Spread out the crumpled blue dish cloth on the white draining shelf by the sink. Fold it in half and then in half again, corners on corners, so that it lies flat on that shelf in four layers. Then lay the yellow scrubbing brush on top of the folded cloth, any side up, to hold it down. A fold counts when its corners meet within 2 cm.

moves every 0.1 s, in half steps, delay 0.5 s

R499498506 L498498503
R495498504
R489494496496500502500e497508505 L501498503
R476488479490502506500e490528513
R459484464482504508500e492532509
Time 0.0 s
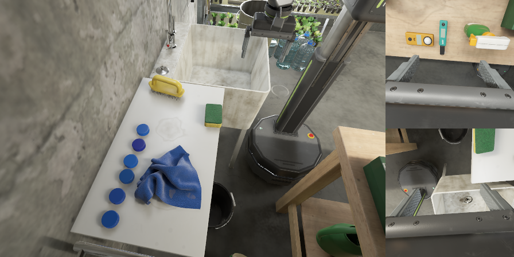C554 R564603396500600500402500518110e542519459 L823604316500600500402500518110e813569386

R444478450478506510500e489536510
R429470439474510512500e489550507
R416462429470512515500
R406456423467514516500
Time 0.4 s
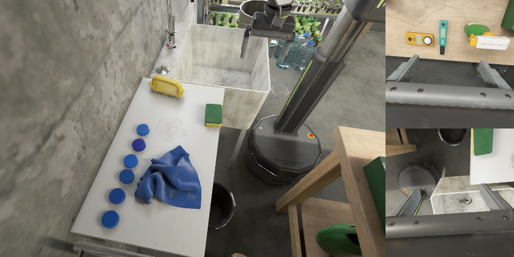C554 R562602393498600496402499518110e542520460 L823604316500600500402500518110e813569385

R399454424466520517500
R395452426465524516500
R396454429467526513500
R399460431471528510500
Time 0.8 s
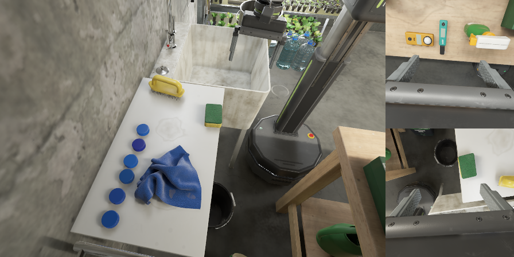C554 R547596378488597478404494526110e539530462 L823604316500600500402500518110e813569386

R410468433475530506500
R424480432479530504500
R441490430486528501500
R463498429490526497500
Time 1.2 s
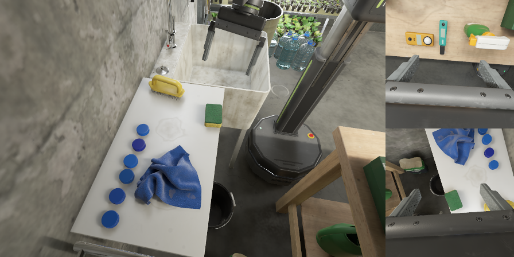C554 R524586361473587458410493543110e537548457 L823603316500600500402500518110e813569386

R485502428494524494500
R503504428499520495500
R521504426504514493500
R534502427506510494500
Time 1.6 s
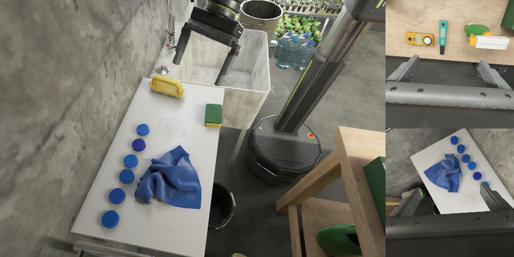C554 R506582345461580453422499563110e540566438 L823603316500600500402500518110e813569386

R543498435506508494500
R547496444508506495500
R545492452507502497500
R539492462507500497500
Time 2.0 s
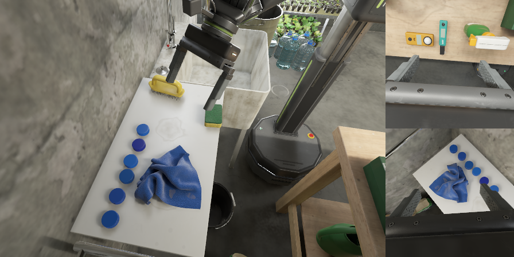C554 R507583326460582460433503574110e549573413 L823603316500600500402500518110e813569386

R530492473505500499500
R520494486503500499500
R509498496
hold
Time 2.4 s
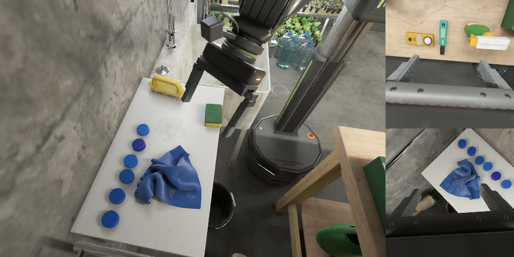C554 R516582315461585465435502576110e559571395 L823604315500600500402500518110e814569386

hold
hold
hold
hold
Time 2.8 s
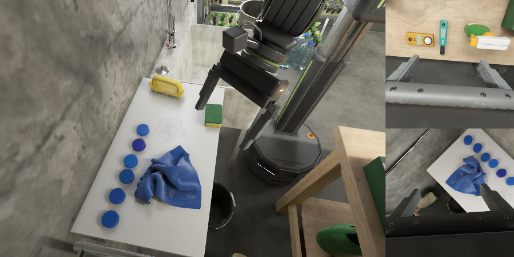C554 R521581310462587468436500576110e564569389 L823604316500600500402500518110e814569386

hold
R499498506
hold
R499498506
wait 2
L486466480490502501500
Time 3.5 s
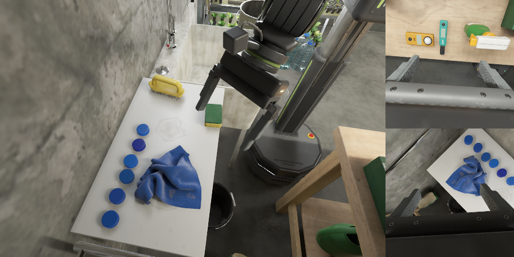C554 R521581310462587468435500576110e563569389 L823604316500600500402500518110e814569386

L473432456482504503500
L468416448479506504500
L466416452477506503500
L467414457476506505500
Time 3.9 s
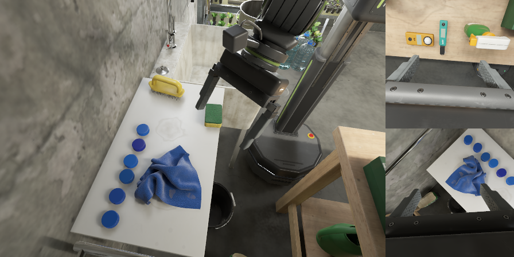C554 R521581311462587467435500576110e563569389 L823604316500600500402500518110e814569386

L471414462478506506500
L471412467479506504500
L470410468477506503500
L470408473477506503500
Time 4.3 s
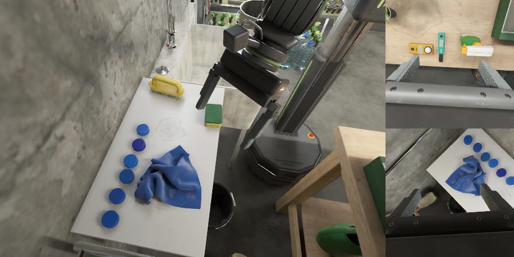C554 R521581310462586468436500576110e563569389 L818590306497599487402500521110e811563380

L471412478479504504500
L481446489486502503500
L494482499
hold
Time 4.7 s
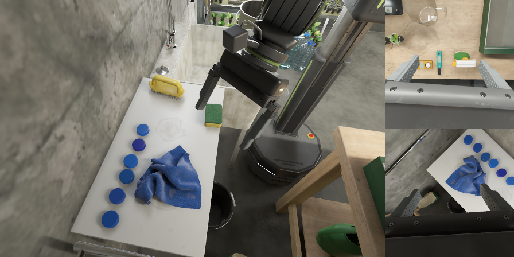C554 R521581311462586467435500576110e563569389 L811570297493596471403501525110e809556374

hold
hold
hold
L496498507
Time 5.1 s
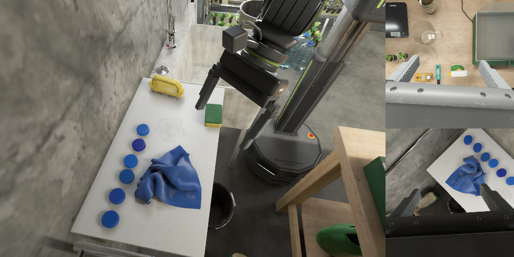C554 R520581311462587467435500576110e563569389 L806556292490591460404502528110e807552371

L497498510
hold
L500498504
hold
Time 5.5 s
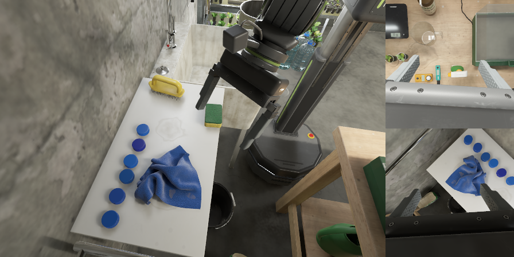C554 R521581310462587468435500576110e563569389 L807556292490591460404502528110e807552372

hold
R498502503 L498500503
R500508504e508506491 L500508504e492512490
R500520504e506518490 L500520504e492524490
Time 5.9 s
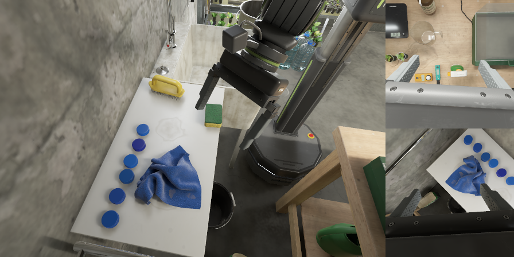C554 R521581311462587467435500576110e563569389 L806556293490591460404502528110e808552372

R501530503e506528490 L500530504e492534490
R501540503e507536492 L498538503e492542490
R501548503e506542494 L498548503e494548494
R498550503e506542494 L498550503e496548495
R498544503e507538492 L500542504e494544494
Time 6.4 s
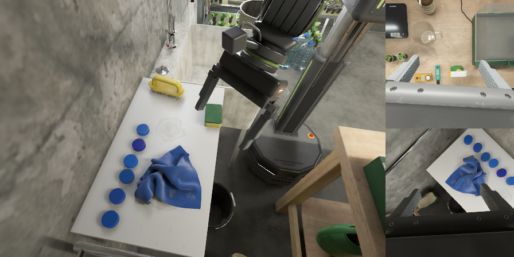C554 R521583311462587468436500576110e563572389 L806558293490591460404502528110e808554372

R500538504e507536492 L500538504e493542491
R501534503500500500500e505534491 L500534504e492540490
R500536504e505534491 L500538504e492542490
R501540503e507538492 L498540503e492544490
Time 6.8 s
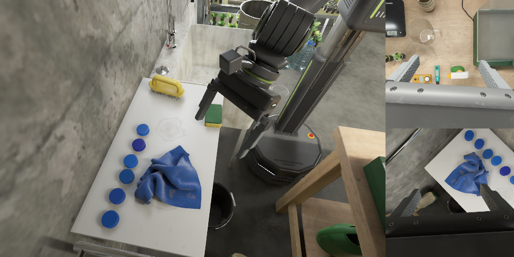C554 R521593310462587468436500576110e563581389 L806568293490591460404502528110e808564373

R500540504e506538494 L498540503e492544490
R500540504e506538494 L500538504e493542491
R498538503e504538493 L500538504e493542491
R501538503e505536491 L500538504e492544490
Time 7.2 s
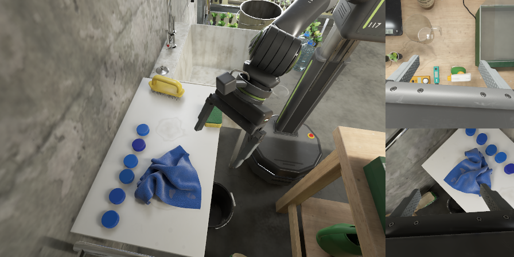C554 R521602310462587468436500576110e563590389 L806576293490591460404502528110e808573373

R501538503e505538491 L498538503e492544490
R501542503e506540494 L498540503e493544491
R498540503e504538493 L500538504e493542491
R498538503e504538493 L500538504e493544491
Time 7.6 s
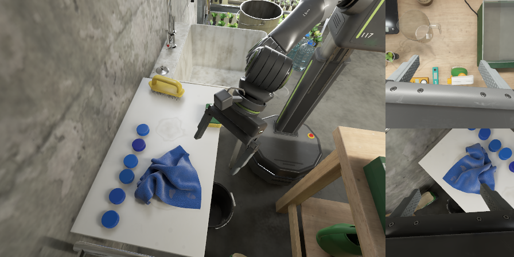C554 R521611311462587468436500576110e563599389 L806586293490591460404502528110e808582373

R500534504e505536491 L500534504e491542488
R501526503e505530491 L498526503e489536487
R501514503e505516491 L498516503e491522488
hold
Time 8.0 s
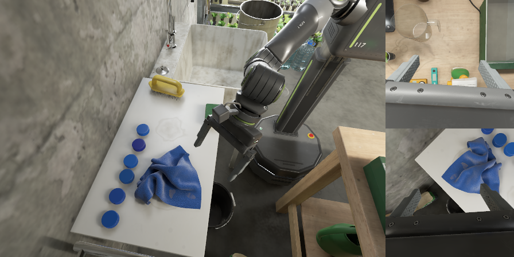C554 R521622310462587468436500576110e563609389 L806596293490591460404502528110e808591373

R500500504
L500498504
hold
hold
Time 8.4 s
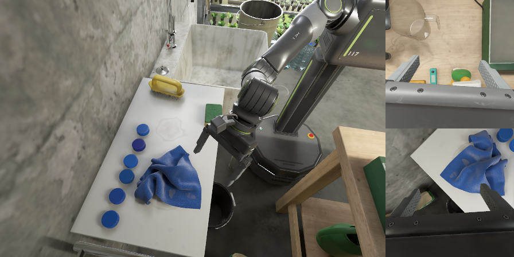C554 R521628310462587468436500576110e563615389 L806602293490591460404502528110e808598372

R494512499499502502477
R486526492495502504460
R479542485492502509460
R471554478490502513460
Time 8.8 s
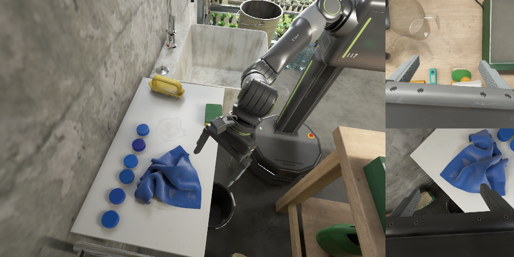C554 R521627311462587468436500576110e563616389 L806602293490591460404502528110e808598372

R469560474489502514460
R468562476489504514460
R469562477487504513460
R471560478488502512462
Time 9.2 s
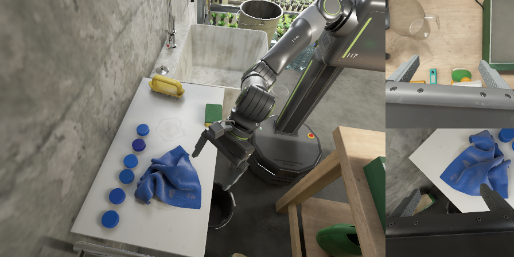C554 R518633308458584466437500577098e564618389 L806602293490591460404502528110e808598372

R480552483492502509500
R487542490496502507500
R495534497
R498526503497500501500
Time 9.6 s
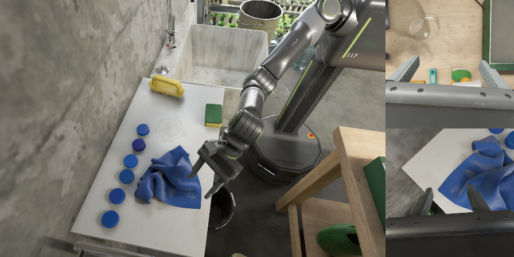C554 R510649301448575460439500579040e567624389 L806602293490591460404502528110e808598372

R500520504
R500512504
R500506504
hold
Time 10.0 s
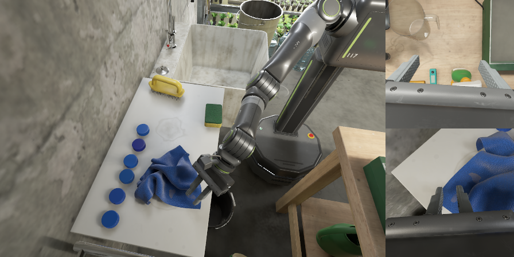C554 R508657299445572458439499579024e570626388 L806602293490591460404502528110e808598372

hold
hold
hold
R500506504501500498490
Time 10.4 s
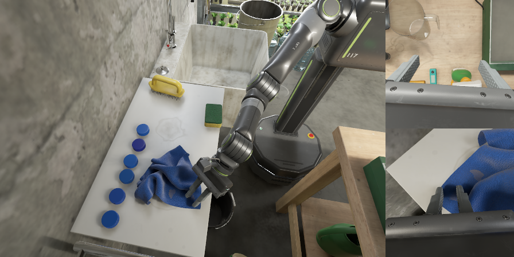C554 R508660299445572457439500579024e570627388 L807602293490591460404502528110e808598372

R500506504503500499490
R500506504502500501490
hold
R500506504501500498500
R500506504501500498493
R500506504501500498493
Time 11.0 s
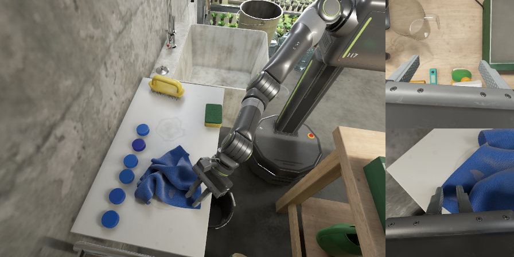C554 R508660299445572458439500579024e570627388 L807602293490591460404502528110e808598372

R499506506501500498495
hold
hold
hold
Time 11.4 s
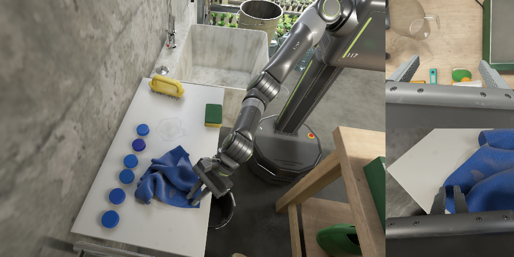C554 R508660299444571457439500579005e570627388 L807602293490591460404502528110e808598372

hold
R501494503
R503480502
R505458499
R508442495
R515436490
R524440487501496498500
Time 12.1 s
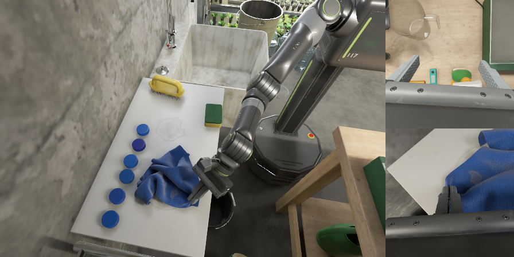C554 R508660299445572457439500579002e570627388 L807602293490591460404502528110e808598372

R535452481502494497500
R538464479502492497500
R534474483504492498500
R522484490
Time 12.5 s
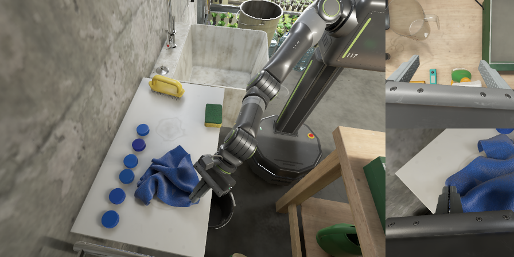C554 R509651297445572458439500579002e570623386 L806602293490591460404502528110e808598372

R511490497500498500500
R502496504498498499500
hold
hold
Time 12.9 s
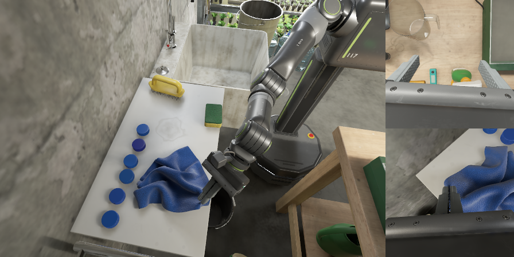C554 R517641292449574456435500576002e572619382 L806602293490591460404502528110e808598372

hold
R509508501
R522516499500498500500
R534528497
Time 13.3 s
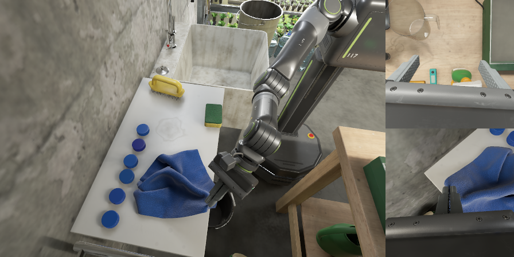C554 R519639291450574456434500575002e573619382 L806602293490591460404502528110e808598372

R544536496500496500500
R544544496500494500500
R537546496
R527548497500498500500
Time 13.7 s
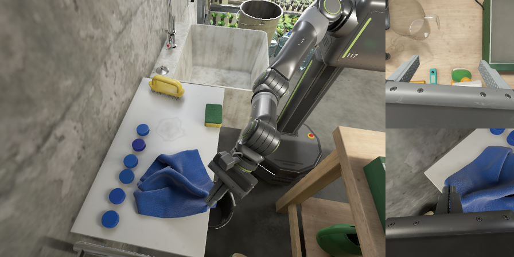C554 R520641291450574456434500575002e574621382 L806602293490591460404502528110e808598372

R520546498500496500500
R512536500
R506522501
R502510504
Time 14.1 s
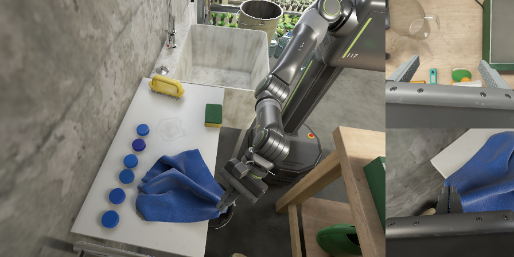C554 R530651289451574454431500573002e578629383 L807602293490591460404502528110e808598372

hold
hold
hold
hold
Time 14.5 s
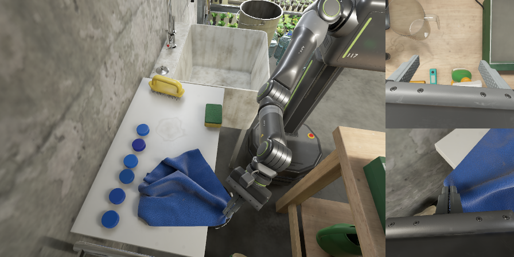C554 R533659288452574453430500572002e580633383 L806602293490591460404502528110e808598372

hold
hold
hold
R498498503500500500517
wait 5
R500500504498500499520
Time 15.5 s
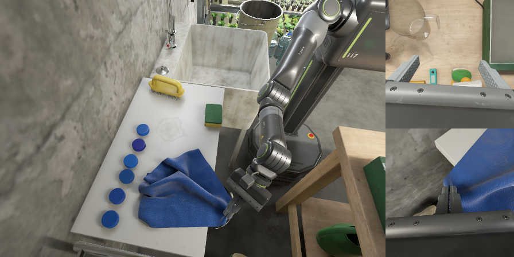C554 R533659289452574454430499572002e580633383 L807602293490591460404502528110e808598372

hold
R498498503
hold
R499494502500500500518
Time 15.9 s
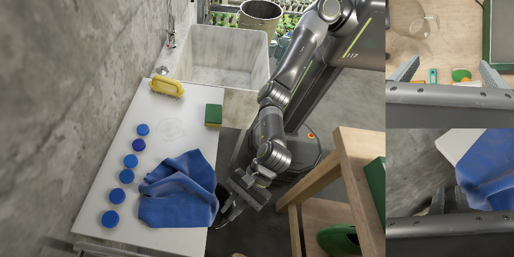C554 R533659288452574454430499572019e580633383 L806602293490591460404502528110e808598372

R501488503
R499472506500500500520
R495454509501498498500
R489442519501496498516
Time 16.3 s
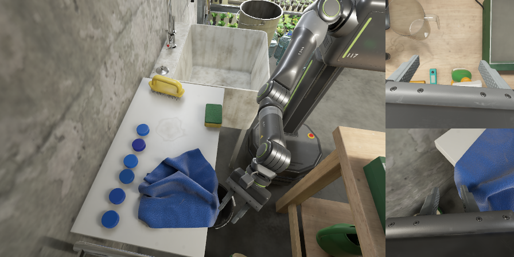C554 R533659289452574453430500572045e580633384 L806602293490591460404502528110e808598372

R477440535505492496500
R465444551506486494515
R458448563507482492500
R455456568510482492510
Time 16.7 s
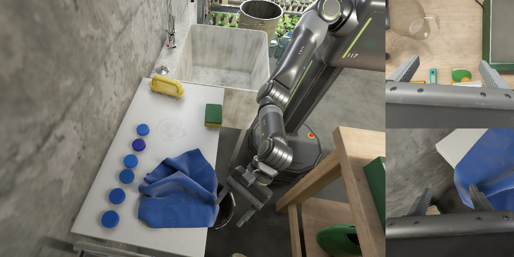C554 R533653289453575453430500571072e579631383 L806602293490591460404502528110e808598372

R453456567509482493500
R462462556508484495500
R473472542505490496500
R486484524504494498500
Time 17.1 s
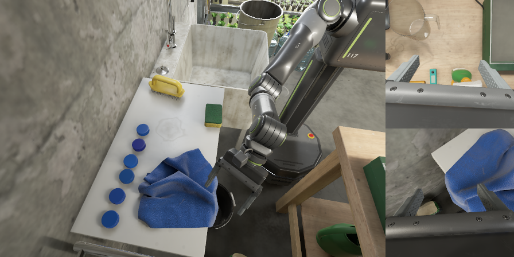C554 R525640301461579452422500563107e568627390 L806602293490591460404502528110e808598372

R494494510
hold
hold
hold
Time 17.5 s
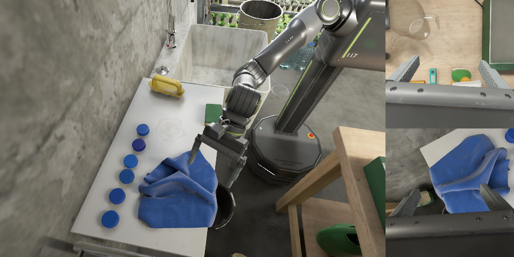C554 R518633311469582452416500555110e558621399 L806602293490591460404502528110e808598372

hold
hold
R501500503
hold
hold
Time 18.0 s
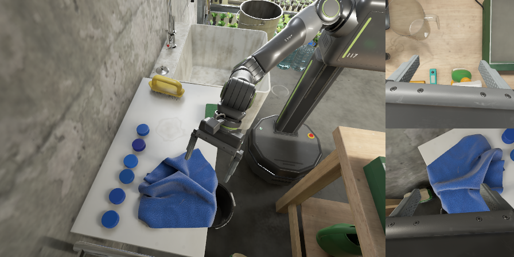C554 R517632312470583453416500554110e557620399 L806602293490591460404502528110e808598372

hold
R493512491495496501489
R482526475491490504477
R470544457486482508500
R462556443479478511473
R460566439478476510500
R464566444478478510500
R476562462482486508500
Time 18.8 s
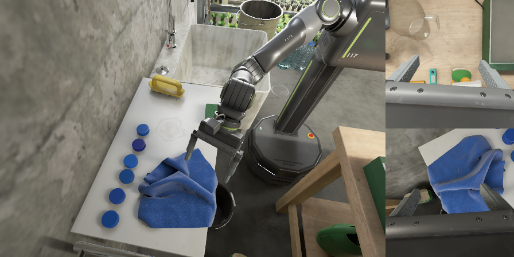C554 R516635309470581449414500551110e557621399 L806602293490591460404502528110e808598372

R488556481488494505500
R495542492493498503500
R500530500496502502500
R500516504499512502500
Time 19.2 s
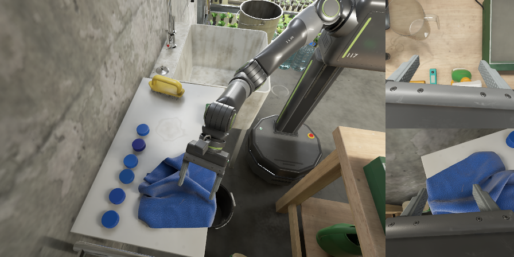C554 R508648297475572435407500537083e561620394 L806602293490591460404502528110e808598372

R496506507500520500500
R496504507501528498497
R494504506504536498496
R493504508504540498490
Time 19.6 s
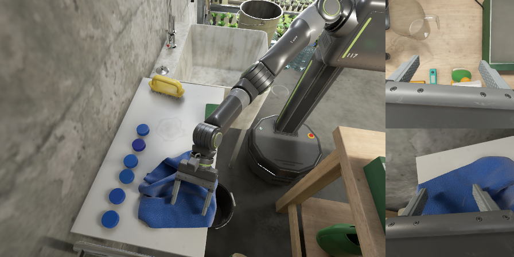C554 R505659292476565428405500532083e564619390 L806602293490591460404502528110e808598372

R496504511504540498505
R501504514503540499510
R506504517501540498500
R508504521501540498500
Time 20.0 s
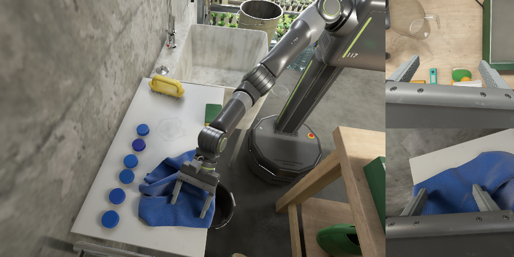C554 R504660292464565433412500548083e566622389 L807602293490591460404502528110e808598372

R512504523501540498500
R513504524501540498500
R513504524501540498500
R515504525501538498500
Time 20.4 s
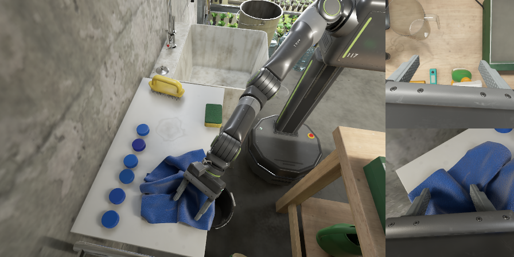C554 R504660294447566447430500571073e571624386 L807602293490591460404502528110e808598372

R518504529501540498500
R522504534500540500500
R526504539500540500500
R527504541501540498500
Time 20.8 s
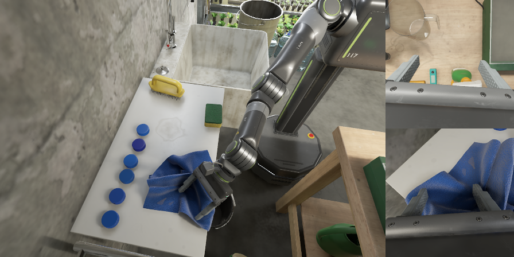C554 R506660297434567465453500588083e576624382 L807602293490591460404502528110e808598372

R527504544500540496500
R528504547500540496500
R525504548500538496500
R519504542499530495500
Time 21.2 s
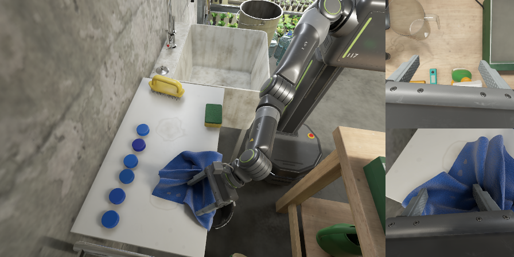C554 R511660302426566485480500598083e581623378 L807602293490591460404502528110e808598372

R513504533499520495500
R507504520500512496500
R503504511
hold
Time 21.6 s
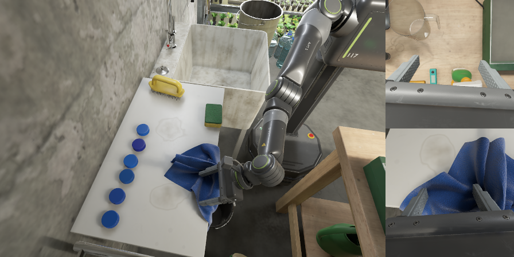C554 R517660310426567507509500600083e584622375 L807602293490591460404502528110e808598372

R500504507500500500497
R499504509500500500490
R499504509501500498490
R500504507499502497490
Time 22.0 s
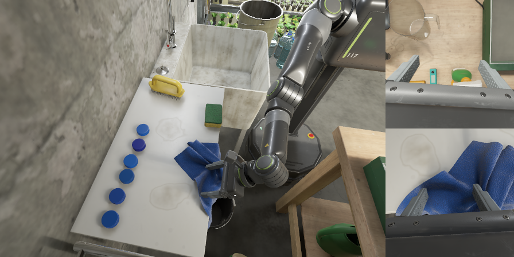C554 R519660315430569516522500598083e584621375 L807602293490591460404502528110e808598372

R500504507499502497505
R499504509501500498509
R500504507500500500500
hold
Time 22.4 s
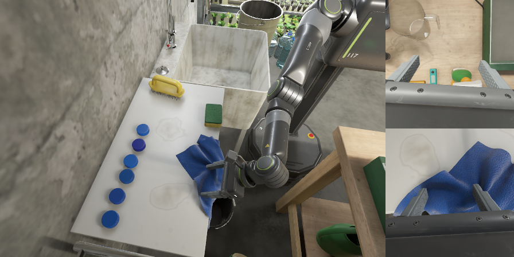C554 R519660315429569515521500598081e584622375 L807602293490591460404502528110e808598372

hold
hold
hold
hold
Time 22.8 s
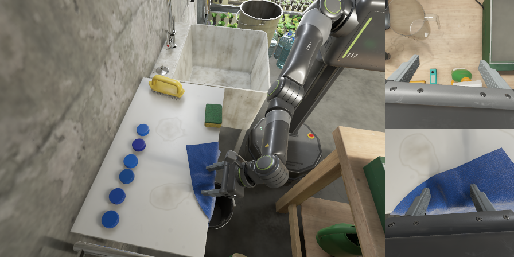C554 R519660315429569515521500598074e584622375 L807602293490591460404502528110e808598372

hold
hold
hold
hold
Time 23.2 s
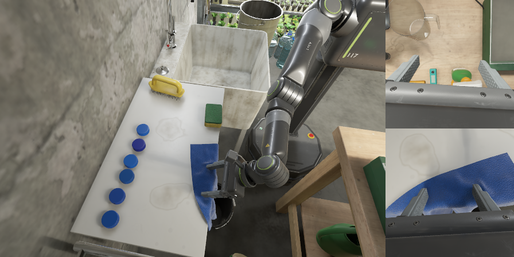C554 R519660315429569515521500598082e584622375 L807602293490591460404502528110e808598372

hold
hold
hold
hold
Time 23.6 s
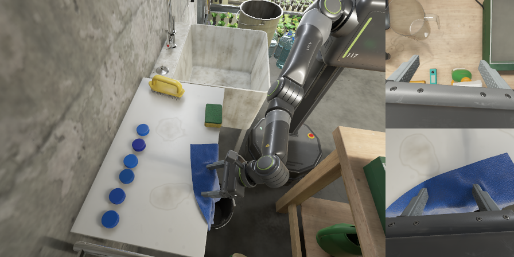C554 R519660315429569515521500598082e584622375 L807602293490591460404502528110e808598372

hold
hold
hold
hold
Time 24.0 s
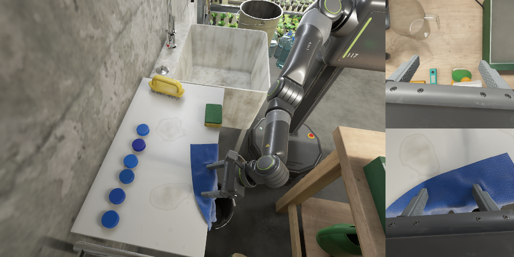C554 R519660315429569515521500598082e584622375 L807602293490591460404502528110e808598372

hold
hold
hold
hold
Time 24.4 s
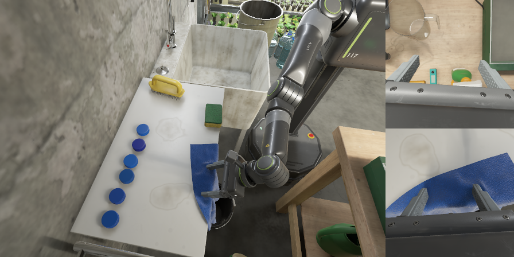C554 R519660315429569515521500598082e584622375 L807602293490591460404502528110e808598372

hold
hold
hold
hold
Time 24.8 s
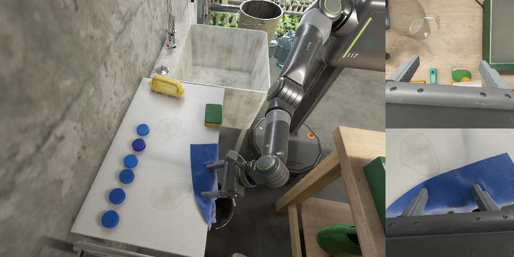C554 R519660315429569515521500598082e584622375 L807602293490591460404502528110e808598372

hold
hold
hold
hold
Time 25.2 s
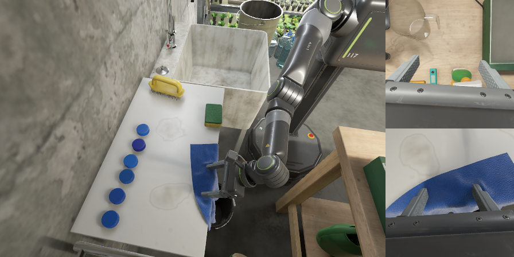C554 R519660315429569515521500598082e584622375 L807602293490591460404502528110e808598372

hold
hold
hold
hold
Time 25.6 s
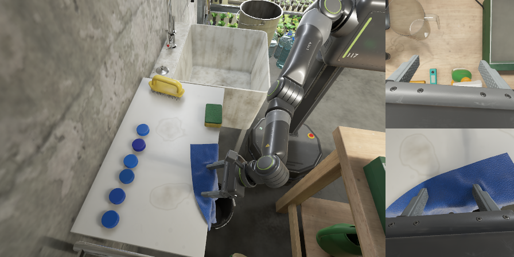C554 R519660315429569515521500598082e584622375 L807602293490591460404502528110e808598372

hold
hold
hold
hold
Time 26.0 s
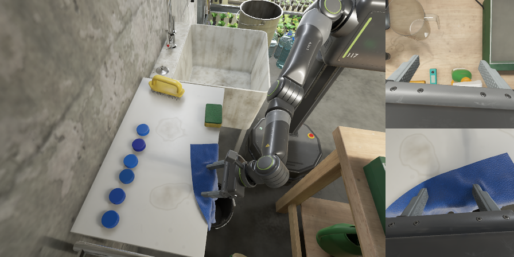C554 R519660315429569515521500598082e584622375 L807602293490591460404502528110e808598372

R493504516500508500500
R486504527502514501500
R473504538501516503500
R463504543500514504500
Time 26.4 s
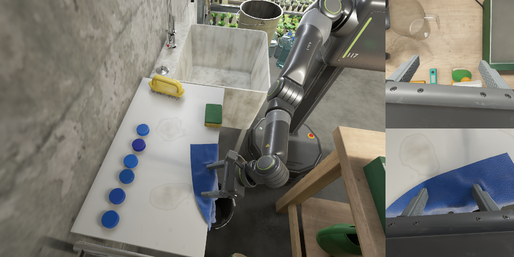C554 R519660315429569515521500598082e584622375 L807602293490591460404502528110e808598372

R451504539501504503500
R442504531502496501500
R437504523502490501500
R438504522499488502500
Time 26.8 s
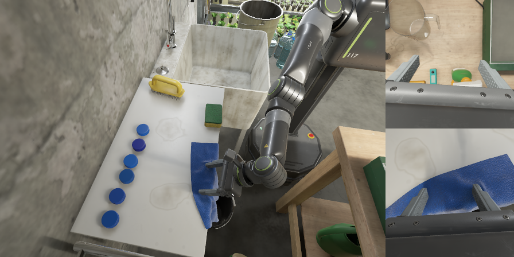C554 R516660318429568521529500596082e583620375 L807603293490591460404502528110e808598372

R441504525500486500500
R444504525500488500500
R453504521500490500500
R469504517
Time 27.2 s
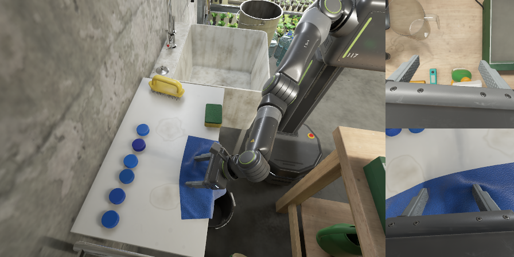C554 R503660324427566519526500597082e578619378 L807602293490591460404502528110e808598372

R486504512500498500500
R497504510
hold
R499504509499500497500
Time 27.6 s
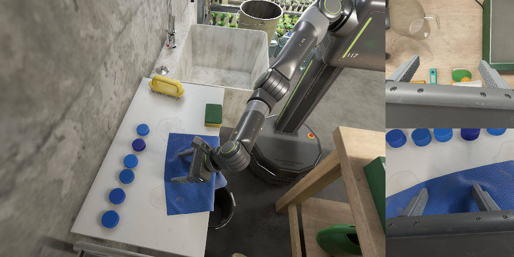C554 R493660327425565514518500598082e572619382 L806602293490591460404502528110e808598372

hold
hold
hold
hold
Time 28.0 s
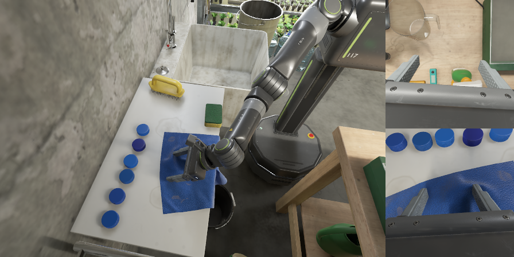C554 R491660327425565513517500599082e572618382 L807602293490591460404502528110e808598372

hold
hold
hold
hold
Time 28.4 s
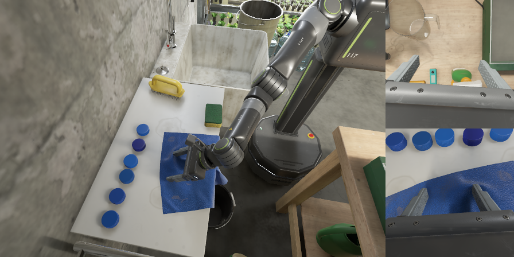C554 R491660327425565512517500599082e571619383 L807602293490591460404502528110e808598372

hold
hold
hold
hold
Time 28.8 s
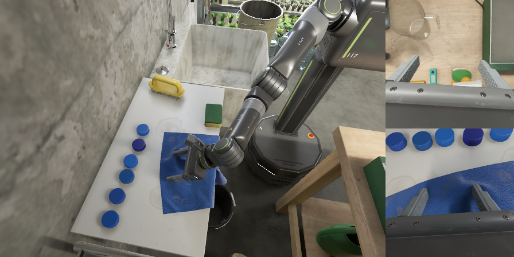C554 R491660327425565512517500599082e571619383 L807602293490591460404502528110e808598372

hold
hold
hold
hold
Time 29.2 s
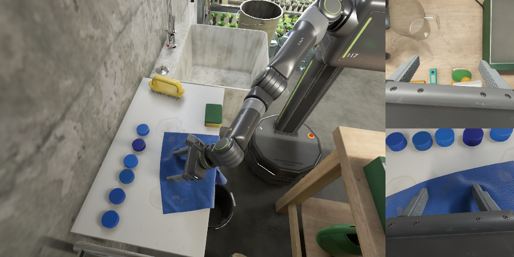C554 R491660327425565512517500599082e571619383 L807602293490591460404502528110e808598372

hold
R490504513500500500500
R481504517500498500513
R475502522501496498500
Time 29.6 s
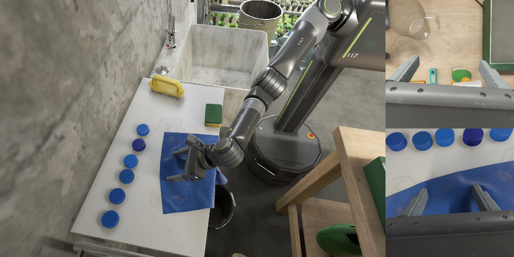C554 R491660327425565512517500599082e571619383 L807602293490591460404502528110e808598372

R472498523499494497528
R480488518499488495500
R491476511499480495500
R497476505500472496500
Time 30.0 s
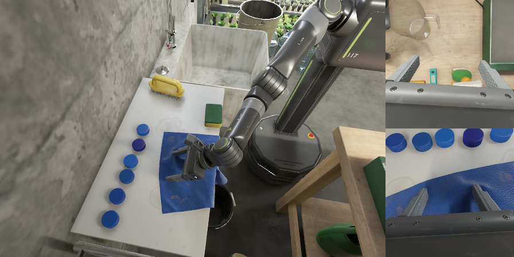C554 R489660328425565512515500599082e571618383 L807602293490591460404502528110e808598372

R499484502500468496500
R497496501499470497500
R496506500499474497500
R496518500501484498500
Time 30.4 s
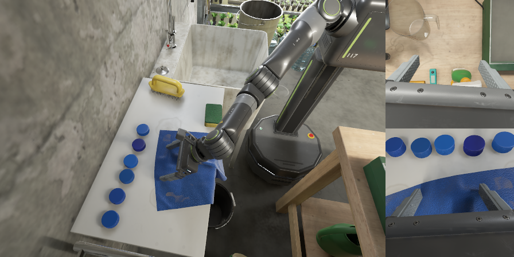C554 R485658330426568504506500600110e565623391 L806602293490591460404502528110e808598372

R496522502500494500500
R500518504
R496510507499506502500
R488504512499512502500
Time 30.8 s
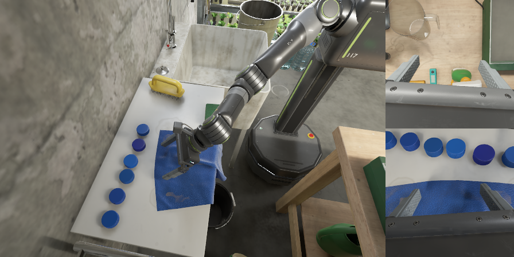C554 R485657330429569488483500599110e560628400 L806602293490591460404502528110e808598372

R485504514501516503500
R479504516500520504500
R476504516500522504500
R478504517501520503500
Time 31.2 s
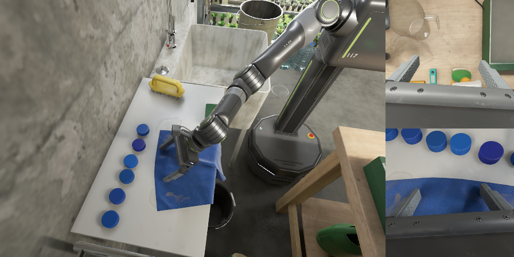C554 R484660330429569487482500598110e561629400 L806602293490591460404502528110e808598372

R485502517499516502500
R495492513500508500500
R505476512500500496496
R513456513500492493500
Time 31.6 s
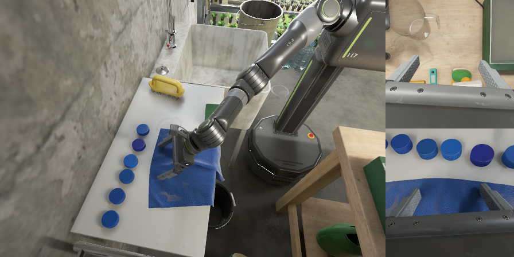C554 R480660332425566497496500600110e562624395 L807602293490591460404502528110e807598372

R520450517499486490491
R525458520501478487500
R531470523503472483486
R533478522503468483500
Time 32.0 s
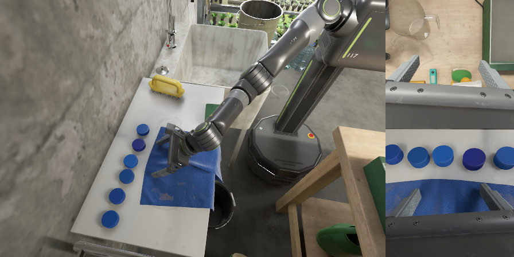C554 R478658334426567501502500600110e562622393 L806602293490591460404502528110e808598372

R535482523503466483494
R535484523504466481500
R535484523506466482495
R533484522507466484500
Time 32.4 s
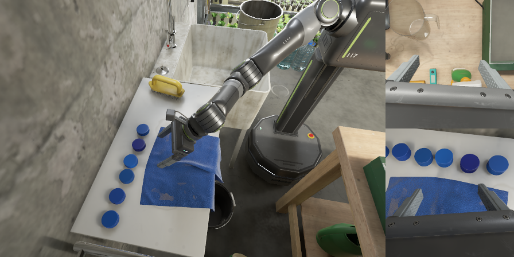C554 R484649338433574491486500599096e555626406 L806602293490591460404502528110e808598372

R533482522507466484495
R535482523510468483500
R535482523509468485494
R535484523511466486500
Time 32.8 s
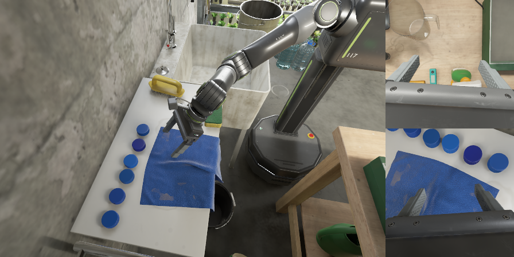C554 R491645342447582478460500592085e548624418 L806602293490591460404502528110e807598372

R535484523513466487495
R533484522513468487500
R533484522512468488495
R535482523513466489500
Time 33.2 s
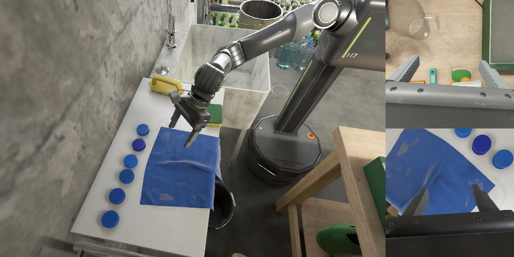C554 R500641347466590472436500577074e544620426 L806602293490591460404502528110e807598372

R535482523514466492494
R535482523511466493500
R535482523508468495495
R535482523507468497500
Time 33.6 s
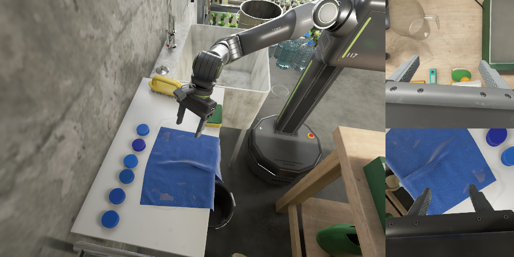C554 R507639351480594474420500560064e542615429 L806602293490591460404502528110e807598372

R535482523504466498495
R535484523503466499500
R533482522500468500494
R535482523501468498500
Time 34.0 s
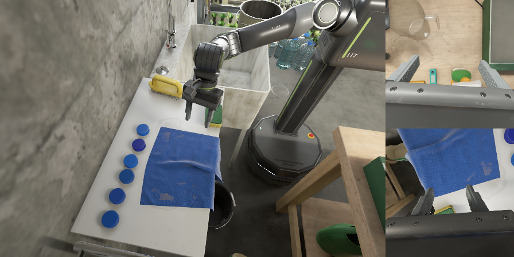C554 R514635356491597478407500537053e541612431 L806602293490591460404502528110e807598372

R535482523501466498495
R535482523500466500500
R535482523502466501496
R533482522504468500500
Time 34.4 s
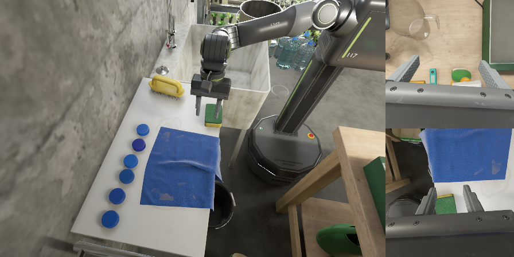C554 R522631360497598479401500512042e539608437 L806602293490591460404502528110e807598372

R532484521504470500500
R526488518503476499500
R518490513503484499500
R508494510503492499500
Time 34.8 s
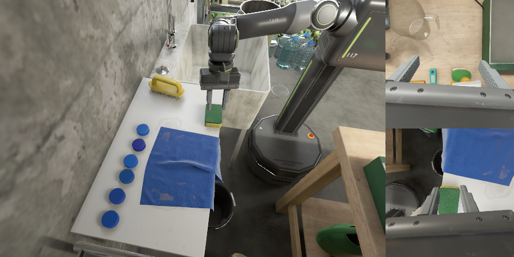C554 R531627365503598480401499483033e538603443 L806602293490591460404502528110e807598372

hold
hold
R497504493495494501504
R493510484491488504507
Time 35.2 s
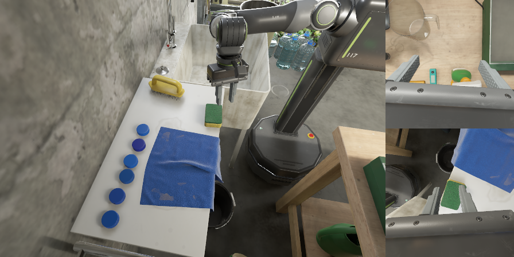C554 R536624368506598484405500467033e537601444 L806602293490591460404502528110e807598372

R488518474492482509500
R485524463496476511511
R486528457496472511500
R486528457497470510509
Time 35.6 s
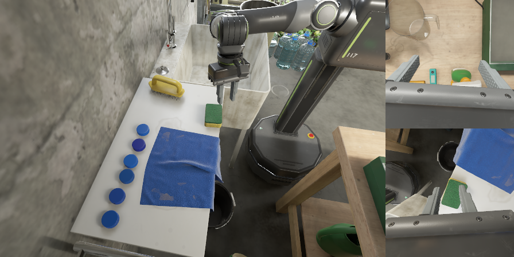C554 R535625368506598483406499465033e537601444 L806602293490591460404502528110e807598371

R485528459500470507500
R482528459501470505503
R483528458502470504500
R483526458504468500504
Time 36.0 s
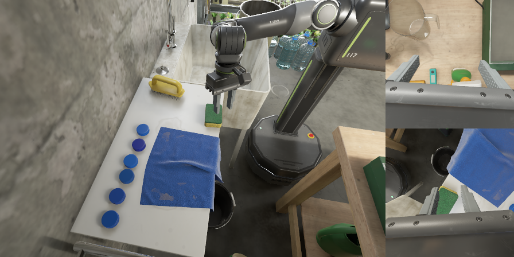C554 R532631358502598479416490447049e539609436 L806602293490591460404502528110e807598372

R483526458509468501500
R484528460512470503504
R486526461515470506500
R486524464518472513500
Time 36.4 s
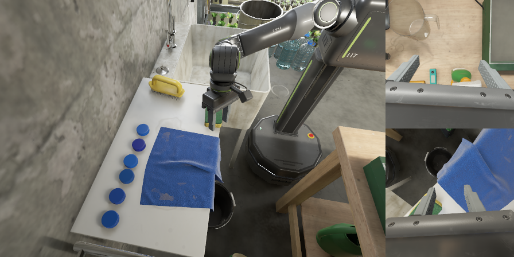C554 R528637349504598481429489431051e544617423 L806602293490591460404502528110e807598372

R489520468518474520500
R490518471518476525505
R488516474513480529500
R487514476511482532500
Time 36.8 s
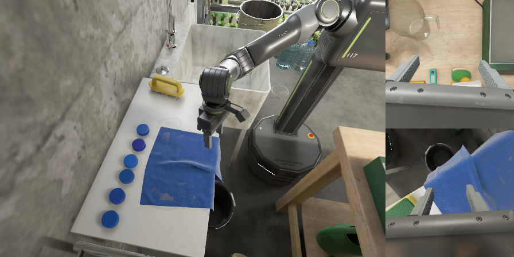C554 R524644339505600493450496413059e552617405 L806602293490591460404502528110e807598372

R487512476509482531500
R489514475509482531500
R492520479507484532500
R493526484505486531500
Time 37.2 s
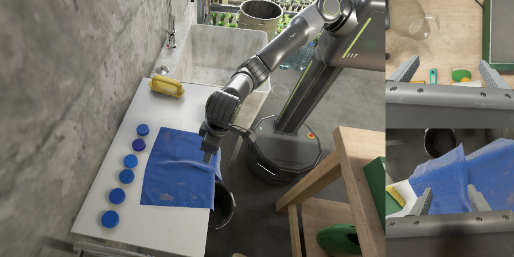C554 R522648331487599505466500406064e561616392 L806602293490591460404502528110e808598372

R495532492505492524500
R498536499503498514503
R498534503
R500528504499500502512
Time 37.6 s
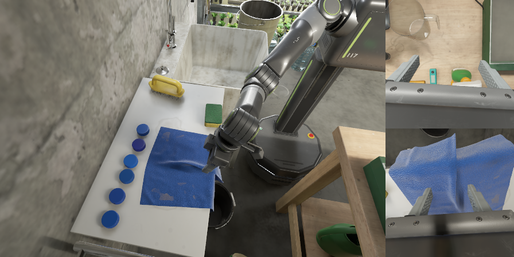C554 R520651326466594508478500403064e568620387 L806602293490591460404502528110e808598372

R499516502
R499506502500500500515
R499504502
R499504502500500500509
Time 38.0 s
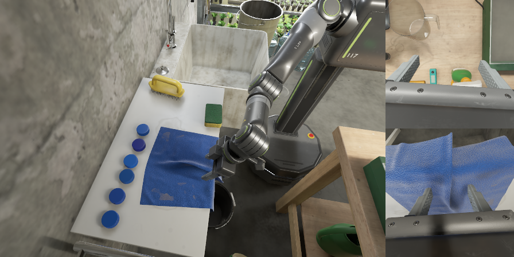C554 R520659325454588509481501402064e572626386 L806602293490591460404502528110e808598372

R498504499
R498504499501500498510
hold
R499504502499500497505
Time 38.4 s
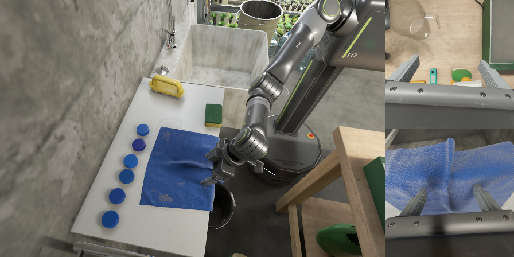C554 R519661325454588509481500402086e572627386 L807602293490591460404502528110e808598372

hold
R499504502
R499504502500500500500
hold
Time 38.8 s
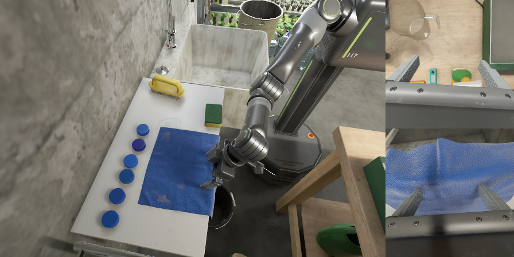C554 R519661324453588509481500402109e572626386 L807602293490591460404502528110e808598372

hold
R498500503
R500486504
R501470505500498500490
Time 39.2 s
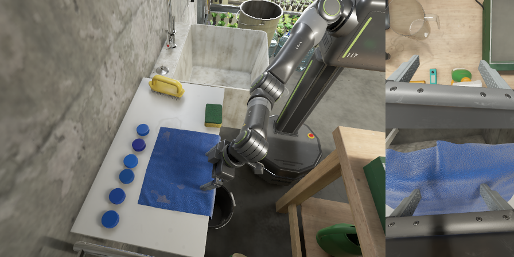C554 R519661323454588509481500402109e573626385 L807602293490591460404502528110e808598372

R506454513501494503487
R513448522500488507476
R520456533501478514500
R525464540500472519473
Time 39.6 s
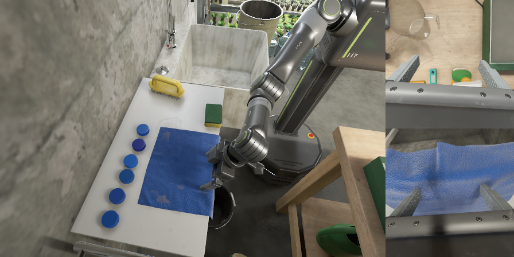C554 R519659323454588509482500402110e572626385 L806602293490591460404502528110e808598372

R527470544501472522500
R527472541500474523490
R526474539499474525500
R525474540498474527490
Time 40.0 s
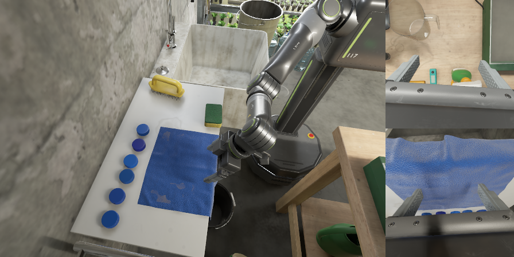C554 R522650327447585504492500400087e570630391 L806602293490591460404502528110e808598372

R527474541496472526500
R527472541493472524488
R527472541492472521500
R527472544493470519491
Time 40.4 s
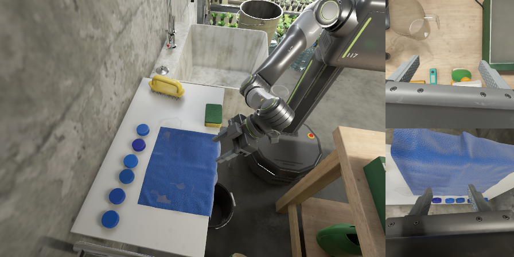C554 R529643336433574491513500401064e568642403 L806602293490591460404502528110e808598372

R527470544493470516500
R527470541493472516500
R522476534493478512500
R515486523496484507500
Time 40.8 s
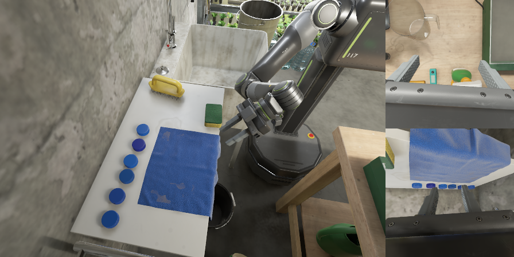C554 R535637345425560472534500406042e566649417 L806602293490591460404502528110e807598372

R506494513498492503500
R500498504
hold
hold
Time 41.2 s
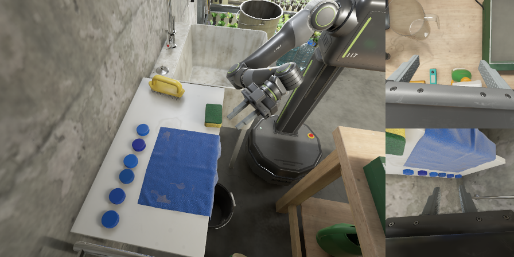C554 R541631353426548453553500415033e558648433 L806602293490591460404502528110e807598372

R500498504
R500488504e502492497 L500488504e496492495
R499472502e502476497 L500472504e494476494
R499460502e501462494 L500458504e493462491
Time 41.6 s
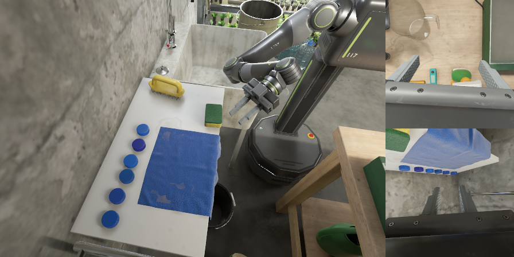C554 R542630354427547450556500417033e557646436 L806602293490591460404502528110e807598371

R498452503e498456492 L498450503e492458490
R498454503e499458495 L498452503e492458490
R499458502e502462497 L498458503e493462491
R499462502e505464496 L499462502e494464494
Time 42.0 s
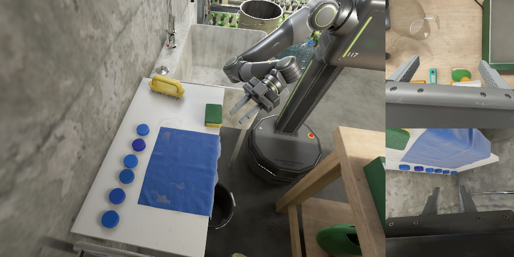C554 R542626354427547450556500417033e556643436 L806598293490591460404502528110e807596371

R499466502e507468500 L499466502e498466496
R499480502e511482502 L500480504e500476500
hold
R500502504
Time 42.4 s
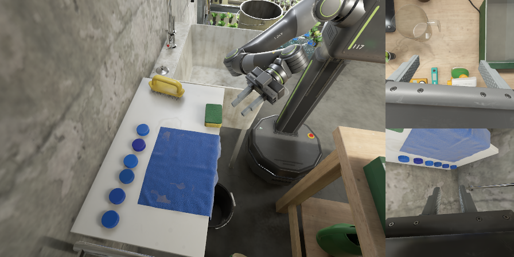C554 R542617354427547450556500417033e555634435 L806589293490591460404502528110e807586371

hold
hold
hold
R503512507498498499500
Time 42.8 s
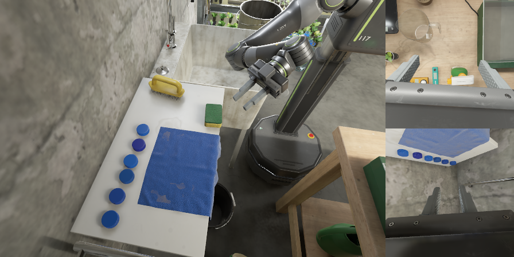C554 R542613354427547450556500417033e557629436 L806585293490591460404502528110e807581372

R507530509495498497503
R513552513493500496500
R519572516491498495505
R520582517489498496500
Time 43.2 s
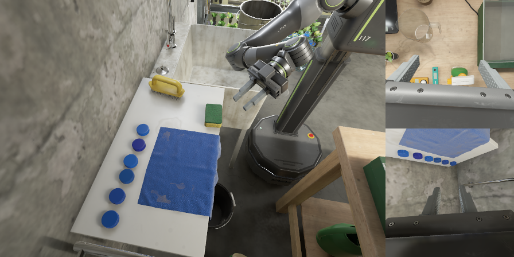C554 R542613354427547450556500417033e557629436 L806585293490591460404502528110e807581372

R519584518489498496506
R521584519490498494500
R519584518488498493500
R514584515488498493500
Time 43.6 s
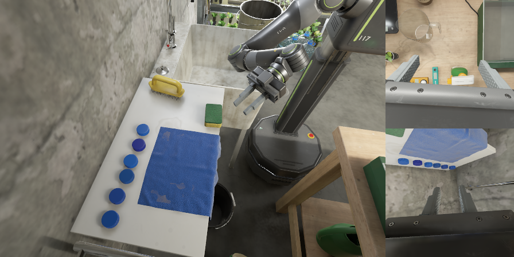C554 R546627357429546447557494418034e563637444 L806585293490591460404502528110e807581372

R506582513487498495500
R493580508485500494500
R482578503482500492500
R477576500482500492500
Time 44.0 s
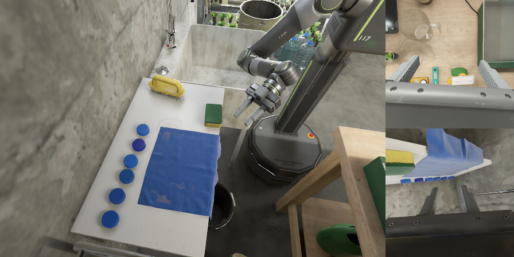C554 R550643360432545442558485420039e578649458 L807585293490591460404502528110e807581372

R477572500484502493500
R481554500487502495500
R487534502491500495500
R493516503
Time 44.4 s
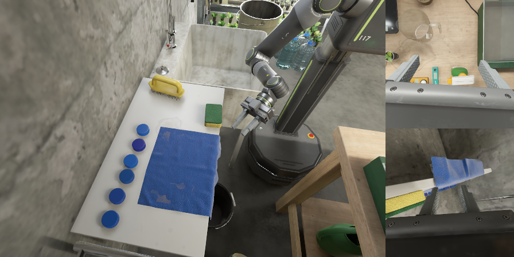C554 R549661361434541437557473422039e588653468 L807585293490591460404502528110e807581372

R496504502498500499500
hold
hold
hold
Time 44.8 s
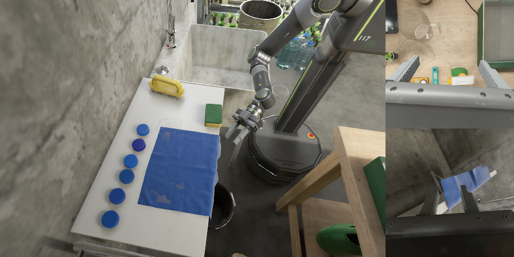C554 R545674361435538434555463425039e590653470 L807585293490591460404502528110e807581371

hold
hold
R498498499
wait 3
R494502499
R485504494
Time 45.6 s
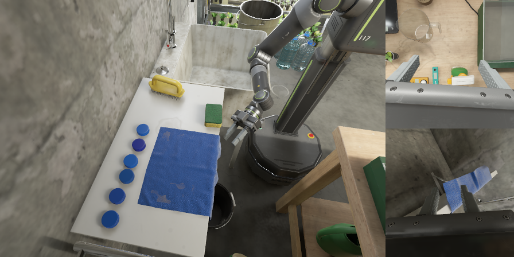C554 R545674361435538434555462425039e590653470 L807585293490591460404502528110e807581372

R478508487
R474512482
R470512480
R472510481
R478510487
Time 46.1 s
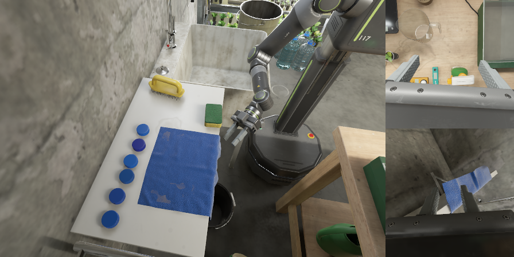C554 R544675360435538434555462425039e589653469 L807585293490591460404502528110e807581372

R485506491
R492502498
hold
hold
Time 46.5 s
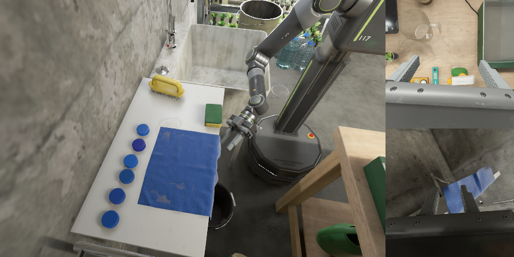C554 R537677355435538434555462425039e585653464 L806585293490591460404502528110e807581371

hold
hold
hold
R501500503
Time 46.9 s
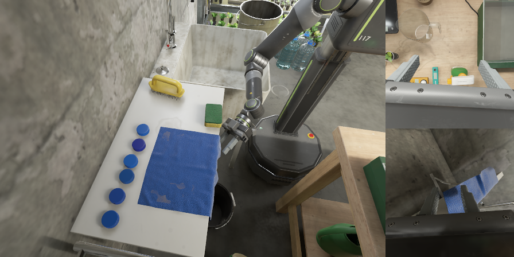C554 R535678354435538434555462425039e584652462 L807585293490591460404502528110e807581372

hold
hold
hold
R499500502500500500461
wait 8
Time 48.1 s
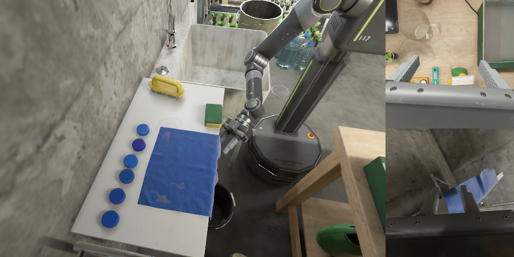C554 R536678354435538434555462425028e585652462 L807585293490591460404502528110e807581372

hold
hold
hold
hold
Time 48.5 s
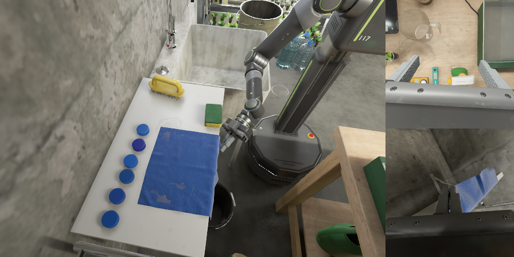C554 R536678354435538434555462425002e585652462 L807585293490591460404502528110e807581372

hold
R502496501496502495500
R508490498492506490500
R515484495486510485500
R520480491481512477500
R522478490479514476500
R524478491478516475500
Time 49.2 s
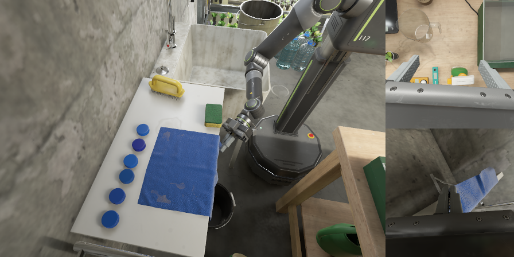C554 R536678354435538434554461425002e585652462 L807585293490591460404502528110e807581372

R524478491478516475500
R522476490478514475500
R515476490478514475500
R509476493478516475500
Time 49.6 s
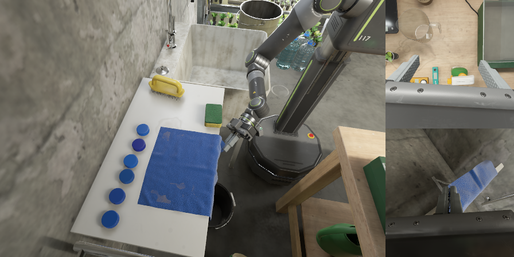C554 R540674351435539435540444427002e586654460 L807585293490591460404502528110e807581372

R501476494479516476500
R494474494479514476500
R491474495478514475500
R490474497478516475500
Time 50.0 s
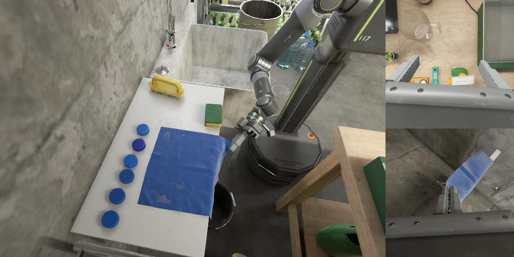C554 R545669349435540435519426435002e589655457 L807585293490591460404502528110e807581372

R490474497478516475500
R491474495477514477500
R491472495478514478500
R491472495479516476500
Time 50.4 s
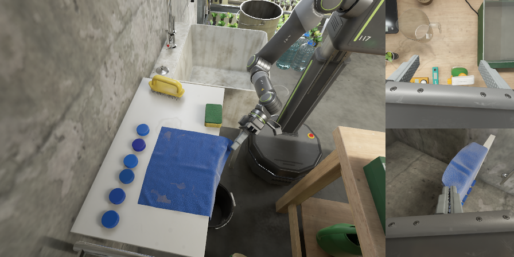C554 R545664347436542436497415447002e586654455 L807585293490591460404502528110e807581372

R489476496478516475500
R487476495478516475500
R484482493480514474500
R477488491481512473500
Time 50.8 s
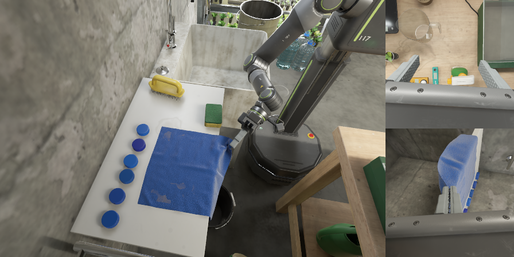C554 R543657346436543436473410466002e581651452 L807585293490591460404502528110e807581372

R470492492482514471500
R468494491483514469500
R467496490483512469500
R468496488485512470500
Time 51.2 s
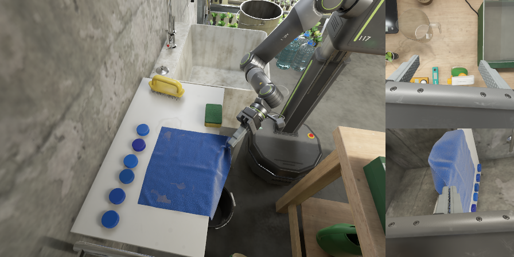C554 R540653344437545437455412483002e576648449 L807585293490591460404502528110e807581372

R469496489485514470500
R469494489485516470500
R467494490487516471500
R467496490487516471500
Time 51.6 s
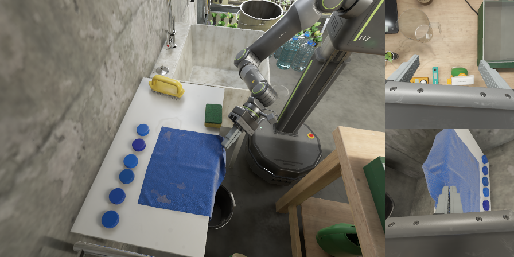C554 R534652341441550437435424500002e567641447 L806585293490591460404502528110e807581372

R468496491487516471500
R467496490487516471500
R463498487488518474500
R458504484489518475500
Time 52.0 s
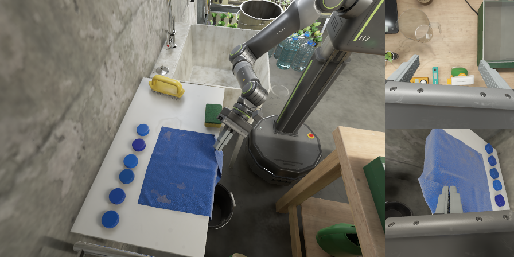C554 R527651338446556437420441516002e561635444 L806585293490591460404502528110e807581372

R453510481488518477500
R449512479490520478500
R448512478492520479500
R448512478491518480500
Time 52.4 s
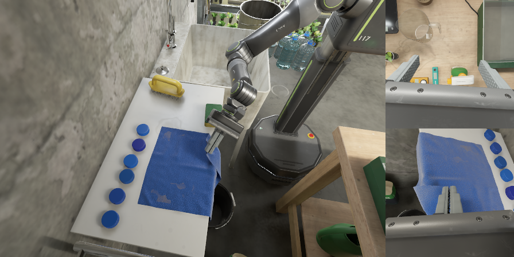C554 R519651335451561438413462531002e557630440 L806585293490591460404502528110e807581372

R448512481491518480500
R452510483491518480500
R464508486492516486500
R476506490496510491500
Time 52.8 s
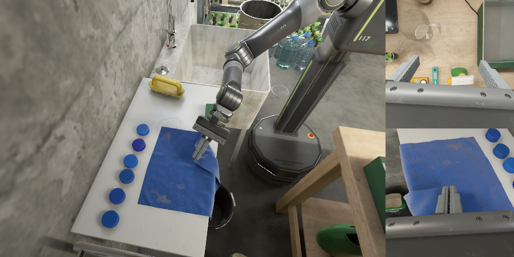C554 R508653330453565441414480546002e556627432 L806585293490591460404502528110e808581372

R488500497498504496500
R496498502498502499500
hold
hold
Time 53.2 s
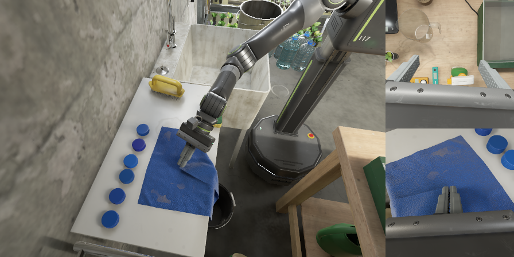C554 R497656325455568442419496558002e556623423 L806585293490591460404502528110e808581372

hold
hold
R495498501500502500500
R486500501
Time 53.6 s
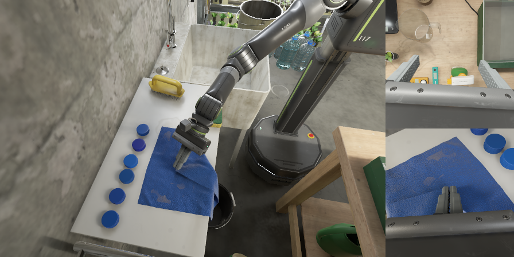C554 R496657325455568442420498560002e556622421 L806585293490591460404502528110e808581372

R474502501498506499500
R462504501498508499500
R456504500497508501500
R455504501497508501500
R457502505497510501500
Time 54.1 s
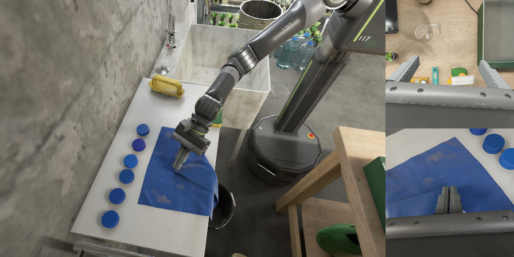C554 R494657324455568443421498561002e556621420 L806585293490591460404502528110e808581372

R460502509498508499500
R465500519498506499500
R470498531
R473500538500504500500
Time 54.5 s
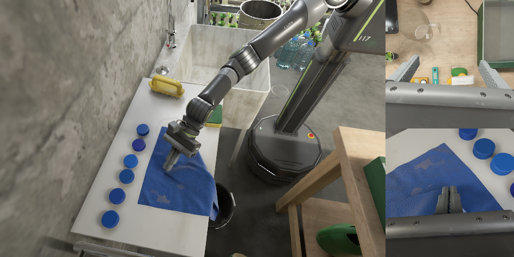C554 R484658324451568445425499566002e556617413 L806585293490591460404502528110e808581372

R476498537
R483498529
R490498520
R497498512
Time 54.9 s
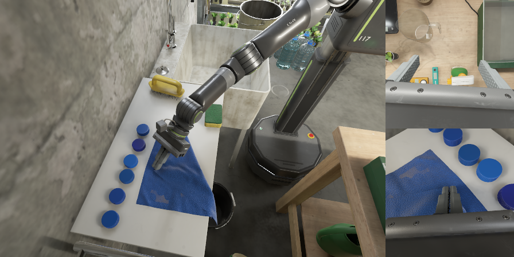C554 R477659327449567446427500569002e555612410 L806585293490591460404502528110e808581372

hold
hold
hold
hold
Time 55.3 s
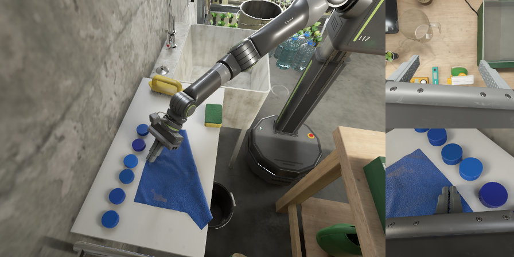C554 R472659333449567447428500570002e553611413 L806585293490591460404502528110e808581372

hold
R505496503
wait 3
R500494512
R500494523
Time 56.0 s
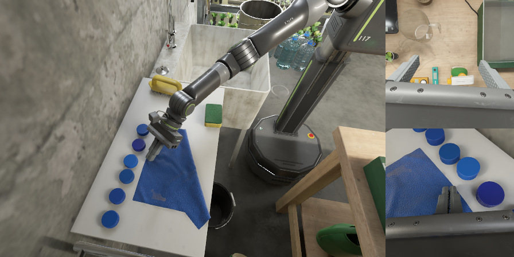C554 R472659333449567447428500570002e553612414 L806585293490591460404502528110e808581372

R501492538
R501490545
R501490549501500498500
R503494550
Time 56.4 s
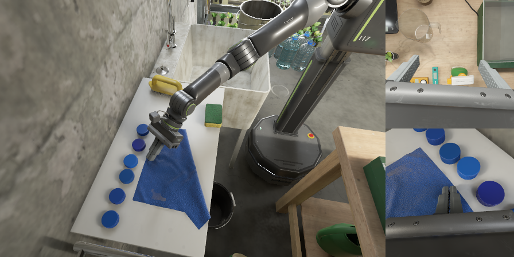C554 R472659334449567447428500570002e553612415 L806585293490591460404502528110e808581372

R505494550501500498500
R511496548502500497500
R515500549504500498500
R515500546504500498500
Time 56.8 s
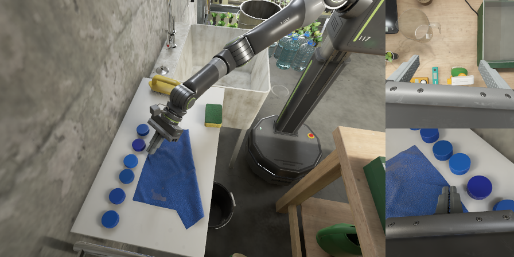C554 R472657342449568447428500570002e549615427 L806585293490591460404502528110e808581372

R512500535
R509500524501500498500
R506498513
hold
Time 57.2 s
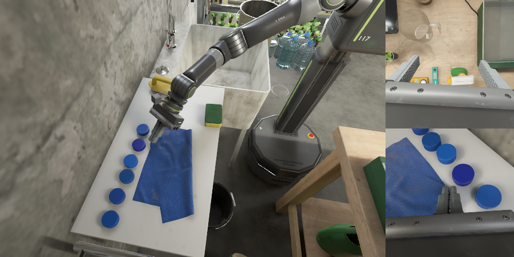C554 R474657352450569448428500570002e547614440 L806585293490591460404502528110e808581372

hold
hold
hold
hold
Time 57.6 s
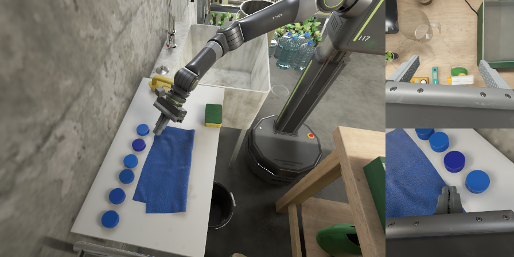C554 R476657359451571449428500570002e545613447 L806585293490591460404502528110e807581372

R499498502
hold
R499498502
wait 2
R505500508500502500500
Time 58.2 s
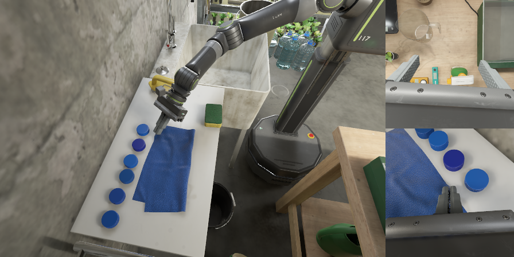C554 R476657359451571449428500570002e545613447 L806585293490591460404502528110e807581372

R506502513
R508504521501504498500
R512506526502506497500
R515506525502506497500
R513508522501506498500
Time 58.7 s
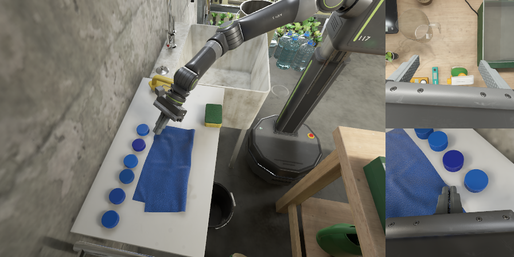C554 R476657359451571449428500570002e545613447 L806585293490591460404502528110e807581372

R510508515501506498500
R507506509501504498500
R504502505
hold
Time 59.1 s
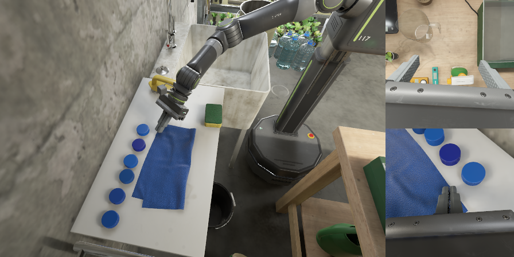C554 R478659363450572452431500572002e545612452 L806585293490591460404502528110e807581372

hold
R505490503
R508478502
R511458502 L501498503
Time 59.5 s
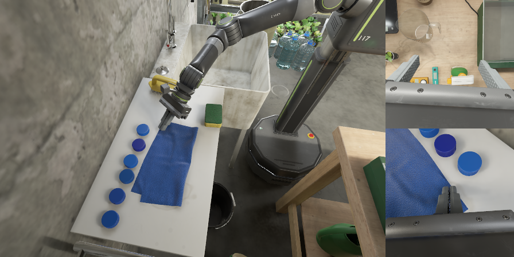C554 R480660366449573454433500574002e545612454 L806585293490591460404502528110e807581372

R513446501
R512454503
R510470503
R506484501
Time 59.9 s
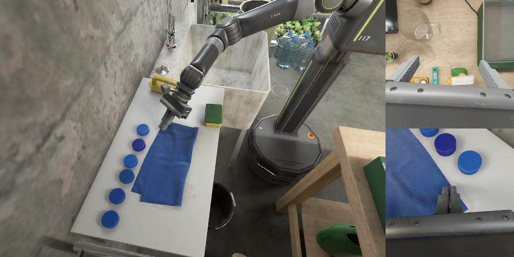C554 R480659366449573455433500574002e545611455 L806585293490591460404502528110e807581372

R502494501
hold
hold
R503498507498502499500
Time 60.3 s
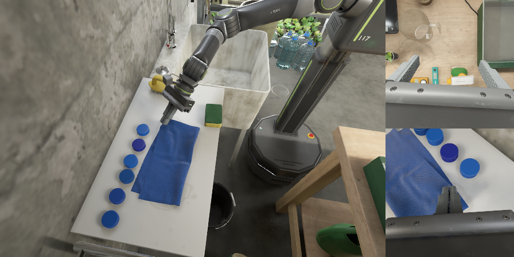C554 R483649366449573454433500574002e542604457 L806585293490591460404502528110e807581372

R505498515497504498500
R506502522496508495500
R506508525494510494500
R503520523492510493500
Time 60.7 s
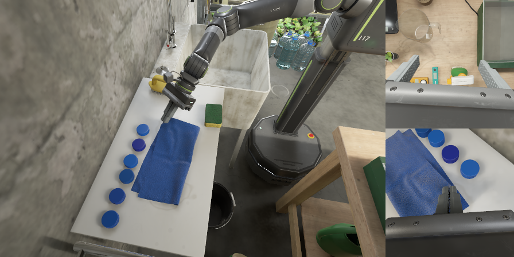C554 R483648366450573454433500574002e542604457 L806585293490591460404502528110e807581371

R497528517492510493500
R496532511494508494500
R496532507495506497500
R497524505497506498500
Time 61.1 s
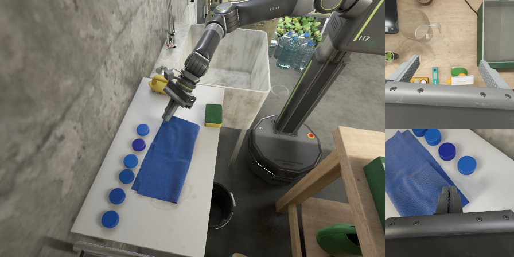C554 R484649369449573455437505578002e542602461 L806585293490591460404502528110e807581372

R500514504
hold
hold
hold
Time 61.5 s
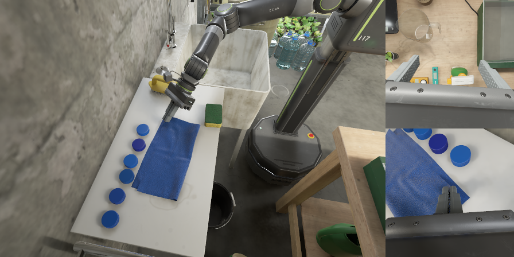C554 R483656372450573454443511581002e543606462 L806585293490591460404502528110e807581371

R506486501
R511470502502500501500
R515450502503498502500
R518438501504498505500
R515446502
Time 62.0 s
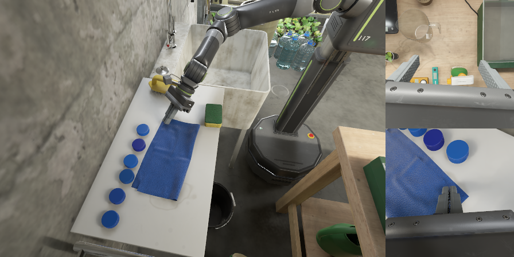C554 R483658372449573455444512582002e544607462 L806585293490591460404502528110e807581371

R511462502503498502500
R506482501
R503494502500500500500
R501498503
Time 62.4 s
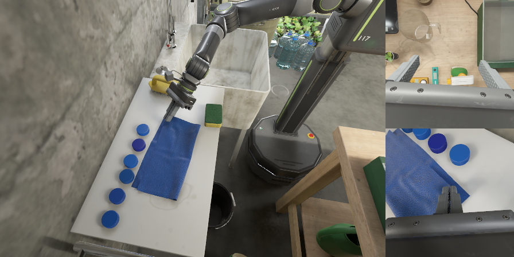C554 R486649372448573456443509582002e541599464 L806585293490591460404502528110e807581371

hold
hold
hold
hold
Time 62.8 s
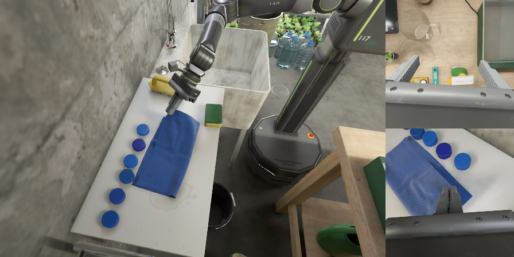C554 R487644372448573456442507581002e540595464 L806585293490591460404502528110e807581371

R496508507502504497500
R492518509506506494500
R488532512509510489500
R485540514511512486500
R487544513510512487500
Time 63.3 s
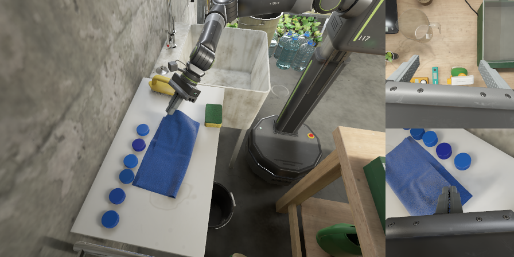C554 R487644372448573456442507581002e540594465 L806585293490591460404502528110e807581371

R490540513507512488500
R494530510505510491500
R498520508503506495500
hold
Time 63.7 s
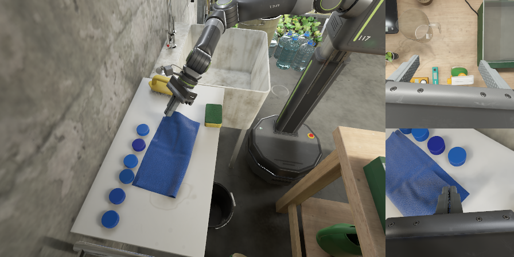C554 R484651374451580465448506585002e541601460 L806585293490591460404502528110e807581371

R501500503501500498500
hold
hold
R501498503499500502512
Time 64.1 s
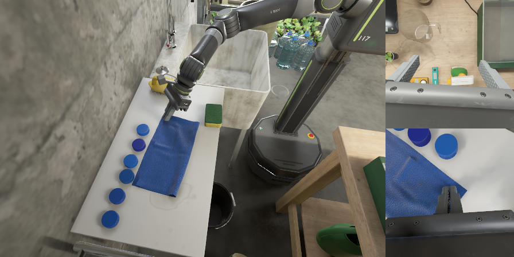C554 R483659376455585472455506589002e543607456 L806585293490591460404502528110e807581372

R498498503499502502526
R497496505
R496496507500500500533
R496494507
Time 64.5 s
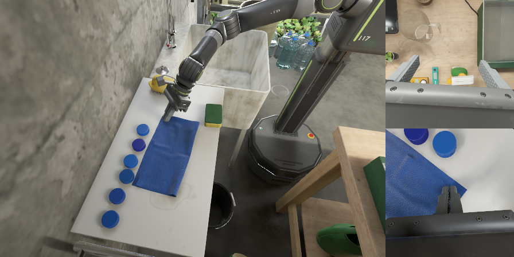C554 R483659376456585472455506589002e543607455 L806585293490591460404502528110e807581372

R496490507500498500500
R497478505501494503500
R498464499501490503500
R504454486501486505500
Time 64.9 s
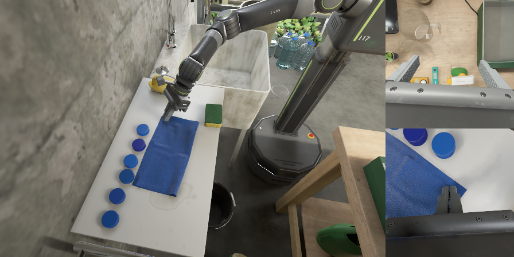C554 R482658376455585472455506589011e543606455 L806585293490591460404502528110e807581372

R510448471500480507500
R516450458500478507500
R518454450500478507500
R516468458499482506500
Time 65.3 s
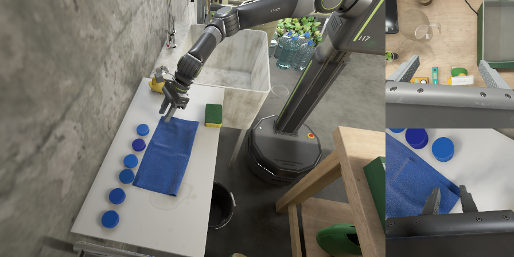C554 R481654376455584470451505587035e542603457 L806585293490591460404502528110e807581371

R511478474500488504500
R504488489499494502500
hold
hold
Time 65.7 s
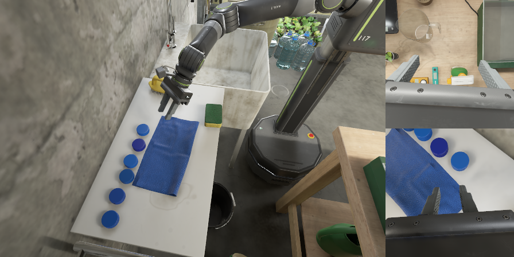C554 R484643367456582464438501578035e541600453 L806585293490591460404502528110e807581371

hold
R502502497499494502511
R504506489499486502522
R507510481500476500500
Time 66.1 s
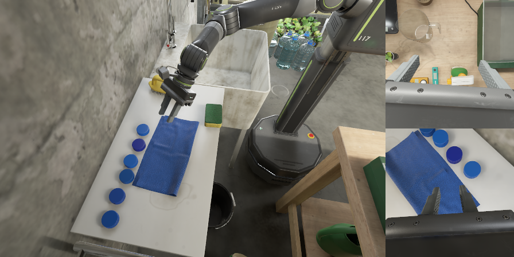C554 R485641363457581461433500575035e541600451 L806585293490591460404502528110e807581372

R507514472499468502532
R507518469497464501500
R508518467497464501531
R508518467499464502500
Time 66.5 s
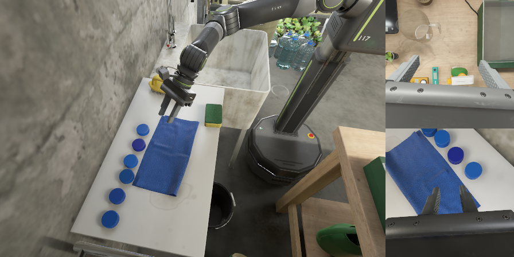C554 R485642362458581459430500571035e541601451 L806585293490591460404502528110e807581372

R508518467499464502513
R509516468497464501500
R509516468497464501506
R507518469499464502500
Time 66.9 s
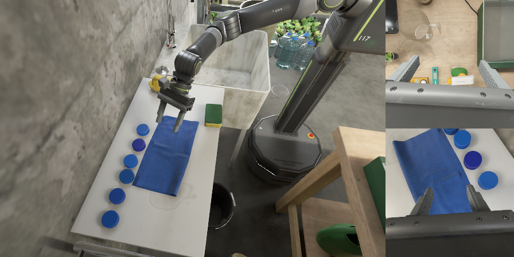C554 R487646355470580448414501551076e542605446 L806585293490591460404502528110e807581372

R507520472499468502500
R507526481499476502500
R503532490499486502500
R504530498
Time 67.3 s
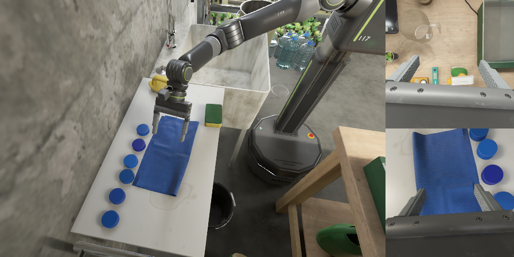C554 R488650347485579441403501525095e544608435 L806585293490591460404502528110e807581372

R505526499
R508516495500506500500
R512506488500510500500
R512500488500508500500
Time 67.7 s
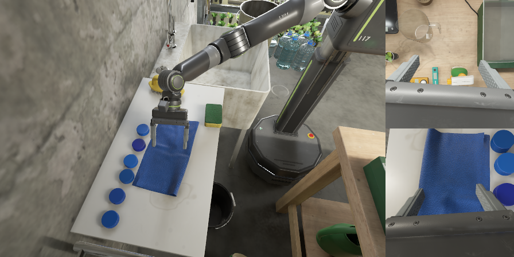C554 R489657342497579438400500506095e547607424 L806585293490591460404502528110e807581372

R511500490500506500500
R508500495500504500500
hold
R501500503
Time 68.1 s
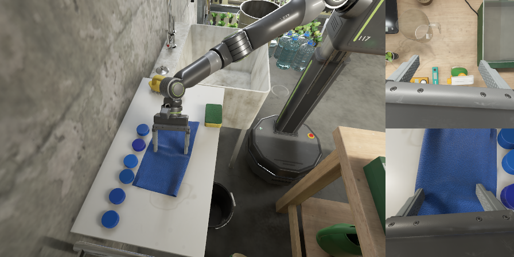C554 R490660340494579438400500510095e548610423 L806585293490591460404502528110e808581372

hold
R502500501
R506500494501506498500
R514500485501514498500
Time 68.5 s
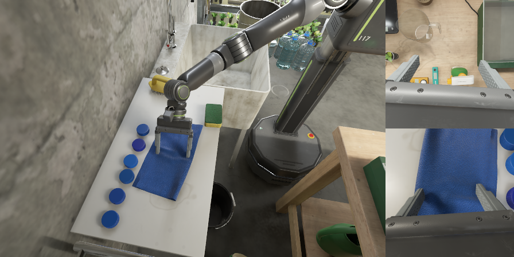C554 R492660338492579439401500513095e549611423 L806585293490591460404502528110e807581372

R525502473500524500497
R532500466500532500509
R535500465500536500500
R533500468500536500490
R530500476500536500503
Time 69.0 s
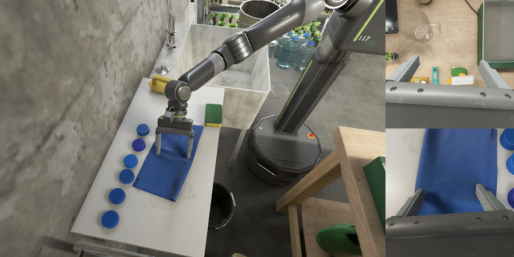C554 R493660336490579439402500518095e549612423 L806585293490591460404502528110e807581372

R527500481500538500500
R526500488498538499500
R522500494500536500500
R518500501500536500500
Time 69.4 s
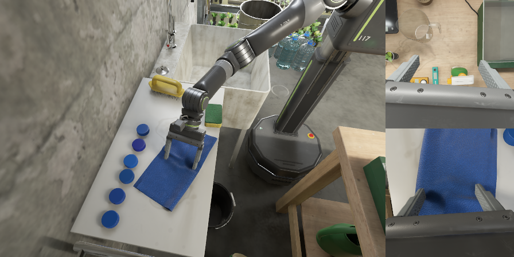C554 R501660328472579445411500545094e553619421 L806585293490591460404502528110e807581372

R515500506500536500500
R512500512500536500500
R510500515501536498500
R507500520501538498500
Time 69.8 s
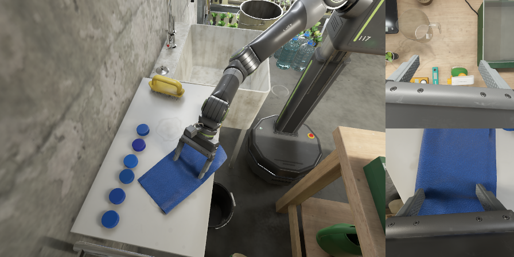C554 R505660325459579454425500566095e559624417 L806585293490591460404502528110e807581372

R505500524500538500500
R502500529500536500500
R497500536500536500500
R495500539500536500500
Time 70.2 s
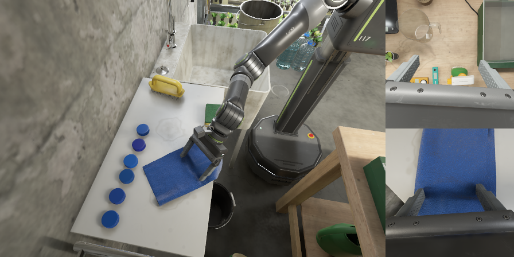C554 R508660327448579467446500584095e563627413 L806585293490591460404502528110e807581372

R494500541500536500500
R492500542500536500500
R489500542500534500500
R491500534500526500500
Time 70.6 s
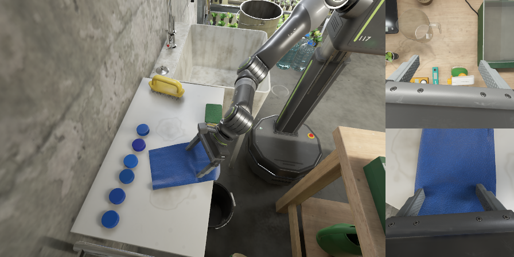C554 R509660334440579485476500597095e565628411 L806585293490591460404502528110e808581372

R493500524500518500500
R496500514
hold
hold
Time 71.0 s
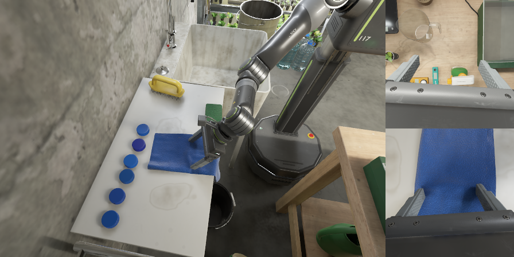C554 R507660341438579499499500600095e566628411 L807585293490591460404502528110e808581372

hold
hold
hold
R499502502
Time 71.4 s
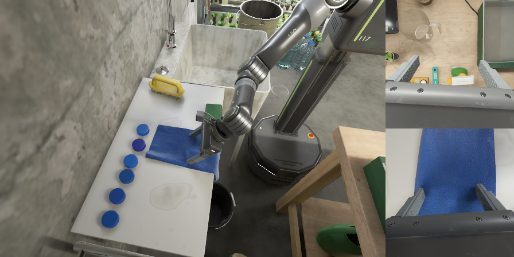C554 R507660344438579504507500600095e565627411 L806585293490591460404502528110e808581372

hold
hold
hold
hold
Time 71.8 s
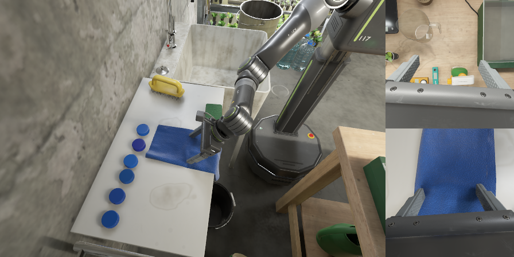C554 R507660344438579504507500600095e565627411 L806585293490591460404502528110e808581372

R498488503499500497495
R493476508499498497490
R478470517499490495480
R467474529500482488465
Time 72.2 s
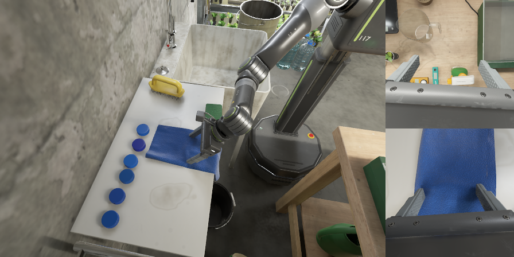C554 R507660344438579504507500600095e565627410 L807585293490591460404502528110e807581372

R453482540500476484500
R444492548501470482460
R442498551502468480460
R443498550503468479460
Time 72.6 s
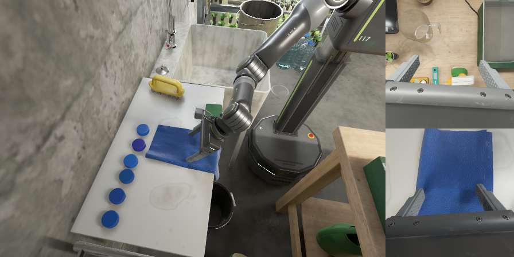C554 R505656346440580502504500600095e562625413 L806585292490591460404502528110e808581372

R444496548502468480460
R447498546504470481470
R460498537505478487500
R474496524502484492500
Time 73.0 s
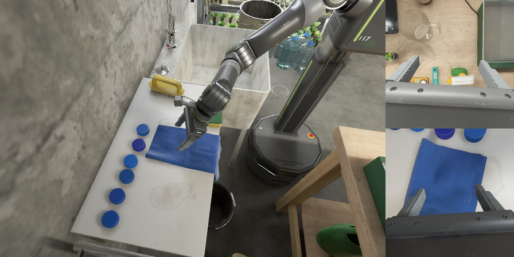C554 R493654355452587492482499598077e551617425 L806585293490591460404502528110e808581372

R489498514502492497500
hold
R502498501500500500500
hold
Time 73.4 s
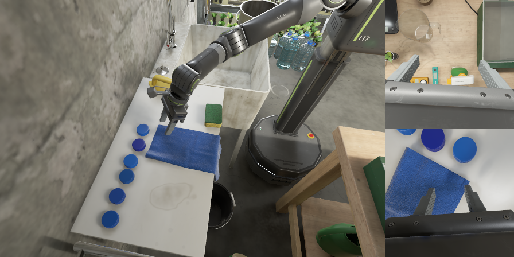C554 R481654365467593486462500592038e545608430 L806585293490591460404502528110e807581372

hold
hold
hold
hold
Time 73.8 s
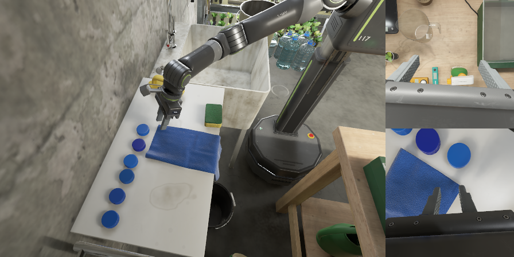C554 R480654366469594485458500591032e545606429 L806585293490591460404502528110e807581372

R502498504
hold
R502496504
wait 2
R497502501503500499500
R491508499507502497500
R487516499509502496500
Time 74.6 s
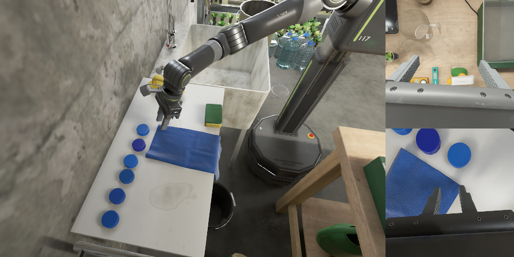C554 R480654366469594486458500591032e545606430 L806585293490591460404502528110e807581372

R487520499509502496500
R490520501507502497500
R496518502505502499500
R500514504503500499500
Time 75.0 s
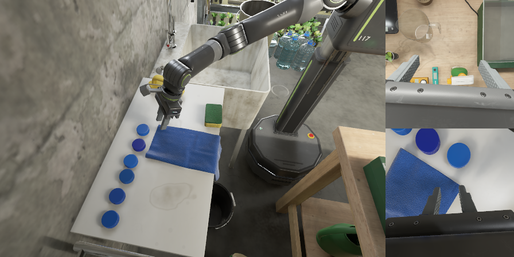C554 R479655366470595488459499591032e545606426 L806585293490591460404502528110e807581372

R501508503
hold
hold
hold
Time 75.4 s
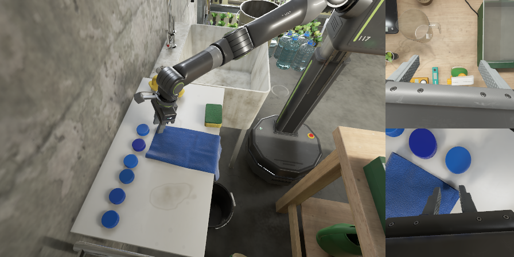C554 R476660365473596494460494591032e548603416 L806585293490591460404502528110e807581372

hold
R502500504499500495500
R502502504498500492467
R503502502499498495500
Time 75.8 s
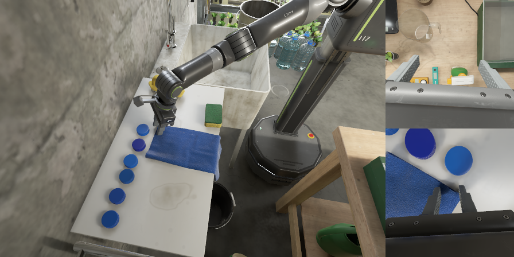C554 R476661365473596494459494591032e548602414 L806585293490591460404502528110e808581372

hold
hold
hold
hold
hold
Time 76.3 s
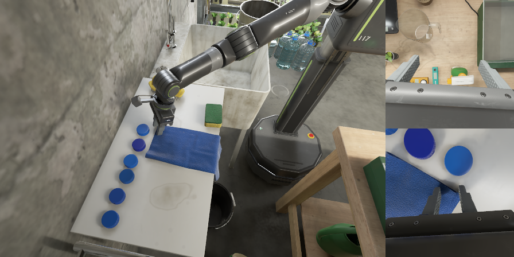C554 R476661365477597493459497591032e549599411 L806585293490591460404502528110e807581372

hold
hold
hold
hold
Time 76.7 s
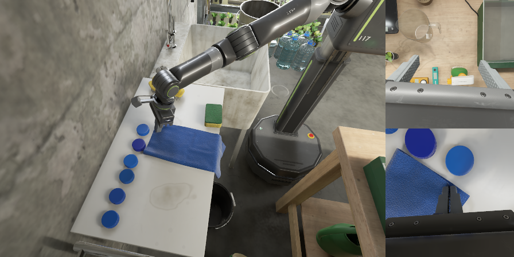C554 R476661365477597493459497591002e549599411 L806585293490591460404502528110e807581372

hold
hold
hold
hold
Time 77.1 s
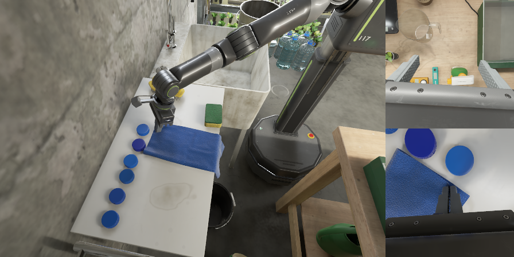C554 R476661365477597493459497591002e549599411 L806585293490591460404502528110e807581372

hold
hold
hold
hold
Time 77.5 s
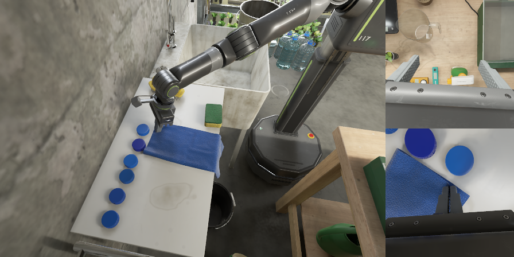C554 R476661365477597493459497591002e549599411 L806585293490591460404502528110e807581372

hold
hold
hold
R503490507497500501500
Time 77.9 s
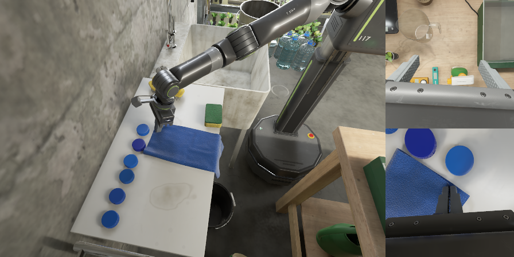C554 R476661365477597493459497591002e549599411 L806585293490591460404502528110e807581372

R505482508
R506472510495500501500
R509464512493500503500
R510468518
R510472518
R508480514
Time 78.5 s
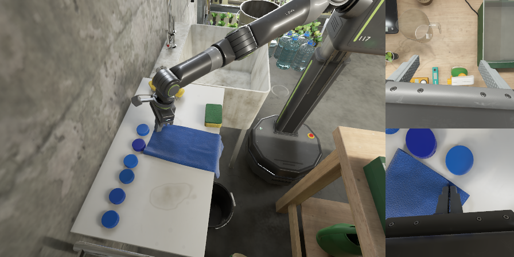C554 R476660366477597492459498591002e548601415 L806585293490591460404502528110e807581372

R505488512
R503494507
hold
hold
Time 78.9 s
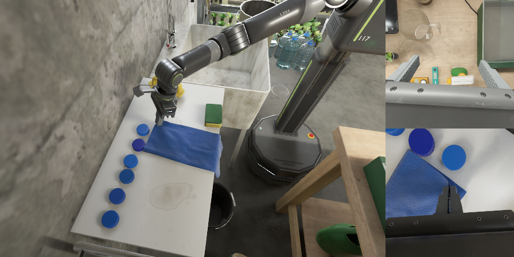C554 R478653368475596489459500591002e545603425 L806585293490591460404502528110e808581372

hold
hold
R503502507
R504508509
R503516514
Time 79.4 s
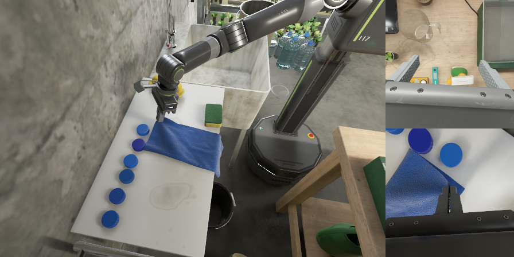C554 R478651369475596489459500591002e544603427 L806585293490591460404502528110e807581372

R504522516
R502524515
R501524514
R499518509
R501512505
R502504504
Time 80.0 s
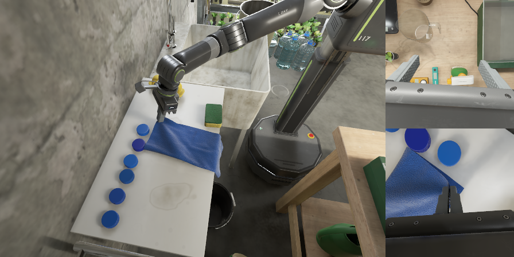C554 R479654371475596489459500591002e544605430 L806585293490591460404502528110e807581372

hold
R501498503
hold
hold
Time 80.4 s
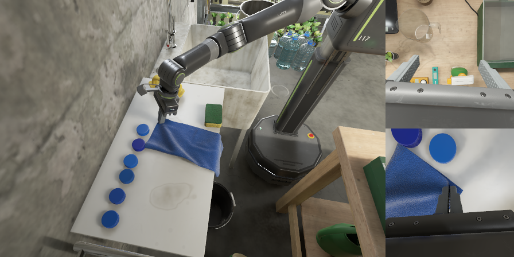C554 R478659373475596489459500591002e544606431 L806585293490591460404502528110e807581372

R502498504498498499513
R501498505498498499528
R499498506499500502500
R499496506499500502535
R500494507
R500490507502498501500
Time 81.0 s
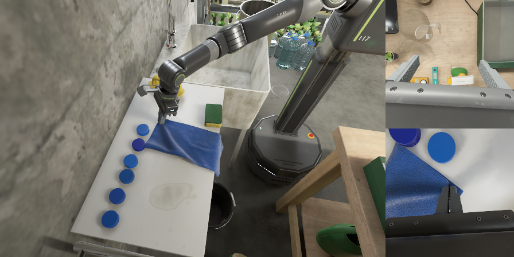C554 R479660374476596489458500591002e544606432 L806585293490591460404502528110e807581372

R500478507500492504500
R501466505499488506500
R502468504499488506500
R501474503499490506500
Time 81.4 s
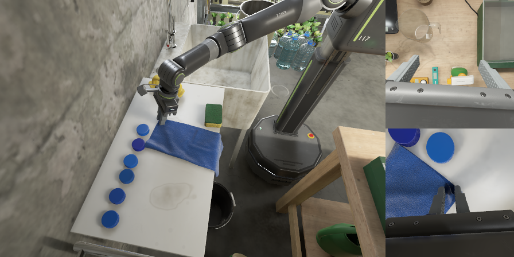C554 R478659374475596488458500591031e544606433 L806585293490591460404502528110e807581372

R502486501
hold
hold
R501498503
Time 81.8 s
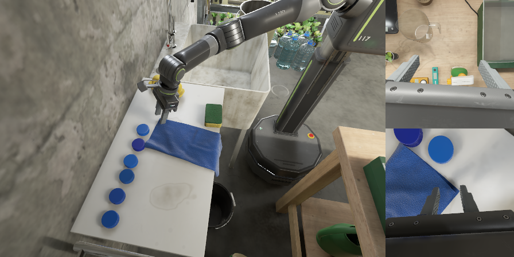C554 R478654375472595486451499587037e542604438 L806585293490591460404502528110e807581372

hold
hold
hold
hold
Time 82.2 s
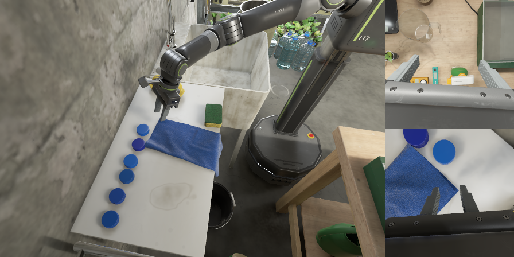C554 R478652375471595485449498586037e542603439 L806585293490591460404502528110e807581372

R507496500501494503503
R514492497500488507500
R520486493502478513500
R527484490502472515505
R530484488501470517500
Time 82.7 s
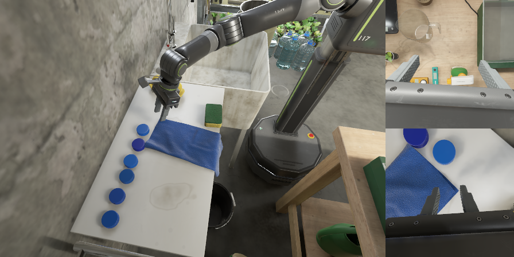C554 R478652375471595485449498586037e542603439 L806585293490591460404502528110e807581372

R529484487501468517500
R529482487503468518500
R529482487503468518503
R530484488503470518500
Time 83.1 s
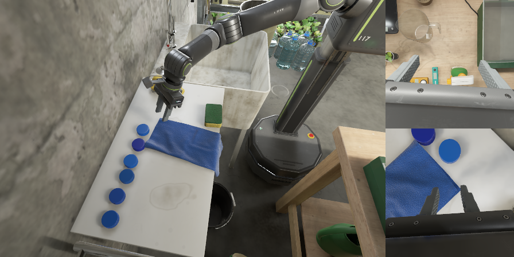C554 R481650373467593482439493579042e542604444 L806585293490591460404502528110e807581372

R529484487504470521500
R529484487504470521500
R530484488505470519500
R531486491505472519500
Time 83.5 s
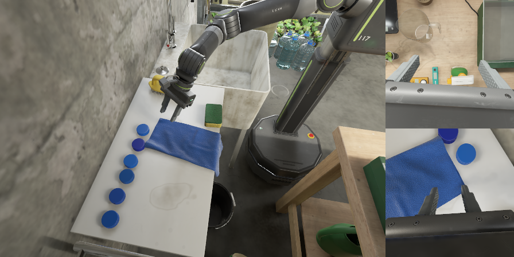C554 R488647370459588475424482562045e541603451 L806585293490591460404502528110e807581372

R531490491507472520500
R536494491508472521500
R539498493508472521500
R539498493508472521500
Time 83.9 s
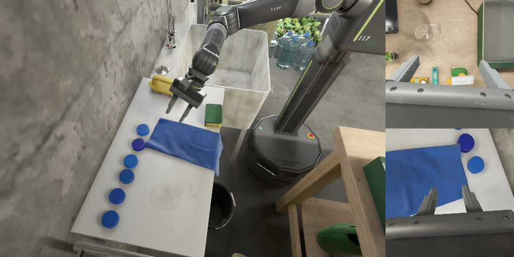C554 R495643366452581467415466539045e541602455 L806585293490591460404502528110e807581372

R538498495510472522500
R538498495510474522500
R538500495512474523500
R539500493512474523500
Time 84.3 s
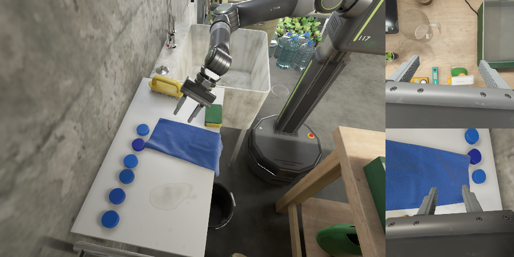C554 R502642364448576461415452521045e542603458 L806585293490591460404502528110e807581371

R539498493510476522500
R538498495511476525500
R538498495511476525500
R538498495511476525500
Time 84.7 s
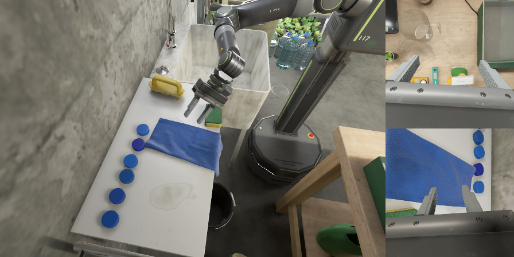C554 R510642362444570456422437499045e544608460 L806585293490591460404502528110e807581371

R538500495512476526500
R536502494512478526500
R536504494512480526500
R537510496512480526500
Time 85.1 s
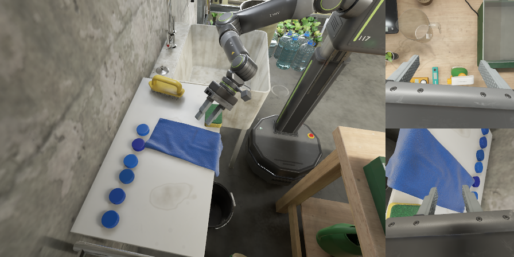C554 R520642360440562450440423477045e547615461 L806585293490591460404502528110e807581371

R538518499513480524500
R537522501515480525500
R535522500514480527500
R535524500514482527500
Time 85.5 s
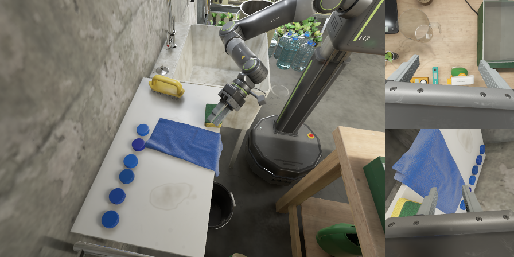C554 R527642359438556445459417462045e553625461 L806585293490591460404502528110e807581371

R535526500516482528500
R535524500515482530500
R532526501515484530500
R524536503516484528500
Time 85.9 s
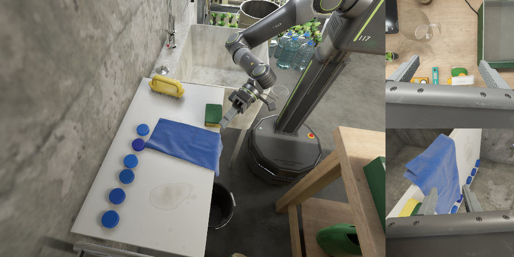C554 R536646358436549441483416448045e564637461 L806585293490591460404502528110e807581371

R513546505517486526500
R499556509517486526500
R492560509515488525500
R492548509512490519500
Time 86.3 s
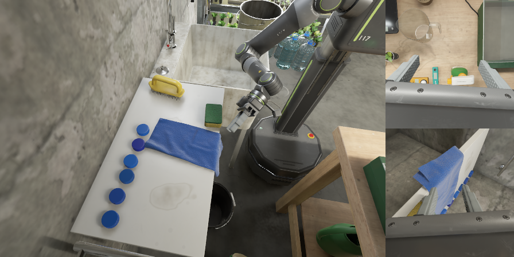C554 R543652357434542438509422438045e578649463 L806585293490591460404502528110e807581371

R494532506509494512500
R495516504
R498506503502500501500
hold
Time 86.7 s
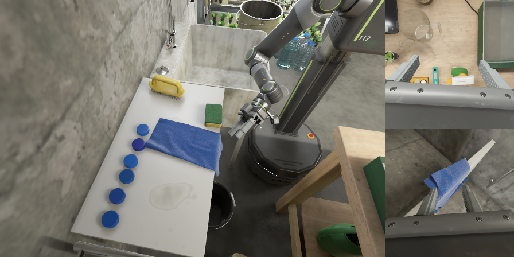C554 R545664358432536435533437430045e588653467 L807585293490591460404502528110e807581371

hold
R499498502
hold
R497498501
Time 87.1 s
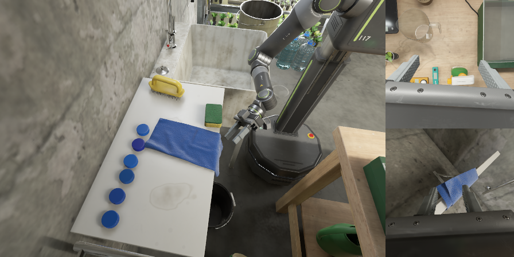C554 R545669359432534435539442428045e590654468 L807585293490591460404502528110e807581371

R496498500
hold
R498500503
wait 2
R493502500499498502506
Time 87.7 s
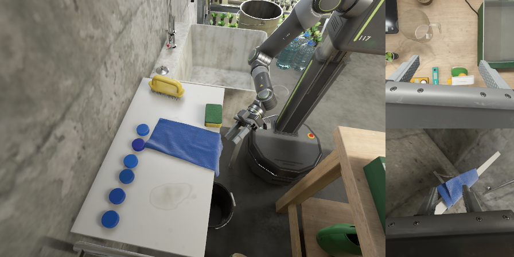C554 R545669359432535435539442428045e590654467 L807585293490591460404502528110e807581371

R488508497501498503508
R480514495505498503500
R473516491505498503500
R472516488502498504500
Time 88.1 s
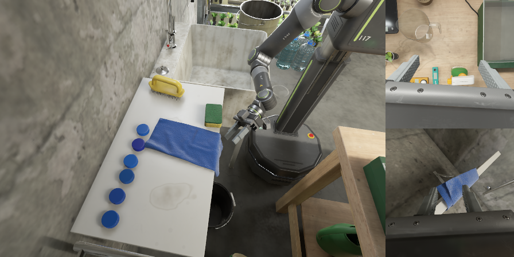C554 R544669359432535435539442428045e590654467 L807585293490591460404502528110e807581371

R473514486
R476512486502500501500
R479510485
R486508489
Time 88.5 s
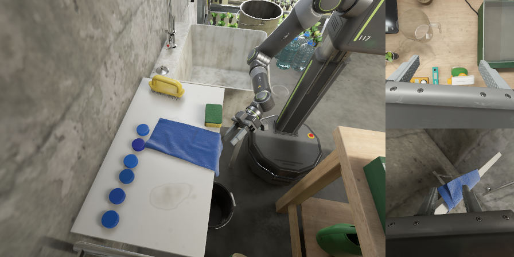C554 R541671358432535435541445428048e587653466 L807585293490591460404502528110e807581371

R490504494
R494502499
hold
hold
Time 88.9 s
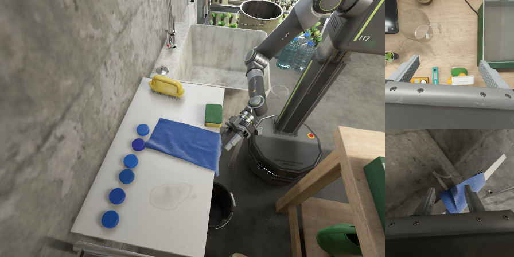C554 R535675354432534435543446427053e585653462 L806585293490591460404502528110e807581371

hold
hold
hold
R501500503
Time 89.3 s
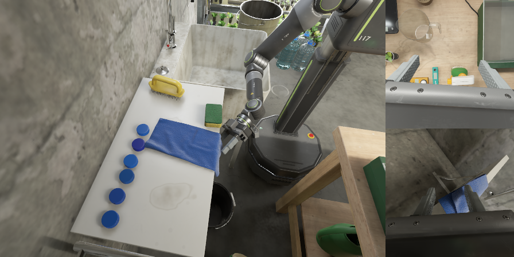C554 R534675352432534435542446427053e584652460 L807585293490591460404502528110e807581371

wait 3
R499500502500500500460
R499500502500500500460
R499500502498500499460
R499498502498500499460
R498498503500500500490
R498500503500500500491
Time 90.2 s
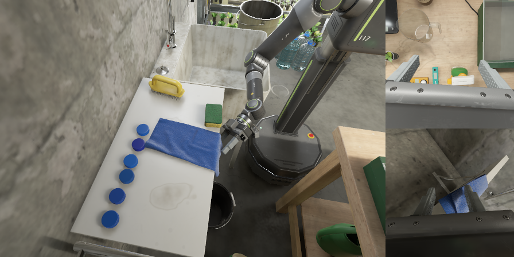C554 R534675352432534435542446427053e585653460 L807585293490591460404502528110e807581371

R499500502500500500494
R499500502500500500494
R499500502500500500495
hold
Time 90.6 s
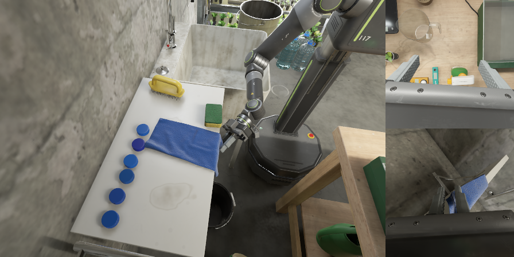C554 R534675352432534435542446427013e584652460 L807585293490591460404502528110e807581371

hold
R499498502
hold
hold
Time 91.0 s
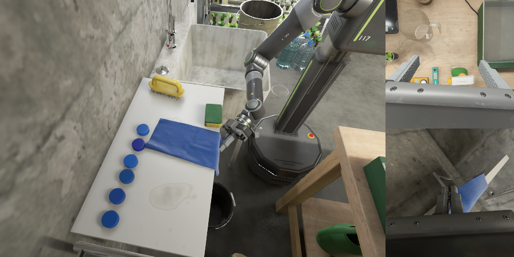C554 R534675352432534435542446427002e584653460 L807585293490591460404502528110e807581371

hold
R506496501496502495500
R514490499492504490500
R522484499487508483500
R528478496482512475500
R528476496479514473500
R523474497479514473500
R514472499479514473500
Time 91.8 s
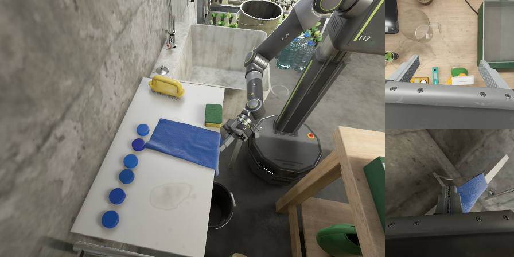C554 R535675352432535435540443428002e585653460 L806585293490591460404502528110e807581371

R509472501479514473500
R506472501479514473500
R503472502480514474500
R499472502480514474500
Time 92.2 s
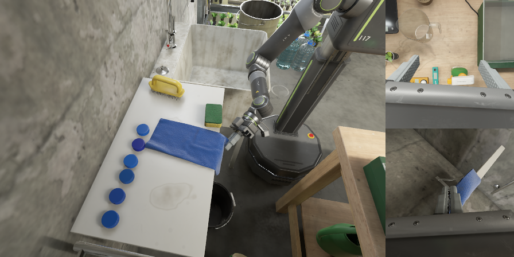C554 R541670351433538436522428434002e587654459 L807585293490591460404502528110e807581371

R496472500480514474500
R489474498480514474500
R484476500479514473500
R484476500480514472500
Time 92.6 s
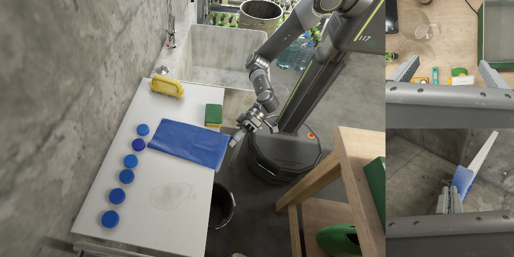C554 R543664351434541437500416446002e584653458 L807585293490591460404502528110e807581371

R484474500481516473500
R482474499481516473500
R482476499481514473500
R479480499483514474500
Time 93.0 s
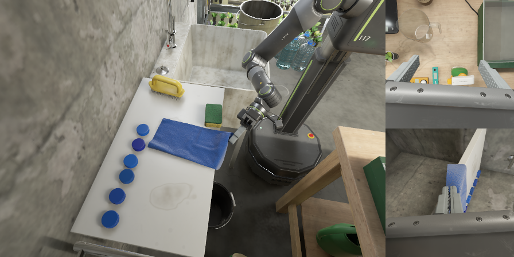C554 R542658350436545437477411460002e578649456 L807585293490591460404502528110e807581371

R475484499483516474500
R473488495482516471500
R471490494482516471500
R470490496484516472500
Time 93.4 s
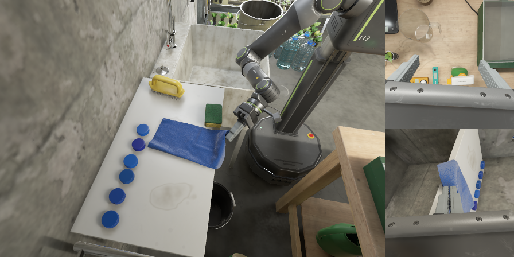C554 R539653350439549438454414478002e569643455 L806585293490591460404502528110e807581371

R470490496484518472500
R470492496484518472500
R473492495486518473500
R473490495486518473500
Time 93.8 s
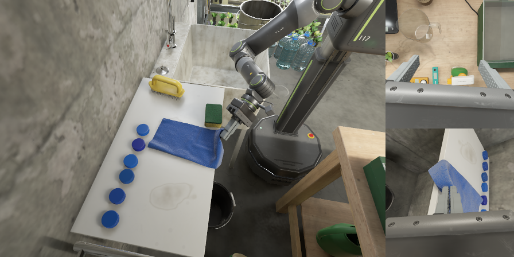C554 R533650348442553438435424495002e561636454 L806585293490591460404502528110e807581372

R470490496486518473500
R466492498486520473500
R461494500486520473500
R458496501487522476500
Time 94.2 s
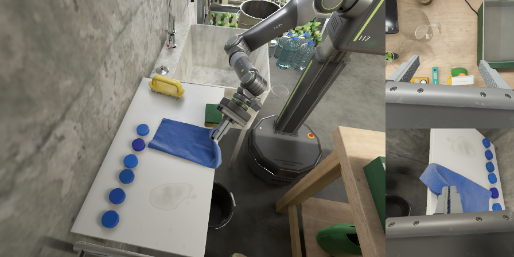C554 R526648347446558439421440513002e555629452 L806585293490591460404502528110e807581372

R457496502487522476500
R459496503487522476500
R456496504488524477500
R456498504488524477500
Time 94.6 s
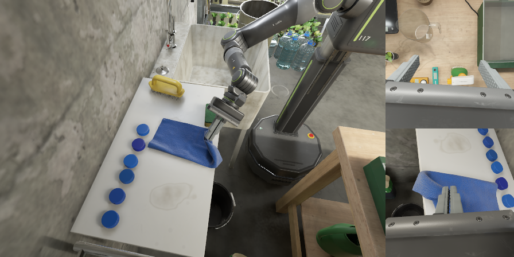C554 R519646346450563440414460531002e551623451 L806585293490591460404502528110e807581372

R452498506489522479500
R446500512491522483500
R443500517497520486500
R453500516499514490500
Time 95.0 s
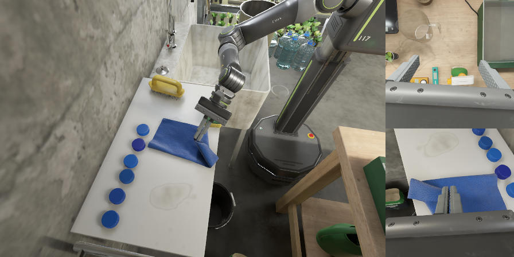C554 R510646346452566442415481549002e548618449 L806585293490591460404502528110e807581372

R467500513499510495500
R484500507
hold
hold
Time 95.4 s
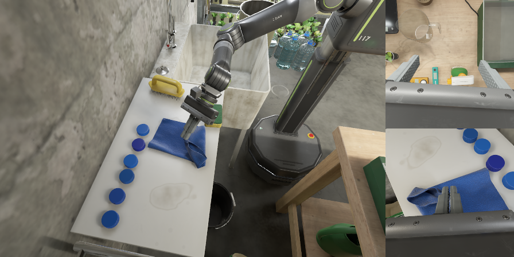C554 R498646347452569446423497564002e546614446 L806585293490591460404502528110e807581372

R502498504
hold
hold
hold
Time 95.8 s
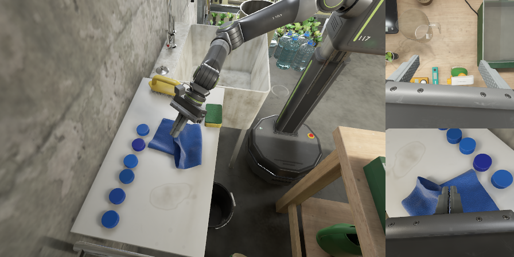C554 R492646349452571449427500569002e545613446 L806585293490591460404502528110e807581372

R492500509499504497500
R483504518500508496500
R470508527501512494500
R461510538501516491500
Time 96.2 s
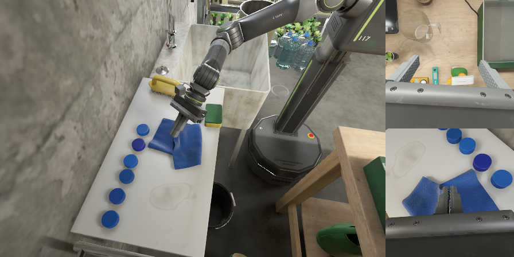C554 R492646349452571449427500569002e545613446 L806585293490591460404502528110e807581372

R463512543501518491500
R469514544502520489500
R479514543502518489500
R486514543503516490500
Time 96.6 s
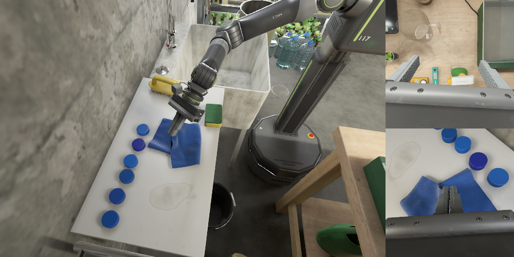C554 R488648352451573452431502572002e545612446 L806585293490591460404502528110e807581372

R493512535503514490500
R496508526501510494500
R499502513501504498500
hold
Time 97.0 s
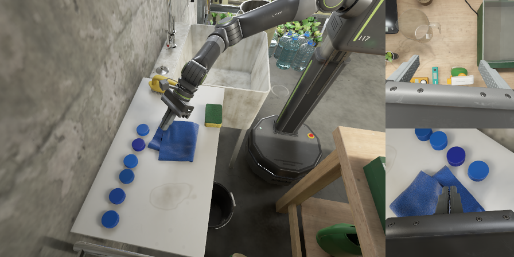C554 R481651361451577459442506581002e544609448 L806585293490591460404502528110e807581372

hold
hold
hold
hold
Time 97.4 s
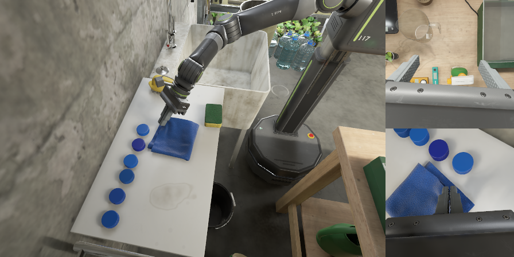C554 R480653367452580464449507585002e543608450 L806585293490591460404502528110e807581372

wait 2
R500500507499504497500
R501502514499510495500
R498506522496518491500
R496508526495522488500
R495512525495524485500
R498514520494524487500
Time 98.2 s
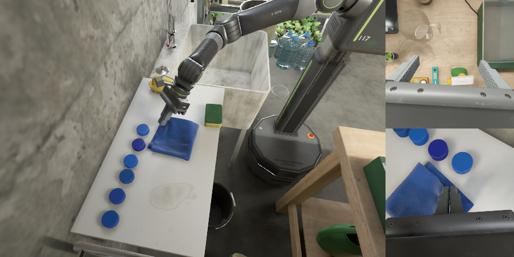C554 R480653367452580464449508586002e543608450 L806585293490591460404502528110e807581372

R499512513496520491500
R499508509499514495500
hold
R501500503
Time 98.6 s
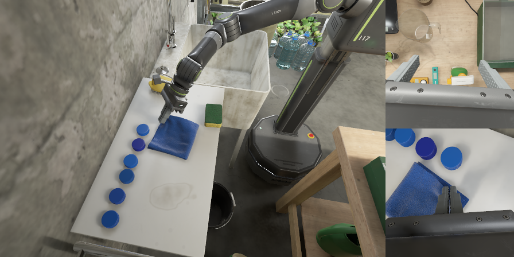C554 R479656372455584470467516593002e543607451 L806585293490591460404502528110e807581372

hold
hold
hold
hold
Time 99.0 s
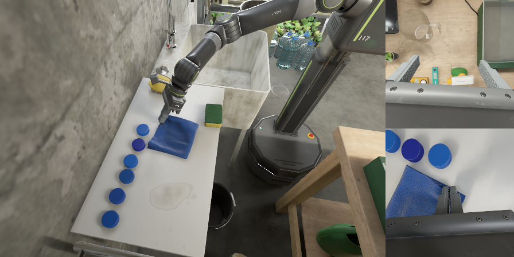C554 R479658373455585473475518595002e543608450 L806585293490591460404502528110e807581372

R499498502498500499510
R496498502498500499523
R494496506
R493494508500500500540
R495494509500500500532
R497492510500500500520
R498486511502498501500
R498478511503494502500
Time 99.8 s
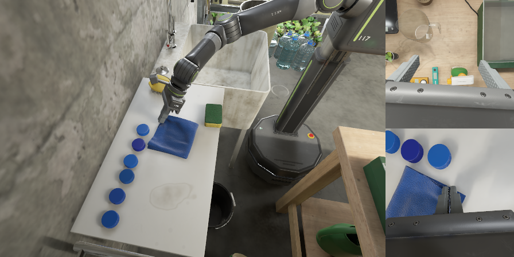C554 R478658373456585472475519595005e543608450 L806585293490591460404502528110e807581372

R498466511506490501500
R498456511509486501500
R499460509509486501500
R501472505506490501500
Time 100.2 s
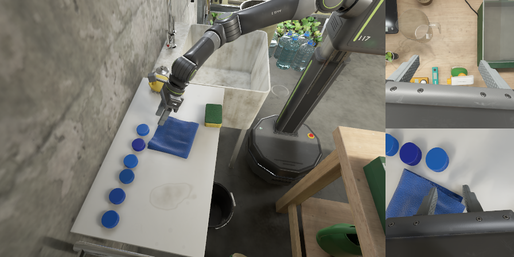C554 R477656375456585472475518595046e542606451 L806585293490591460404502528110e807581372

R502486504
R501494503
hold
hold
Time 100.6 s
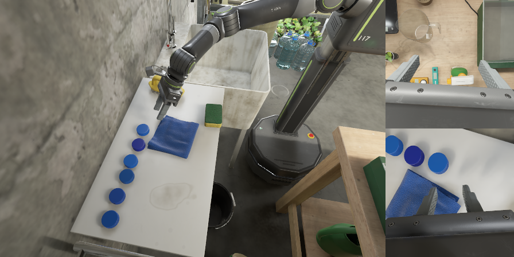C554 R476648377457586473466512593046e541600453 L806585293490591460404502528110e807581372

R502484515504506498515
R505466531508512495520
R511450548509522493500
R513444561510530492500
R513458564509534489500
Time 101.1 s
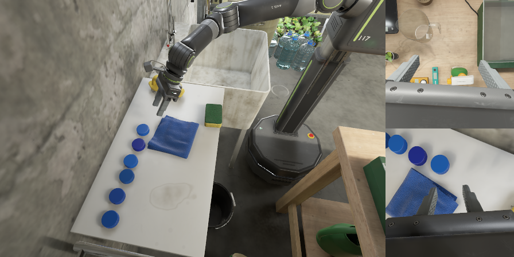C554 R476647377458587474464511593046e540599453 L806585293490591460404502528110e807581372

R514480559506536490500
R516492556503536490500
R515498553503536490500
R514498555503536490500
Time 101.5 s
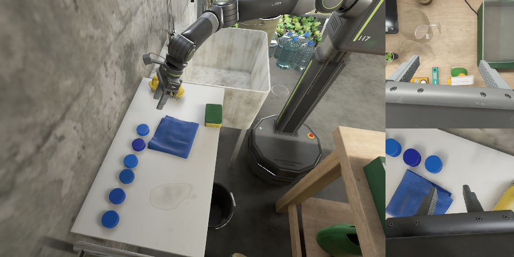C554 R477639384458589484476507597061e538589457 L806585293490591460404502528110e807581372

R516498556502536489500
R516498556501536491500
R516500551501534491500
R513498540500528493500
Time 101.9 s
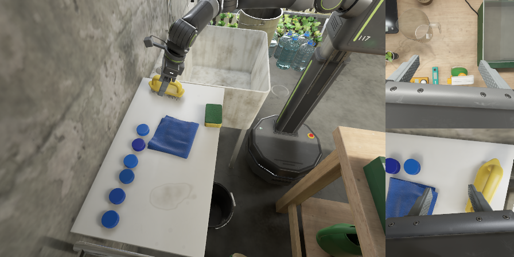C554 R480635397463593498504503600066e538580462 L806585293490591460404502528110e807581371

R509498528499518495500
R506498517499508497500
hold
hold
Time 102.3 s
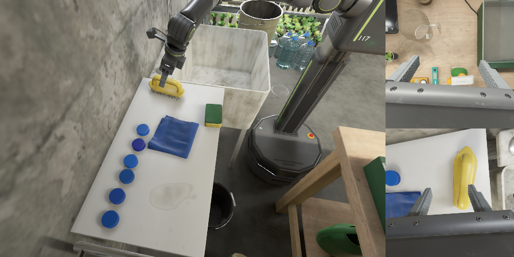C554 R483635408471595509532501595066e538570465 L806585293490591460404502528110e807581371

hold
hold
hold
R503496507
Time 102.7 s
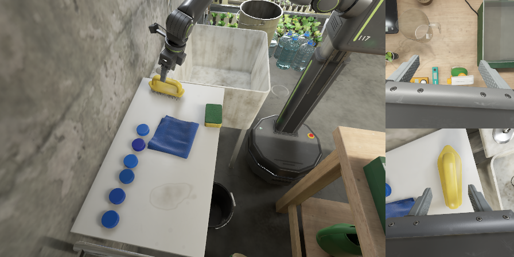C554 R484635413475596512543500590066e539565465 L806585293490591460404502528110e807581371

hold
R504498505
hold
hold
R501504505
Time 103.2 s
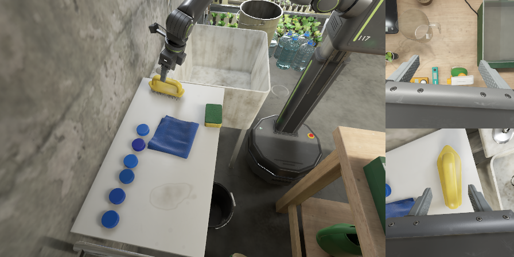C554 R484635413475596512542500591066e539565465 L806585293490591460404502528110e807581371

R499512506
R494526506
R491536507500498500500
R490540508
R491538507500498500500
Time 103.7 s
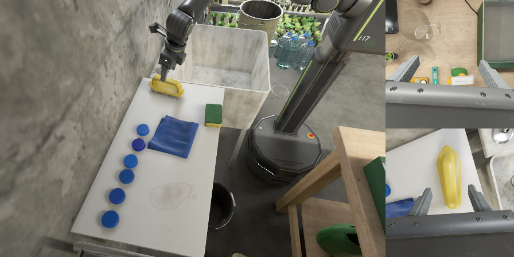C554 R484635413475596512542500591066e539565466 L806585293490591460404502528110e807581371

R492528505500498500500
R495518504
hold
R502500504
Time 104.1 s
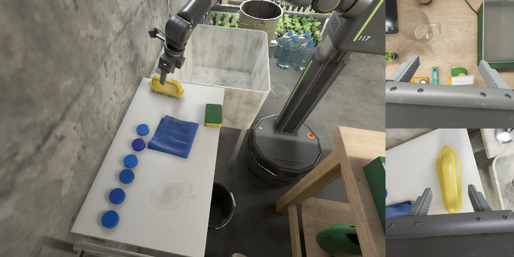C554 R483642414475596511542500591066e539576466 L806585293490591460404502528110e807581371

hold
hold
hold
hold
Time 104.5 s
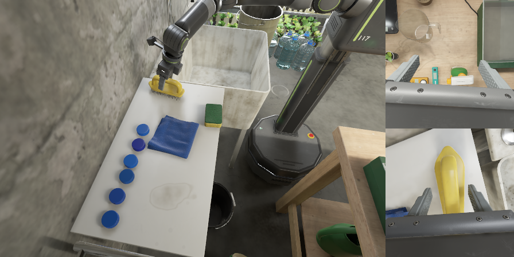C554 R481648414475596511541500591066e539583466 L806585293490591460404502528110e807581371

hold
R502498501
hold
R501498503
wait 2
R503498502500498500460
R503498502500498500460
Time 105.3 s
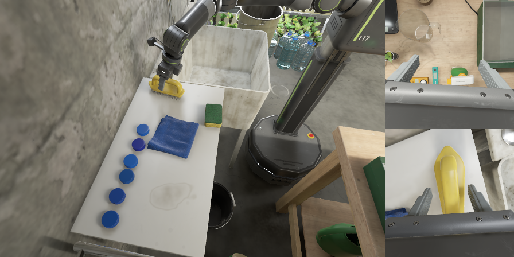C554 R481648414475596511541500591066e539583466 L806585293490591460404502528110e807581371

R501498503500500500460
hold
R502498504500500500460
R502498504500500500460
R502496504499500502466
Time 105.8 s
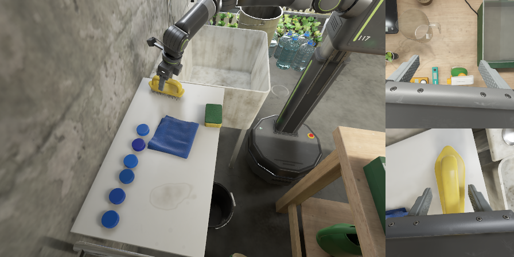C554 R481648414475596511540500592066e539583466 L806585293490591460404502528110e807581371

hold
R502498501
R502498501
hold
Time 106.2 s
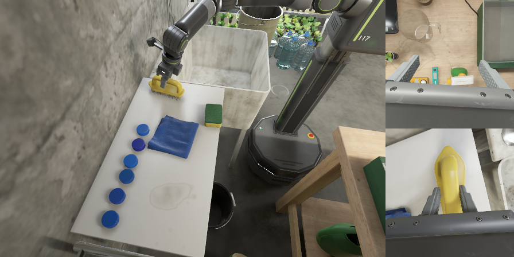C554 R481648414475596511540499592026e539583466 L806585293490591460404502528110e807581371

hold
R504488498
R506476490
R511460478
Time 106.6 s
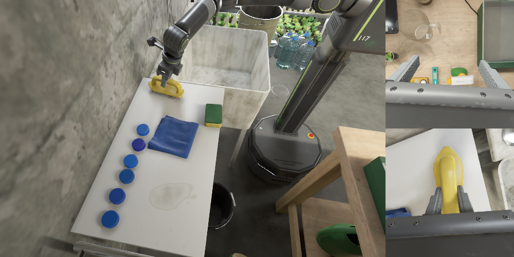C554 R481648414475596511540500592025e539582466 L806585293490591460404502528110e807581371

R514452464
R518460446500498500500
R520476431500496500500
R518488418500494500500
R519494409500494500500
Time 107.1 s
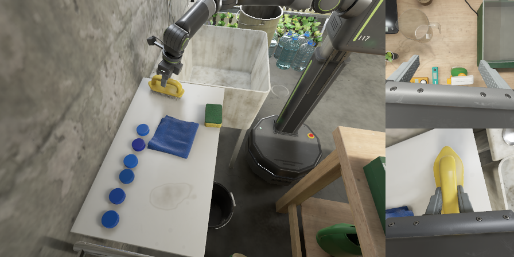C554 R482643411475596511540500592025e538581464 L806585293490591460404502528110e807581371

R523496407500494500500
R522496408499494502500
R522496413499494502500
R521500417500494500500
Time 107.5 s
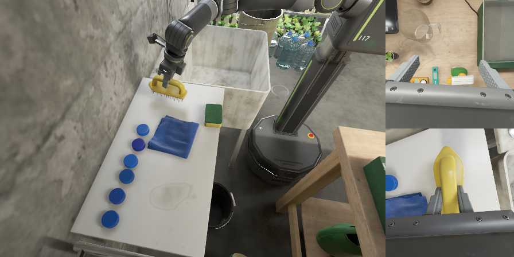C554 R485638399475596511538500592025e538591452 L806585293490591460404502528110e807581371

R519508430
R514514445499498502500
R509514466
R506510482
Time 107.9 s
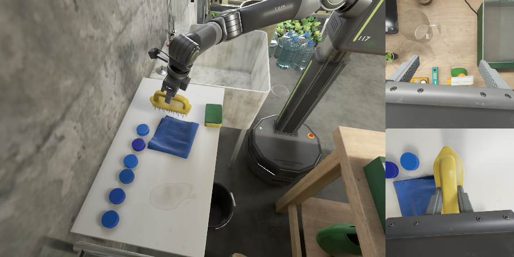C554 R490637375474596510533500594025e543601431 L806585293490591460404502528110e807581372

R503504495
hold
R502498501
hold
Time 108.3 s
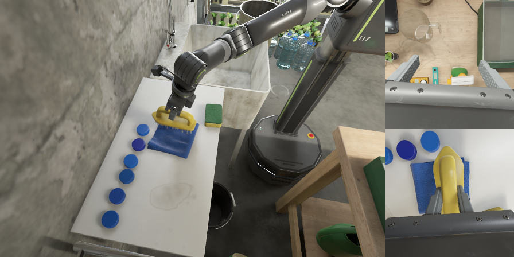C554 R492640363474596509532499595025e548603416 L806585293490591460404502528110e808581372

hold
R501502503
R500506504
R499510502
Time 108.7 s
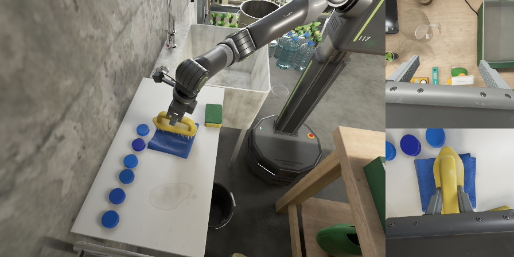C554 R493641361474596509532500595025e548604415 L806585293490591460404502528110e808581372

R498512499
R497510498
R495508497
R497504498
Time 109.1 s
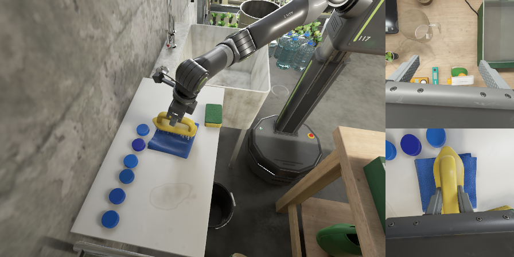C554 R493642361474596509531500595025e549604415 L806585293490591460404502528110e808581372

R498502499
hold
hold
hold
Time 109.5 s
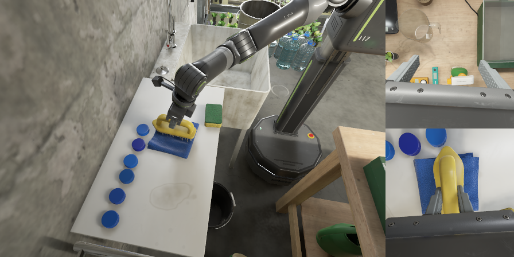C554 R492645360474596509532500595025e549604413 L806585293490591460404502528110e808581372

hold
hold
R499498502
R499500502
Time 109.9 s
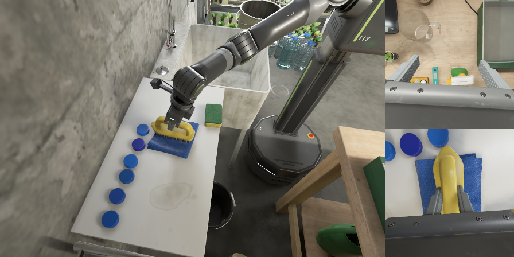C554 R491646359474596509532500595025e550604412 L806585293490591460404502528110e808581372

R500502500
R500500500
R500498500
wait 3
R502498504498500499509
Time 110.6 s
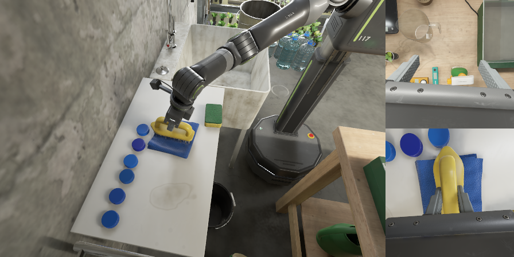C554 R491646359474596509531500595025e550603411 L806585293490591460404502528110e808581372

hold
R501498503500500500524
R501498503
hold
hold
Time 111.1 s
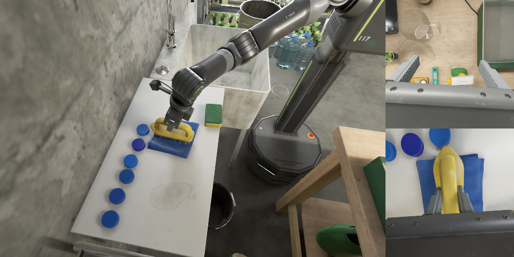C554 R490646359474596509531500595025e550603411 L806585293490591460404502528110e808581372

R502496504500500500511
R502492504
R501478503
R501456503
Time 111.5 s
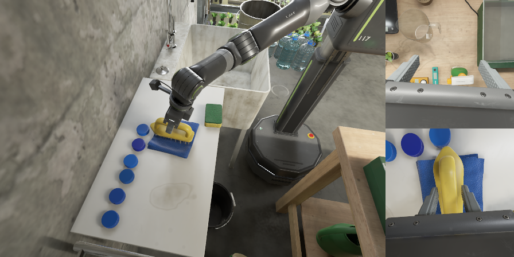C554 R490646359474596509531500595049e550603411 L806585293490591460404502528110e808581372

R508442507
R520438514
R536442526497500501500
R555452537495498501500
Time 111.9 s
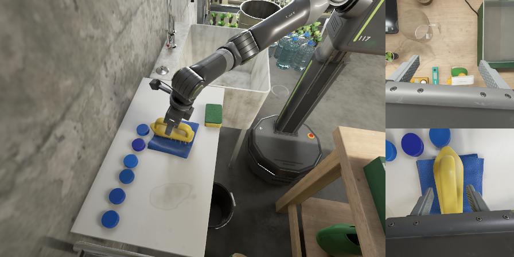C554 R490645359474596509531500595060e550602411 L806585293490591460404502528110e808581372

R569462548492498502500
R576464552486498503500
R579466551486496503500
R579466551490496501500
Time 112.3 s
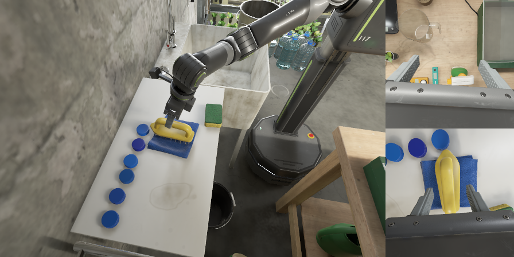C554 R495631361474596508531501595060e547600416 L806585293490591460404502528110e808581372

R569472544
R551480532
R530490520
R513496510
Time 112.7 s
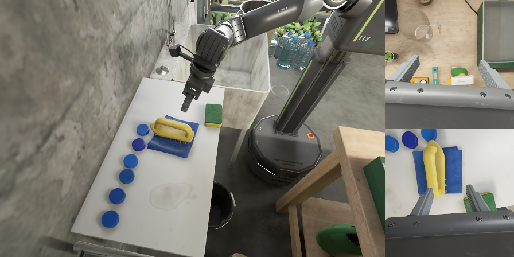C554 R510623371470595499529510595060e540596440 L806585293490591460404502528110e808581372

hold
hold
hold
hold
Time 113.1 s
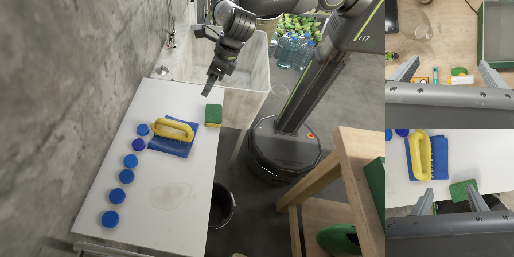C554 R522619378470595497528512595060e537585451 L806585293490591460404502528110e807581371

hold
R498498503
hold
hold
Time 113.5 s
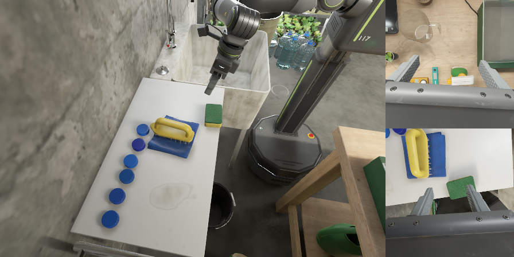C554 R522619378470595497528512595060e537585451 L806585293490591460404502528110e807581371

hold
hold
hold
hold
hold
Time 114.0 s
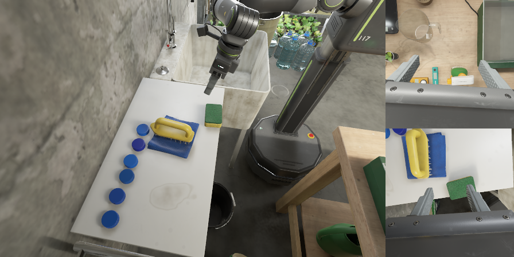C554 R522619378470595497528512595060e537585451 L806585293490591460404502528110e807581372

hold
hold
hold
hold
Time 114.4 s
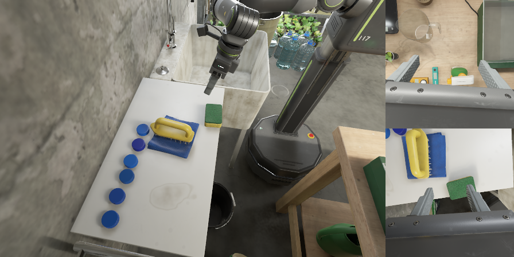C554 R522618378470595497528512595060e537585451 L806585293490591460404502528110e807581372

hold
hold
hold
hold
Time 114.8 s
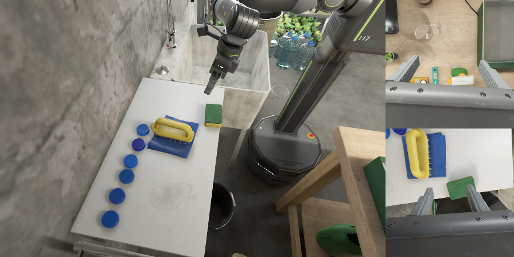C554 R522619378470595497528512595060e537585451 L806585293490591460404502528110e807581372

done
